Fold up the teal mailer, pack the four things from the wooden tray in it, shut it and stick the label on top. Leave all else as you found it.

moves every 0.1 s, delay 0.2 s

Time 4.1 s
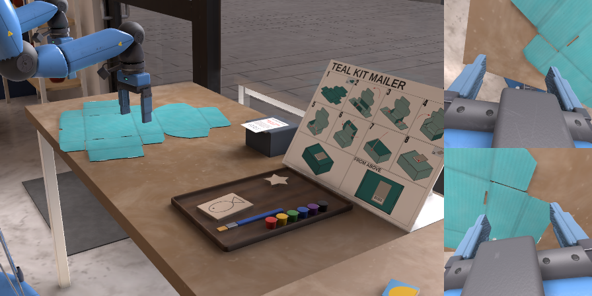C521 R436616605500600500570500428094e378562550 L363606687500600500570500428094e307560632

hold
B501503496
B503510485
B506519471
B509528458
B512536446
B514542437
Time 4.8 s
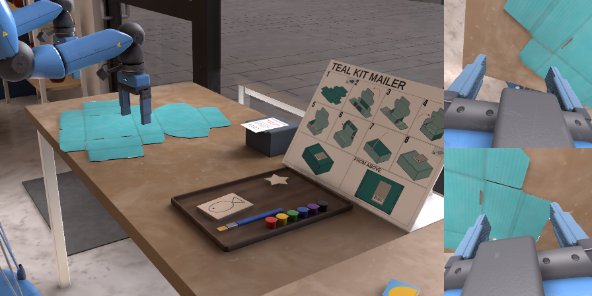C521 R436616600500600500563500423094e373562552 L371605689500600500563500423094e309560639

B516545432
B517546430
B516545430
B515543434
B513538441
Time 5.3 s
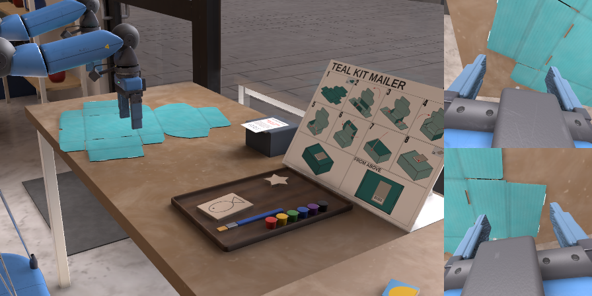C521 R434616591500600500541500409094e361562559 L393606693500600500541500409094e321560660

B511532451
B508524464
B505515477
R500500498 L500499498
hold
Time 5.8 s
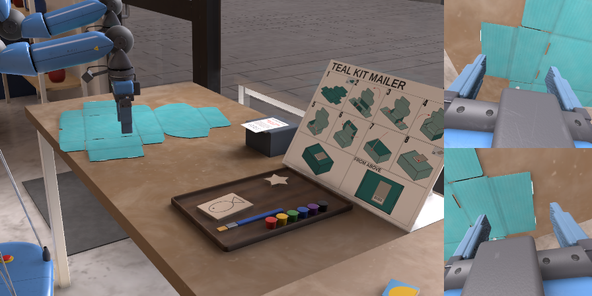C521 R431616585500600500526500403094e354562565 L407606693500600500526500403094e331560671

hold
hold
hold
hold
hold
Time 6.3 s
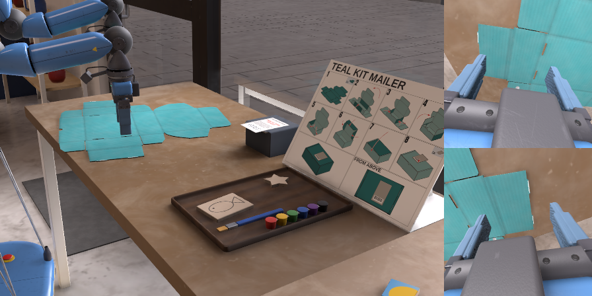C521 R431616584500600500525500403094e354562565 L408606691500600500525500403094e332560671

hold
hold
R494501521501500497500 L485504483503517499493
R489502543502500495500 L471508467505534497485
R486502550502500494500 L466510462506539496500
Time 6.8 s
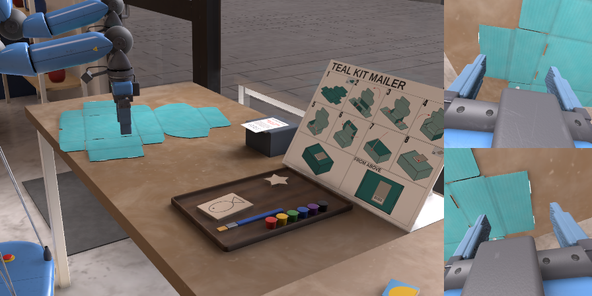C521 R431616588502600501525500403094e353562566 L406607689501600502515501401094e328561670

R486502551502500493500 L466509462506540496478
R487503551502499494500 L466510461506540497500
R488503550502499494500 L468510460506539497492
R489503550502500494500 L469510461506539497500
R489505549502500494500 L469510461505539497493
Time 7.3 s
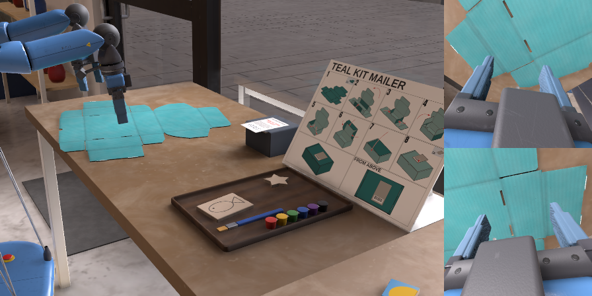C521 R424618616513599503526500403094e348562572 L387612667512599509443515419064e301566663

R490513543502500497500 L468513461505538498500
R491524533501500501500 L470518464503536500500
R495532519500500503500 L482532476499524507500
R499535506499500504500 L494543489496511513500
R501526499 L501530496496503510500
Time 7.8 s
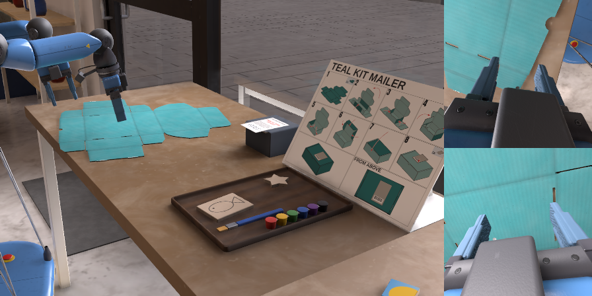C521 R419628636516599504526500403094e351560580 L371622649517598506406517471057e285564668

R501514499 L501510499
R499509499 L499500500500500501500
R497510499500499500500
hold
hold
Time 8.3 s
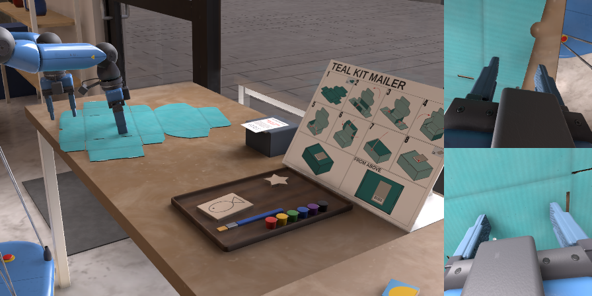C521 R419635636515599504526500403094e353559582 L371630648508600503404508474057e289565666

hold
hold
hold
L502500501
hold
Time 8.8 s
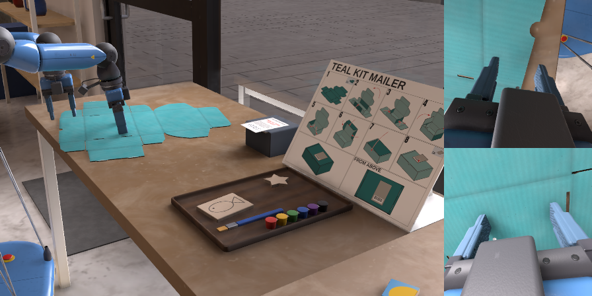C521 R419635636514599504526500403094e353559582 L371630648508600502404508474057e289565666

hold
hold
R497512499 L502509502
R497513499 L503517503
R497515499 L504515503
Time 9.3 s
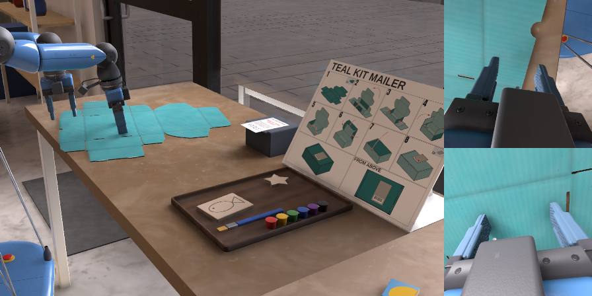C521 R419635636514599504526500403094e353559582 L371631648508600502404508474057e290565666

R497516499 L505509502
R497517498 L507504502
L509503503
L510502503500500499497
L510502503
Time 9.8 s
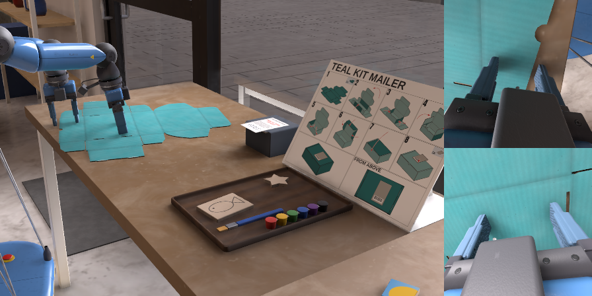C521 R419635636515599504526500403094e354559582 L373635649506600502404507474058e293565665

L505499502
L506495503500500499497
L509485503
R497517498 L513477504
L517475505
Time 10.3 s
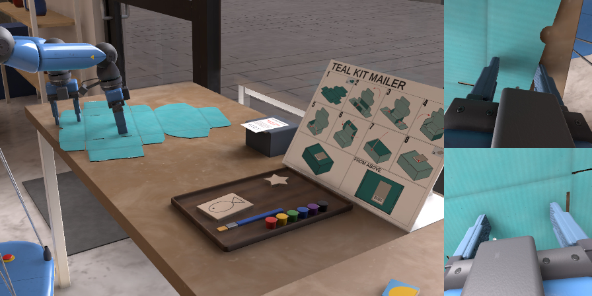C521 R419635636515599504526500403094e354559582 L374633649506600502404507474056e293565665

R497517498 L522476506
L527479507
L530484510500499498487
L534490514
L536499519499499497477
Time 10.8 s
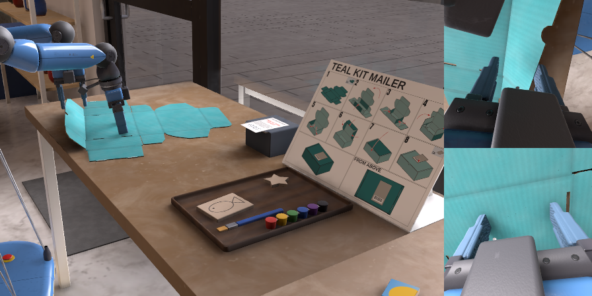C521 R419635637515599504525500403094e354558582 L382620652505600501403506475057e301565663

L534511523497499497500
L529523526496500497476
L520535527497500497500
L511541523497500498500
R497517498500499501500 L510529512496501497500
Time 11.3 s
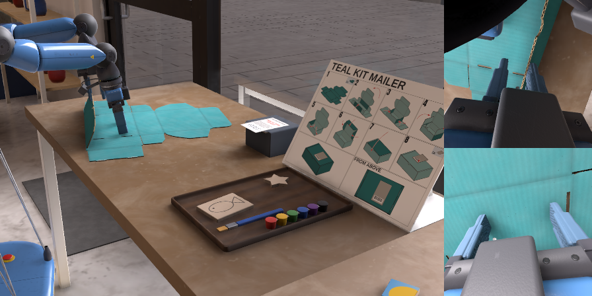C521 R419635637515599504525500403094e354559582 L398623660508600494404506473032e314565663

L507526507
R497517498 L505525507
R497517498
L502521506500500499500
L501518506
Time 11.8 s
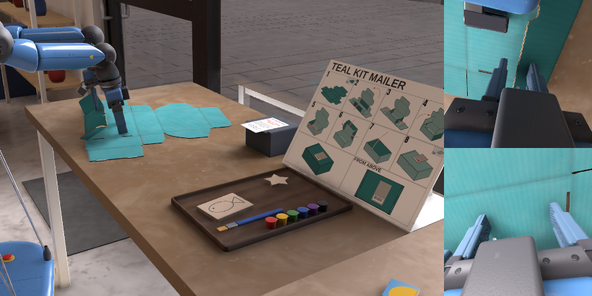C521 R419635637516599504526500403094e354558583 L401628662510599490404507473033e317564664

L497506504
L492493501
L487486494
L483483489
L481486486
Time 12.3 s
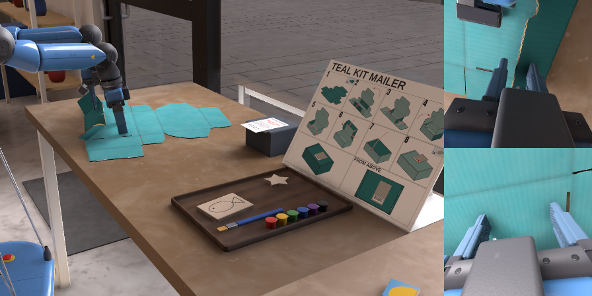C521 R419635637514599504526500403094e354559582 L397625661511599490404508472032e312565664

L482489487
L485485489501500497500
L491480495501497494504
L506481510499484494500
L522486524497471495509
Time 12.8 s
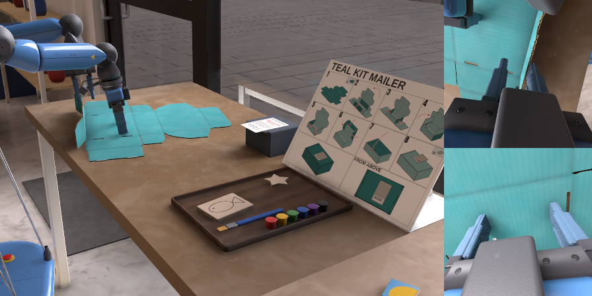C521 R419635637514599504526500403094e354559582 L388616655515599492405512472032e302566663

L531495532495464498500
L535503536493460501505
L536506537492459503500
L535506536491459503505
L535506536492459503500
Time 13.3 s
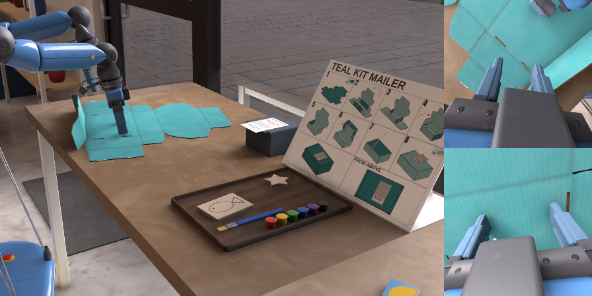C521 R419635637514599504526500403094e354559582 L403612672523597496446509417046e311565664

L534507536492459503504
L533511535492461503500
L530517532493465505500
L521531521495477509500
L510542509496491512500
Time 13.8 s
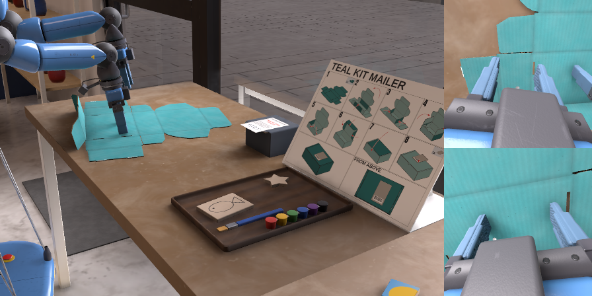C521 R419635637514599504526500403094e354559582 L421617690518598496517493402055e333559672

L503530502498498508500
L501511500
hold
hold
hold
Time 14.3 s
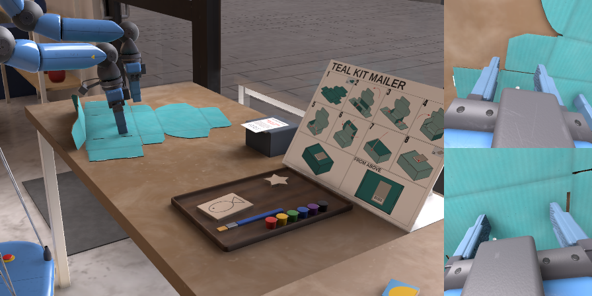C521 R419635637514599504526500403094e354559582 L423629692508600494527492404055e343554675

hold
L503503501
L503504501
hold
hold
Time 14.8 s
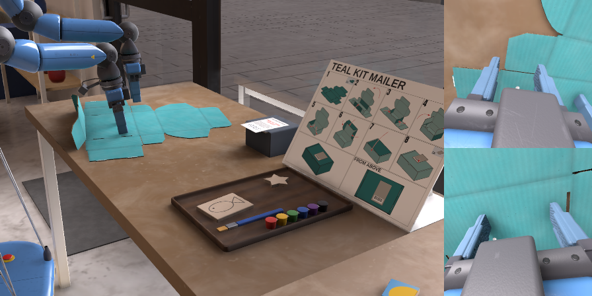C521 R419635637514599504526500403094e354559582 L423629692508600494526492404055e344554675

L503503501
L504511500499501501500
L505518499499502501500
L505516499
L504510498
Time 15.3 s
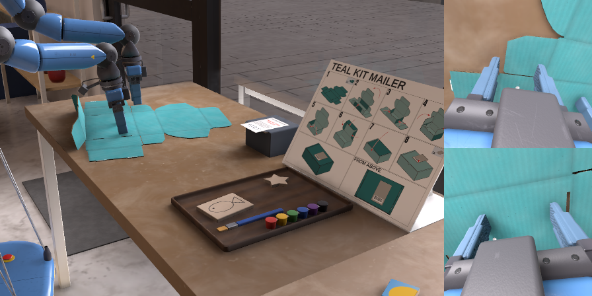C521 R419635637514599504526500403094e354559582 L424633692507600493525492404055e347552676

L504505496
L504504493
L504504493
L503503495
L503501495
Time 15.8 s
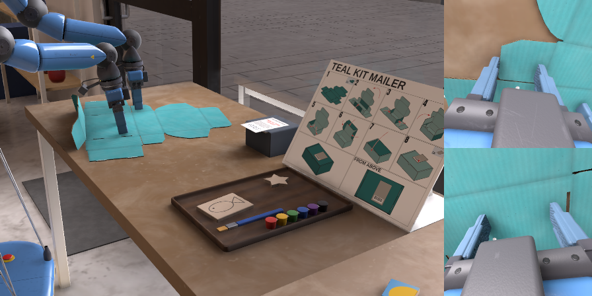C521 R419635637515599504526500403094e354559582 L424635690507600495525493403056e348551675

L503497494
L504488492
L505481489
L506480485
L507482481
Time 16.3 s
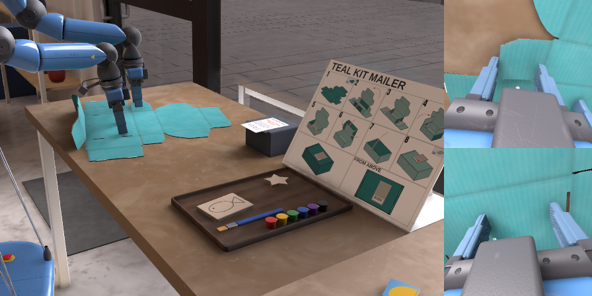C521 R419635637514599504526500403094e354559582 L425630689506600495525494403057e346553674

L508486478
L509490475496500500489
L510494470494500499500
L511499467492500497478
L511510466491500495500
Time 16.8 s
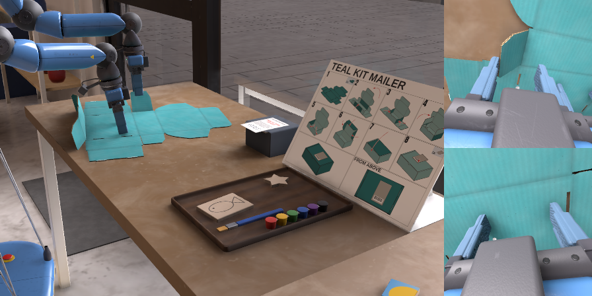C521 R419635637515599504526500403094e354558582 L427618680506600495525493403056e346553670

L510522469491500494492
L508531477492499493500
L506536485494499492500
L506528489495499492500
L503521494497499494500
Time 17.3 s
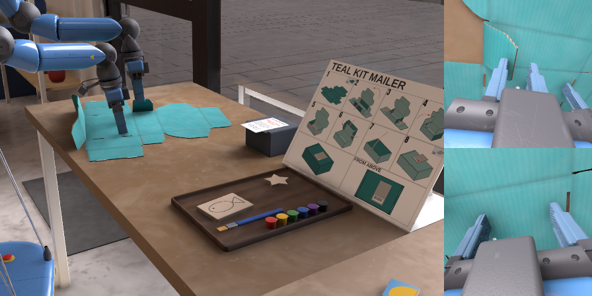C521 R419635637515599504526500403094e354559582 L431626664516597483524479405032e344555667

L501512497
L501503500500500499500
L501491506501500501500
L499481513503500503500
L497479520506500503500
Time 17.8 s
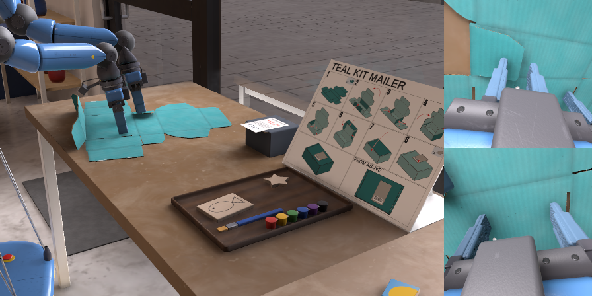C521 R419635637514599504526500403094e354559582 L431629663521596481524476406032e341556667

L496484525507500502500
L496490525507500501500
R497515498 L495492522505499500500
R498505499500500501500 L493480514503494495500
R500491499500501500500 L487469505501486490503
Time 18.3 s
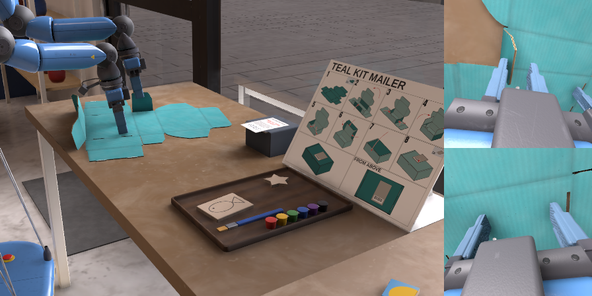C521 R419635637514599504526500403094e354559582 L428620674519598492525487404032e339557668

R500470500502501495500 L471478500496473492500
R499453499503501491497 L456492499490462495505
R494451493505506491500 L450500500488457497500
R490457488507515492487 L449502501487455497500
R485476478510528496500 L450503501487455497500
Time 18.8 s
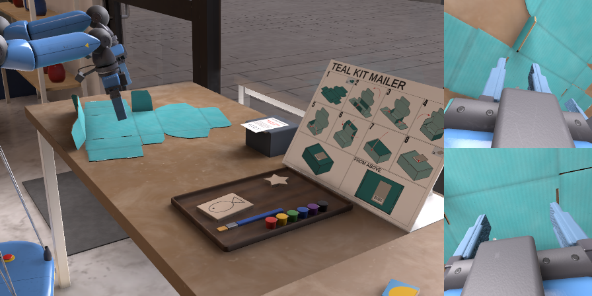C521 R419618635524597507521502402094e346562576 L411611677533594498570474433037e313565665

R480493469513538501489 L451504501487456498504
R477500465515543503500 L451503501487456498500
R476501465516544503491 L450502501487456497503
R476502464515544503500 L449503501487456497500
R476502464515544503491 L453503501488459498500
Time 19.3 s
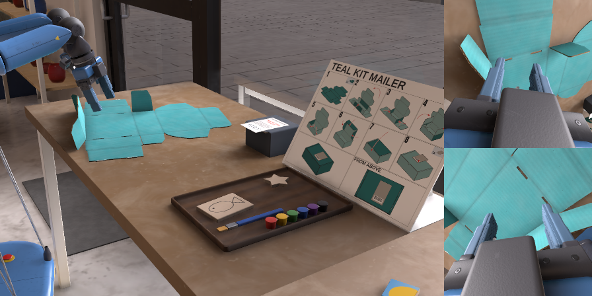C521 R409611622531595511461523411065e334565564 L386612678537593504593463507044e289565661

R476502465515544503500 L472502501493475499500
R477502465515544503490 L491501501497491499500
R478502466515544503500
R479502468514541502500
R487502480509525501500
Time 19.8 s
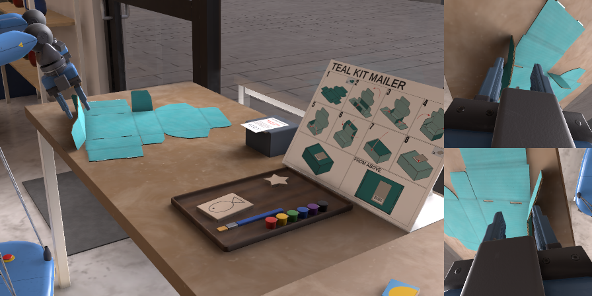C521 R395612602535593511409537479044e314564548 L370612679537593508576465554044e270560656

R495501493
hold
R501500501
hold
hold
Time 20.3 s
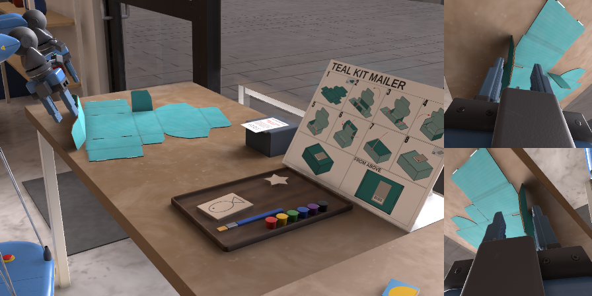C521 R390612595537592510407536511044e304561541 L370612679537593508576465554044e270560656

L499499499
L498498498
hold
hold
hold
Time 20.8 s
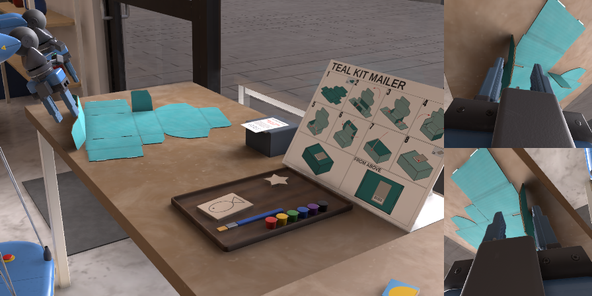C521 R390612595537592510407536511044e305561541 L369612678537593508577465554044e270560656

R503511501498500505500 L502511501499500505500
R505522502497500510497 L504522501498500510497
R505526502497500512500 L505526501498500512500
R505523502497500511500 L505524501498500511500
R503515501498500507500 L503516501498500507500
R501507500499500503468 L500508500499500502468
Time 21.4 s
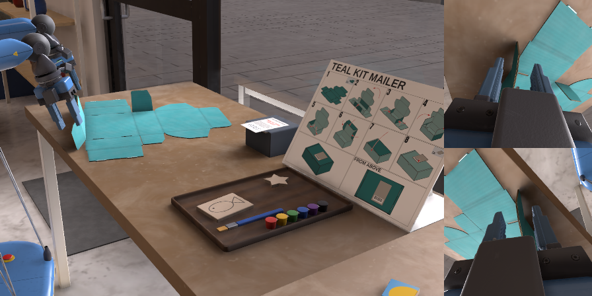C521 R392622596524597506403523510041e313564549 L371621679523597506581477555041e281563659

R499503500 L499503499
R500502500499497500500 L500502500501502500500
R507500500497484499500 L507500504503516501500
R516498502494470499500 L515498507506530502500
R519497504493464498500 L519496506507536502500
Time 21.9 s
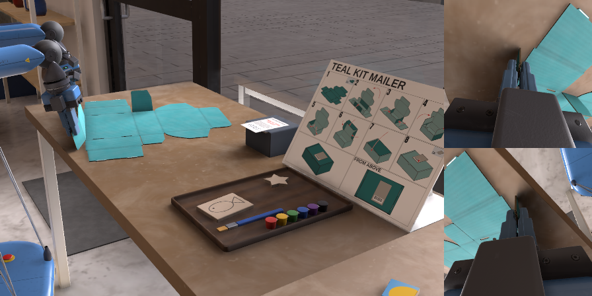C521 R393625596519598505402519508007e315564550 L372625679519598505582481554009e282564659

R518497506493463498500 L518496503507537502500
R516496509493463498500 L517496501507537502500
R514496511493463498500 L517496498507537502497
R512496513493463498500 L517496495507537502500
R510496514493462498500 L517497492507538502500
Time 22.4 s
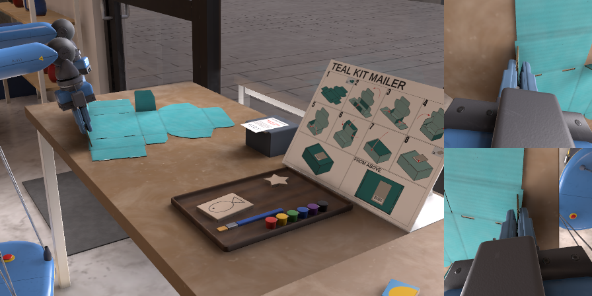C521 R403623599519598505423518439008e324565556 L382623681519598505597482483009e293565662

R509497516493462498500 L516498490507538502500
R507498517493463498500 L513499489508537502505
R504498518493463498500 L511500486507537502500
R501498519493463498500 L509500485507537503500
R497499519493463498500 L506501483507538503500
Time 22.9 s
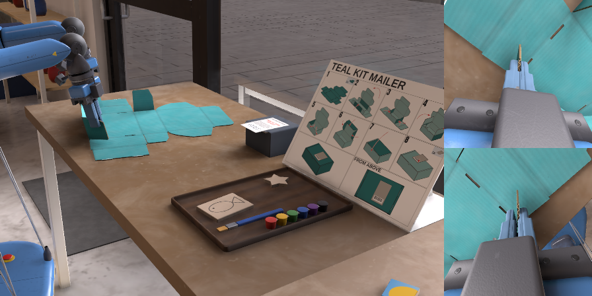C521 R408622606519598505476509403008e330566560 L390621677519598506567491426003e299566663

R495500518493463498500 L505500482507538502500
R493500517493463498500 L502500482507537502500
R491501516493463498500 L500500481507537502500
R488501514493463498500 L498501481506537502500
R486501512493463498500 L495502482506537502500
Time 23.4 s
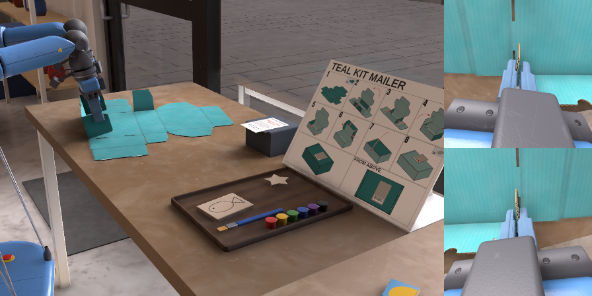C521 R406622618519598505552494415007e333565564 L393622666519598506494507400009e302566663

R485502511493463499500 L492502483507537502500
R484503509493463499500 L490503484507537502500
R483503506493463498500 L488503486507537502500
R483503503494465498500 L488503489506534502500
R490501502496479499500 L492502494503521501500
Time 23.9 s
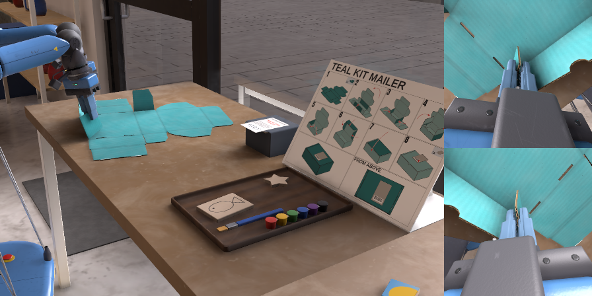C521 R398623624519598505594483472008e331565563 L389623657519598506430517430009e298566663

R498501500499496500500 L498500498500504500497
R508500499504517502500 L507499505496483499500
R517498497507535503500 L514498512493465498500
R521498493508542503500 L515497516492458498500
R520498490508543502500 L512497518492457498506
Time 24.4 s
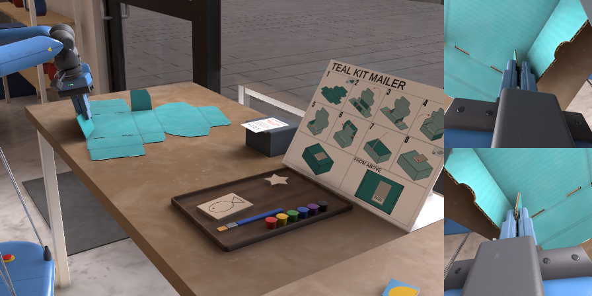C521 R397623624519598505596482479007e332565563 L388623656519598505425518436007e299566663

R517497487508543502500 L508497520492457498500
R514498485508543502507 L504498520492457497511
R511498482508543502500 L500499520492457497500
R509498482508540502527 L498499519492460498531
R505498487505527501500 L498499514495473499500
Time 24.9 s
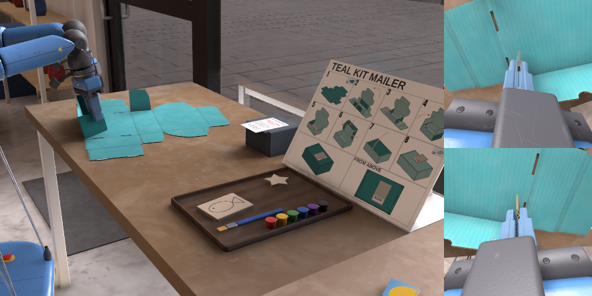C521 R406622617519598505549495413007e333565563 L394621667519598505498506400006e302566663

R501495494503513499522 L498494506498487498517
R498479497503505491500 L497478500502495491500
R500464497504501485504 L498464495504500485519
R515473497504498490500 L511472486504502489500
R535491497502497499503 L528489479502504497524
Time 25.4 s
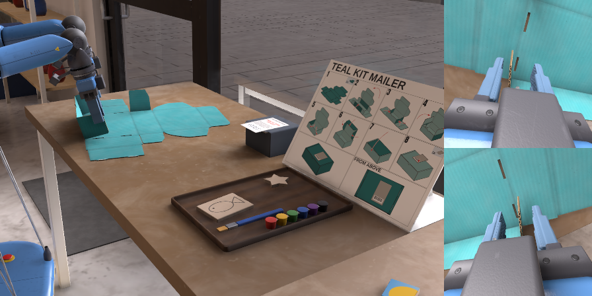C521 R408615612527596507516502401048e327566558 L393615671527596507533498406051e295565663

R547502498500497504500 L541500476501504502500
R550507499500497506503 L543507476500504504516
R548507498500497507500 L537516479499504507500
R544506497500497507500 L526525484498503509500
R538512497500497507500 L513535491497502510500
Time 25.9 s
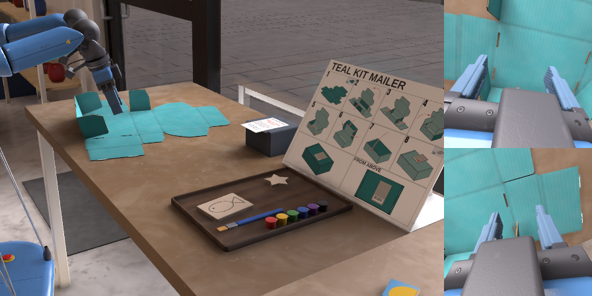C521 R426612611527596511520505402054e340564566 L407611661531595508528500404094e310565662

R532520498499497509500 L502540497497501511500
R519532499498498511500 L499526500498500507500
R508540500497499511503
R500527500498499507500
R498507500 L499500500
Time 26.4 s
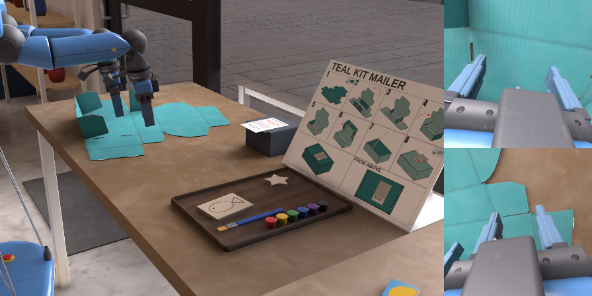C521 R445625609507599510524508403054e369554575 L414628656513599504525501403094e327561661

L498499500500500500500
R498499499
hold
hold
hold
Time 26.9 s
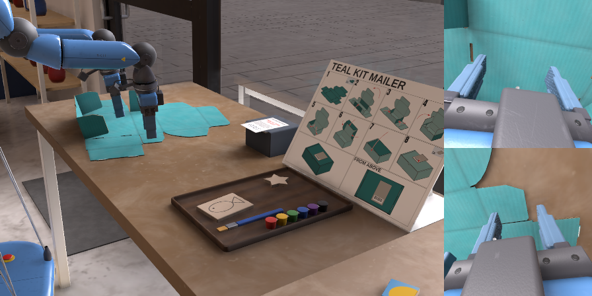C521 R445629609503600509525508403057e371553575 L414628656513599504525500403094e327562661

hold
R498509504499499500500 L497510502499499500500
R497518508499497500500 L495520503499497500500
R498515508 L495520502
R499508505 L498515501
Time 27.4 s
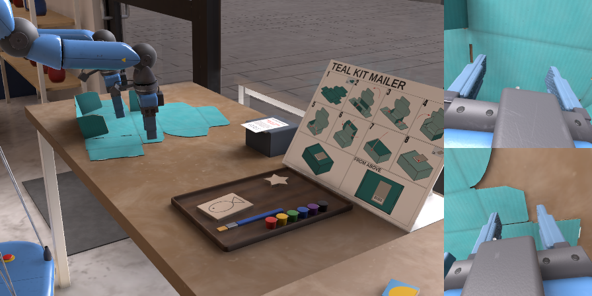C521 R445632610503600508526507404057e372552577 L414631657513599503526500403094e327562661

R500503502 L499513500
R499502501 L498517500
R500502504
R501502507 L498518500
R502502507
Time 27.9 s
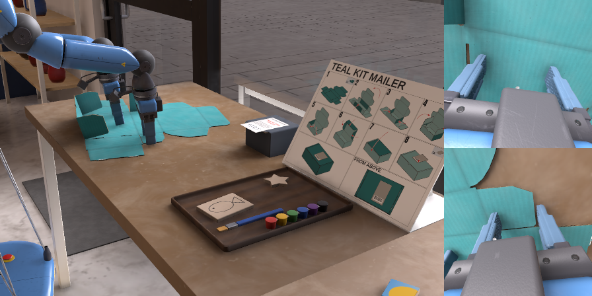C521 R444635612503600508527507404057e373551578 L413635657514599504527500404093e328561661

R502502507
R502499507
R501495508
R501488510
R500481513
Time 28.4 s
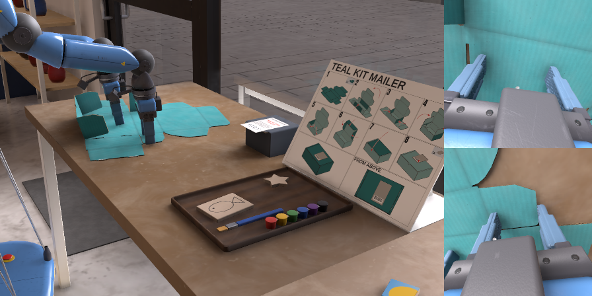C521 R443635613503600507527506404058e373551579 L413635657513599504527500404093e328561661

R499479517
R498481520
R497485524
R496489527503500501488
R495494531506500501500
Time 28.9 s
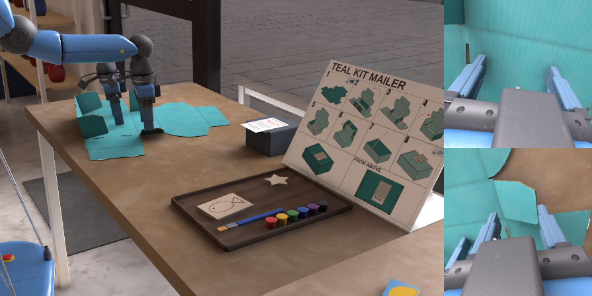C521 R442623617503600506527505404059e370552580 L413635657514599504528500404093e328561661

R494499534508500502476
R493511535510500501500
R494521532510500499497
R497530524510500497500
R499535516509501496500
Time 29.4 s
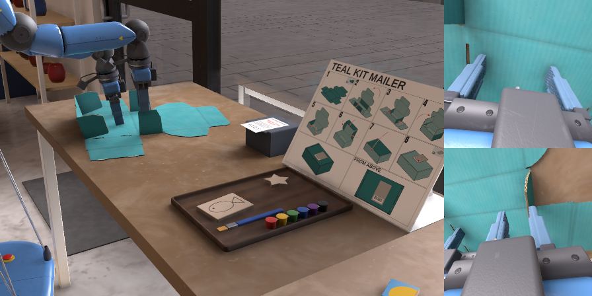C521 R437617634503599515527513405030e369552584 L413635657514599504528500404093e328561661

R500527512508501496500
R500521507506501496500
R501513504
R502504501
R504491497498500501500
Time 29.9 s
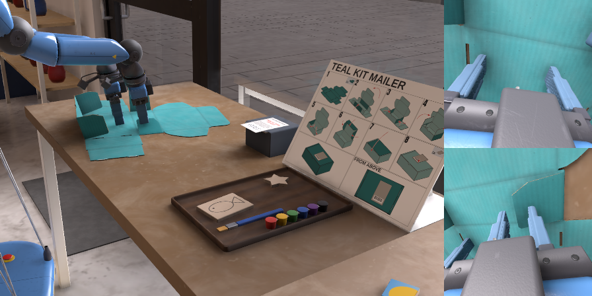C521 R436631640510596527526524406032e366554583 L413635657513599504528500404093e328561661

R505482492496500501500
R507482486495499500500
R509487481493499499500
R513495479491500499500
R516504480490500499500
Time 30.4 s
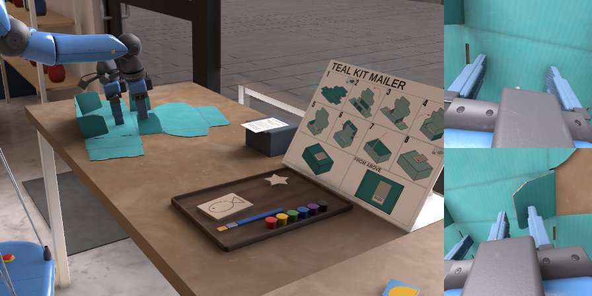C521 R437624637510597523527519406032e365555582 L413635657513599504528500404093e328561661

R518509483490500499500
R518511485490500499500
R512508492494500499500
R505504498
hold
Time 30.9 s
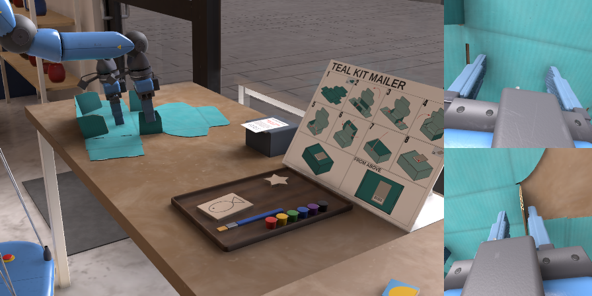C521 R444625625513599504527500404032e370551584 L413635657513599504528500404093e328561661

hold
hold
hold
R504503501
R505504502
R505504502
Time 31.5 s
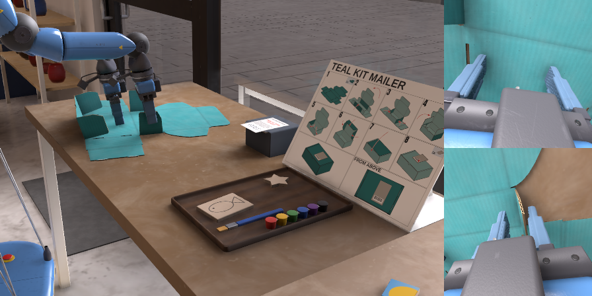C521 R444625625513599504527500404032e370551584 L413635657513599504528500404093e328561661

hold
hold
hold
hold
R503502500499500500496
hold
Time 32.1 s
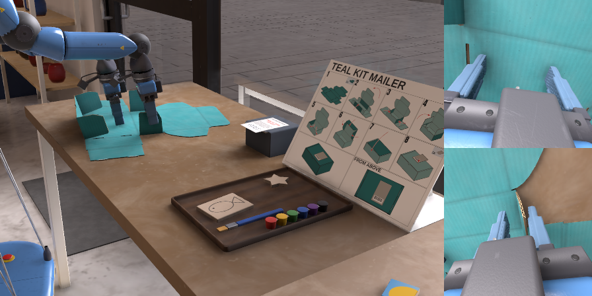C521 R445626626513599504527500404032e371551584 L413635657513599504528500404093e328561661

hold
R502502501500500501496
hold
R503502501500500500496
hold
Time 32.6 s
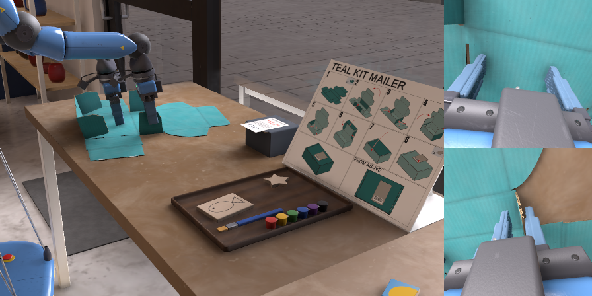C521 R445626625513599503527499404024e371551584 L413635657513599504528500404093e328561661

R503502501500500500496
hold
R502502500500500501496
hold
R503502501500500500497
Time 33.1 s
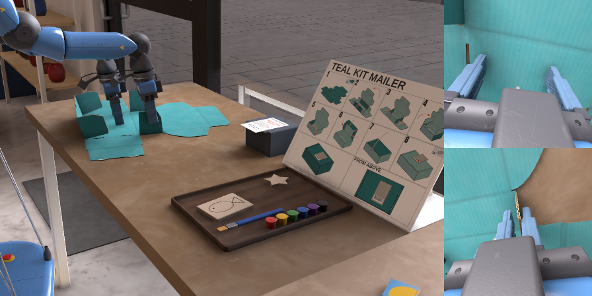C521 R445626626514599503527499404012e371551584 L413635657513599504528500404093e328561661

hold
R502502501500500501497
hold
hold
R501502500
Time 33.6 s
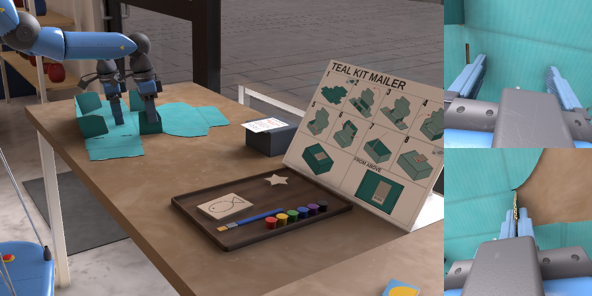C521 R445626625514599504527500404007e371551584 L413635657513599504528500404093e328561661

R495498498500500500500
R487493496500500499500
R481492495500500499500
R479494494500500499500
R479497494500500499500
R478499495500501499500
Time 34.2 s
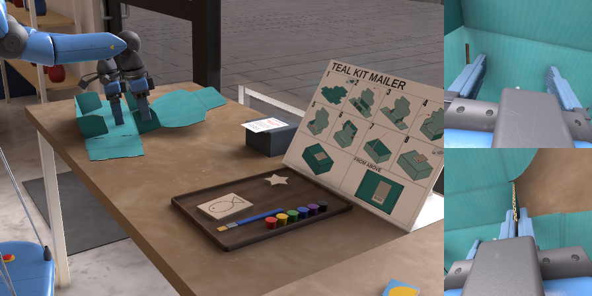C521 R439623623519598505527499404008e361557579 L413635657513599504527500404093e328561661

R478503497500504500500
R478506498500507500500
R478510498500509501500
R479514498500509501500
R483519499500508502500
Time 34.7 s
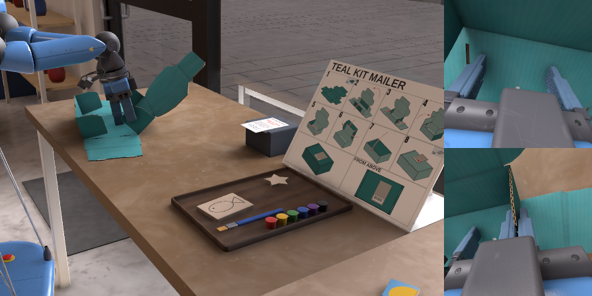C521 R429623622524597504520499402007e351561574 L413635657513599503526500404093e328561661

R484524500501507503500
R487528500502505504500
R492530500501504505500
R499528500
R503526499
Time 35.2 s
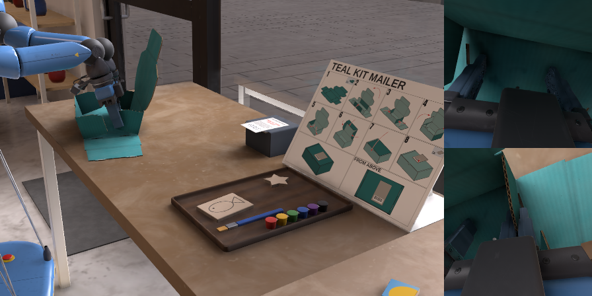C521 R419630621527596500507498400007e344563572 L413635657515599504526500404093e328561661

R505525499
R506523499501500503500
R506517499
R506517498
hold
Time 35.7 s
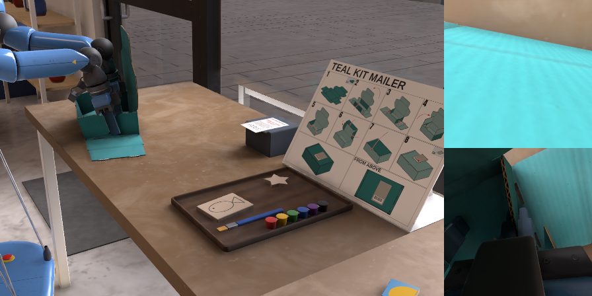C521 R418634621527596502507500400006e343563571 L413635657515599504528500404093e328561661

hold
L499505501499501501500
L500491501500500500500
L503470501501500496500
L502453500502500492496
L493452498502500491500
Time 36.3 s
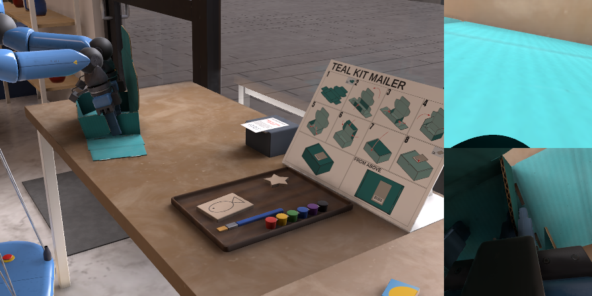C521 R419634622527596502507500400006e343564571 L413631657516599505528500404094e324563661

L483460496502500492485
L470478492
L458496489500500501481
L452504488
L450505488500500502490
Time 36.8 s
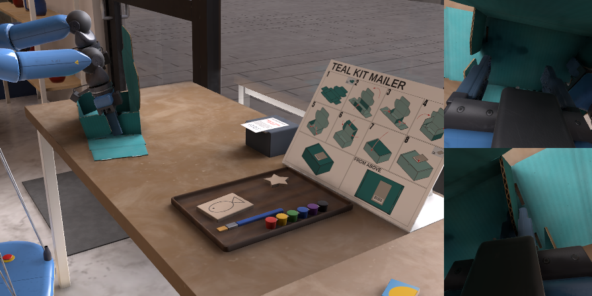C521 R419634622526596502507500400006e343563571 L404611655529596507528499404079e310565662

L450507488500500502500
L456511490499500502500
L478520495499500502500
R500516497499500502500 L501528500
R501515497500500497500 L517521505
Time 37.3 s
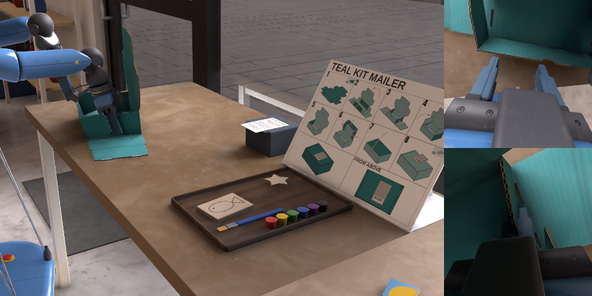C521 R419634622526596502507500400006e344563571 L375615648526596507528500404058e284564668

R501515497500500491500 L523509507
R501514497500500486500 L516502505
R500514497502500484500 L505499503
R498514498502500487500 L489493509
L475486519
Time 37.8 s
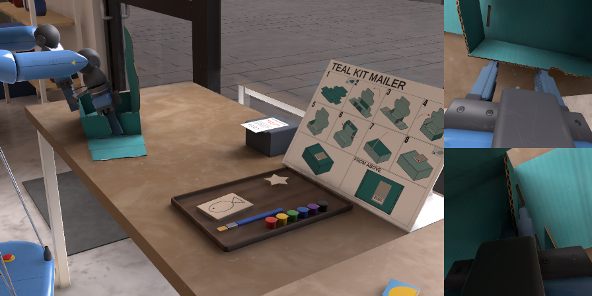C521 R420634621534594501507499400007e341564570 L381622650524597507528500404057e289565666

L473488533
L481491545
L489493551500500501500
L497495553499500502500
R498516497 L509498551498500503500
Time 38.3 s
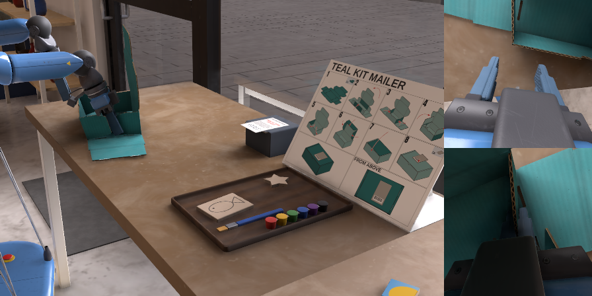C521 R420634621539592502510498400006e339564569 L370616667525597506528499404058e276562662

L520501548497500504500
L527503546496500505500
L531504544496500506500
L532505543496500506500
L529510540496500507500
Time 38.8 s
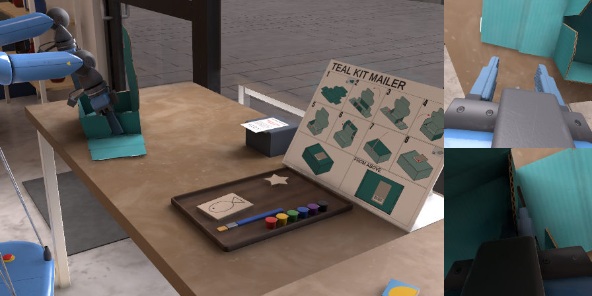C521 R420634621538592502510498400006e339564569 L378616693518598500528494404058e298566662

L519526526496500509500
L509539511497501510500
L503529503498501507500
hold
hold
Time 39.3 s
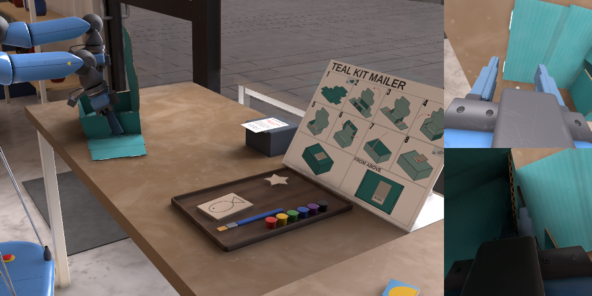C521 R420634622538592502510498400006e339564569 L389627707504600492528492404058e317564672

hold
R499516497502503498500 L507480492502500495500
R500517497502504505500 L511462483504501490500
R501517496501504508500 L496468473505501490500
R503517496501503510500 L479484465505500493500
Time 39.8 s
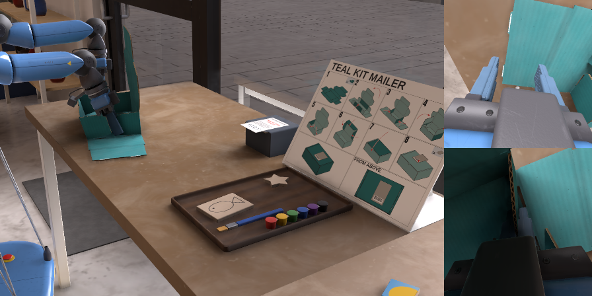C521 R420634622536593501509498400007e340564569 L390626706505600493528492404058e317564672

R504517497500501508500 L470494462505500494500
R504516497500501505500 L469497461505500495500
L471499459504500496500
L477499456503500496500
L489500452502500497500
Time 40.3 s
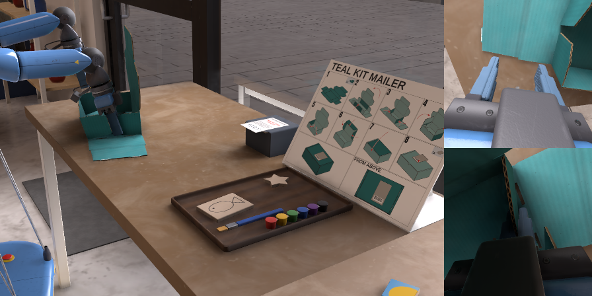C521 R420634621527596501505500400006e344563572 L376615685521598504526498403058e286564659

R503516497 L501501448501500499500
L511503447500500500500
L517506450
L520517462
L521526478
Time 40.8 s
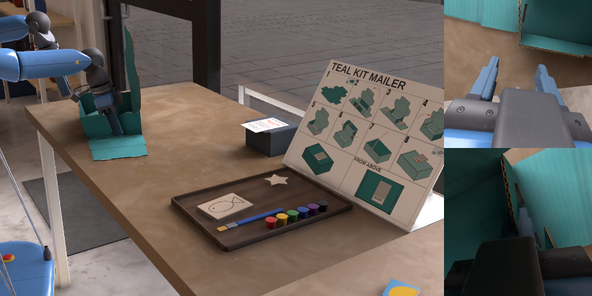C521 R420634621527596501505500400006e344563572 L372614658526596508526501404058e281563667

L525520493
L526508503
L518503504
hold
hold
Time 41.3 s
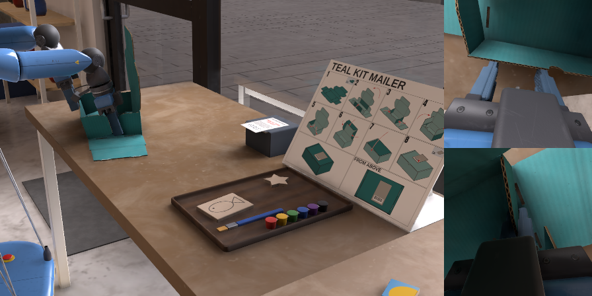C521 R420634621527596501505500400006e344563572 L382622650525596507526500404058e291565666

hold
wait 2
L505502501
L506503501
L506503500
hold
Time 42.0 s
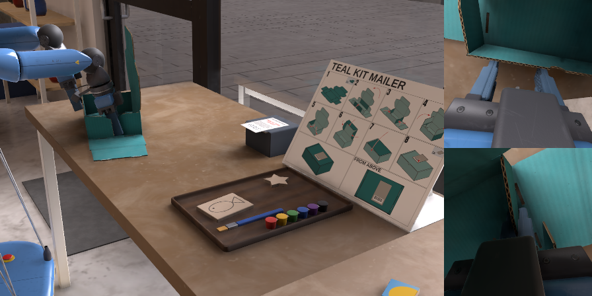C521 R420634621527596501505500400006e344563572 L383622651525596507526500403058e292565665

hold
R503516496500500497500
R502515496500500491500
R502514496500499486500
R501514496500499484500 L500499502
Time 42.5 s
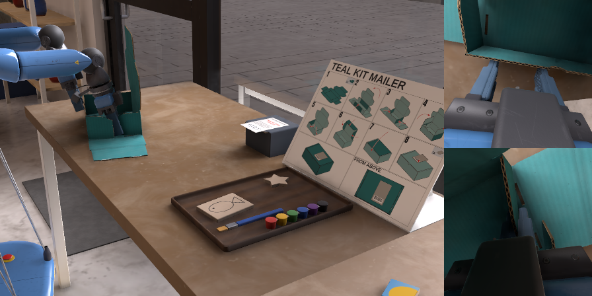C521 R420634621528596502505500400006e343563571 L384622651525596507526500403058e292565665

R501514496500500487500 L487492509
L475487519
L475488534
L483491546
L491493551500499501500
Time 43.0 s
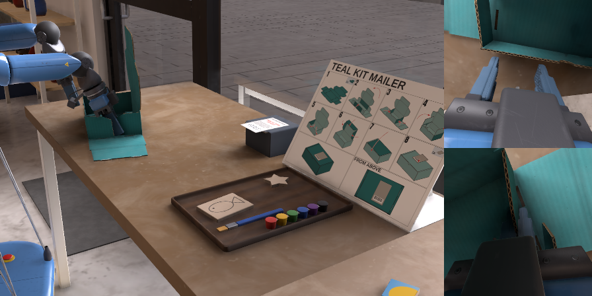C521 R421634621542591502506500400006e338565568 L378619655525597507526500403058e286564666

L499495552499499502500
L511498550498500504500
L522501548497500505500
L529502546497500505500
L532503543496500505500
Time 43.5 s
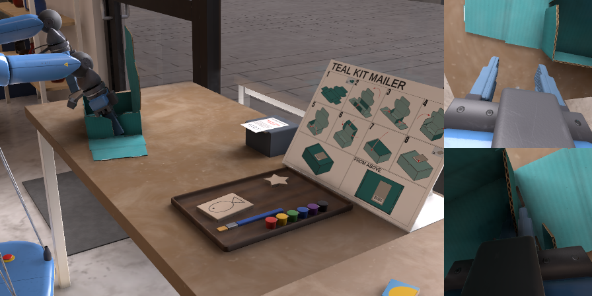C521 R421634621543590502506499400006e338565568 L376615684522598503526497404058e290565660

L533505541496500506500
L530510538496500507500
L520527526496501509500
L510540512497501511500
L503528503498500507500
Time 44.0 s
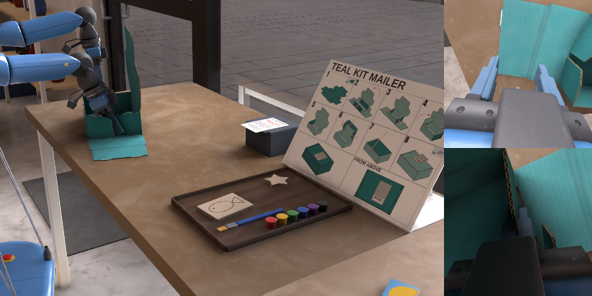C521 R421634621543590502506499400006e338565568 L392620706511599495527492404058e318563672

L501509500500500502500
hold
hold
hold
hold
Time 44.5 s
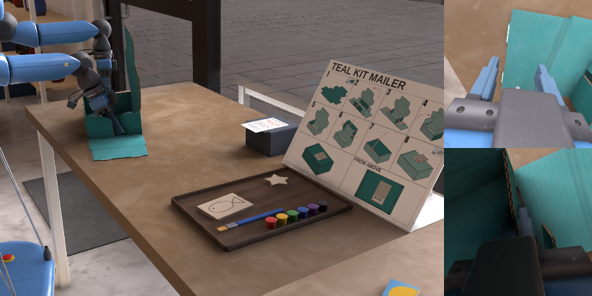C521 R421634621543590502506499400006e338565568 L393629708502600493526493404058e322562675

hold
L500501501
hold
hold
hold
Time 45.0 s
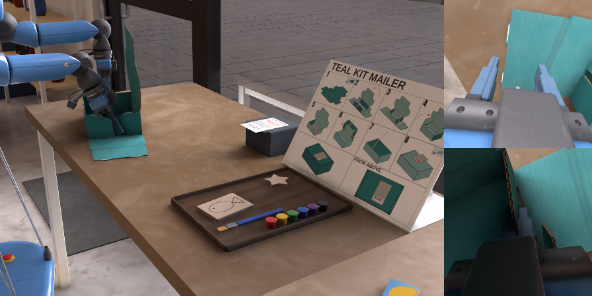C521 R421634621543590502506499400006e338565568 L393629708502600493526493404058e322562675

L502511499
L502520498
L502517497
L502509497499500500500
L503504495
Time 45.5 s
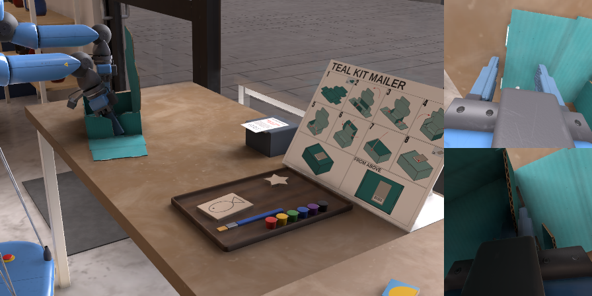C521 R421634621543590502506499400006e338565568 L393635707502600493526493404058e323562675

L504503493
L504503493500500500497
L503502494499500500497
L502499495499500500497
L503495495
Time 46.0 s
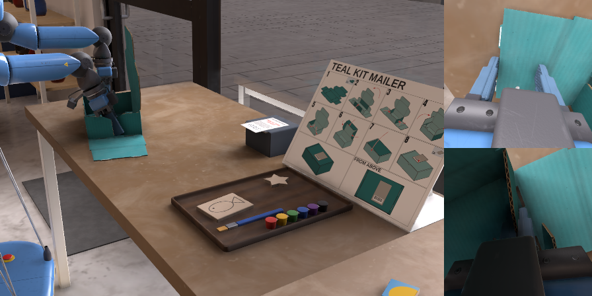C521 R421634621543590502506499400006e338565568 L394635705502600494527494404057e323562674

L503488493
L504481490
L505480487
L505482484
L506485482
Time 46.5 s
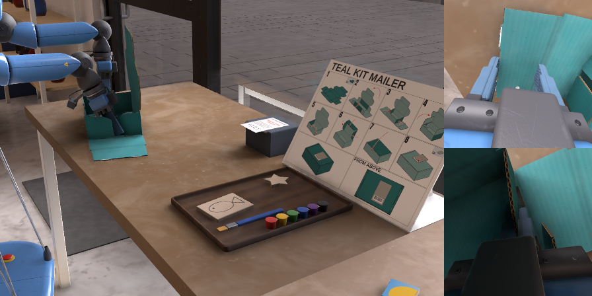C521 R421634621543590502506499400006e338565568 L394629704502600495527494404057e322562673

L506487480
L507489478
L507491480
L502493497495500499500
L497496516494500499500
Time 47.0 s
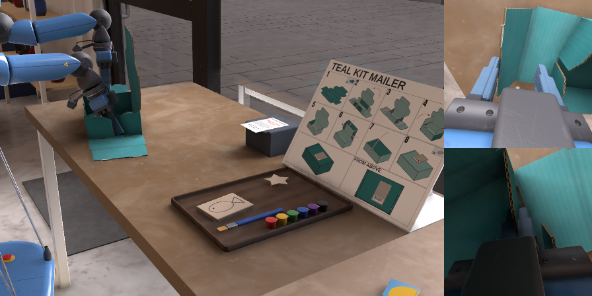C521 R421634621543590502506499400006e338564568 L396619696502600495527495404056e321563671

L494507527494500498500
L493522528494500498500
L495534520495500499500
L498537510497500500500
L500524504
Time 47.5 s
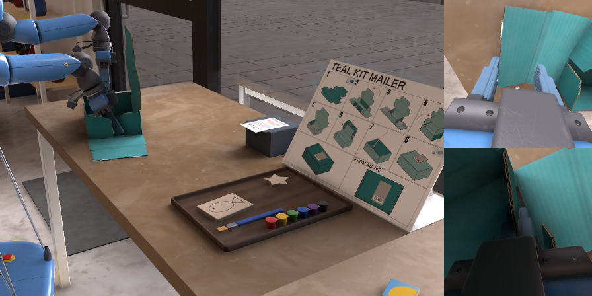C521 R421634621543590502506499400006e338565568 L393626706504599484526483405055e322562676

L501508501
hold
hold
hold
hold
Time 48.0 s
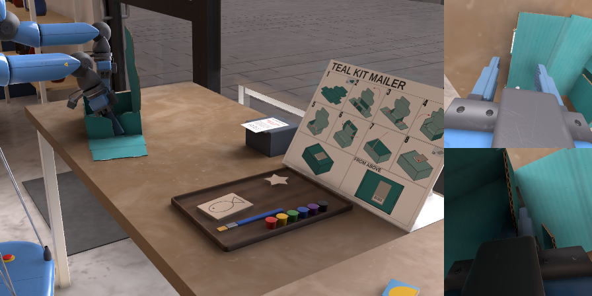C521 R421634621543590502506499400006e338565568 L393632707504598483527483405055e323562677

L501501500
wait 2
L502502496
L504504492500501499500
L505505491
L505504491500500499500
L505495489501499495500
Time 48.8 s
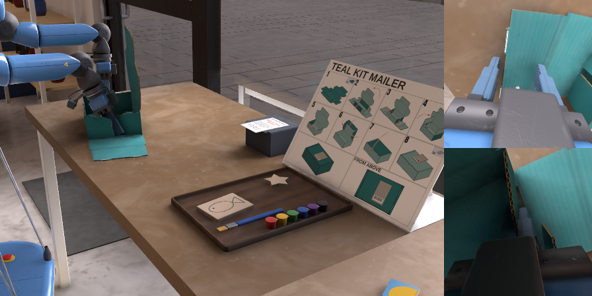C521 R421634621543590502506499400006e338565568 L393633705505598483526483405055e323562676

L505485487502498491500
L506483483503498489500
L506485480503498488500
L506488478502498488500
L506492477502498489500
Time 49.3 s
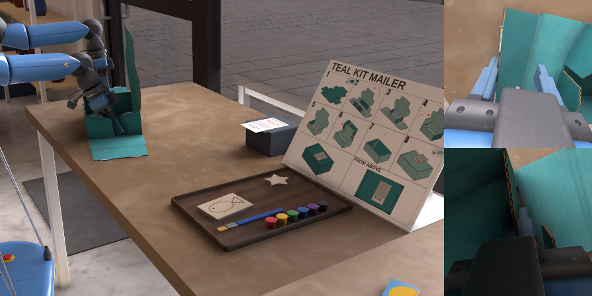C521 R421634621543590502506499400006e338565568 L396625698522597489526484405056e312565669

L505497478504499494500
L504502480504500499482
L501506490502500500500
L498507502501499500463
L497507508
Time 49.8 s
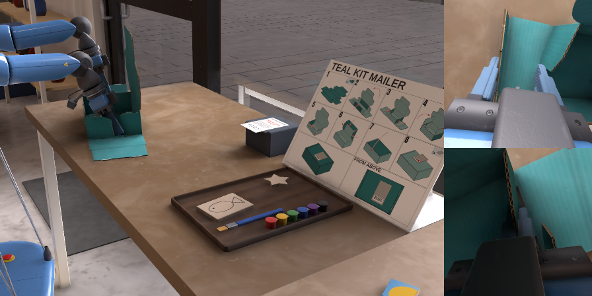C521 R421634621543590502507499400006e338565568 L398622689532595497525489404054e305565665

L499504509499500500460
L499504509500500501500
L499503509
hold
L501501501
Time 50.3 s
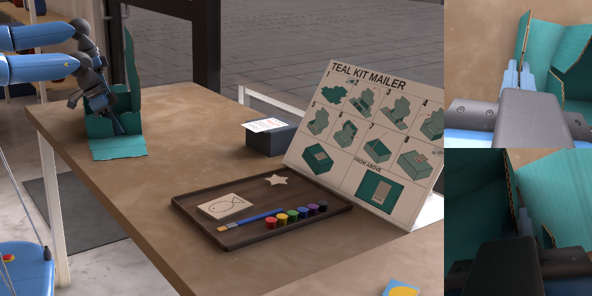C521 R421634621543590502506499400006e338565568 L396623694531595499526490404006e305565665

L502491498501500501500
L503480495503500501500
L504476491504500501500
L505477487504500501500
L507479484504500501500
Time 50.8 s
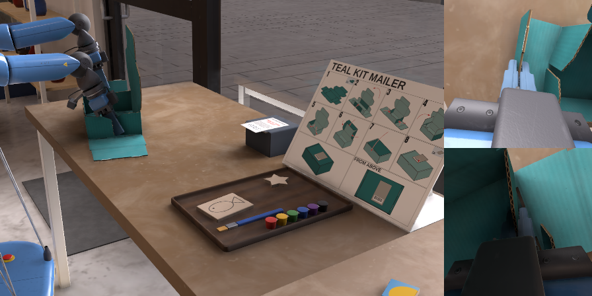C521 R421633621545589502506499400006e337565567 L397616693530595503526495404006e304565664

L508481480504501501500
R496518495500500501500 L508484478504501501500
L508487477504500501500
L509490476503500501500
L509493477502501501514
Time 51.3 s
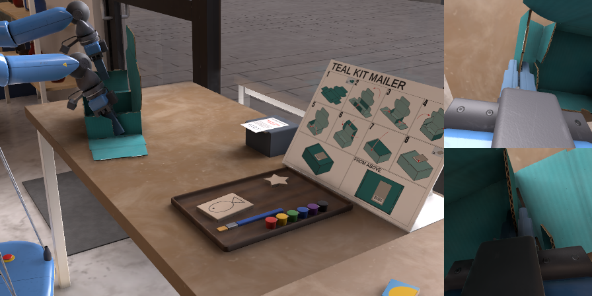C521 R421634622545589501506498400006e337565568 L399606683527595514527506404006e306565664

L505498487498501500500
L502501500494500498534
L500501507493500498500
L499499510492500497524
L498493520484500493500
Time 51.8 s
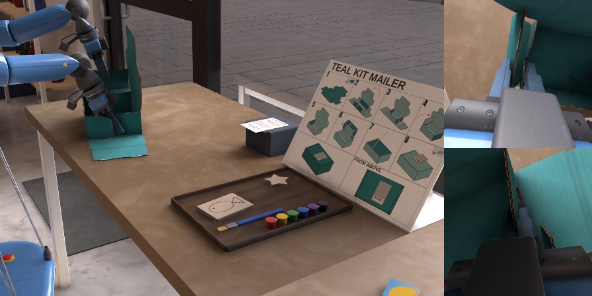C521 R421634622545589501506498400006e337565568 L401604679528596510526503404039e307565664

L498487530475500488500
L496493538473499487500
L495505542474498487500
L497517538473497487500
L499525531472497488500
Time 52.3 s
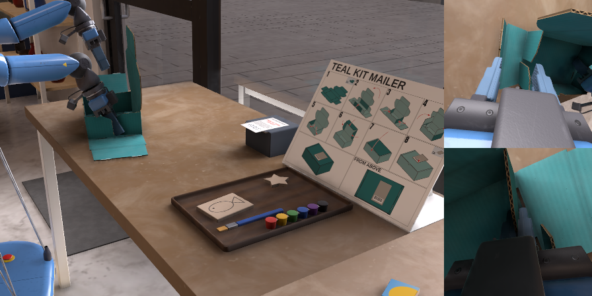C521 R421634622545589501506498400006e338565568 L398602696546584472523458413049e307565667

L502528520475498490500
L505529509477498491500
L505525503481498493500
L503513502490499497500
hold
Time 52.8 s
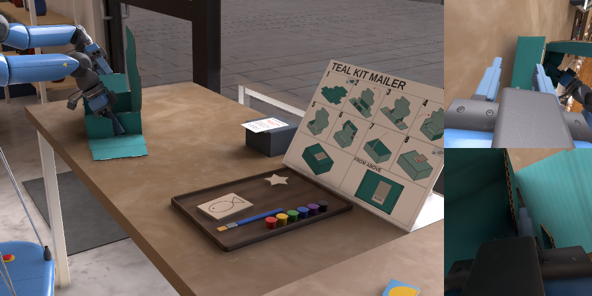C521 R421634622545589501506498400006e337565568 L398615706560555442515421441049e313563678

hold
hold
hold
L508509487501499501500
L515516476
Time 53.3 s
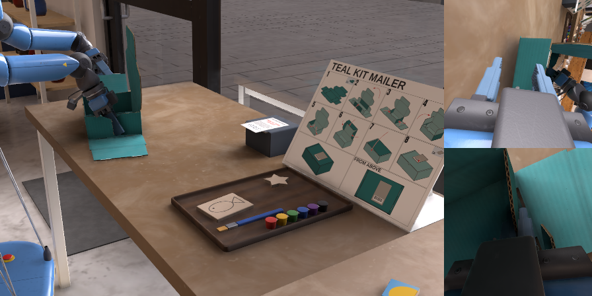C521 R421634622545589501506498400006e338565568 L398616706562551440514418445049e315562682

L516515472500499501500
L514511472
L512506472
L510501474
L509495476
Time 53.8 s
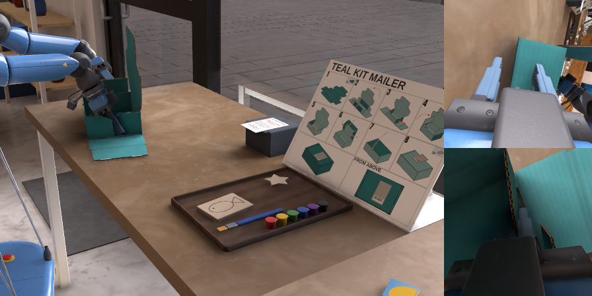C521 R421634621545589501506498400006e338565568 L405622692562552441516418445049e314564676

L509491477501500501503
L509489478504500501500
L508489479507500502505
L507492480511500504500
L507496483514500505500
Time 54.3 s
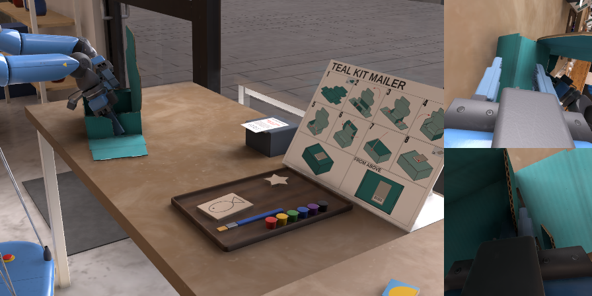C521 R421634621545589501506498400006e338565568 L408618680562555443517421442051e310565670

L505500489516500505500
L504503494517500505496
L503505497517500505500
L502505499517500505492
L502505499517500505500
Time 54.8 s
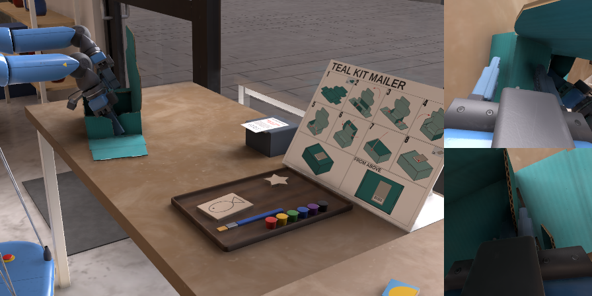C521 R421634621545589501506498400006e338565568 L410617674555575465523445420054e304565665

L502505499517501506497
L502505499517501506500
L502505499517500505500
L502506499517500505500
L502507499517500505500
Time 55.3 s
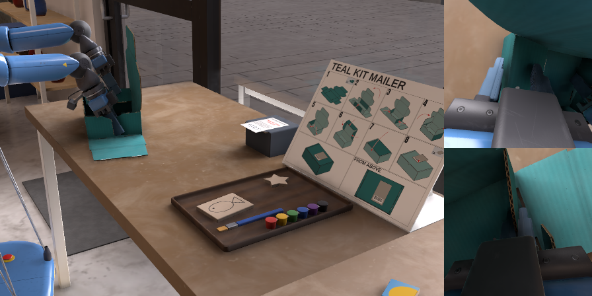C521 R421634621545589501506498400006e338565568 L410618673548587489526473407043e304565664

L502514499514500505500
L502522498511500504493
L502526501
L501525504502500501480
L500516505
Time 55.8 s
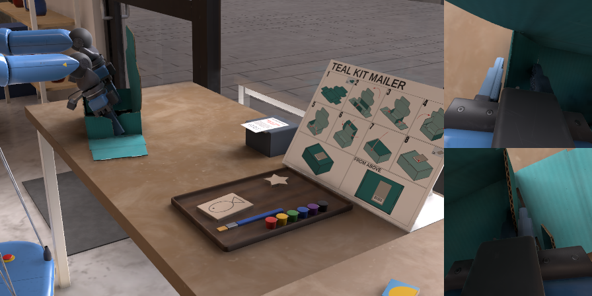C521 R421634621545589501506498400006e338565568 L411625672542590512527500404042e306565663

L500510503500500501483
L501507503
L501507501
L501510501
L501514501501500501494
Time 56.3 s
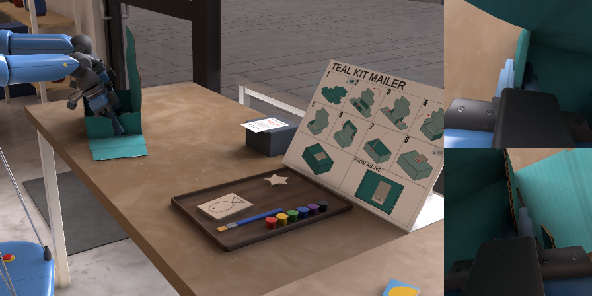C521 R421634621545589501506498400006e338565568 L410629675542590512527500404015e307565663

hold
L501514500
hold
hold
hold
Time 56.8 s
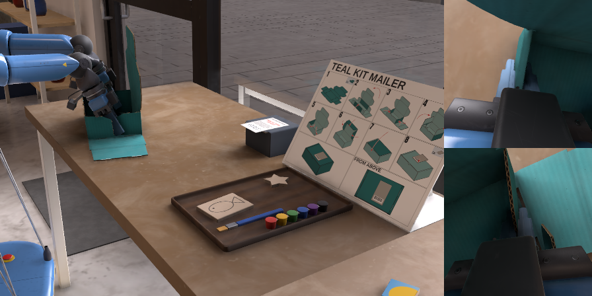C521 R421634621545589502506498400006e338565568 L410629675543590512527500404013e307565663

hold
hold
hold
hold
hold
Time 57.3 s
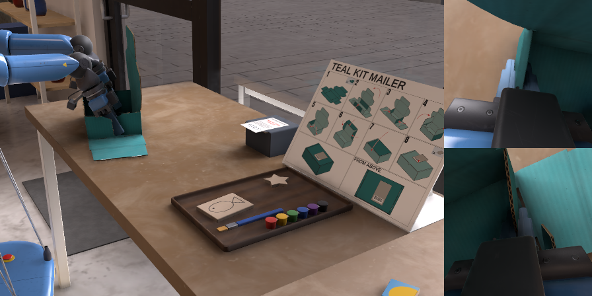C521 R421634621545589502506498400006e338565568 L410630675543589512527501404013e307565663

hold
L501518499500499501509
R498515495 L500522499
R500512496501501502500 L499524499
R503509496501500503500 L499521499
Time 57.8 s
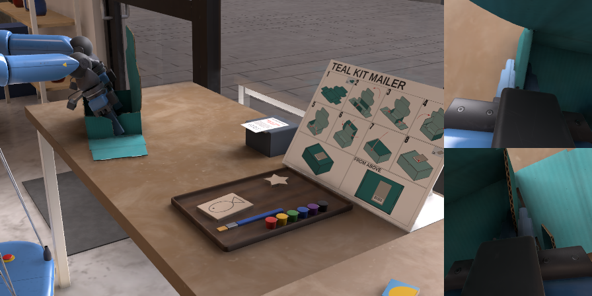C521 R421634621545589502506499400006e338565568 L410630675543589512527500404014e307565663

R506505497501500503500 L500519499500500500509
R508502499501500504514
R509502501
R507502501
hold
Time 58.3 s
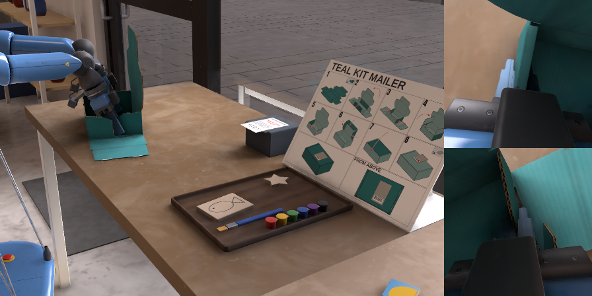C521 R421633621541591502507500400006e339565568 L410633675540591512528501404015e309565664

hold
L501514500
L501512500
L501511500
hold
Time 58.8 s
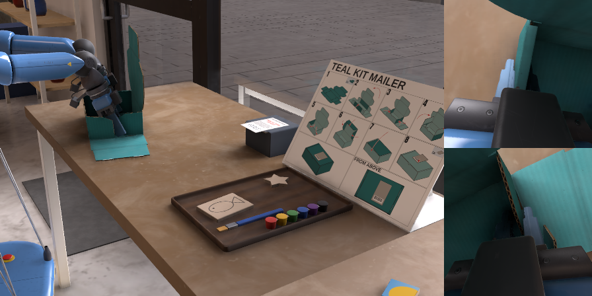C521 R423634621540591502506500400020e340564569 L410633675540591512528501404014e309565664

hold
hold
hold
R501501500
R500501500
hold
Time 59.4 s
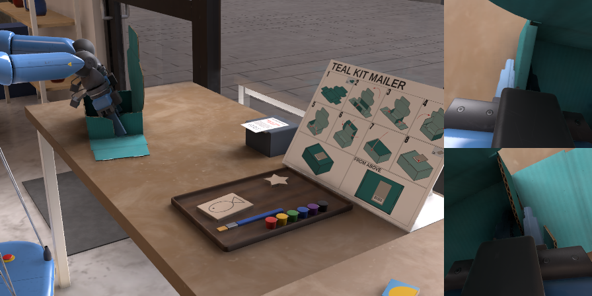C521 R423634621540591502506500400020e340564569 L410633675539591512528501404014e309565664

hold
hold
R502489501499500506506 L501511500501500497506
R502475501499500511509
R503463501499500510500
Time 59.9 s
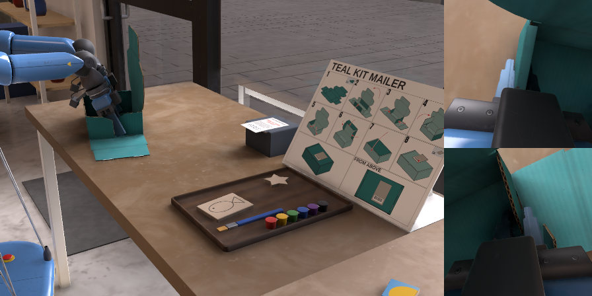C521 R422631620537593502506500400020e340564569 L410633675539591512528501404014e309565664

R503458497499499508519
R503465484501496506500 L501511500501501497504
R503476469502493505518
R504488459503490503500
R505496455503489502506
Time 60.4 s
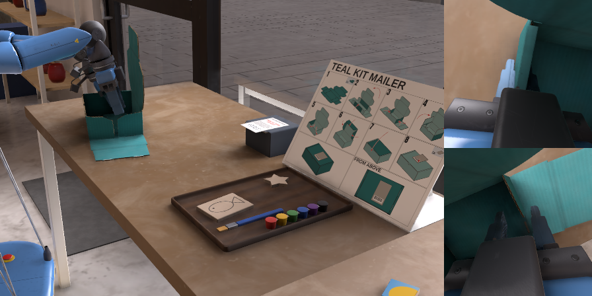C521 R423612613524597505512502401050e342564568 L410633675539591512528501404013e309565664

R506503454502491504500
R509508454501493506500
R511517457499496509500
R511525463497498512500
R508536478495499512500
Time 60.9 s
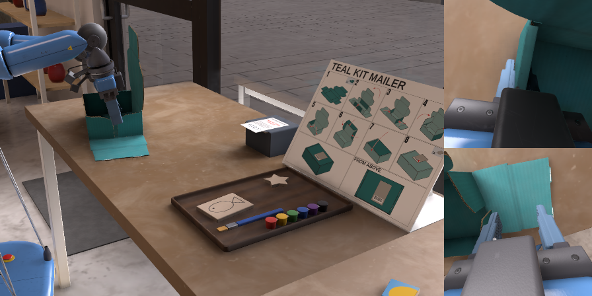C521 R426615588514598512527508404056e341565562 L410633675539591512528501404013e309565664

R504541492495499511500
R502527499497500507500
R502509500
hold
hold
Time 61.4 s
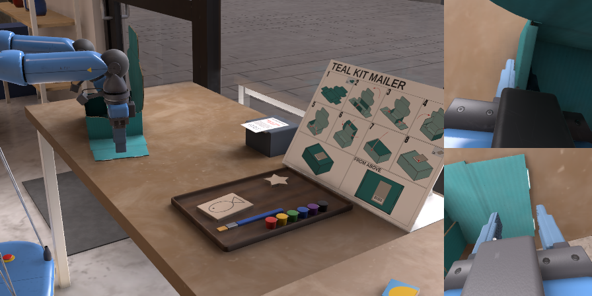C521 R428629582498600507527507404056e351562563 L410633675539591512527501404013e308565664

R501501501
hold
R502507501
R504517501500499500500
R504519502
R502513503
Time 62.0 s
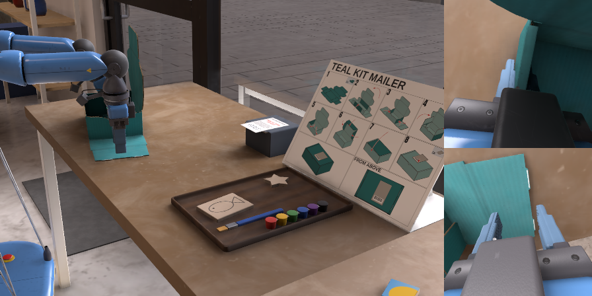C521 R428631582498600507527507404056e352562563 L410633675539591512527501404013e309565664

R501507505
R500504508
R499503509
R499503508502499501500
R500501506
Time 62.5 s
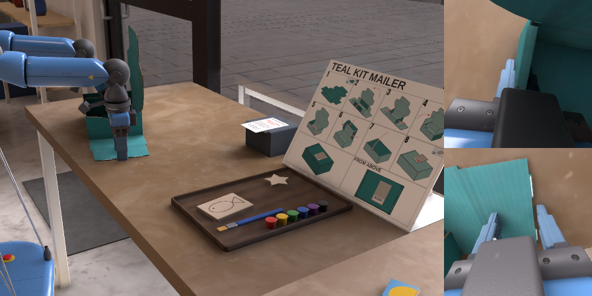C521 R428635583499600506528506404057e352562564 L410633675540591512527501404013e309565664

R500498506
R499492507
R499484509
R498480513
R496481516
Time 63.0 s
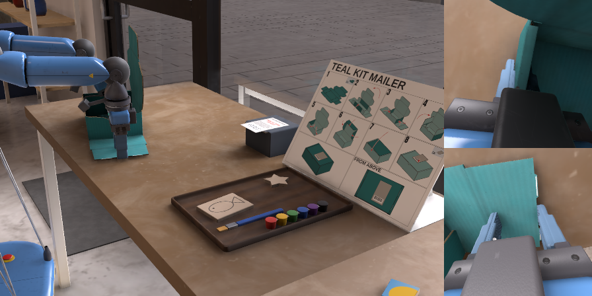C521 R427634584498600506528506404058e352562564 L410633675540591512527501404013e308565663

R496483519
R495485521
R494488522
R494491523
R497493513
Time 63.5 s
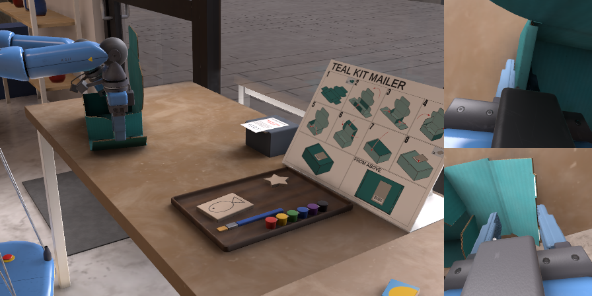C521 R426622589499600505527505404058e351562565 L410633675540591512527501404013e309565664

R503494495505499502500
R508501479506500502500 L501511501
R510515472507500502500
R509529476506500502500
R507538486504500501500
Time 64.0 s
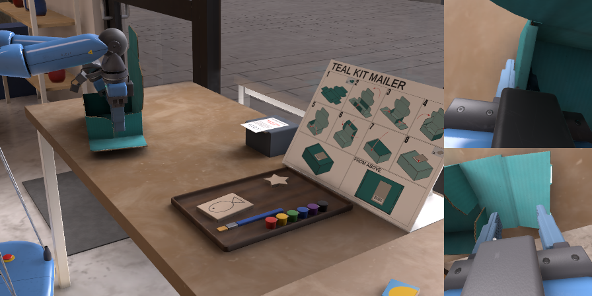C521 R426619588497599511528512405056e351562564 L410633675540591512527501404013e309565664

R504532494
R502515498
hold
hold
R501501501
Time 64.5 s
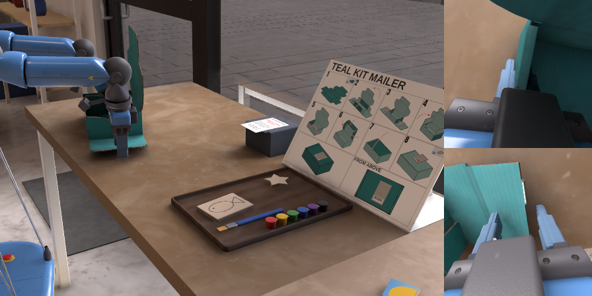C521 R428632582495598517528517406056e353562562 L410633675540591512527501404013e309565664

R500502503
R499503507500501501500
R498504510
R498504510
R498500511501501498500
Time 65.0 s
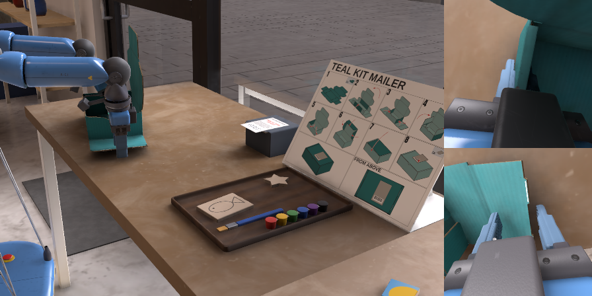C521 R427632583495598517527517405056e353562562 L410633675540591512527501404013e309565664

R498490512502501493500
R497484516503502489500
R495485519504502489500
R494487521505502489500
R493490523505502489500
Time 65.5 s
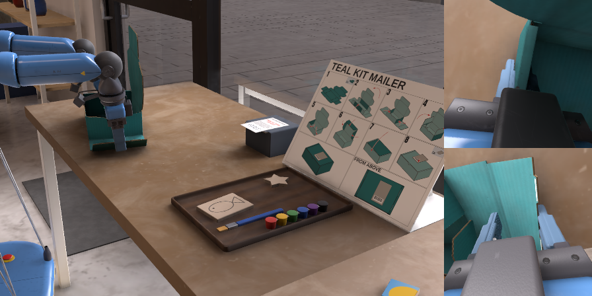C521 R426627590508598519527516405057e343564562 L410633675540591512527501404013e309565664

R493495522502502491500
R493501521498501495500
R494505515497500498481
R498507503
R500508494500500501463
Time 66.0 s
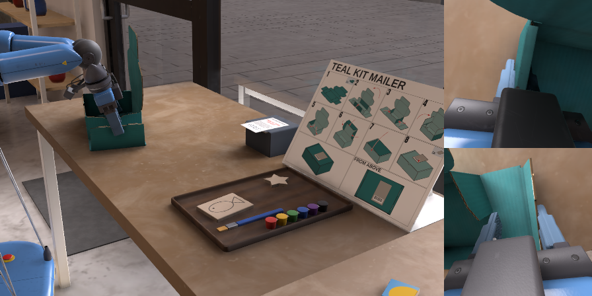C521 R423621600525595519527512404056e334565561 L410633675540591512527501404013e309565664

R502508491
R504505491500500500464
R504503491
R503503494
hold
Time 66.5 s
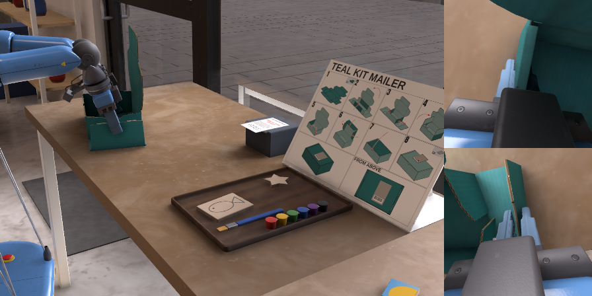C521 R424623596526595517527509404007e334565561 L410633675540591512527501404013e309565664

R501497502500500500500
R500486504498500500500
R499478508496500499500
R498477512496500499500
R497479515496500499500
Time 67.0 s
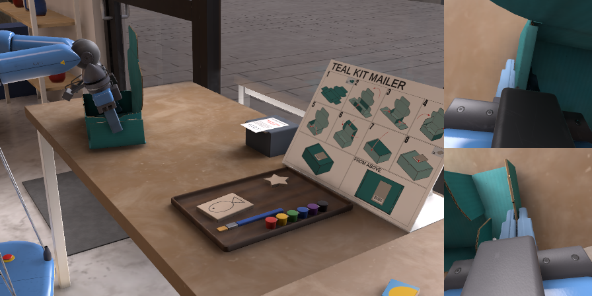C521 R424619596526595515527507404006e334565561 L410633675540591512527501404013e309565664

R496481519496500499500
R496483521496500499500
R495486523496499499500
R495489525496499499500
R494492526497499499500
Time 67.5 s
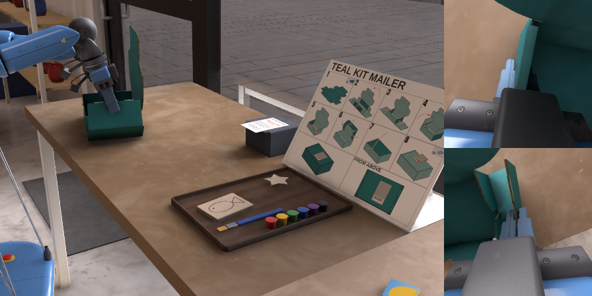C521 R421608604529596504526496404006e337565564 L410633675540591512526501404013e309565664

R496496520500499500514
R500501507504499501500
R503503497507500502534
R504503493508500502500
R508497487513500502534
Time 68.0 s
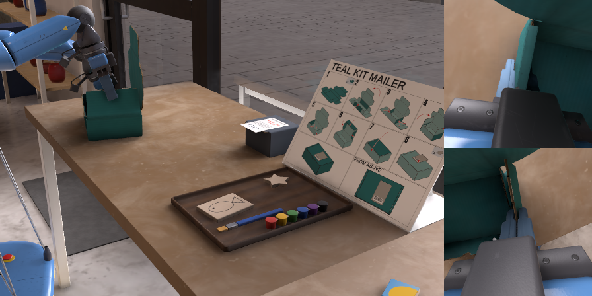C521 R419604611529596501527493404008e338565566 L410633675540591512526501404013e309565664

R512488477523500503500
R516489469530501503507
R518500462530502503500
R518512463529502504500
R517521469530502504500
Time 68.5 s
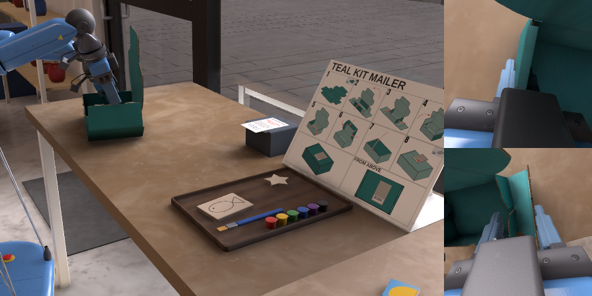C521 R424601599526589538525532409050e334565560 L410633675540591512526501404013e309565664

R514527479529503505500
R511531490527503505500
R509530497524502505500
R506518500514502503500
R502506501
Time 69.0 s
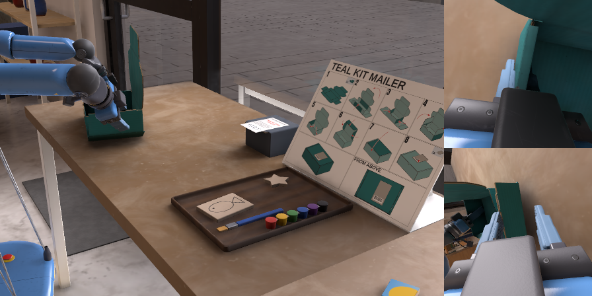C521 R431612586522561576518574435050e340565557 L410633675540591512526501404013e309565664

R500502501500500501500
hold
R502501501
hold
hold
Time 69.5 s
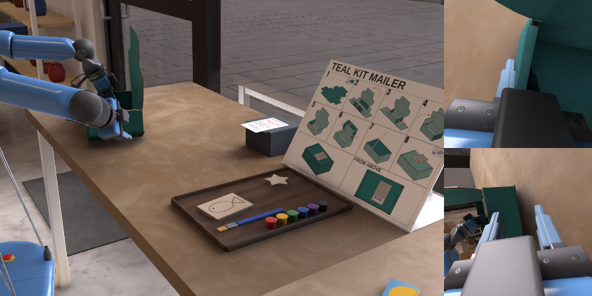C521 R432616586522551583516582445050e345564555 L410633675540591512526501404013e309565664

R500508514500501500500
R499514528
R498514532
R497509530499501500500
R495505528
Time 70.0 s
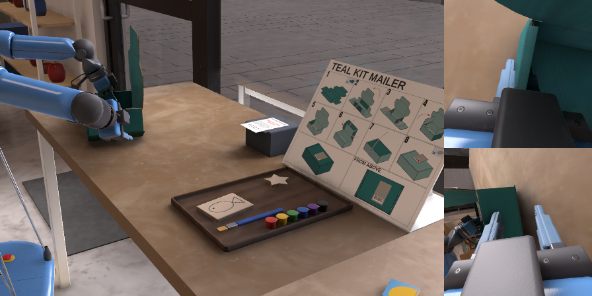C521 R431620594523551583515582445051e344564557 L410633675540591512526501404013e309565664

R494501527
R495495525
R495491523
R495490522496499499500
R496490522492499498503
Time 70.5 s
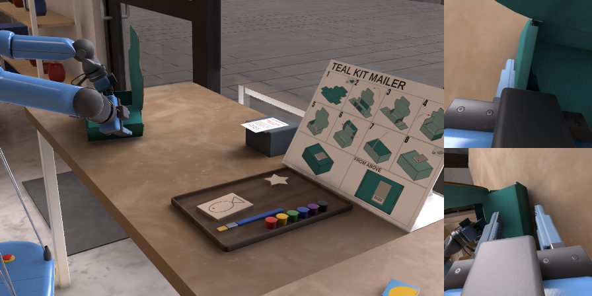C521 R428620607524552582515582444051e339565559 L410633675540591512526501404013e309565664

R496494520488500497500
R497497516485500496500
R499501511484500496500
R501503506483500495496
R501504503483500495500
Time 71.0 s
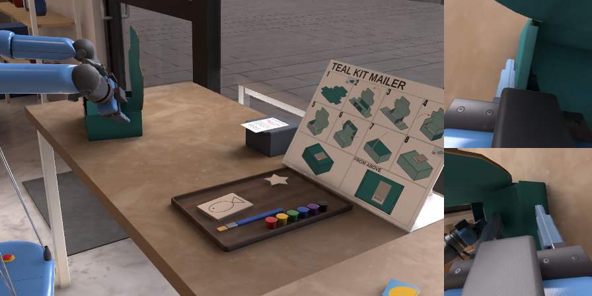C521 R425615617526564572518570431054e333565560 L410633675540591512526501404013e309565664

R501505502483500496492
R501506502483499496500
R502506502483499495490
R502506501483500495500
R502505501483500496500
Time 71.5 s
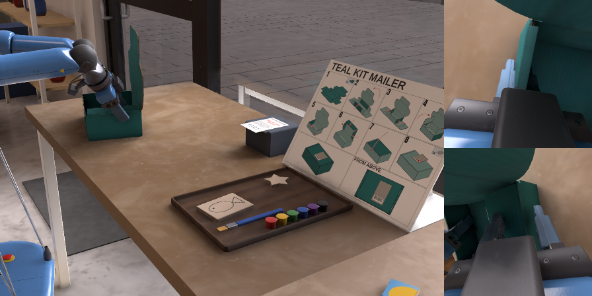C521 R425617619532581548524543413046e333565561 L410633675540591512526501404013e309565664

R502506501483500496500
R501508502483500496497
R501515503485500496500
R501522503489500497495
R502527499494500499500
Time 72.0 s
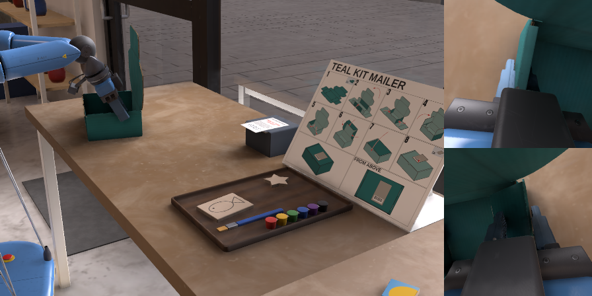C521 R425619620540589521526510404041e335565564 L410633675540591512526501404013e309565664

R504525497498500500487
R504516496
R503510497500500501484
R503507497
R502506499
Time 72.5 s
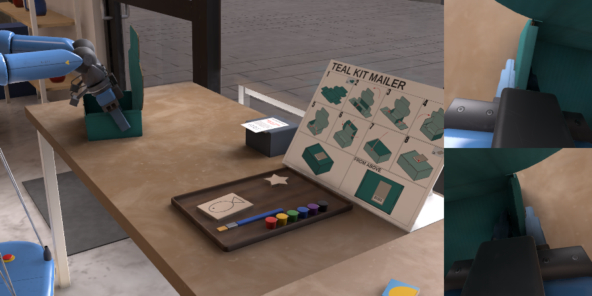C521 R426629619543590511526500404020e337565566 L410633675540591512527501404013e309565664

R502509499
R502513499
R502514499499500500495
hold
R501513500499500501504
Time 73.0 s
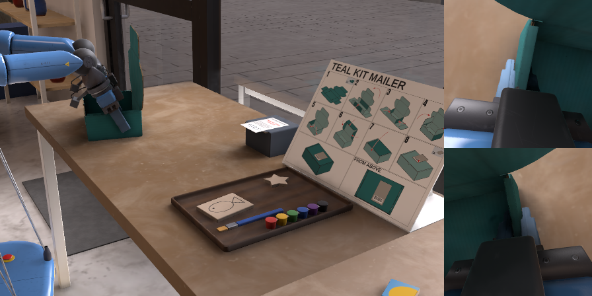C521 R426629618543590512526500404014e337565566 L410633675540591512527501404013e309565664

hold
hold
hold
hold
hold
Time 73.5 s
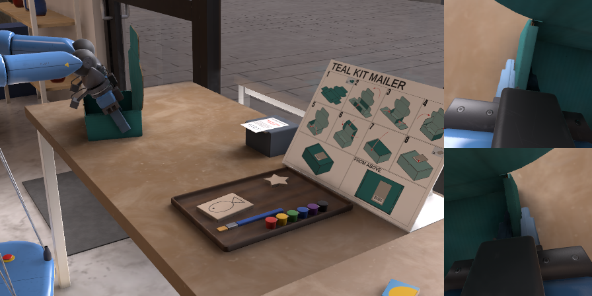C521 R426630618543589512526500404013e337565565 L410633675540591512527501404013e309565664

hold
hold
R501512500
R501513500500500502509
R500516500
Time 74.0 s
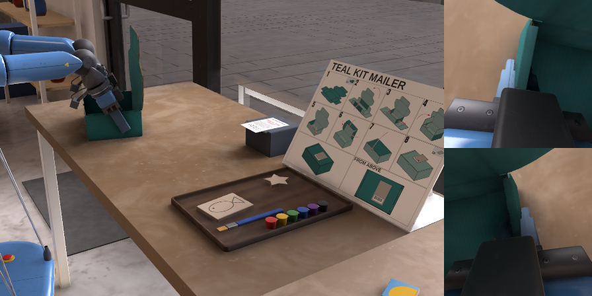C521 R426630618543589512526500404013e337565565 L410633675540591512527501404013e309565664

R500520500
R499524499
R499522499500501501509
R499519500500501500509
R500516499500500499500
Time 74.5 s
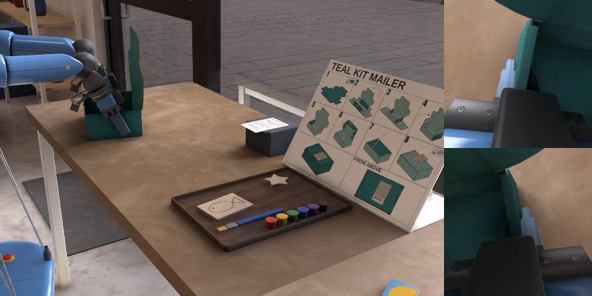C521 R426632618542590512527500404014e338565566 L410633675540591512527501404013e309565664

hold
hold
R501513500
R502511500
hold
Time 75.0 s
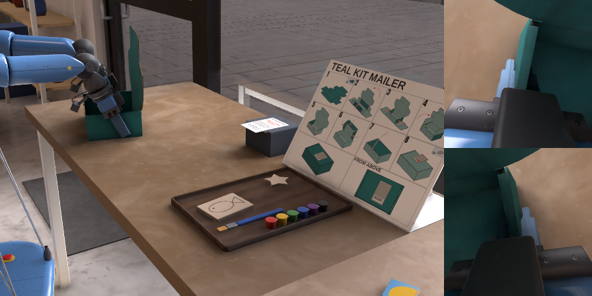C521 R425633618540591511526500403014e339565566 L410633675540591512527501404013e309565664

R502510500
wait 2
R501505500501500497504 L501506500
R501501500501500498516 L501502499501500498517
L501501499
R501501501501500497500
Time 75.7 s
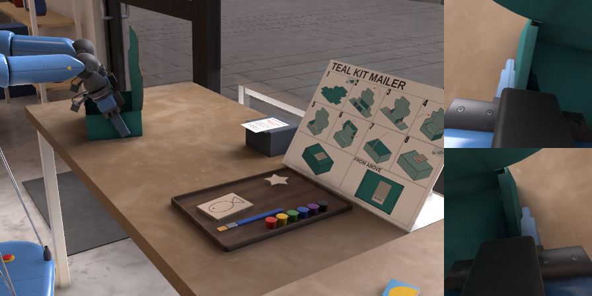C521 R425633618540591510526500403014e338565566 L410633675540591512526501404013e308565663

hold
hold
hold
R501499500 L501500500
R501482500 L501485500500499499500
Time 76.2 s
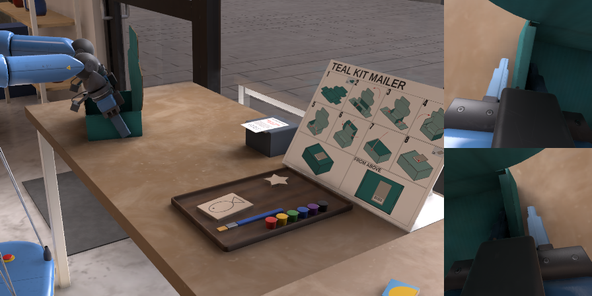C521 R425633618542590511526500404030e338565566 L410633674541590512526501403030e308565663

R501462500 L501468499
R499452499 L500459499
R498452494 L498458499
R497461480 L490462497
R495472466 L482466495
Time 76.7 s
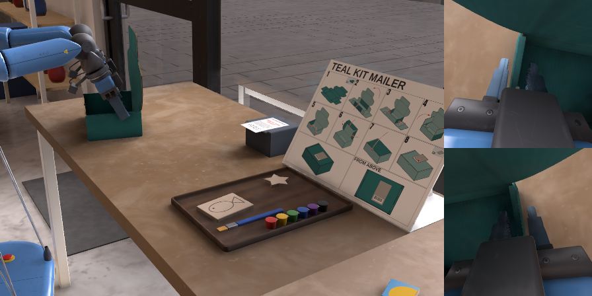C521 R426616617542590511526500403030e336565564 L410619674542590512527501404030e306565663

R494486458 L475470493
R493498454 L472475492
R492511454 L482486494
R493518460 L494496498
R496514477
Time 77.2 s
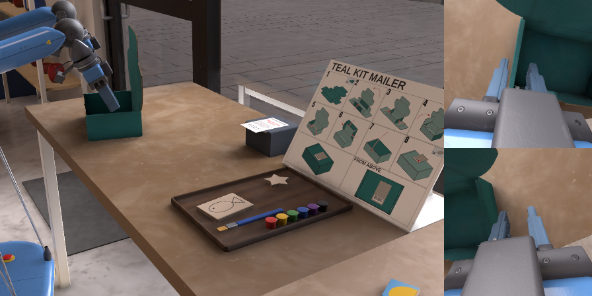C521 R422607597542590512526500404030e327566558 L399602671542590512527501404030e297566663

R499505493
R501501499
hold
hold
R499500500
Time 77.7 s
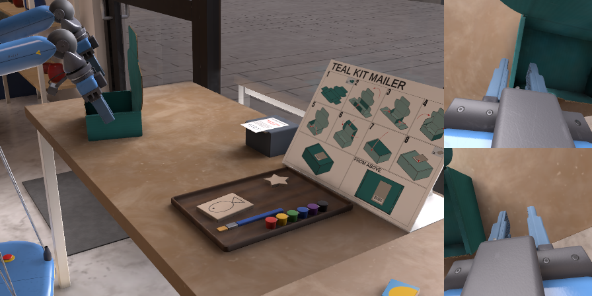C521 R421611588542590511526500404030e320565556 L398602671541590512527501404030e296565663

R499500500 L499500499
R498499500 L498499499
hold
hold
hold
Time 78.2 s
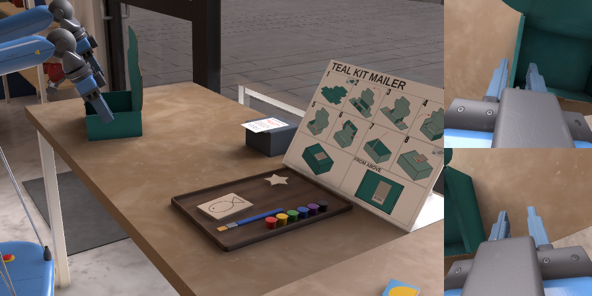C521 R420611588542590511526500403030e320565556 L398601671542590512527501404030e295565663

B501498502
B503491507
B505481515
B508470523
B512461530
R502501496 B515454537
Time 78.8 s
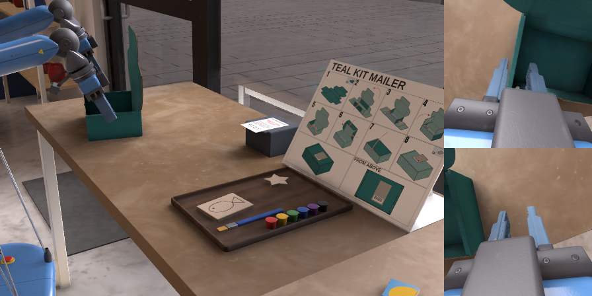C521 R424611588542590513530499405030e326565550 L398601669541590514531500405030e297565656

B516448542
B518442546
B519439549
B520438550
B520438550
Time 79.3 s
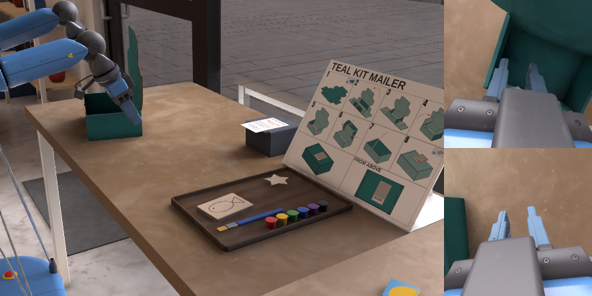C521 R444611583539590520546500411030e353565530 L405601659538590521546501411030e306565630

B520440548
B518443546
B516447542
B514454537
B512462531
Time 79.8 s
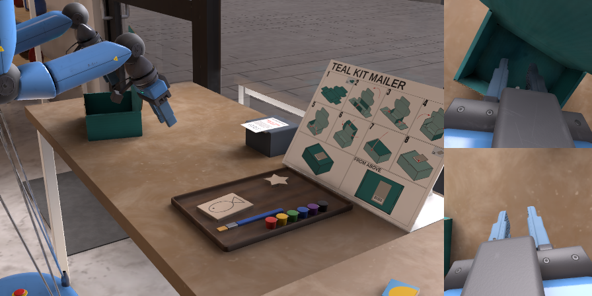C521 R466611582535590527561500421030e385565514 L414601650534590527562501421030e321565604

B509470524
B506479516
B503490508
hold
hold
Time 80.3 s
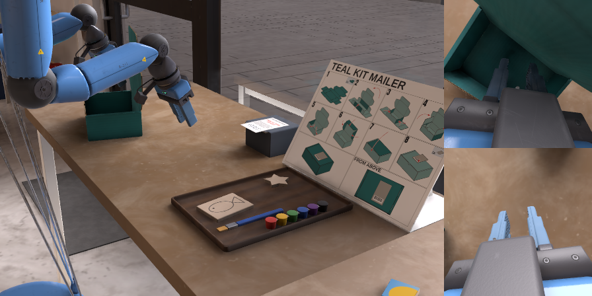C521 R475611583532590529567500426030e400565509 L418601646531590530568501426030e329565594

hold
hold
hold
hold
hold
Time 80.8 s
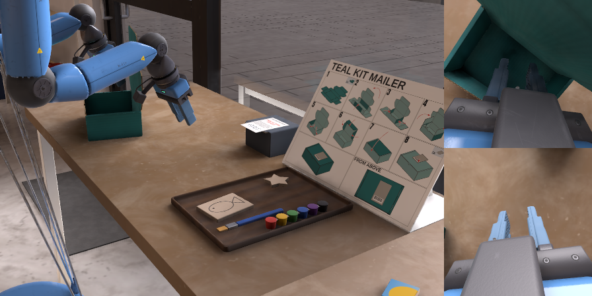C521 R475611583533590529567500426030e400565509 L417601647531590530568501427030e330565593

hold
R500499497500500500508 L497500503500501500500
R506501478499500502500 L490501518500504500500
R513504459497501503517 L483503534499508501500
R516504451496502503500 L479503541499510501500
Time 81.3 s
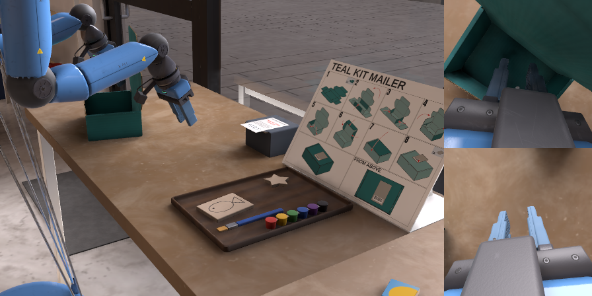C521 R475611581532590529567500426030e400565509 L417601648532590529567501425030e330565593

R516504449496501504508 L478503542500510501500
R516504449496501504500 L478503543500510502500
R516504450496501504509 L478503543499510502500
R516504450496501504500 L479503543499510501500
R516504449496502503508 L479503542500510501500
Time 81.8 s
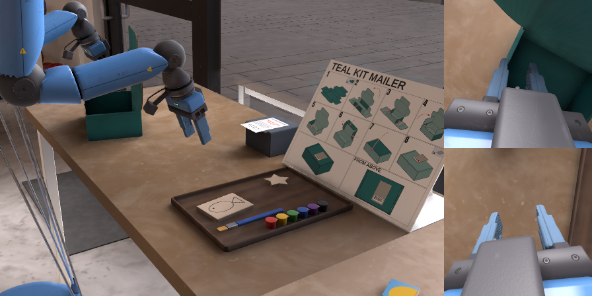C521 R483613554526594523566500425062e395565510 L405603671535591521551501414030e335566596

R516504449496502503500 L478503542500510502500
R516504449496501504508 L478503541500510502500
R516504449495501504500 L478503542500510501500
R516504449495501504509 L479503539499509501500
R516503449495501504500 L487501524500505501500
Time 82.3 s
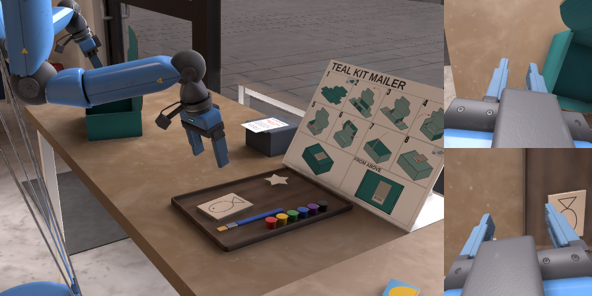C521 R492615526519597517564501423080e400565515 L394605695536592513533500406030e342564612

R515503452496502504500 L496500507500502501500
R509502470
R503500489
hold
R500499501499500500500
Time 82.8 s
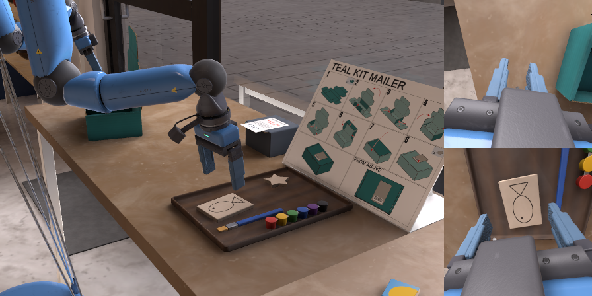C521 R498617505514598512563501422089e412565514 L389606703536593509526499403030e343561623

R500500501
hold
R501500500 L501499500
R502500500 L501499500
R501500500 L501500500
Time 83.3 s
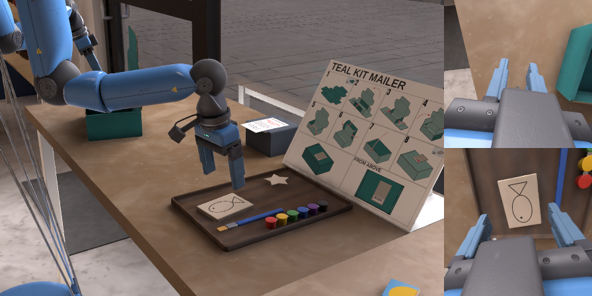C521 R498617505514598511563500422089e412565514 L389606703536593509526500404030e343561622

hold
hold
hold
R500521498
R501541496
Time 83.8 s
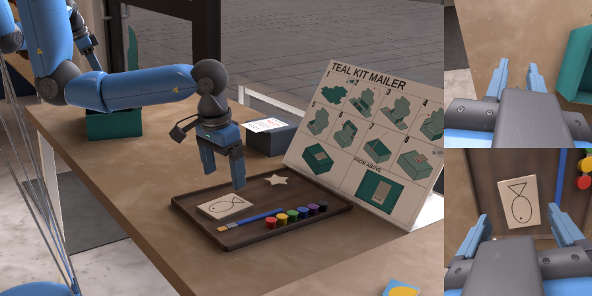C521 R499617505514598511563500422089e412565514 L389606704536593509526500404030e343561622

R501539497
R500527499
R500514500
hold
hold
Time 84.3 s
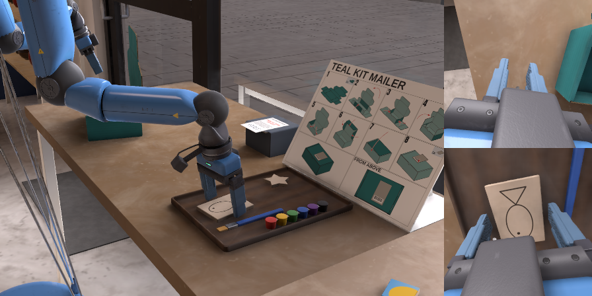C521 R499634504513598511563500422089e413565514 L390606703536593510526500404030e343561622

R499500500499500500460
R500500500500500500460
R500500500500500500460
R500500500500500500460
R500500500500500500460
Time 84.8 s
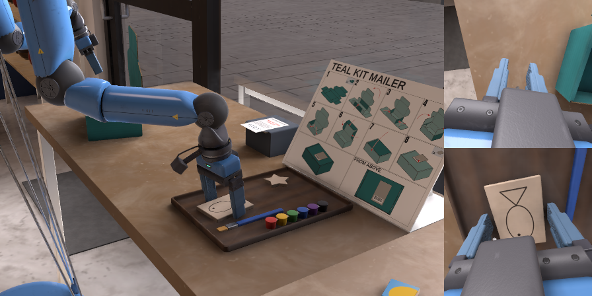C521 R499634504514598511563500422075e413565514 L389606703536593510526500404030e343561622

R500500500500500500490
R500497500500500500490
R500485500500500500490
R500472500
R499466500
R499468500
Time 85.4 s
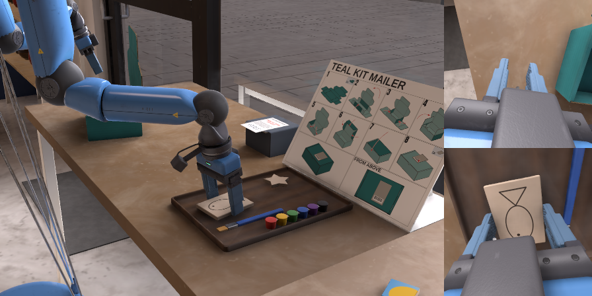C521 R499631504514598511563500422074e413565514 L390606703536593510526500404030e343561622

R500481500
R501494500
hold
hold
R485498518500495500500
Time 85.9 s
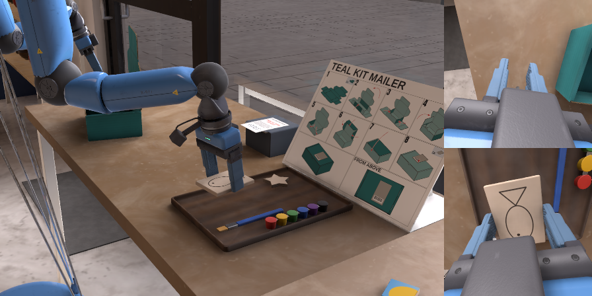C521 R499619504514598511563500422074e413565514 L389606703536593510526500404030e343561622

R469496536500490500500
R463495542500488500500
R463495542501488500500
R464496542501488500500
R465496542501488500500
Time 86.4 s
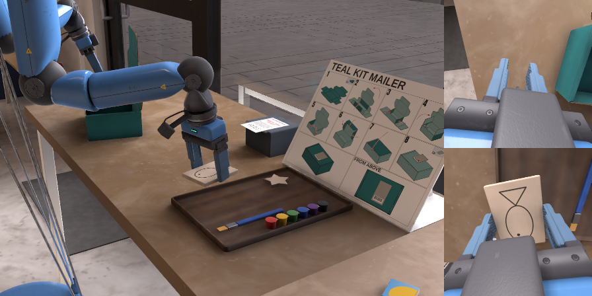C521 R489617516512599512572499430074e402565516 L390606703536593510526500404030e343561622

R466496542501488500500
R465496542501488500500
R464496542501488501500
R464496542500488501500
R464495542500488500500
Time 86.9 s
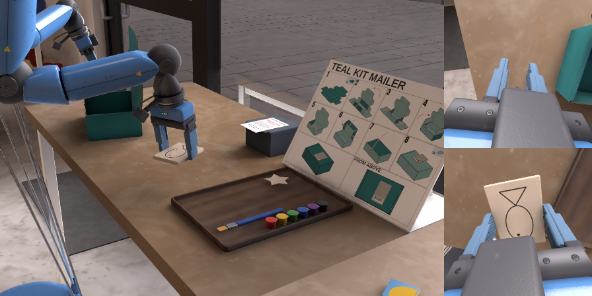C521 R470615540510599514585499448074e387563510 L390606703536593510526500404030e343561622

R464495542501488500500
R465496542502488501500
R465496542501488501500
R464496542501488501500
R464495543501488501500
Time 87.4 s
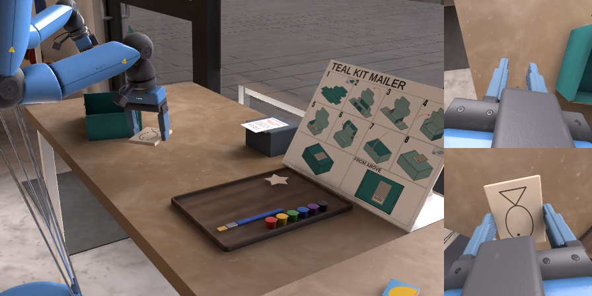C521 R450613563506599516595499468074e389562499 L389606703536593510526500404030e343561622

R465495543501488501500
R466496543501488501500
R468496545500488501500
R472497548500488500500
R476498550501489500500
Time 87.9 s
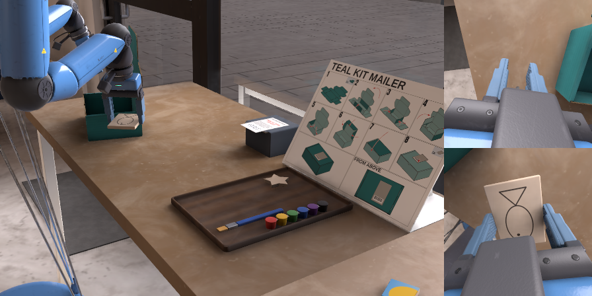C521 R429611589501599517600500493074e403565506 L389606703536593510526500404030e343561622

R479498551501489501500
R481498552500489501500
R483499553500489500500
R484501552501489500500
R485505548501490500500
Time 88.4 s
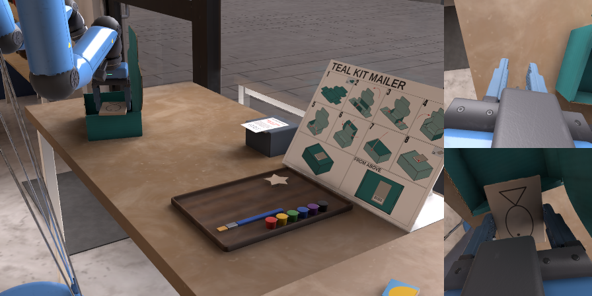C521 R418611616498599516599500514074e408564531 L389606703536593510526500404030e343561622

R489519533501493500500
R495534516
R499541505
R500540501
R500530500
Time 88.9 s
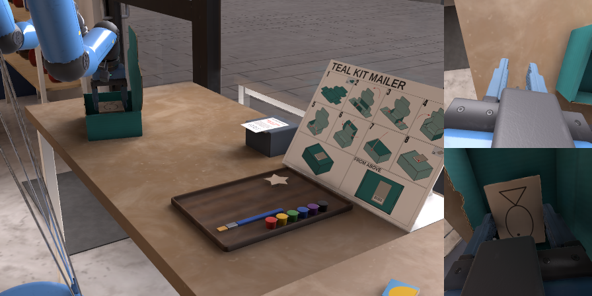C521 R412620634496599516596500526074e408561545 L389606704536593509526500404030e343561622

R500519500500500500510
R500509500500500500508
hold
hold
hold
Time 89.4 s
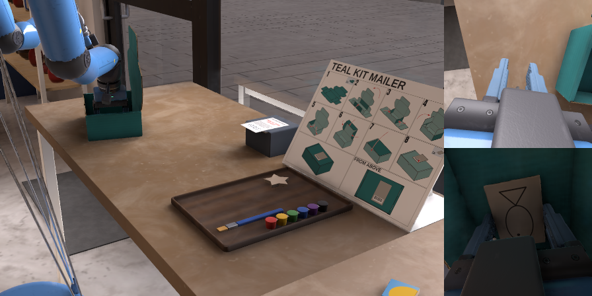C521 R412634634495599516596500527075e409560547 L389606704536593510526500404030e343561622

hold
hold
hold
R500500500
hold
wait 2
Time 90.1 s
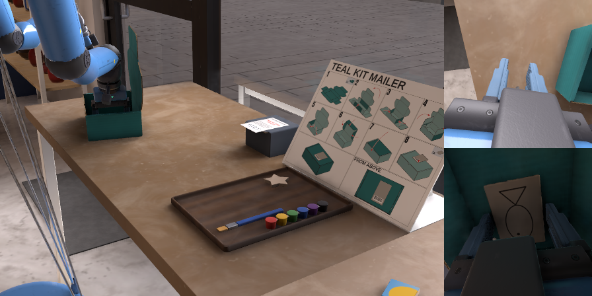C521 R412634634496599517596500526082e409560546 L389606704536593509526500404030e343561622

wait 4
R500476499
R500452498
R502447493500502500500
R504454484500506500500
R508473467500513500500
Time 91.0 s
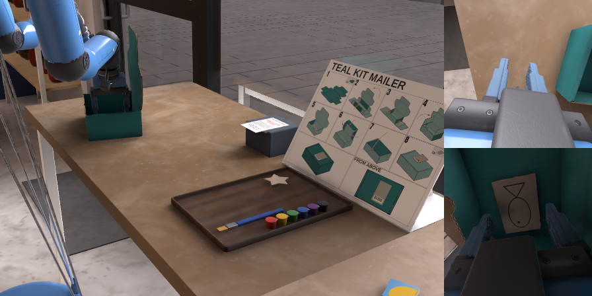C521 R412621634496598517597500526082e408561544 L389606704536593509526499404030e343561622

R511490453499519500500
R512499446499521500500
R514500445500521500497
R517501446500522500500
R522501449499523500500
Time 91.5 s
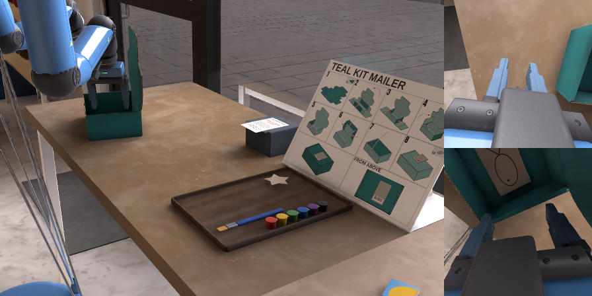C521 R418611609501598518600500492082e407565520 L390606703536593509526499404030e343561623

R530502454499524500500
R538503460499525500500
R544503467499524500500
R549503472500523499500
R551503475500523499500
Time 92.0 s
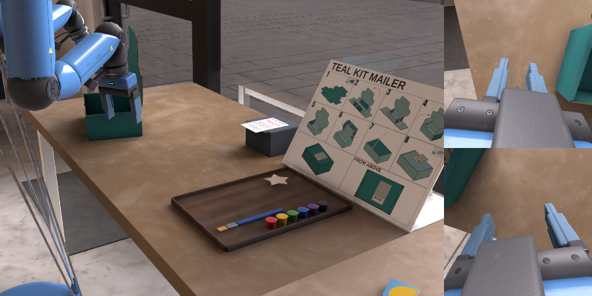C521 R436612585508599515586501449079e401565503 L389606703536593510526500404030e343561623

R551503475499523499500
R551503476499523499497
R551503475499523499500
R551503475500523499500
R551503475500523500500
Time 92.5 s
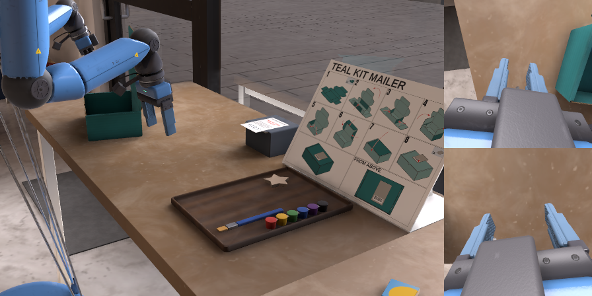C521 R463613571514599510556501417079e399565508 L389606703536593510526500404030e343561622

R551503475499524500500
R551503475499523499500
R551502475499523499500
R551502475499523499500
R550502475499523499500
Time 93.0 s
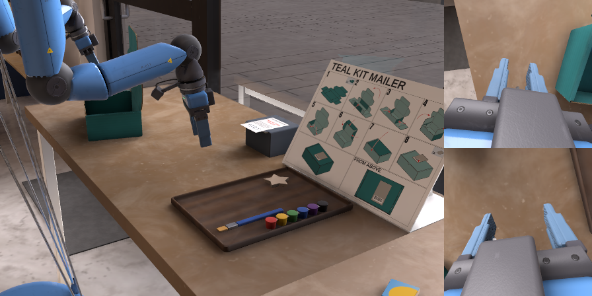C521 R488615558516599504520501402076e407566516 L389606703536593510526500404030e343561622

R550502475500523500497
R551502475500523500500
R551502475499523499500
R550502475499523499500
R546502477500521499500
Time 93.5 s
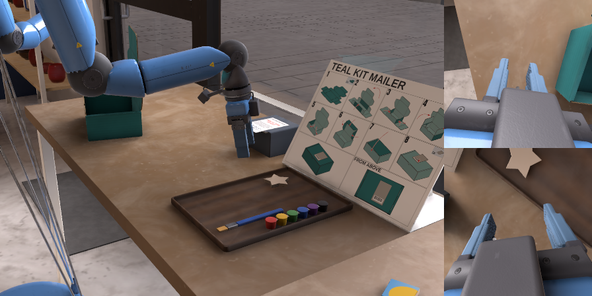C521 R515617544516599496476500403076e427563522 L389606703536593510526500404030e343561622

R528501486500513500500
R510499495
hold
R499498500500500499500
hold
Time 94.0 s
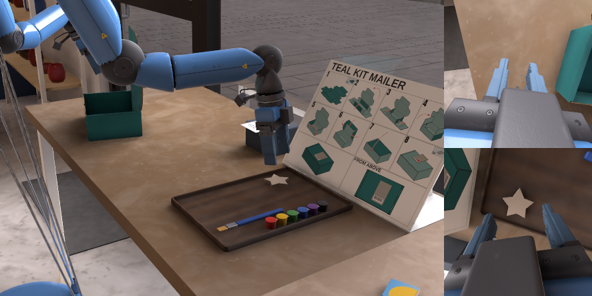C521 R531618536514599492453500412073e444557523 L390606703536593510526500404030e343561622

hold
hold
R501500500
R500503500
R500521499
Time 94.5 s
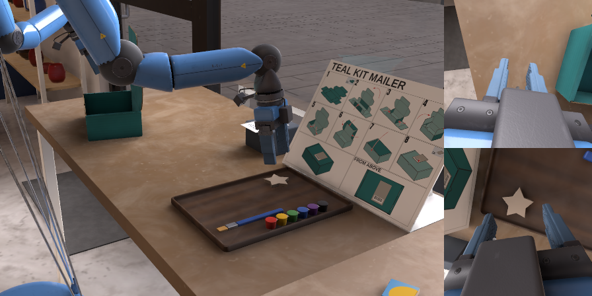C521 R531618536515599492453500412073e443557523 L390606703536593510526500404030e343561622

R500538498499501500500
R500537498
R500526499
R500513500
hold
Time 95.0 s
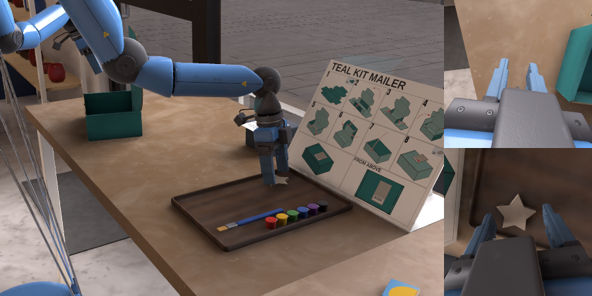C521 R531633535515599491452499412073e446556524 L390606703536593510526500404030e343561622

hold
R499500500500500500460
R500500500500500500460
R501500500500500500460
hold
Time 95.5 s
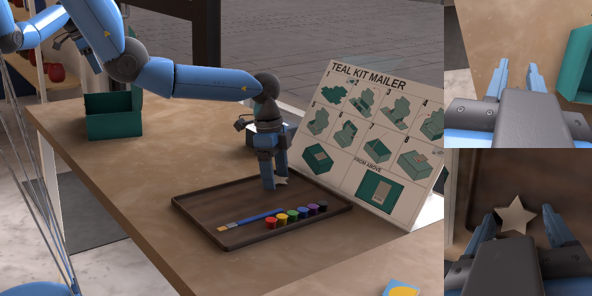C521 R531634535515598491452499412073e446556524 L389606703536593510526500404030e343561622

R500500500500500500460
R499499500500500500490
R499497500500500500490
R500485500500500500490
R500472500
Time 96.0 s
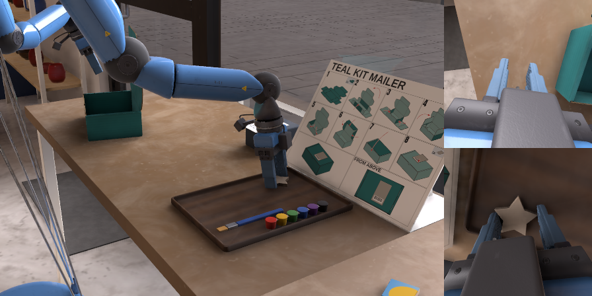C521 R531634535515598491452499412058e446556524 L389606703536593510526500404030e343561622

R500467500
R500469499
R500481499
R500494500
hold
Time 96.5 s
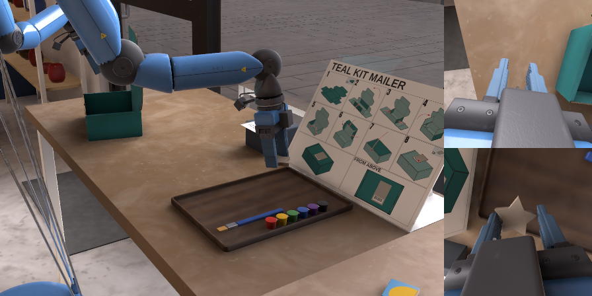C521 R531619535515598491452500412058e444557523 L389606703536593510526500404030e343561622

hold
hold
hold
R480497512501493500500
R460494525501486500500
R452493529500484499500
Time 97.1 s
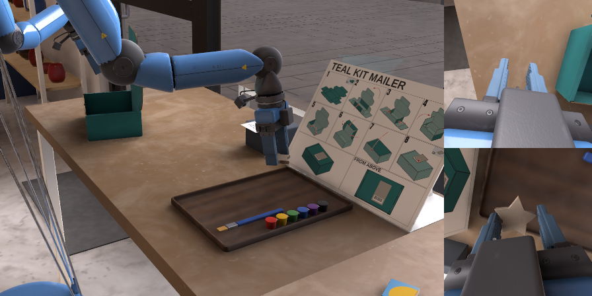C521 R531619535515598491452499412058e444557523 L390606703536593510526500404030e343561622

R452492529500484500500
R453493529500484501500
R453494529500484501500
R453494529500484500500
R453494528500484500500
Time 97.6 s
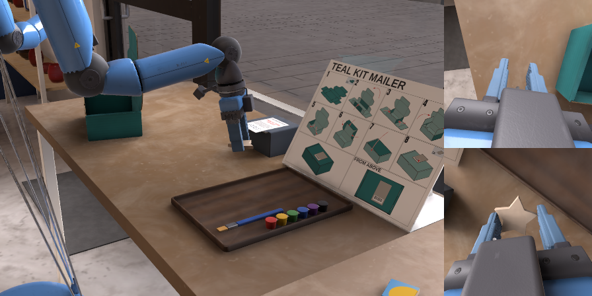C521 R507615551517598496479500402058e423564522 L389606704536593510526500404030e343561623

R453493529500484501500
R453493529500484501500
R453493529500484501500
R452493529501483501500
R453493529501483500500
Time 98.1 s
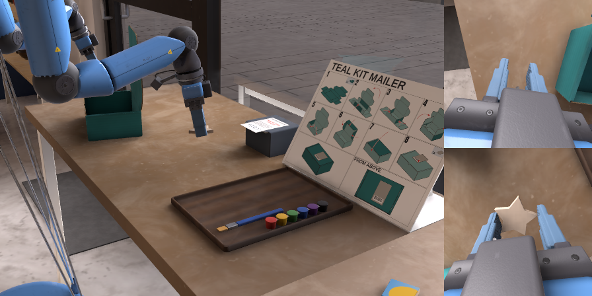C521 R479611568518598501512499401058e407566516 L389606703536593510526500404030e343561622

R453494529500484500500
R452493529500484501500
R452493529500484501500
R452493529501484501500
R452493529501484501500
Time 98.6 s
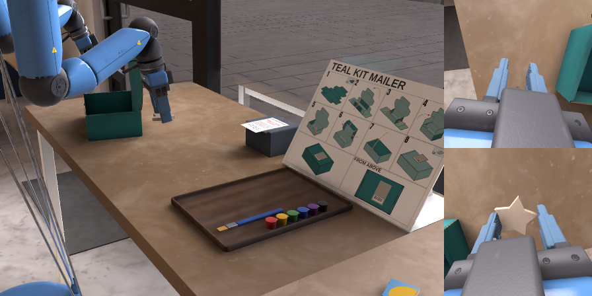C521 R453607585517598507542499409058e405566513 L389606703536593510526500404030e343561622

R453493529500484501500
R453494530500484501500
R455495533500483501500
R458496537500483501500
R465500543500483501500
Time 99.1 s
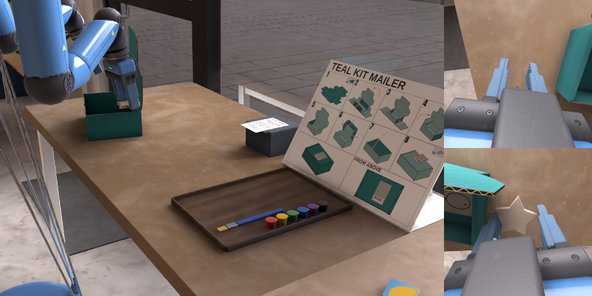C521 R428604601514598511567499426058e407565520 L389606703536593510526500404030e343561622

R472503548500484500500
R479506551501485500500
R484508553501485501500
R486508553501485501500
R486508553501485500500
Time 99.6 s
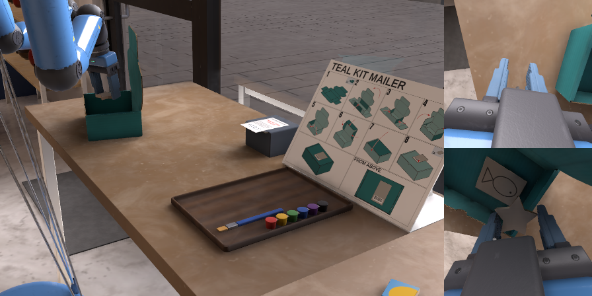C521 R412606626510598515586499449058e406562542 L389606704536593510526500404030e343561622

R487510552501486500500
R488514549500487500500
R492525534501491500500
R496536517501495500500
R498543505
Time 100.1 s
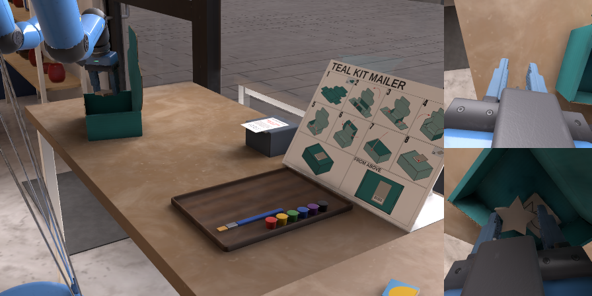C521 R406613654505599516596499473058e405550566 L389606704536593510527500404030e343561622

R500541501
R500531499
R500519500501500500510
R500510500500500500509
hold
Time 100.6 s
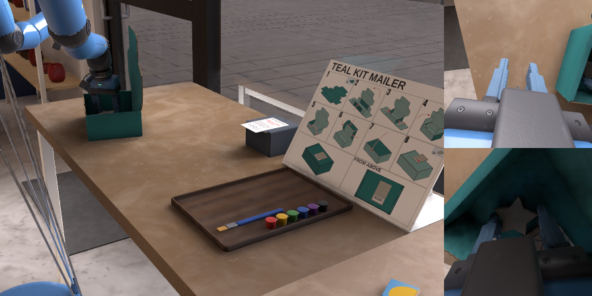C521 R405633656505598517597499475058e405545573 L390606703536593510526500404030e343561622

hold
hold
hold
hold
hold
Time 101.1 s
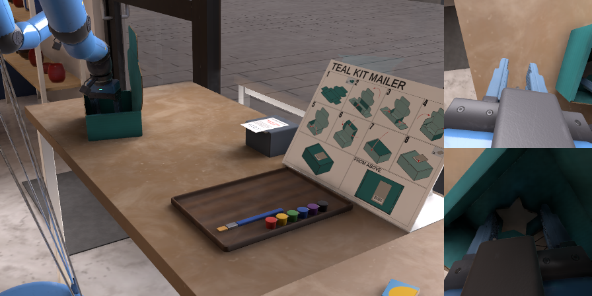C521 R405634657505598517597499475067e405545573 L389606703536593510526500404030e343561622

hold
R500477500
R500454499
R501448493
R503453485500501500497
R507471470500503500500
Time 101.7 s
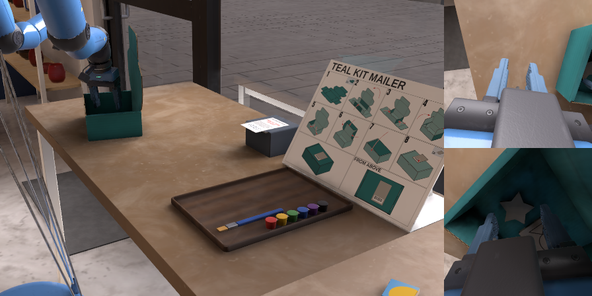C521 R405619656505598517597500475067e405550566 L389606704536593509526499404030e343561623

R511490455500505500500
R513499448500505500500
R513500446499505500500
R512500446499505500500
R512500447499505500497
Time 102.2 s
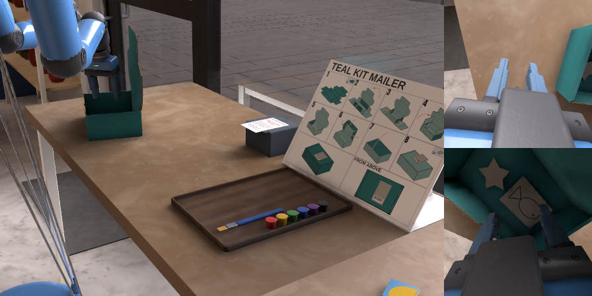C521 R411611632506598517595500468064e406561543 L389606703536593509526499404030e343561623

R513501448499505500500
R514501448500505500500
R518501449500506500500
R523501451499506500496
R529501455499506499500
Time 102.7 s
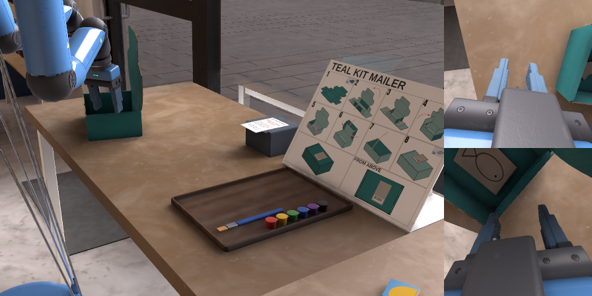C521 R418611604507598517591501458061e406566515 L389606704536593509526499404030e343561623

R534501459500506499500
R538502462500506500500
R541502464499506500497
R542502466499506499500
R542502465499506499500
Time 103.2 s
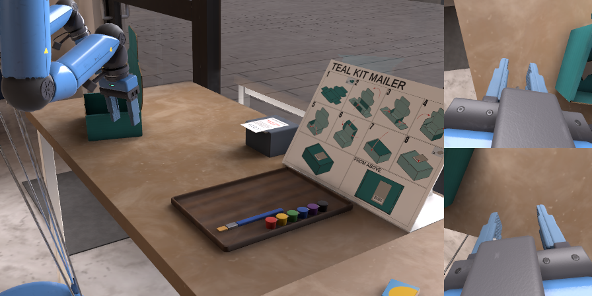C521 R437612581508598516586501449054e399564500 L389606703536593509526500404030e343561622

R542501465500506499500
R542501465500506499497
R542502465499506499500
R542502465499506499500
R542501465499506499500
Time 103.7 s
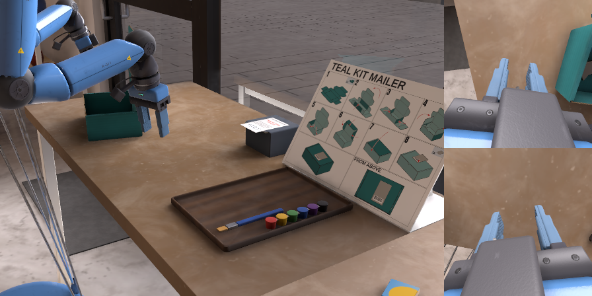C521 R459613561510598515580501439051e391564503 L389606703536593510526500404030e343561622

R542501465499506499497
R542502464499506500500
R543502464499506500500
R543501465499506499500
R542501465499506499496
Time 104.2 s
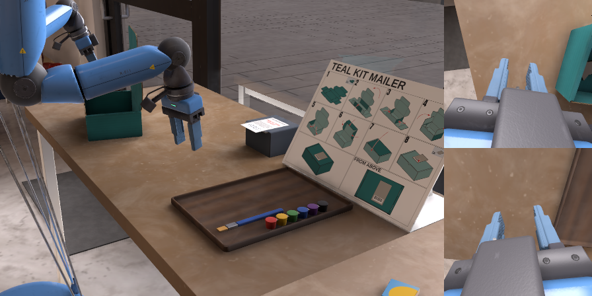C521 R482614541511598513572501431048e398565513 L389606703536593509526500404030e343561622

R542501464499506500500
R542501464499506500500
R543501465499506499500
R543501465500506499497
R542500464500506500500
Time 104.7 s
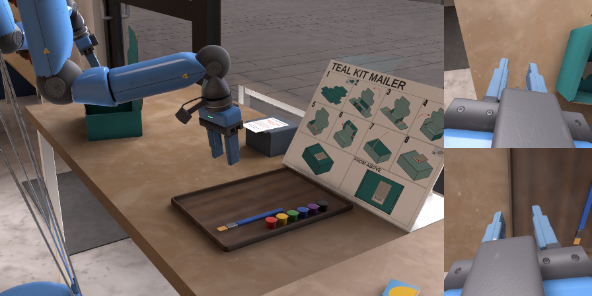C521 R502614524513598512565501424044e413565515 L389606703536593509526500404030e343561622

R542500464499505500500
R542501465499505500500
R542501465499506500497
R542500465500506499500
R538500467500506499500
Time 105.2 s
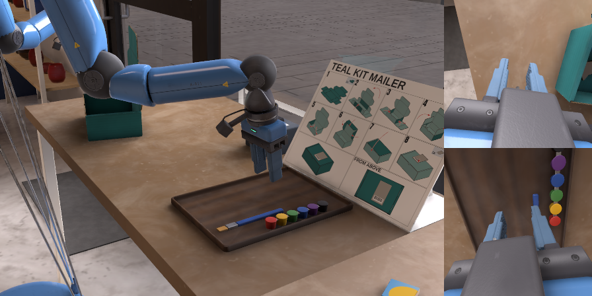C521 R524615504513599510557501418038e435561511 L389606703536593509526500404030e343561622

R523499480
R508499493
hold
hold
hold
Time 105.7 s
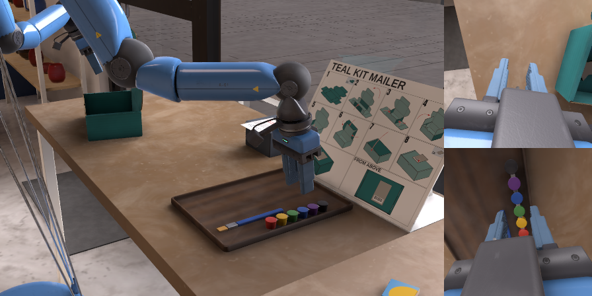C521 R537616493515598510551501414038e451553505 L390606703536593510526500404030e343561622

hold
R501520501
R501539502499501500500
R500537502
R499525501
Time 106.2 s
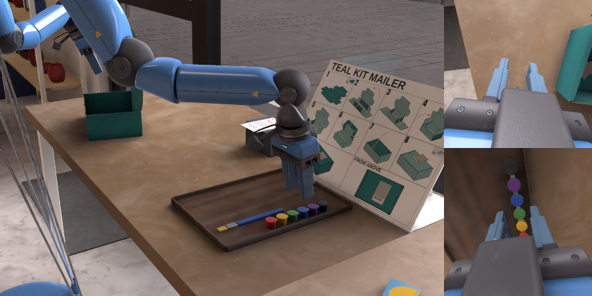C521 R538624493515599509551500414038e452553505 L389606703536593510526500404030e343561622

R499513500
hold
hold
R499500500500500500462
hold
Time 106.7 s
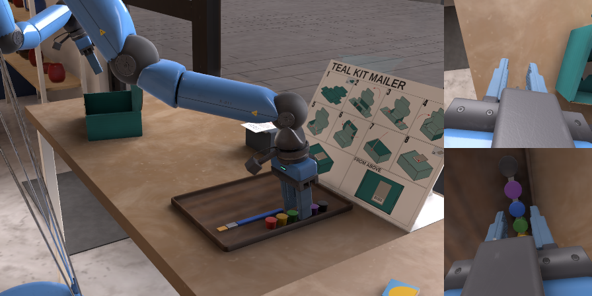C521 R537631493515599508550500414038e453552505 L389606703536593510526500404030e343561622

hold
hold
hold
hold
R500497499
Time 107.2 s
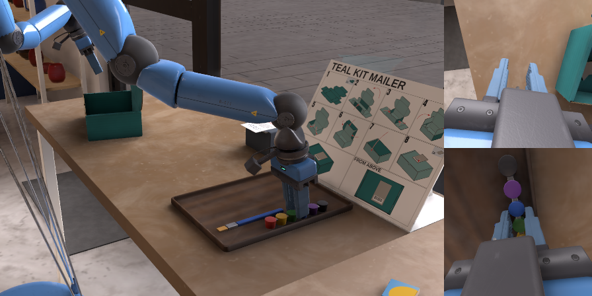C521 R537631493515599508550500414023e453552505 L389606703536593510526500404030e343561622

R501485500
R500472500
R500466500
R499469500
R500481500
R500494500
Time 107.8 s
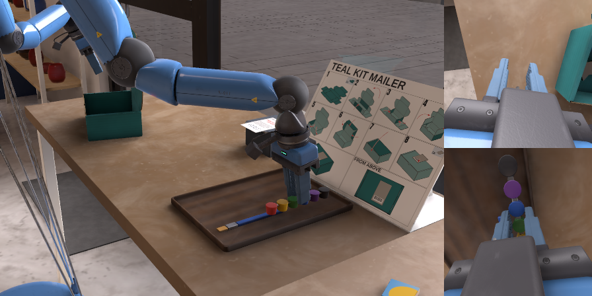C521 R538619493515598508550499414023e451553505 L389606703536593510526500404030e343561622

hold
hold
R478491505500496500500
R456483511500493500500
R447481513500492500500
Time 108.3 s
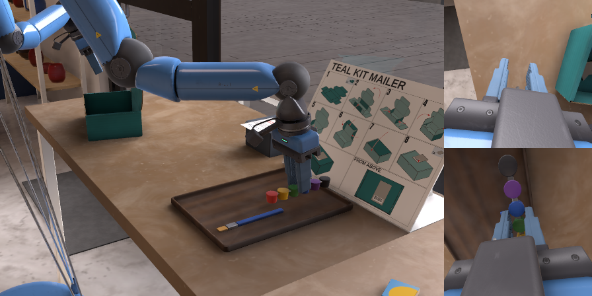C521 R538616493515599508550500414023e451553505 L390606703536593510526500404030e343561622

R448481513501491500500
R449482513501491501500
R450483514500491501500
R451484518500491501500
R451486522500490501500
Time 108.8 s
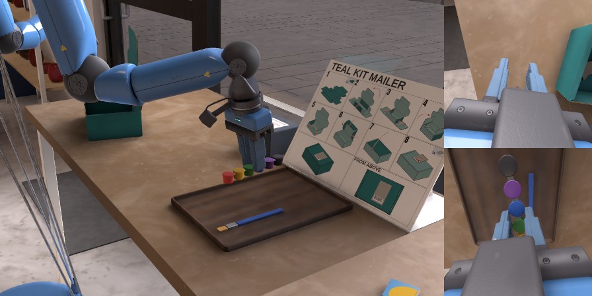C521 R511606500514598511563499422023e427563511 L389606704536593510526500404030e343561623

R453490528500490501500
R456494535501490500500
R460497539501489500500
R463499542501489501500
R464500543501489501500
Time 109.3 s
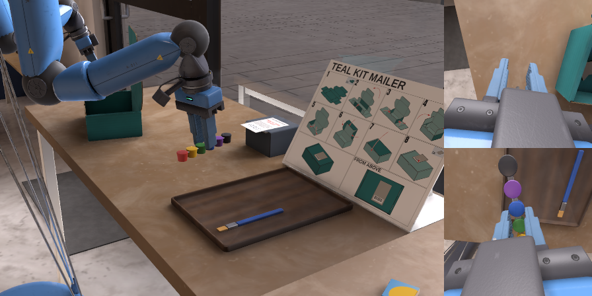C521 R484599517512598513577499437023e399565516 L389606703536593510526500404030e343561622

R464500543501489500500
R464500543501489500500
R464500543501489500500
R463500543501489501500
R464500543501489501500
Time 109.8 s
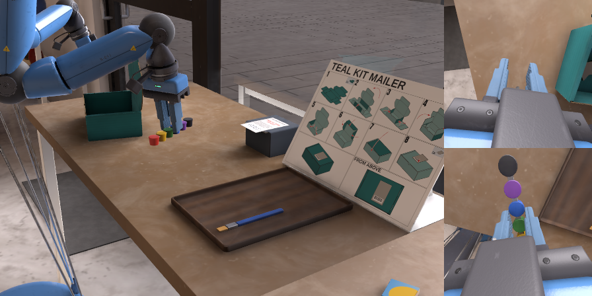C521 R464599540508599515589499454023e385563508 L389606703536593510526500404030e343561622

R465500543501489500500
R464500543501489501500
R463500543501489501500
R463500543501489501500
R464500544501489501500
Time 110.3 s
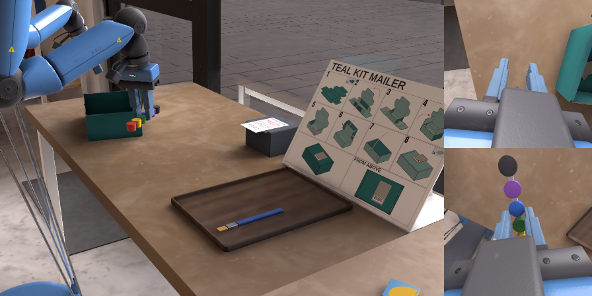C521 R445599564505599516596499473023e391563497 L389606703536593510526500404030e343561622

R464500544501489501500
R465500545501489501500
R467501546500489501500
R472503548500489501500
R478504551501490501500
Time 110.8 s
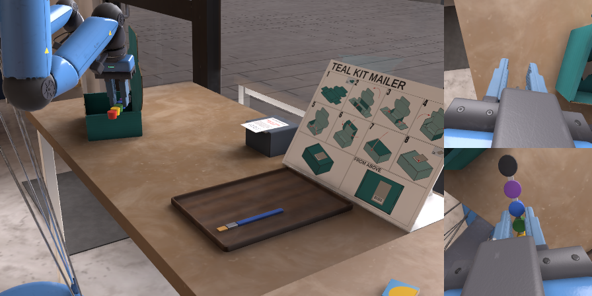C521 R426599588502599517600500494023e404565507 L389606703536593510526500404030e343561622

R485506553501490500500
R490508554501491500500
R493509555501491501500
R494509555500491500500
R494509555500492500500
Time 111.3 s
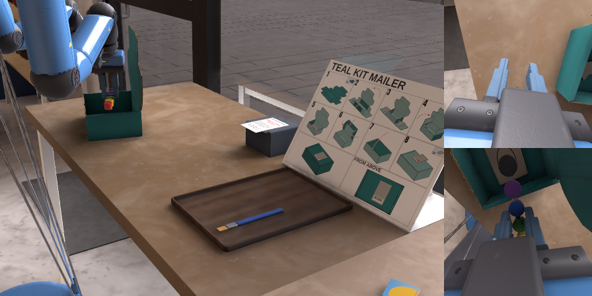C521 R417602614499599517599500511023e408565527 L389606703536593510526500404030e343561622

R495511553501492500500
R496521541501494500500
R497533526501496500500
R499540512
R500541503
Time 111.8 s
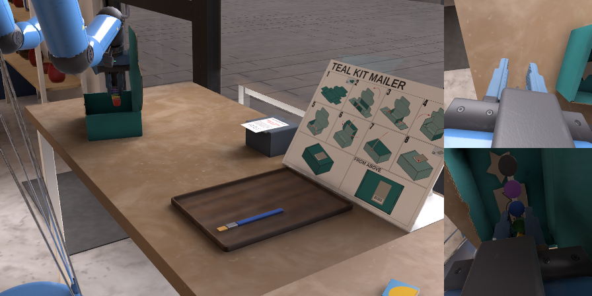C521 R415610641496599516597500525023e410558552 L389606704536593510526500404030e343561622

R500532500
R500520500501500500510
R499509500500500500508
R499503499500500500500
R500500500
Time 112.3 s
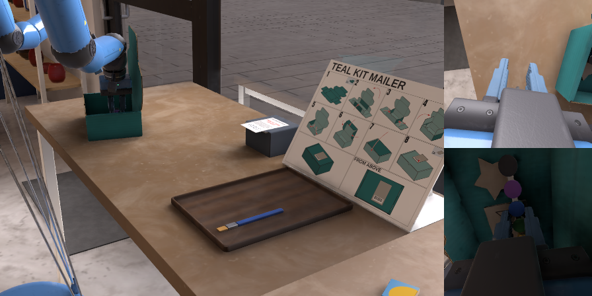C521 R415628644495598517596500527023e410556556 L390606703536593510526500404030e343561622

hold
hold
hold
hold
hold
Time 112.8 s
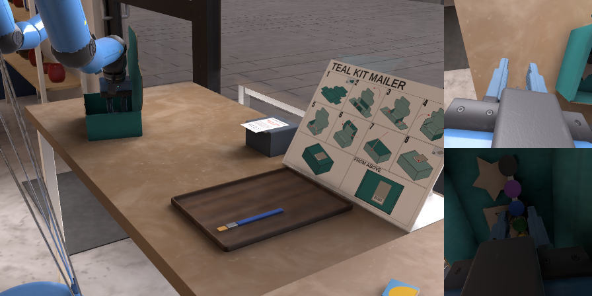C521 R415629644495598517596500527031e410556556 L389606703536593510526500404030e343561622

R500476499
R500455497
R501457484500503500500
R503470467499505500500
R504484454498507501500
R505495447498509501500
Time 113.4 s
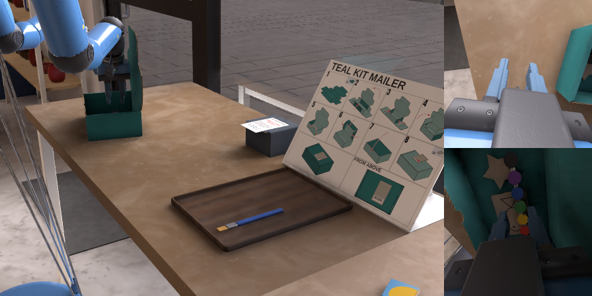C521 R415612637496598517597500523031e409559548 L389606704536593509526499404030e343561623

R505500445499509500500
R505500445499509500500
R505500444498509501500
R506501444498509501500
R510501445498510500500
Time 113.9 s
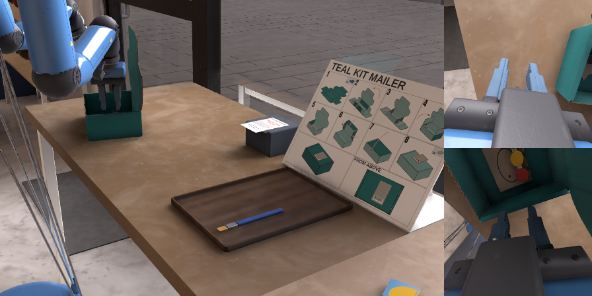C521 R417611611497599516600501508031e408565526 L390606703536593509526499404030e343561623

R516501447498511500500
R523502451498511501500
R529502454498511501497
R534502458498511500500
R538503460497511500500
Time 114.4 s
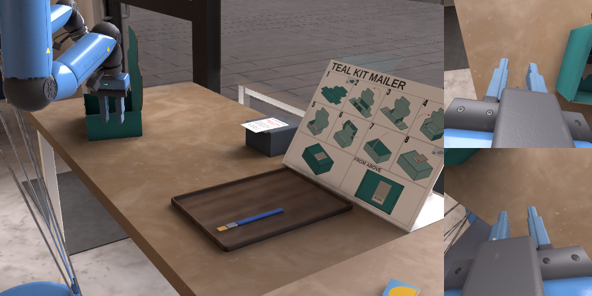C521 R426612582498599514599503489031e402564501 L389606703536593510526500404030e343561623

R539503461497511500500
R539503461498511499500
R539503460498512499500
R539503460498512500500
R540503460497511500500
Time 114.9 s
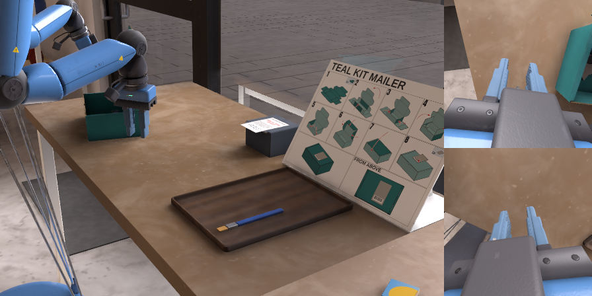C521 R446613560500599511595504468028e389562497 L389606703536593509526500404030e343561622

R540503461497511500500
R540503461498512500500
R540503460497512500500
R540503460497511500500
R540503460498511500500
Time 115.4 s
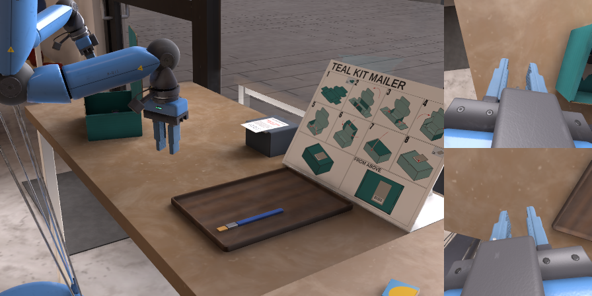C521 R467615538500600508585504448028e389564509 L389606704536593509526500404030e343561622

R540502460498511500500
R540502460497511500500
R540502460497512500500
R539502460497512500497
R539502460498511500500
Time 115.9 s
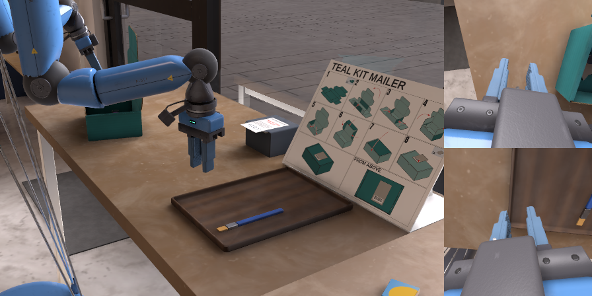C521 R490616514501600504570502429028e410565515 L389606703536593509526500404030e343561622

R540502460498511501497
R540502461498511501497
R537502463498511500500
R522501477498507499500
R507499492
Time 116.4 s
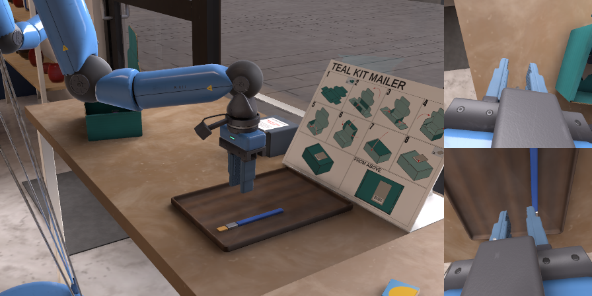C521 R511618492499600501554501416028e433561509 L390606703536593510526500404030e343561622

R501498499499500500497
hold
hold
hold
R500501500
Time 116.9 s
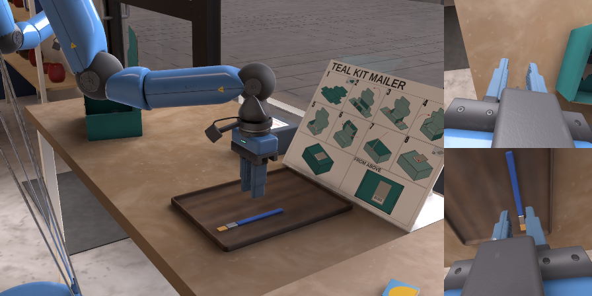C521 R513618490500600500552500415025e435561508 L389606704536593509526500404030e343561623

hold
hold
R499520500501501499500
R498539499
R498538499
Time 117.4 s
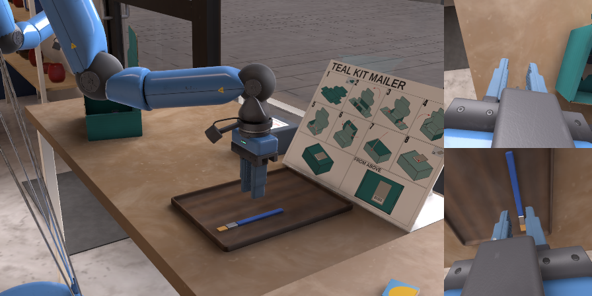C521 R513622490500600500552500414025e435561508 L389606703536593510526500404030e343561622

R500526499
R500514500
hold
hold
R499499500500500500475
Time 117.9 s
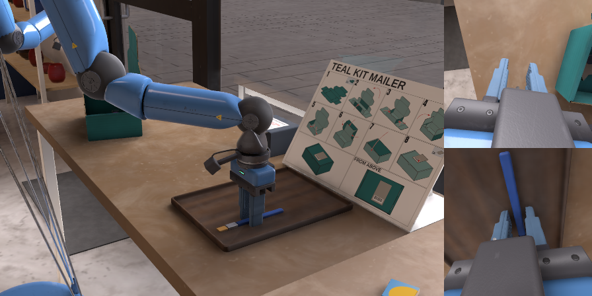C521 R512634490500600501552500414025e436560508 L390606703536593510526500404030e343561622

hold
hold
hold
hold
hold
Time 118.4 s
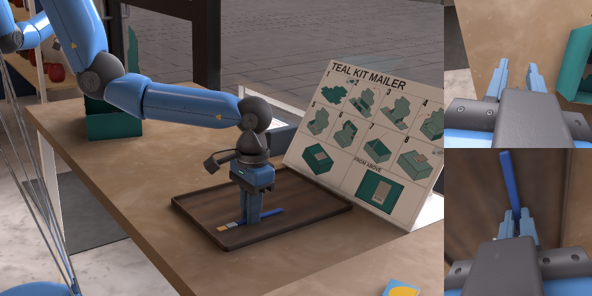C521 R512634490500600501552500414011e436560508 L390606703536593510526500404030e343561622

R500497500
R500485500
R500473500
R500467500
R499468500
R499481500
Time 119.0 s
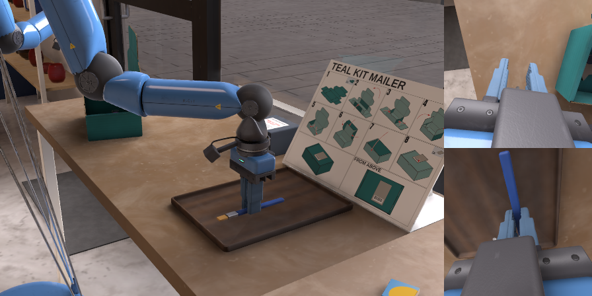C521 R512624490501600500552500414011e434561508 L390606703536593510526500404030e343561622

R500495499
hold
hold
R485498518500496500500
R469497536500491500500
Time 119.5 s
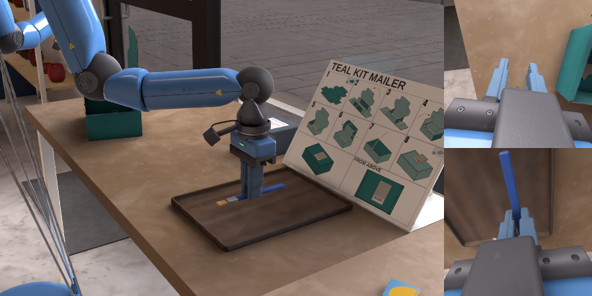C521 R512619490500600501552500414011e434561508 L390606703536593510526500404030e343561622

R462497542499489500500
R462496542500489500500
R463497542501489500500
R464498542501488500500
R465498541501488500500
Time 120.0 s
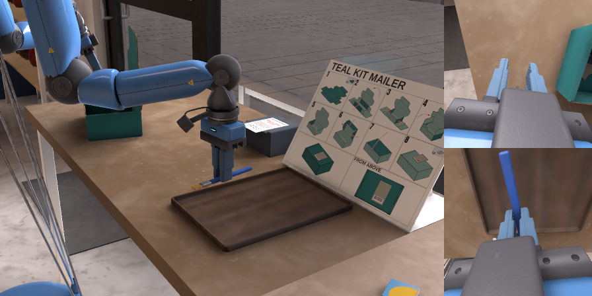C521 R494617511501600500567499426011e414565515 L389606704536593509526500404030e343561623

R464497541500489501500
R464497542500489501500
R463497542501489500500
R463497542501489500500
R464497542501489501500
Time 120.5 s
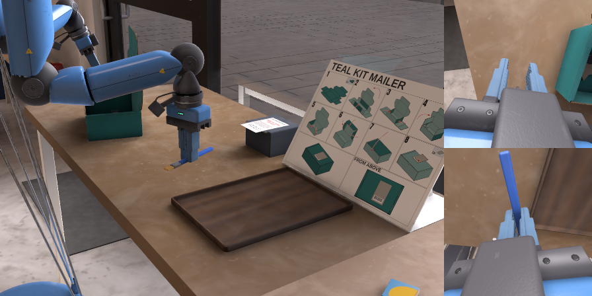C521 R474616535501600499581499442011e397565513 L389606703536593510526500404030e343561622

R464497541501489501500
R464497541501489501500
R464497542501489501500
R464497542501489501500
R464497543501489500500
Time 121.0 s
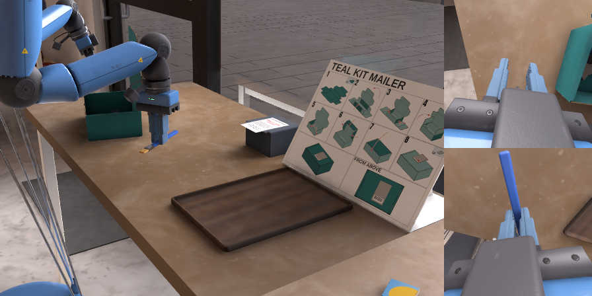C521 R457614555501600499591499458011e394564506 L389606703536593510526500404030e343561622

R464497543501488500500
R463497542500488501500
R464497542500489501500
R465497543501489501500
R466497544501489501500
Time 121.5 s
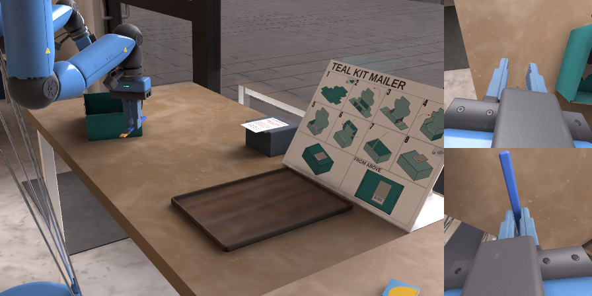C521 R435613581501600499598499481011e403565509 L389606703536593510526500404030e343561622

R468498546500489501500
R471498548500489501500
R475498550501490501500
R477499551501490501500
R479499552500489500500
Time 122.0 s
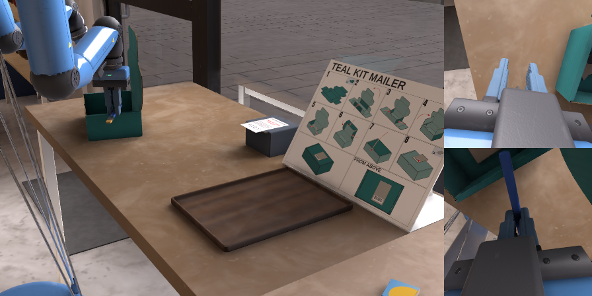C521 R419612606500600500600500502011e408565528 L389606703536593510526500404030e343561622

R480499552500489500500
R480499551501490501500
R480502549501490501500
R485515538501492500500
R490529525501495500500
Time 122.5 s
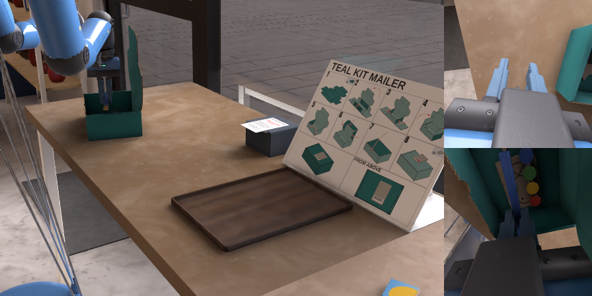C521 R409612632500600499598500520011e407559550 L389606704536593510526500404030e343561622

R496538512
R499540504
R500532500501500500500
R500520499501500500510
R500509499500500500508
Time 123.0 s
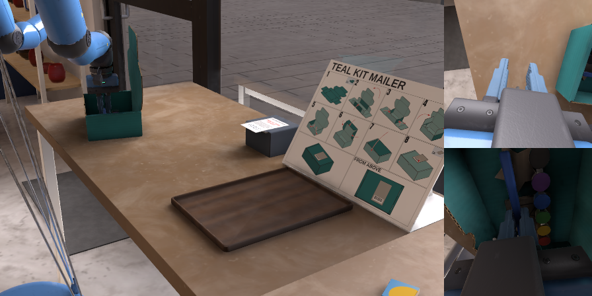C521 R406631642500600499597500526011e406551565 L389606703536593510526500404030e343561622

hold
hold
hold
R500501500
hold
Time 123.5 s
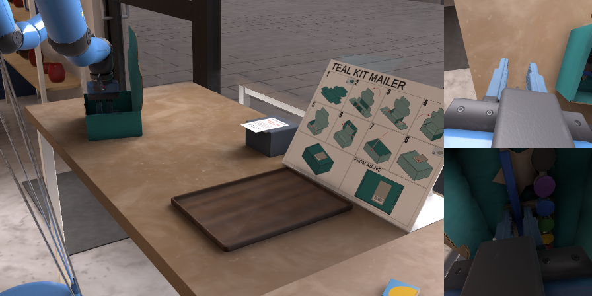C521 R406633641500600499597500526019e406551565 L389606703536593509526500404030e343561622

hold
R500480500
R500459500
R500451499
R500452499500500500500
R500452499
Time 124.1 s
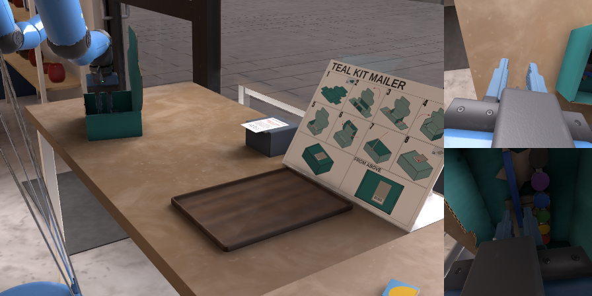C521 R406624642500600500597500526019e406552563 L389606704536593509526499404030e343561622

R500455499
R500472500
R500490500
hold
hold
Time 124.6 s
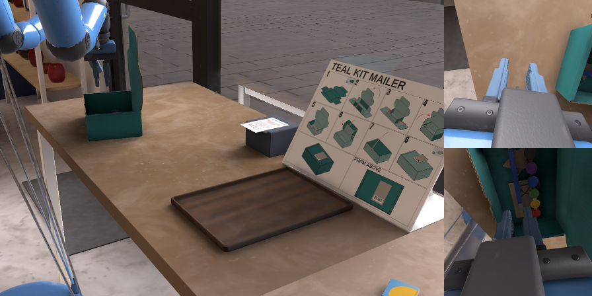C521 R406601641500600500597500526019e406553562 L389606703536593509526500404030e343561622

B500501499
B498505496
B496512491
B493519486
B492524482
B490529479
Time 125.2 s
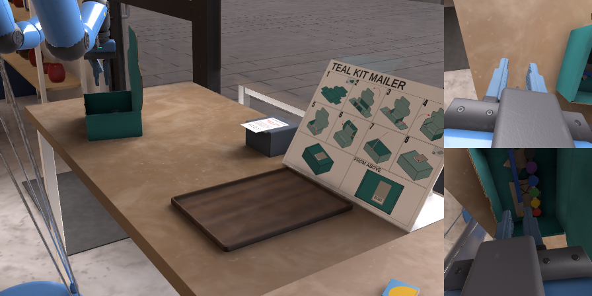C521 R405601642500600500597500524019e402553563 L390606704536593509525500403030e341561625

B489533475
B487537472
B487540470
B486542468
B486543467
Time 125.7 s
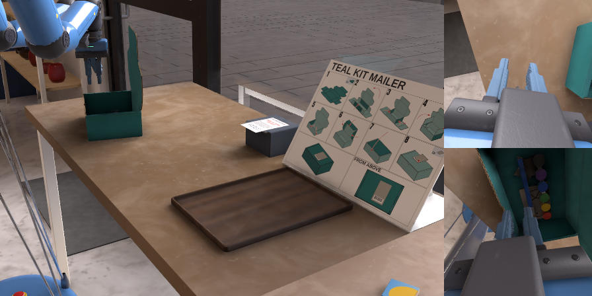C521 R397601647500600500599500515019e387553569 L388606710537593505515500401030e332561637

B485544467
B486543467
B486542468
B487539471
B488536473
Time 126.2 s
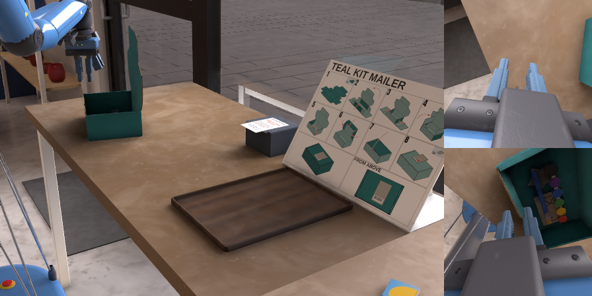C521 R388601654500600500600500502019e368553578 L388606718538593501503500400030e323561652

B490532476
B491527479
B492521483
B494516488
B497510493
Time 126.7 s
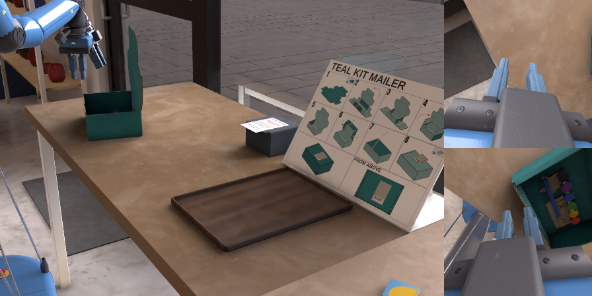C521 R383601660500600500600500493019e356553586 L388606724537593497493499400030e317561664

hold
hold
hold
hold
hold
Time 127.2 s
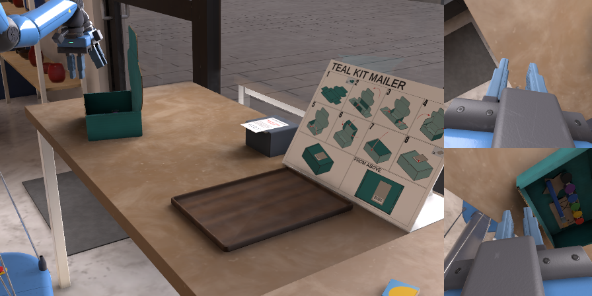C521 R382601661500600500600500491019e355553587 L388606725537593496491500400030e317561665

hold
hold
hold
hold
R517504484504513497503 L519495487498505492492
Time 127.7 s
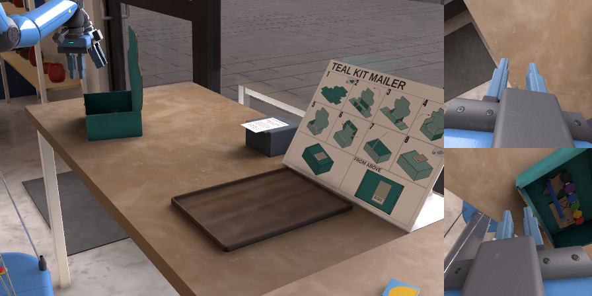C521 R382601661500600500600500491019e355553587 L388606726537593496492500400030e317561665

R534508468508526493505 L537491475496509483485
R541509461510531492500 L543489470496510481500
R541509461510531492503 L543488470496511480478
R540509461510531492500 L543488470495511480500
R540509462510531492503 L542488471495511480485
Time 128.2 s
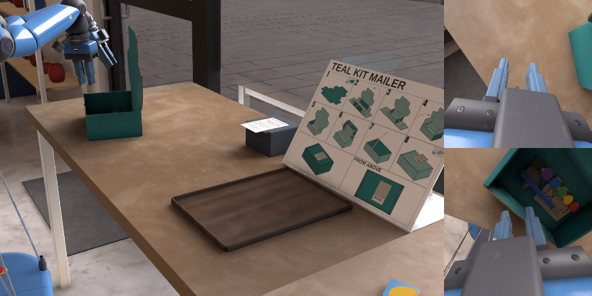C521 R394604650509599508592495460024e354559574 L401603717553584487481497402029e317561664

R540509462509531491500 L542488472495511480500
R540509461509531491500 L539489473495510481500
R540508461510531492500 L523492483497506488500
R537508463509528492500 L507496494
R523504477505517495500 L501499499
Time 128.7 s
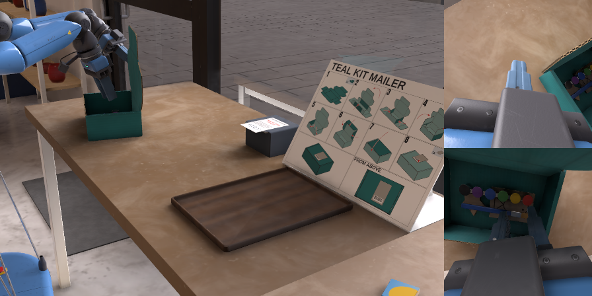C521 R416609628532594514552495415030e349564557 L423597701575558467460499408000e322560665

R507501493501506498503
R500500500500501499500
R500500501
hold
hold
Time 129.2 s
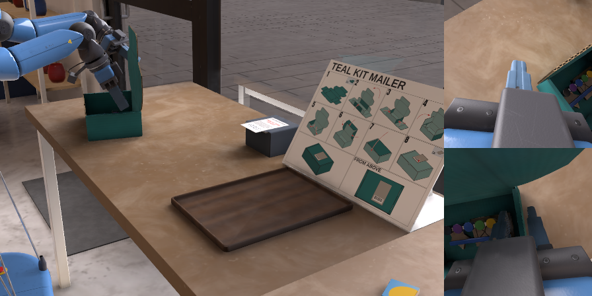C521 R426611618542590512526500404032e347565552 L425596699576555465459500409000e322560665

hold
hold
hold
L499499500
hold
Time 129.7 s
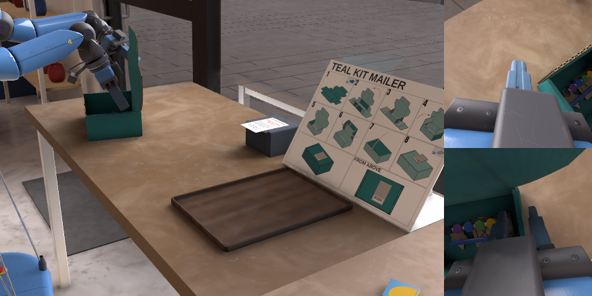C521 R426611618542590512527500404033e347565552 L425596699576555465459500409000e322560665

hold
hold
R499517500
R499534500
R499539499
R500537499 L500500500
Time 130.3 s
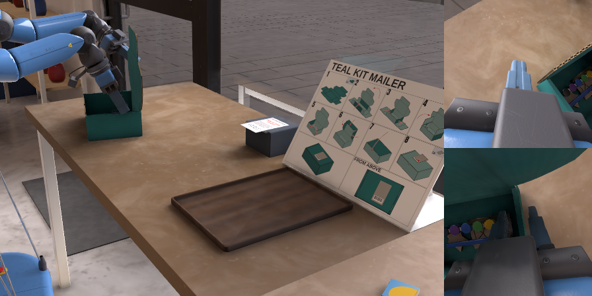C521 R426617618542590512527500404033e347565552 L425596699576555465459500409000e322560665

R500530500
R499521500500500500475
R499510500
hold
hold
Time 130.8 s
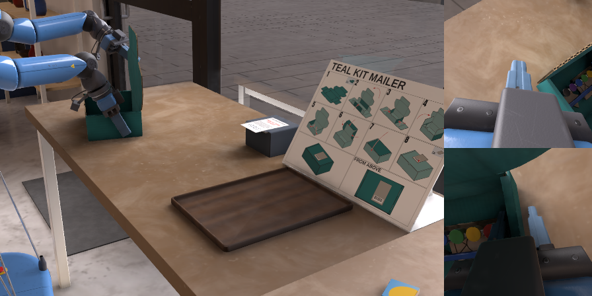C521 R426632618543590512527501404032e348564553 L425596699576555465459500409000e322560665

R499505499
hold
hold
hold
R499506498 L501500498
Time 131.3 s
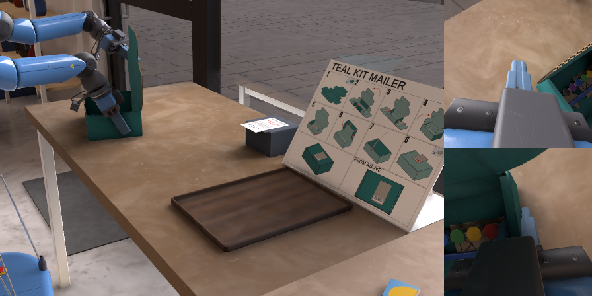C521 R426632618543590513527501404013e348565553 L425596699576555465459500409000e322560665

R499511498 L504500488
R499516498 L504501477
R499517498 L492501478
L479502484500500500500
L474502486500499500500
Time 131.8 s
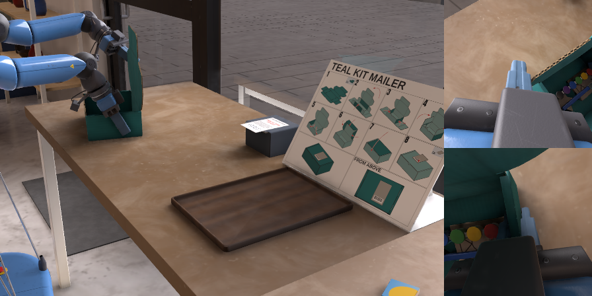C521 R426632618543590513527501404013e348564553 L423596691576555466459500409000e319562660

L475502484500497500500
L477501481499494500500
L481500477499493500500
L489501474500491500500
L497502472500489500500
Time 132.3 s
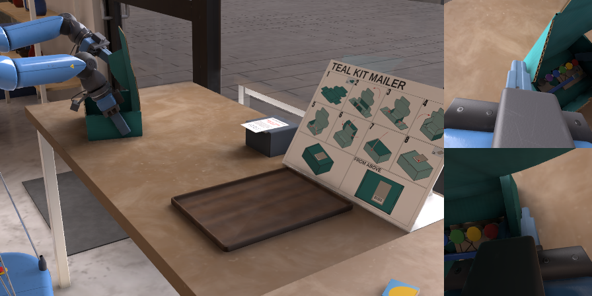C521 R426632618543590512527501404013e348564553 L409596681579554472466500406000e303565646

L505502471499489500500
L512501472499489500500
L520501476500489500500
L527502481500489500500
L532501488499490500500
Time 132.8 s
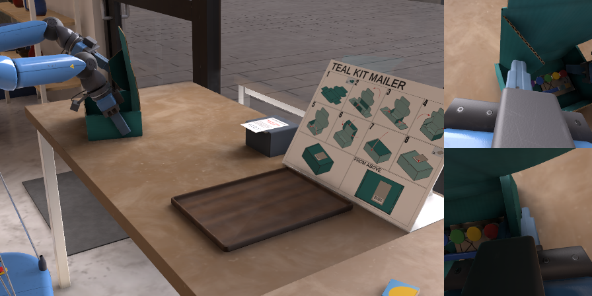C521 R426632618543590512527501404013e348564553 L410596667583554488485500401000e291565639

L534501495499491500500
L533502501
L530501505
L519501505
hold
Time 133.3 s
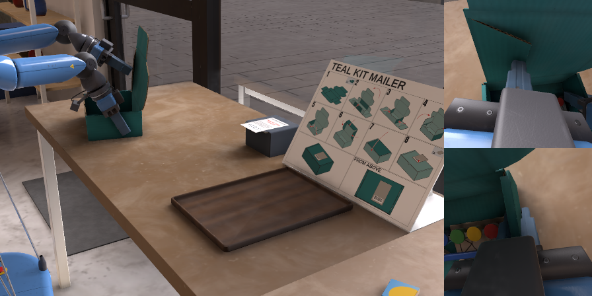C521 R426632618543590513527501404013e348564553 L427596663584554500500500400000e301566644

hold
L500502501
L489502498
L477502496
L471502498500502501500
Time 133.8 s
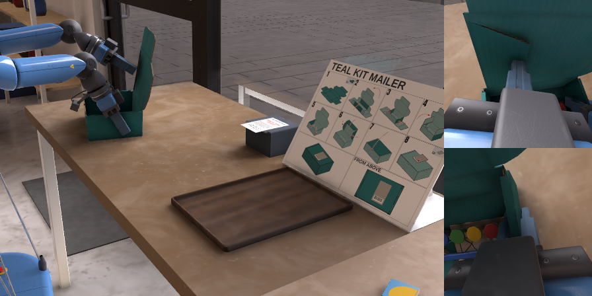C521 R426632618543590512527501404013e348564553 L426596663584554500500500400000e300566643

L471502503500504501500
L474502511500507500500
L475503517500509501510
L473505522500510503506
L472507524499509506513
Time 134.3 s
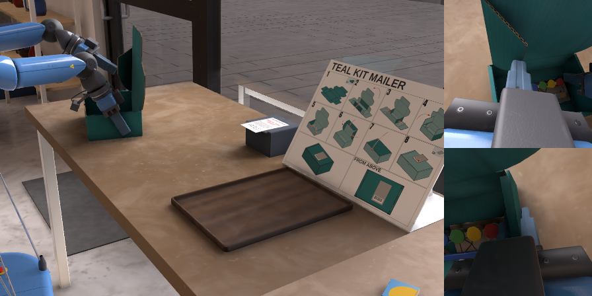C521 R426632618543590512527501404013e348564553 L409596666583555492490500400000e288565638

L482514517498499513500
L494521508499487520512
L501524502500482522500
L502522500500480522530
L502521499499479522500
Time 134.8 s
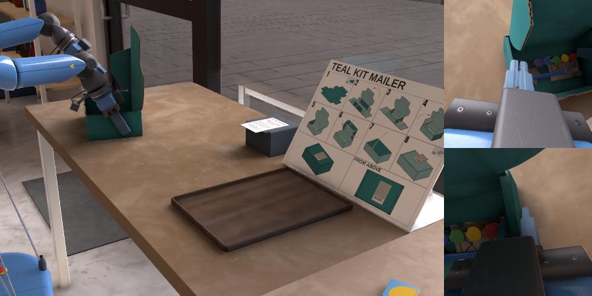C521 R426632618543590512527501404013e348564553 L400604673567574497500497400016e290565639

L502520499499481520500
L502513500500488513500
hold
hold
hold
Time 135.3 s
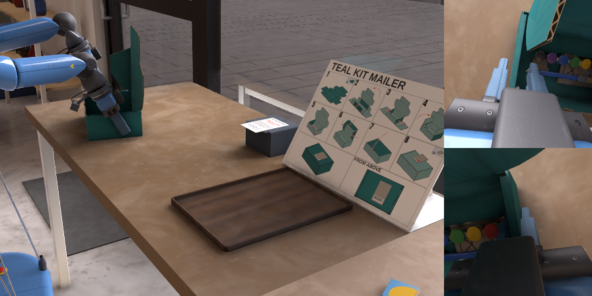C521 R426632618543590513527501404013e348564553 L400611672543589512527500404032e299566643

hold
hold
L504502502
L505503502
L504503502
L503503501
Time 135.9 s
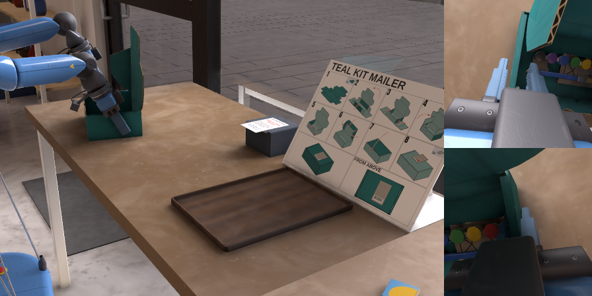C521 R426632618543590513527501404013e348564553 L401611672543590512526500404032e300566643

hold
hold
hold
R499511498 L502518502
R499506498499500501517 L502535502499500501500
R499505499 L501539501
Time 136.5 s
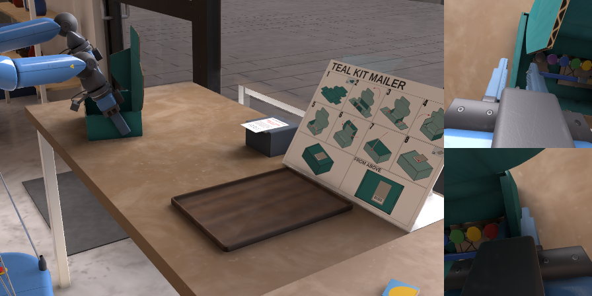C521 R426632618543590513527501404013e348565553 L401613672543589512526500404032e300566643

R499501499 L500536500
R499482499 L499529499
R500458499500500500500 L499521499500500500476
R501447497503500500500 L499511500
R501448492509501501503 L499504500
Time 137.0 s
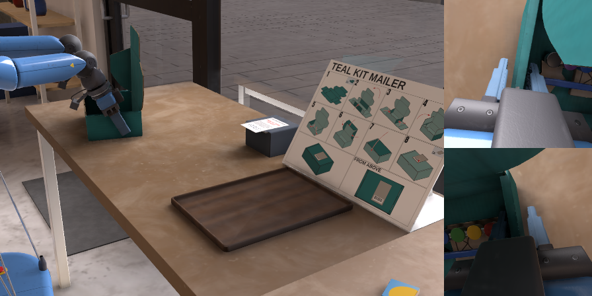C521 R426626618542590512527501404030e347565552 L401632672542590511526500404032e301566644

R503454483522502502500 L499509500
R504458475533503503500 L499513500
R506459473537506507500 L499514500
R508461479535509513504
R510467490529511522500
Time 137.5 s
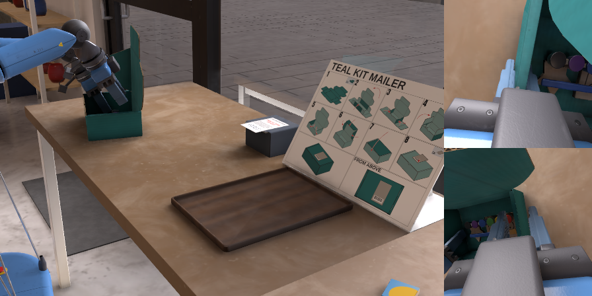C521 R426602611541583538524531408033e338565543 L401633672541590511527500404013e302565644

R510473500522511530500
R510477507517510535500
R509480510513510537503
R509482512511509538500
R509483513510508538500
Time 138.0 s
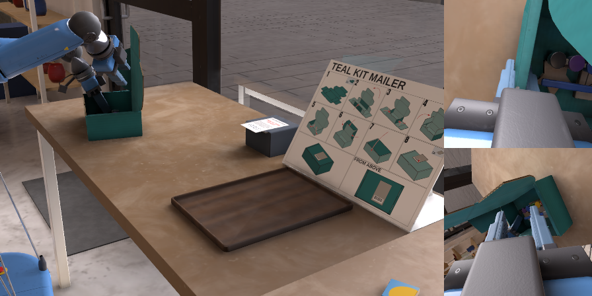C521 R430583606516567572474574438040e349565546 L401633672541590511527500404013e302566644

R510483514509508538500
R510483515509508539500
R510482514509509539500
R511482514508509538504
R511481514509508538500
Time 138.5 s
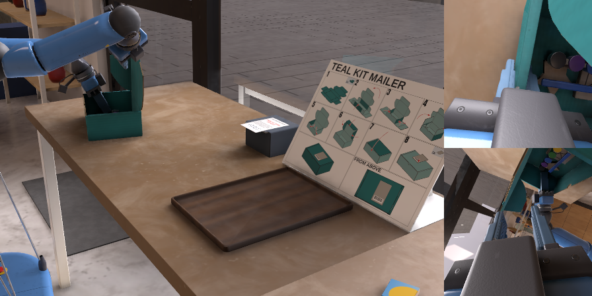C521 R435573613484551585419543459040e369560549 L401633672541590511527500404013e302566644

R511482513508508536500
R508490509505505522500
R504498505502502507500
R502501502
hold
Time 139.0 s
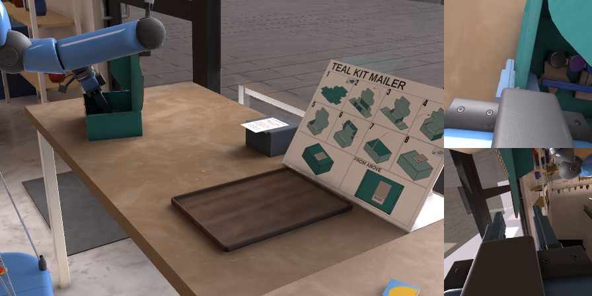C521 R439564618473526593404496473044e377557550 L401633672541590511527500404013e302566644

hold
hold
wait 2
R503502503
R504503504
hold
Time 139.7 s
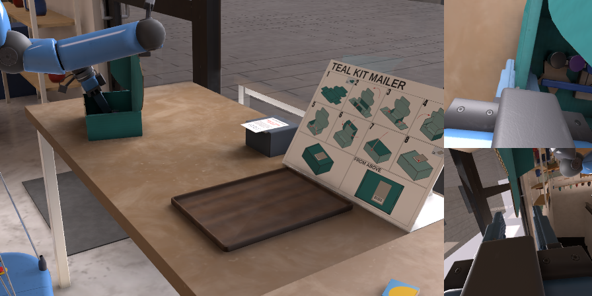C521 R439564618474526593404497473044e377557550 L401633672541590511527500404013e302566644

hold
hold
R499504511500500501496
R496506521499500501492
R496507524
R496506522500500500460
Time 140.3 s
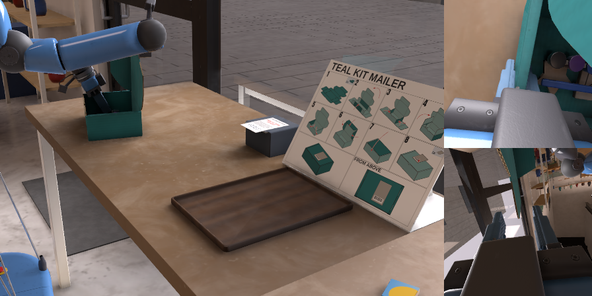C521 R438566621473526593404496473044e377557551 L401633672541590511527500404013e302566644

R499505514
hold
hold
R501501501500500498500
R496502499505500483500
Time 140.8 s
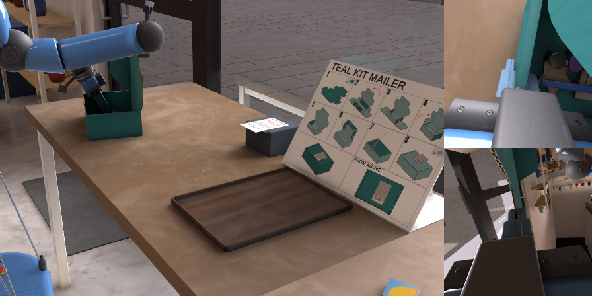C521 R437567629473526593404496473002e376557553 L401633672541590511527500404013e302566644

R490503498510500467500
R488506497511500460500
R489508498512500459500
R492511498512499458500
R493512499512499458500
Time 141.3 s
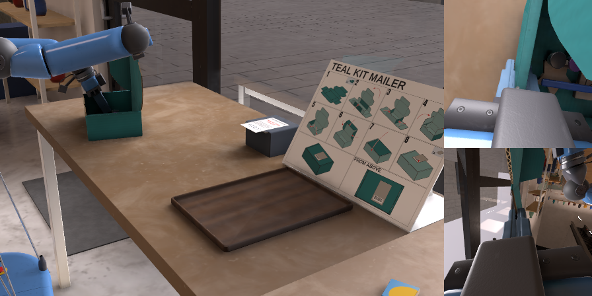C521 R431568627486523596414545476002e362562549 L401633672541590511527500404013e302566644

R494514499512499459500
R495515499512499459500
R498516500512499459500
R501517501512499459500
R503517501511499459500
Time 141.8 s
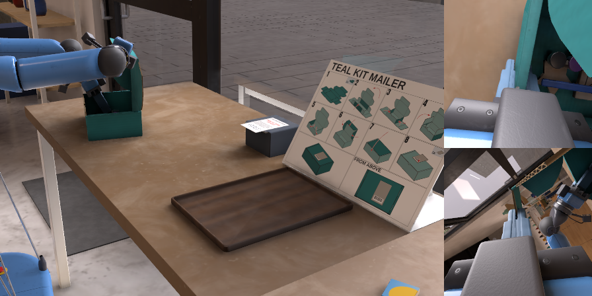C521 R426575626498507600474596493002e351565546 L401633672541590511527500404013e302566644

R505517502511499459500
R507516503511499459500
R509515503511500459500
R511514504511500459500
R512512504510500462500
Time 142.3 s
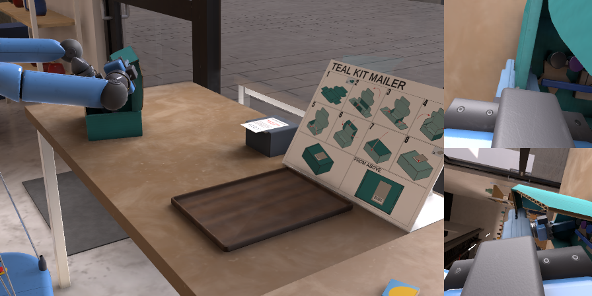C521 R427582626496488599543590513002e357564548 L401633672541590511527500404013e302566644

R508507503506500477500
R503503502500500495500
R497498500494500516500
R492493498490499533500
R491490498488499540500
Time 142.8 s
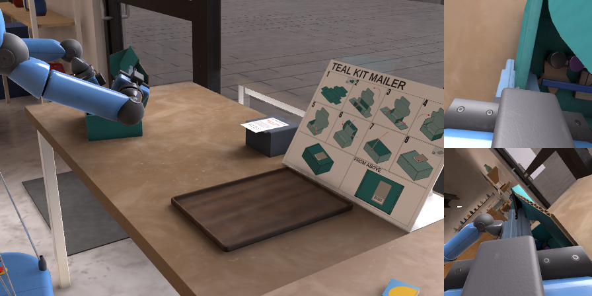C521 R431586627489479597578559522002e368560551 L401633672541590511527500404013e302565644

R494488499488499541500
R497487500488499541500
R498486500488499541524
R500491501492499529500
R501497501497499512500
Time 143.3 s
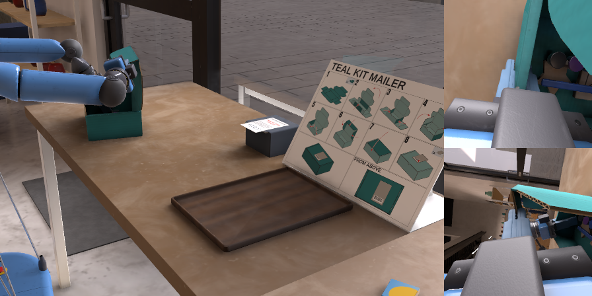C521 R427579626499497600514599503002e351565546 L401633672541590511527500404013e302566644

hold
hold
hold
R502501501
R503501487498500499500
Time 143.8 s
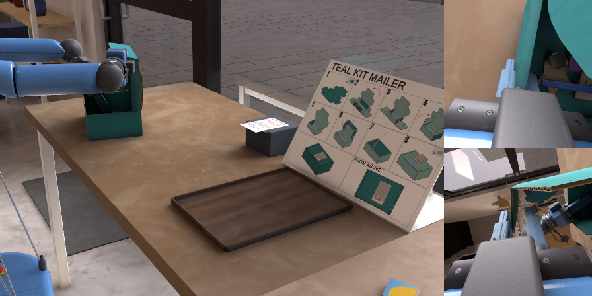C521 R426577625499501600496600499026e351565546 L401633672541590511527500404013e302566644

R504502468496500498496
R506508466491499488500
R508515476485498474493
R510518485481498466500
R511520488480498465495
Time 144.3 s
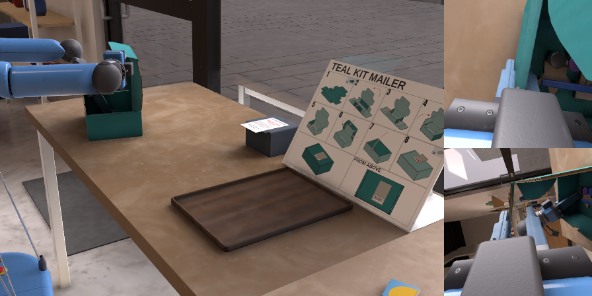C521 R427579614499509600504600492026e350565545 L401633672541590511527500404013e302566644

R512519489480497464500
R513519489480498464496
R513518489480498465500
R514517489480498465497
R519517491481499466500
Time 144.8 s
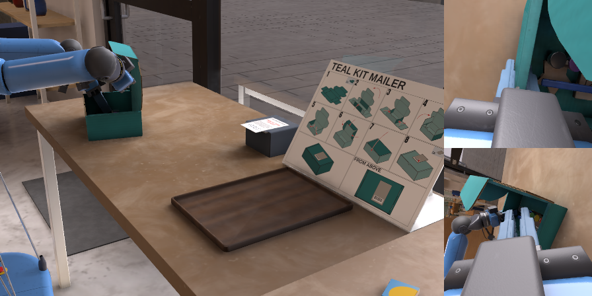C521 R432588606513542590564566460011e346565544 L401633672541590511527500404013e302566644

R524515494482500468494
R533511504486503477500
R542507514493507489500
R534504514498506497500
R515502508
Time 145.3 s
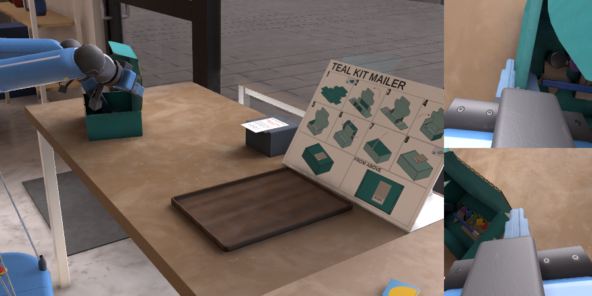C521 R446596603544555571585501447000e345565544 L401633672541590511527500404013e302566644

hold
hold
hold
hold
R498501513
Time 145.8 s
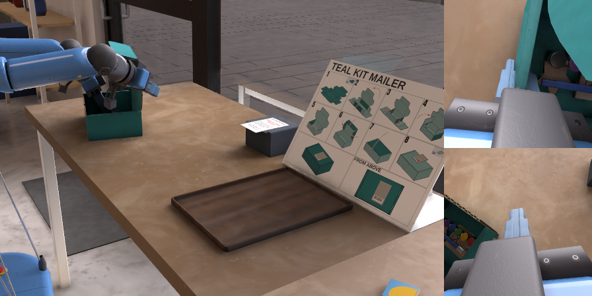C521 R452597605547555569583500444000e347565545 L401633672541590511527500404013e302566644

R492501523500501500500
R482501516
R473500503
R469501499500502500500
R469501501500504500500
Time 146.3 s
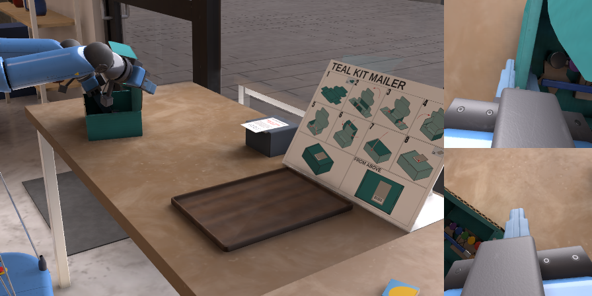C521 R445597611548555569582500443000e341566544 L401633672541590511527500404013e302566644

R469501505500505501500
R471501510500507501500
R476501517500509500500
R481501523500510500500
R488501529500511501500
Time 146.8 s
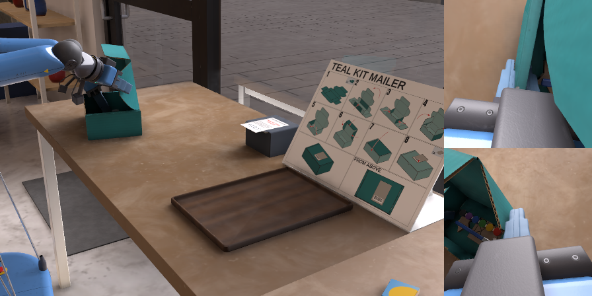C521 R428597613555555563576500435000e327565536 L401633672541590511526500404013e302566644

R495501532501511501500
R503501533501511500500
R511501532500511500500
R519502528500511501500
R525502523500509501500
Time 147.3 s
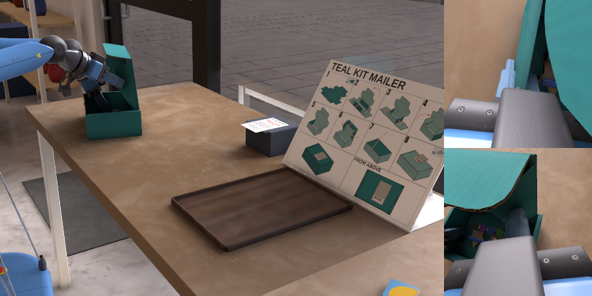C521 R424596626566554552562500421000e333565536 L401633672541590511526500404013e302566644

R528502518499505500500
R527502512
R518502506
hold
R503501502
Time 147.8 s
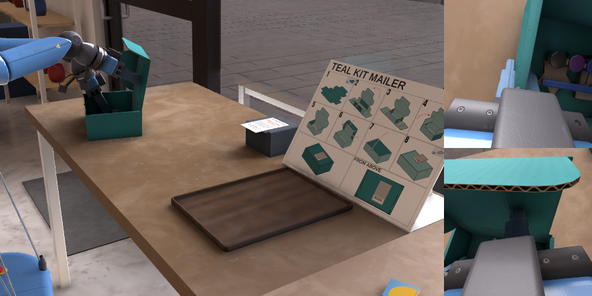C521 R436597637572554542551500414000e344565550 L401633672541590511526500404013e302566644

R500502501
R487502497
R474501491
R471501484500497500500
R475501478500493501500
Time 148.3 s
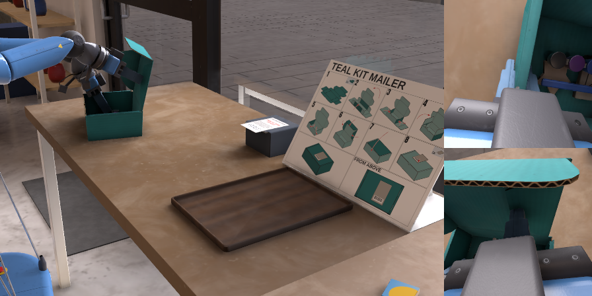C521 R435596637572554542551500414000e343565549 L401633672541590511526500404013e302566644

R481502472500490501500
R487502468500487500500
R493502469500485500500
R498501473500484500500
R500501476500484500510
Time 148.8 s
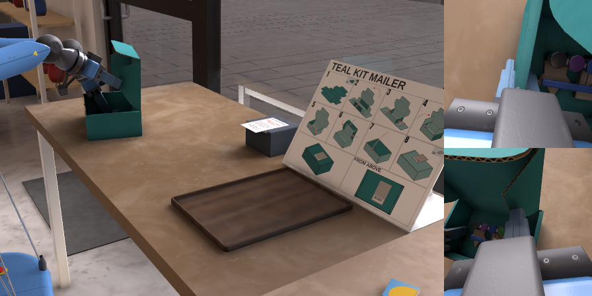C521 R421596621563555555565500424000e327564531 L401633672541590511526500404013e302566644

R506500482501482502507
R512498488503479504500
R517495493506478506515
R521488503514478515500
R524479512521480526529
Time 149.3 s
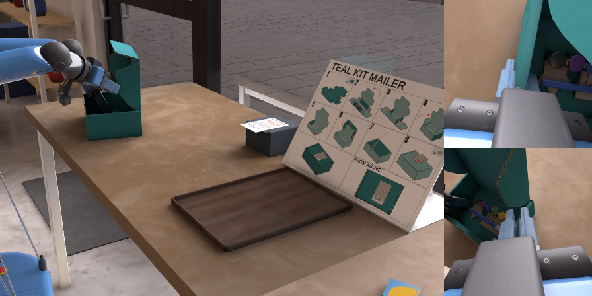C521 R423595609539554575587506451010e328565539 L401633672541590511526500404013e302566644

R525473516523482531500
R525471517523483532532
R523473515521485529500
R521476513519487526500
R517481511515490521500
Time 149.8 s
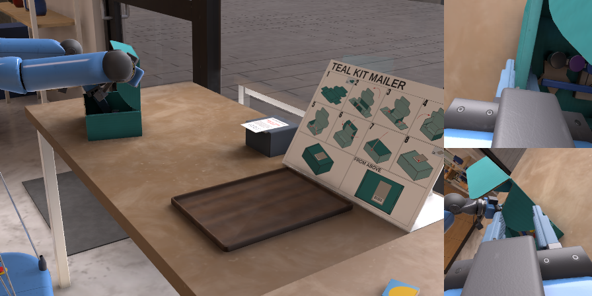C521 R435582615488522597580560496056e367561547 L401633672541590511526500404013e302566644

R510490506507495511500
R503499503
R500502502500500500500
hold
hold
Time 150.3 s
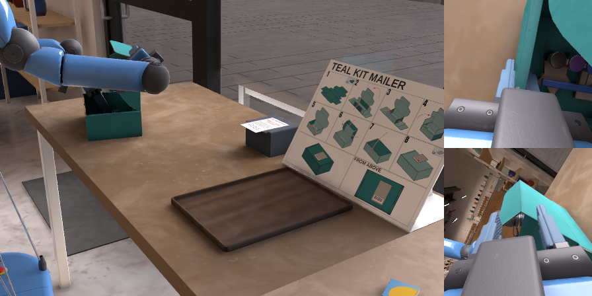C521 R440575618473500596563576517056e380555549 L401633672541590511526500404013e302566644

R495502512500500498500 L499508500
R488502523500500496500 L499503500500500499517
R487502527500500497500 L499502500
R490502524 L499498499
R492509513 L494479498
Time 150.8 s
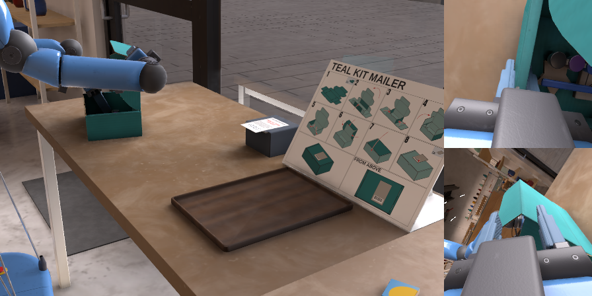C521 R437576624473501596566573518056e376557552 L401633672541590511526500404013e301566644

R493516502501500499500 L488458497500500500507
R492518497502500494500 L486449499
R488517496503500488500 L486450505500500501484
R480515493505500481500 L486459521499500503500
R473513491507500475500 L486467536498500505470
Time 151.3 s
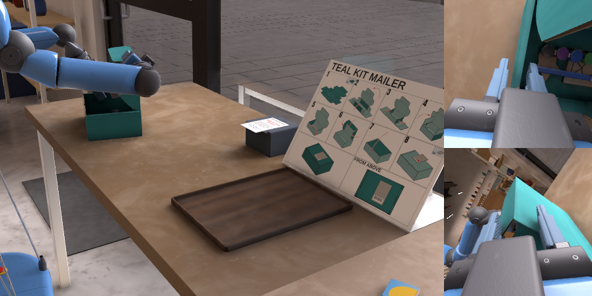C521 R432582629473500596571568520056e374558552 L396615672541590511527500404030e295565642

R471514491508500472500 L487471543498500506500
R471516491509500471500 L487474541499500506500
R472519492508500471500 L492483526500500504500
R475522492508500472500 L498494506500499502500
R477525493508499472500 L506497481
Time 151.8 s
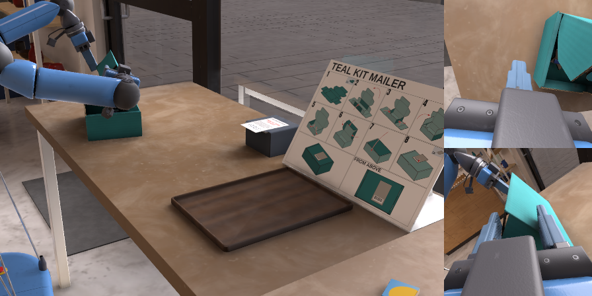C521 R418590625474500596594523526056e359563548 L389598691534594509526500404000e304565646

R480528493508500472500 L512496460
R483530494508500472500 L515495452
R486529495507500474500 L515496452
R493518497504500484500 L514498452
R498506499 L514501452
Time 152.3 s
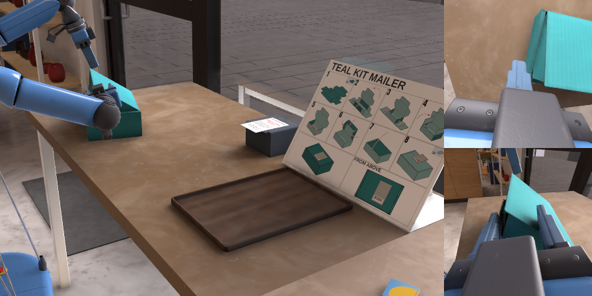C521 R407602622473499596592472526057e355564547 L393596677533594509527500404000e303565645

L514503452
L513507454
L510513467
L505518482
R500501500 L502513494
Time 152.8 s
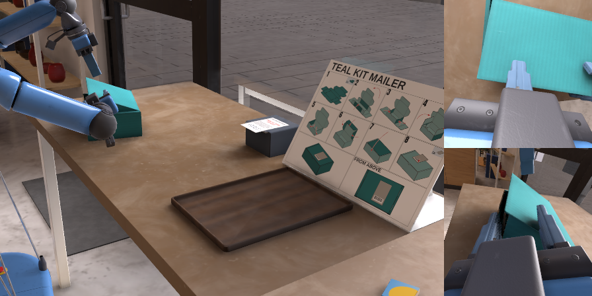C521 R405607621473500596587458524057e355564547 L400597651533594510527501404000e305565643

hold
L500500500
hold
hold
hold
hold
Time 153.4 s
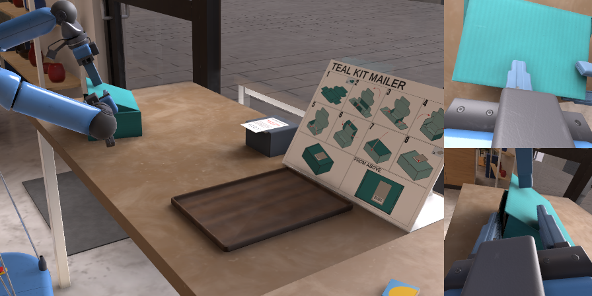C521 R405607621473500596587458524057e355564547 L402602646533594509527500404000e305565643

L498498500
hold
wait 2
R500500500499500500523
hold
hold
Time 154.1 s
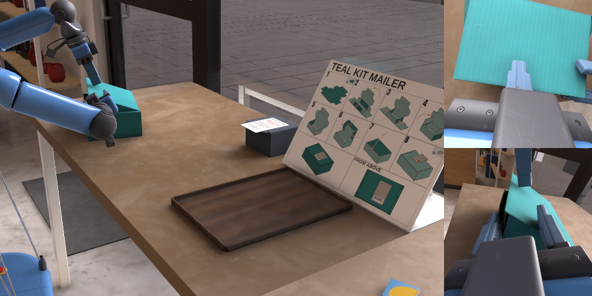C521 R405607621473500596587458524057e355564547 L401602646533594509527500404000e304565643

hold
R501500500
hold
R502499492
R506498475
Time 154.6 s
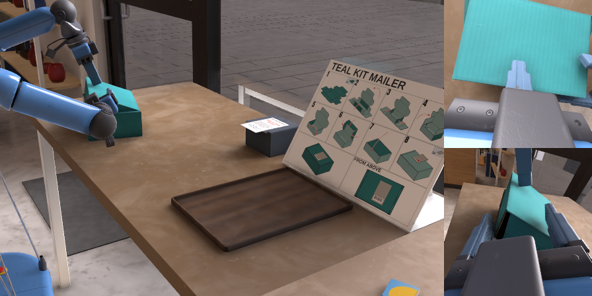C521 R405607621473501596587458525080e355564547 L401602646533594509527500404000e304565643

R509495467498503504495 L499504499
R510493473494509513500 L498512499
R510492483490515522487 L498519499
R509492491488519527500 L498521499
R509493495487520529492 L497520499
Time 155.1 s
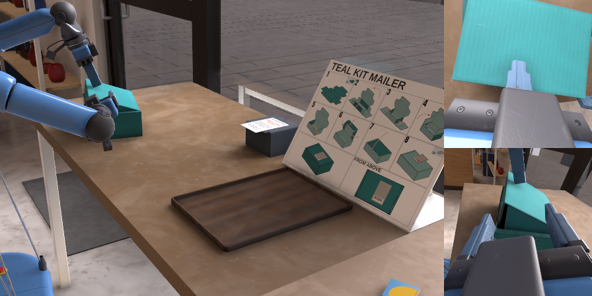C521 R409605609482504598594472518074e347565544 L401605645532594509527500404000e303565643

R509493496486520530500 L498518499
R509494495486520530493 L499515500500501500500
R508494495486520529500 L499513500
R507494494486521529492 L499509500
R507494494487521530500
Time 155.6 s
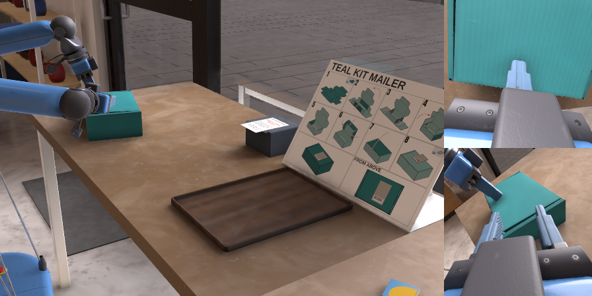C521 R414601605511529595594527481052e329565542 L400615645533594509526500403000e301566643

R506495494487520530493 L499498501
R506495493486520530500 L497486503
R505494493486521530493 L497474504
R504494493486521530500 L497470504
R502495494489516524500 L497476503
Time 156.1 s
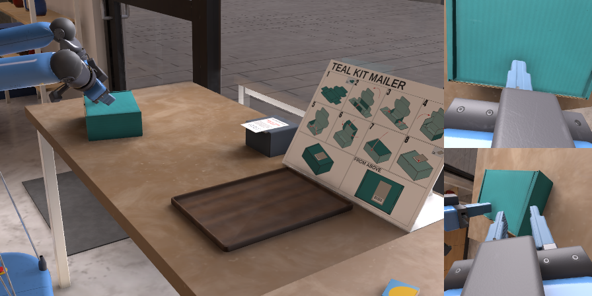C521 R417598602520561576552560439031e328565541 L399612646533594509526500404000e300566643

R501497497494508512500 L498488502
hold
R500500500
hold
hold
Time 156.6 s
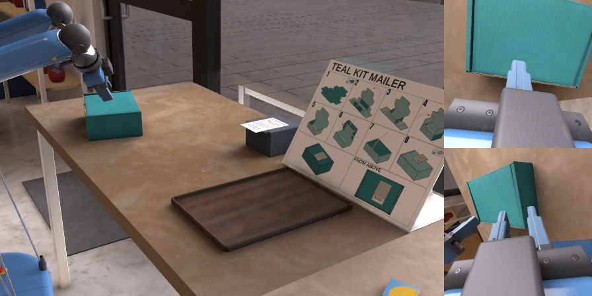C521 R418596600514575564521561424030e334565542 L398604647533594509526500403000e301566643

hold
R498499499
R497499498
hold
hold
hold
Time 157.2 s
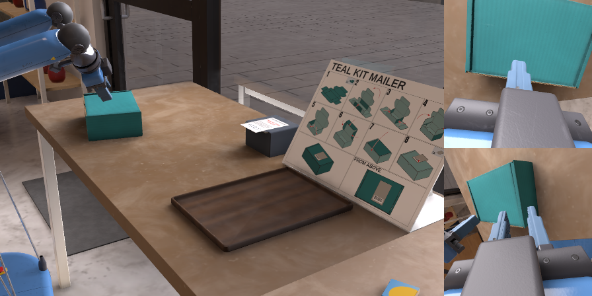C521 R418596599514575564522561424030e333565541 L398604647533594509526500403000e301566643

L503499501505500489500
L505498502508500480500
L502497501506500485500
hold
hold
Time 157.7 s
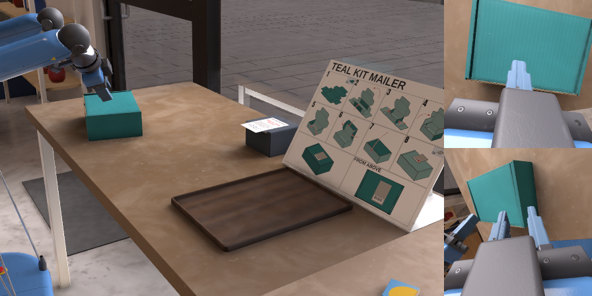C521 R418596599514575564522561424030e333565541 L399603648550585516527502404000e291565644

hold
hold
hold
R499499500
hold
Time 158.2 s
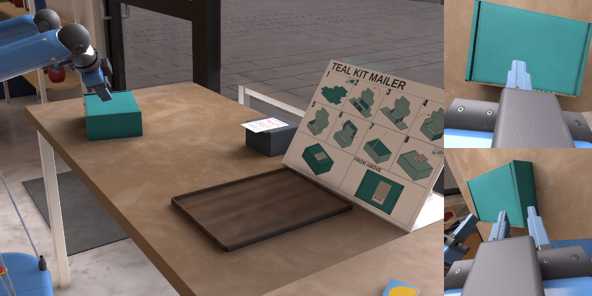C521 R418596599514575564522561424030e333565541 L400603648550585516527502404000e291565644

R500499500e501506500 L500499500e501506500
Re502510501 Le502510500
Re503512501 Le503512500
Re503513501 Le503513500
Re504515501 Le504515500
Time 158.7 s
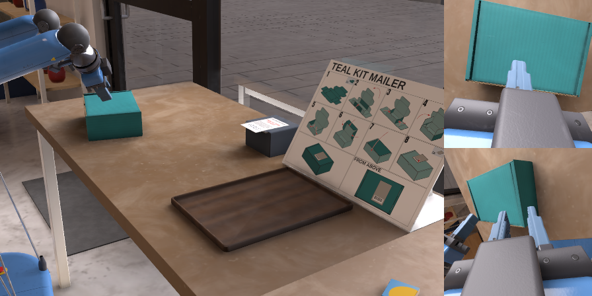C521 R418596599514575564522561424030e334569542 L399603648551585516527502404000e292569644

Re505517501 Le505517500
Re506519502 Le506519500
Re507520502 L500499500e507520500
R500499500e508520502 Le508520500
Re508520502 Le508520500
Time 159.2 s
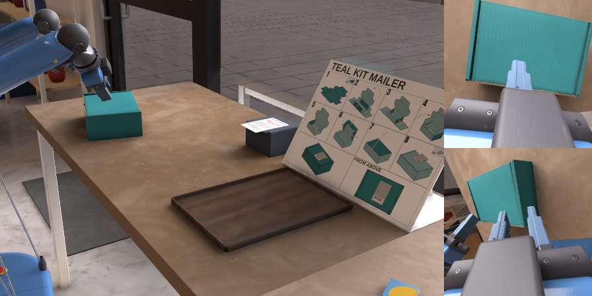C521 R418596599514575564522561424030e336576542 L399603648551585516527502404000e293576644

Re509520502 Le509520499
Re510520503 Le510520499
Re510520503 Le511520499
Re511520503 Le511520499
Re512520503 Le512520499
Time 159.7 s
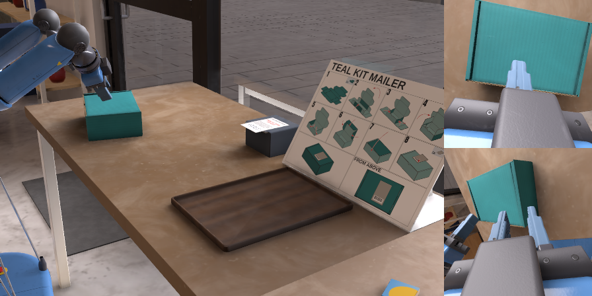C521 R417596599514575564522561424030e341590544 L399603648550585516527502404000e299590643

Re511518503 Le512519499
Re510515503 L500500500e511516499
Re508512502 Le509513499
R500500501e507510502 Le507510500
Re505508501 L500501500e506508500
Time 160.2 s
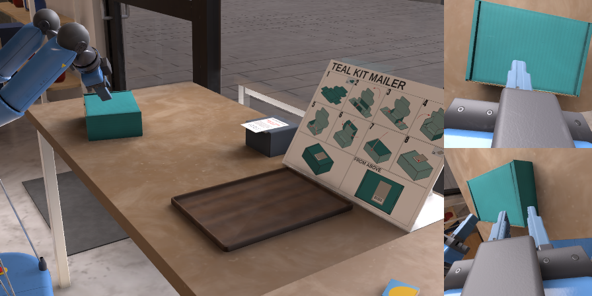C521 R418596599514575564522561424030e346598545 L399603648550585516527502404000e304598643

R500501500 Le504505500
hold
hold
R503501499499499498500
R521505495493493488500
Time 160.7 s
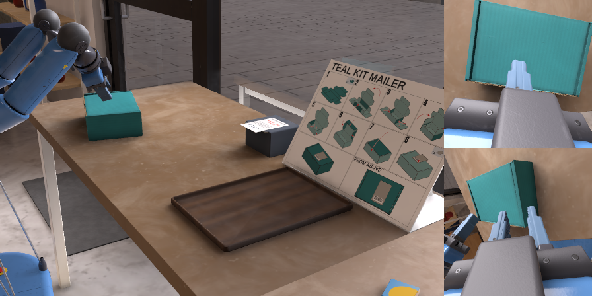C521 R418596599514575564522561424030e349601546 L399603648550585516527502404000e306602643

R540509490486486477500
R549511488483482472500
R550511488482482471500
R550510488482482471500
R550509488482482471500
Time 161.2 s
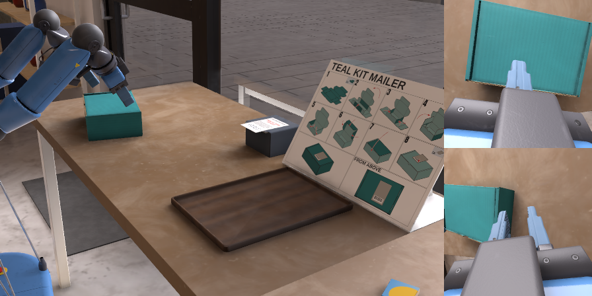C521 R435600595528580552555531423030e355600547 L399603648550585516527502404000e306602643

R550509488482483470500
R550508489482483470500
R550507490482482471500
R550507490483482471497
R550507490483482470497
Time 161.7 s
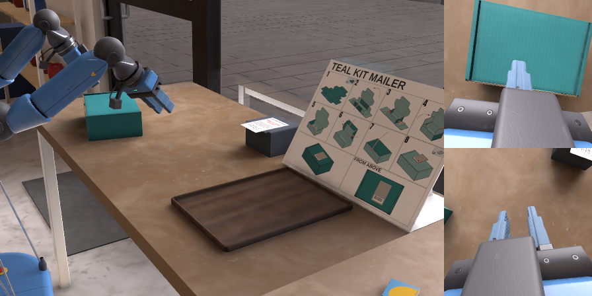C521 R463605588555573540579470447030e361599548 L399603648550585516527502404000e306602643

R549507490482482470497
R548506490482482470500
R547506491483483471500
R543505492485485474500
R537504493487486476500
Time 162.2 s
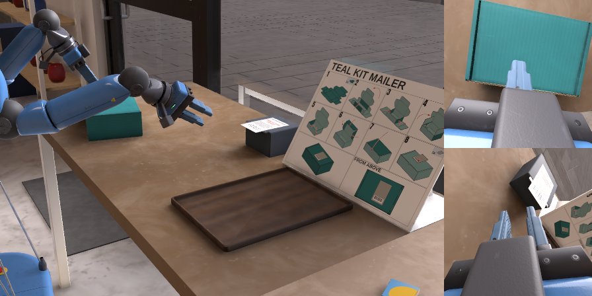C521 R490609583575551542559419492027e367597547 L399603648550585516527502404000e306602643

R529503495489489481500
R515502496494495490500
hold
hold
hold
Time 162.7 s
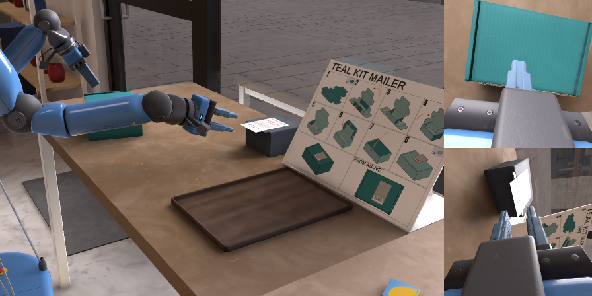C521 R505611580580535549530406518027e378593546 L399603648550585516527503404000e306602643

R511506507
R521512513500499499500
R524511515
R521509514
R518505512
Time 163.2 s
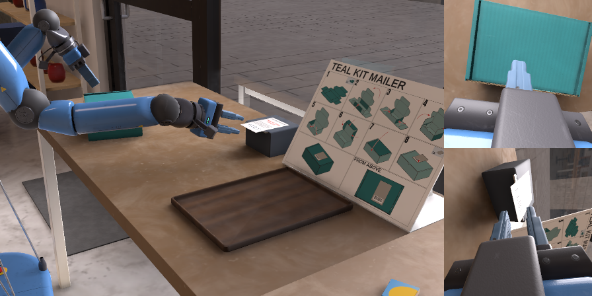C521 R512615584580534550529406518027e385589548 L399603648550585516527503404000e306602643

R515502509500500500486
R509498506
R502497502500500500473
R500497500
R500496500
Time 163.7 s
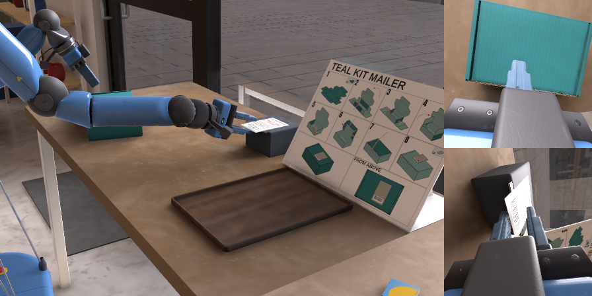C521 R519616589580534550529406518019e393584550 L399603648550585516527502404000e306602643

hold
R499497500
R498491499
R497483498
R495476497
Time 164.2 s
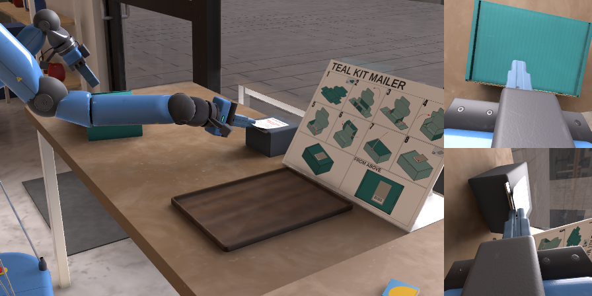C521 R519614589580534550529406518000e393584550 L399603648550585516527502404000e306602643

R494471496
R493468495
R492469495
R495481497
R499493499
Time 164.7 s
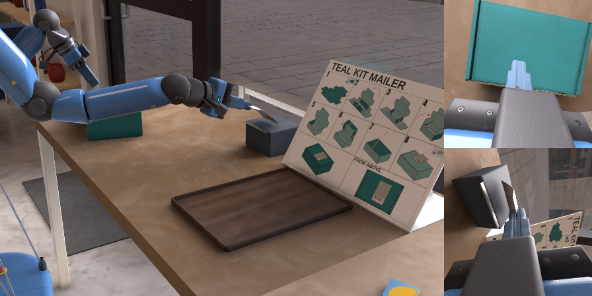C521 R515599587580534549529406518000e390586549 L399603648550585516527502404000e306602643

hold
hold
hold
hold
R500499500
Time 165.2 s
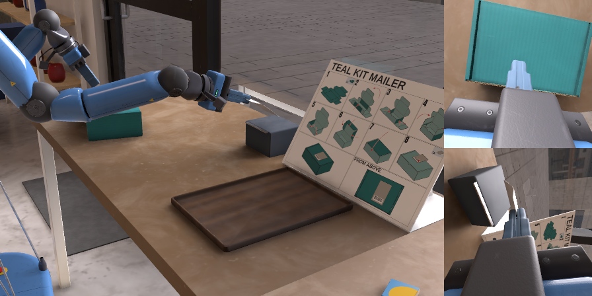C521 R515596586580534550529406518000e389587548 L399603648550585516527502404000e306602643

R500498501
hold
hold
hold
B499502500
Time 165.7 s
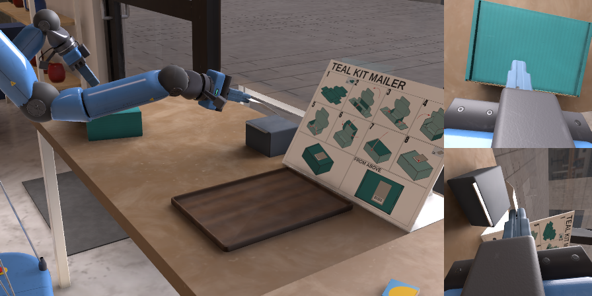C521 R515596586580534550529406518000e389587549 L399603648550585516527502404000e306602643

B495507500
B489514501
R498498501 B483522501
B478529501
B474534501
B471538501
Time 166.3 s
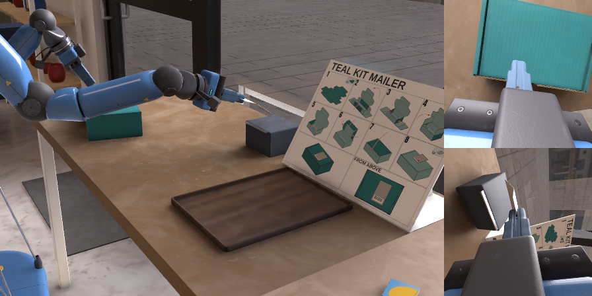C521 R507596591580534550529406517000e379587555 L392603652550585516527503404000e296602649

B469540501
B468541501
B468542501
R499499500 B470540501
B472537502
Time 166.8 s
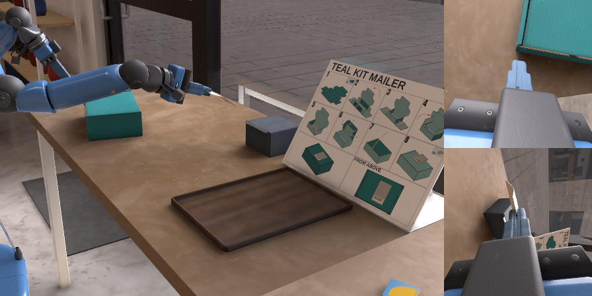C521 R486596605580534550529406518000e360587566 L370603666550585516527503404000e277602660

B475533502
B479528501
B484521500
B490513500
B496506500
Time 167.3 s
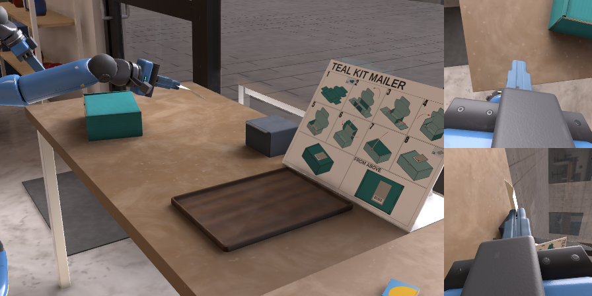C521 R464595619580533550528406518000e339587580 L348603679550585516528502404000e255602673

hold
hold
hold
hold
hold
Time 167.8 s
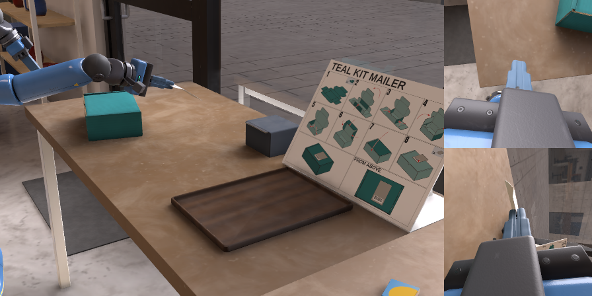C521 R461596621580534550529406518000e335587582 L345603681550585517528503404000e252602675

hold
hold
hold
R481500505500503500500 L523500497500510500500
R461500510500505500500 L545500494499519499500
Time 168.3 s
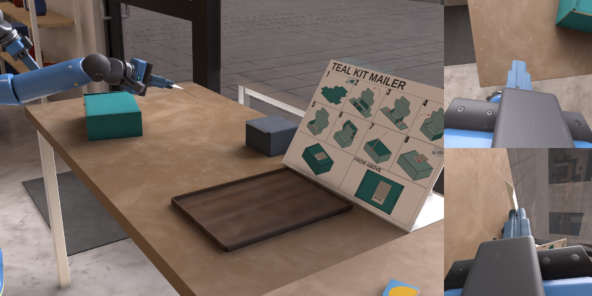C521 R461596621580534550528406518000e335587582 L345603681550585517528502404000e252602675

R454501512500506500500 L552499493499522499500
R454500512500506500500 L552499492499523499500
R454500512500506500500 L552499492499523498500
R455500511500506500500 L552499492499523498500
R455500511500506500500 L552498492499523498500
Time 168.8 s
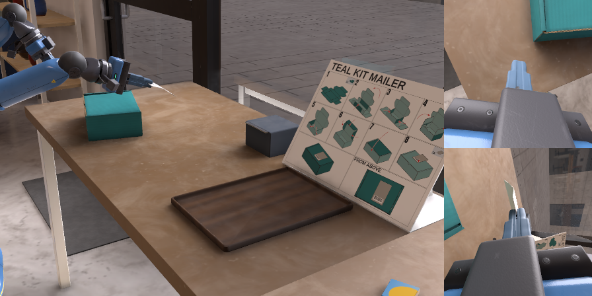C521 R443596626584534543530406516000e318596583 L366603678553585499496501400000e269599676

R454500512500506500500 L551498492499523499500
R454501512500507500500 L551499492499523499500
R455501512500507500500 L551499492499523498500
R456500511500506500500 L548499493499522498500
R458500510500505500500 L545498493499521498500
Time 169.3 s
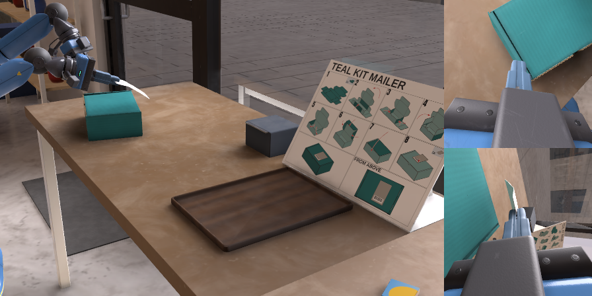C521 R418596632588534532532406512000e297601581 L395603673549583475454500411000e294587681

R473500507501503500500 L530498495499514499500
R490499502
L501500500
hold
R499500501
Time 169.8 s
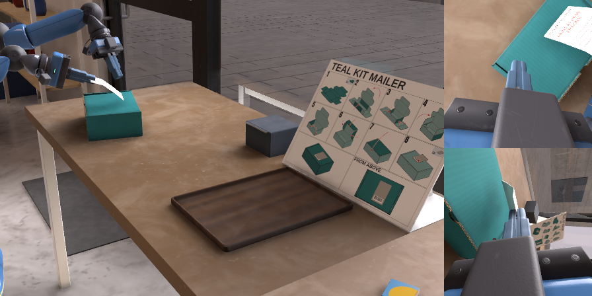C521 R401596636590534526533406509000e287602577 L413603670540582460430499428000e312572684

hold
R500505500 L502501493
R500517501499500500500 L507503476
R500527501499501500500 L511505461
R499528500 L513506456
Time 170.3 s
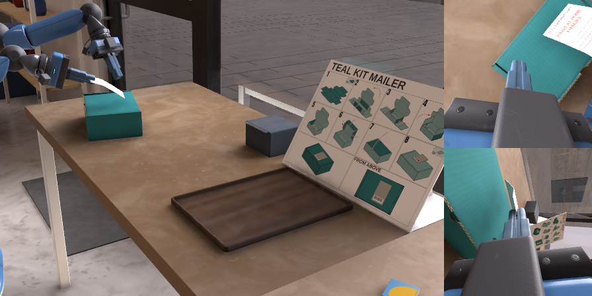C521 R401597637590534526533406509000e287602577 L413603669541582460430500428000e312572683

R499525500 L513507457
R499519500 L512508459500501499500
R500512500 L510511466
L506516479
R500501500 L502518489
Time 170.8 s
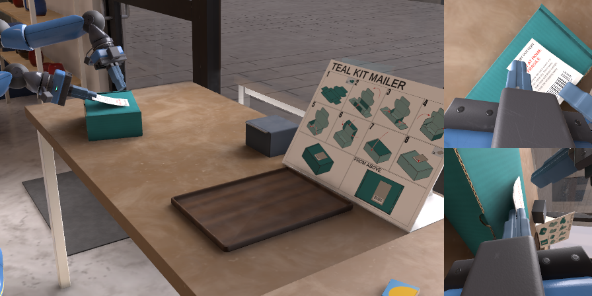C521 R401611637591534525533406509000e284602575 L420608644541582460430500429000e317566671

L501515496
R499500500500500500514 L500511499
L499507501
hold
hold
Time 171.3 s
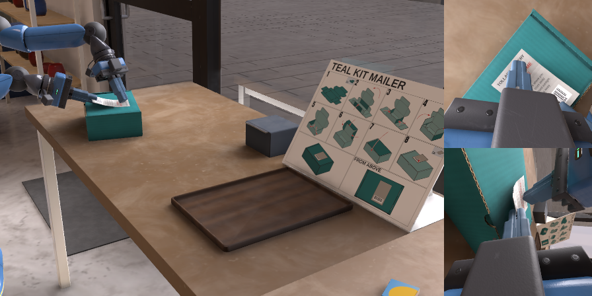C521 R401612637591534525533406509000e284602575 L422614640542581459430500429000e318565670

hold
hold
hold
hold
R499500500
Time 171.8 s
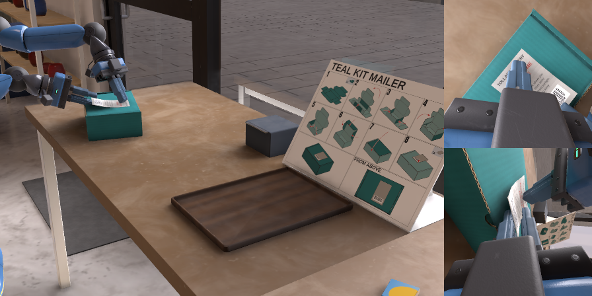C521 R400612637591534525533406509014e284602575 L422614640542581459430500429000e318565670

R492498498
R487497496
R485497494
R486495490499497502500
R489491480498492506500
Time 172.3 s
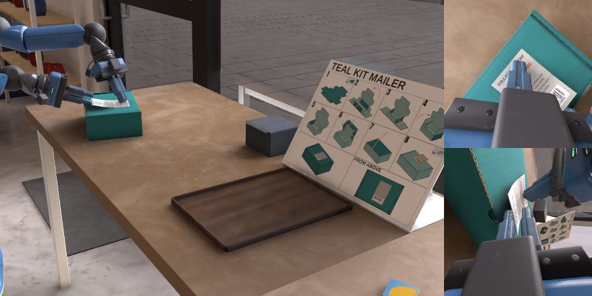C521 R396611636591534525533406509014e280602572 L422614640542581459430501429000e318565670

R492488471497488508500 L499505500
R492485467496486509500 L496501500
R492484466496485509515 L492495498
R498485465496488508500 L483494495
R506486463496492506530 L475498493
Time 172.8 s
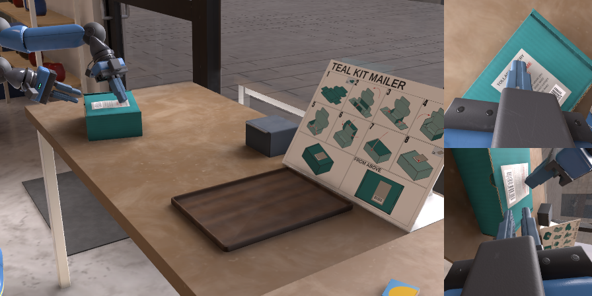C521 R390605624581545537541411519014e273601570 L421614640542581459430500429000e317566670

R511488462496495505500 L480506495
R512489461496497505526 L492511498
R513490460496497506500 L499510499
R513490461497497506500
R510494474498498504500 L498501499
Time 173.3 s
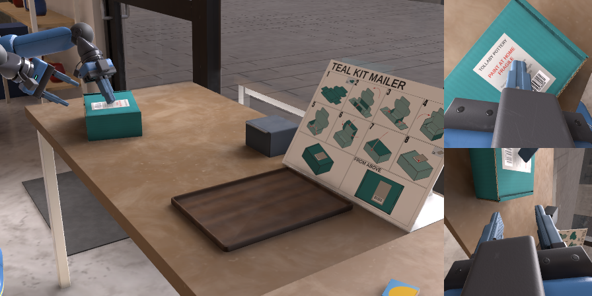C521 R393597601568558545548418533060e286602576 L413614638542581460430501429000e309575669

R505498490 L495495498
R501500498 L485493496
L475496493
L478504494
L491511498
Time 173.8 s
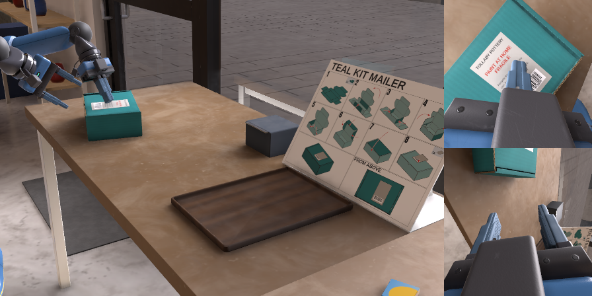C521 R396595592564562546550421536060e292602575 L408613636541582460430500429000e304579669

L500510500
hold
L501496501
L500485502501500501514
L496476513
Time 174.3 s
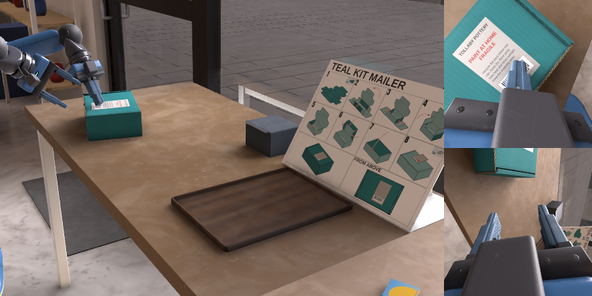C521 R396595592564562546550421536060e292602575 L404615635542581459430500429000e302581669

L488476527500500500529
L484480536
L483482540500500500540
L483483540500500500536
L484483540500500500536
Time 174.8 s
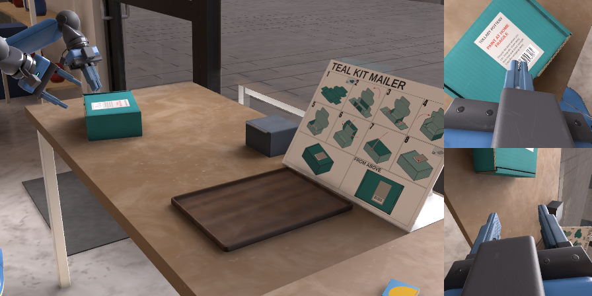C521 R396595592564562546550421536060e292602575 L399604648541582460430501429016e299584675

R500500500 L483483540
L483483539
L489488526
hold
hold
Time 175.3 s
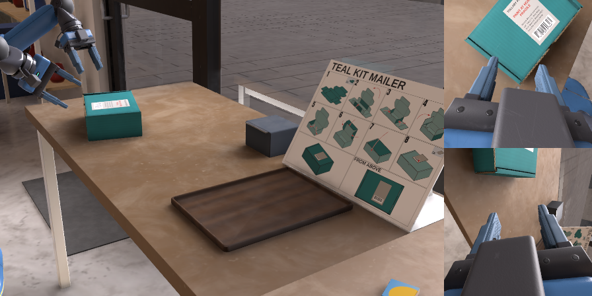C521 R396595592564562546550421536060e292602575 L390594669542582460430501428060e297585683

L500500499
L500500500
hold
hold
hold
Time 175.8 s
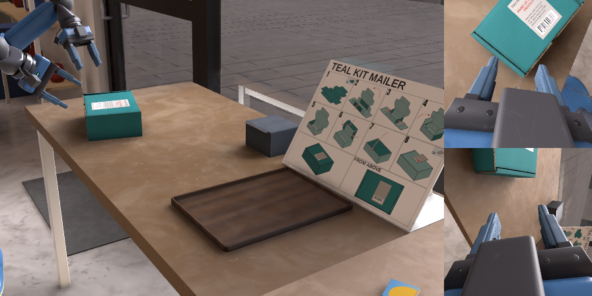C521 R396595592564562546550421536060e292602575 L390594670541582460430501429060e297585683

hold
hold
hold
hold
hold
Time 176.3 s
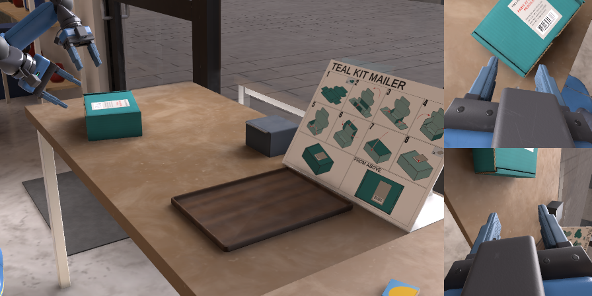C521 R396595592564562546550421536060e292602575 L390594670541582460430501429060e297585683

hold
hold
hold
hold
hold
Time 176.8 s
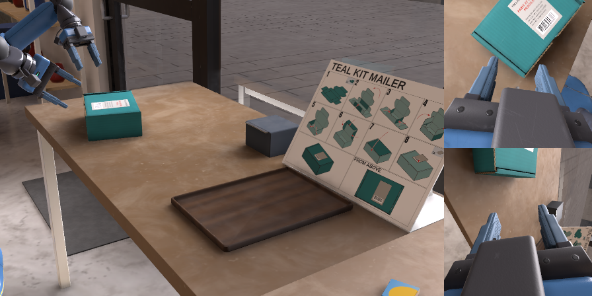C521 R396595592564562546550421536060e292602575 L390594670541582460430501429060e297585683

done
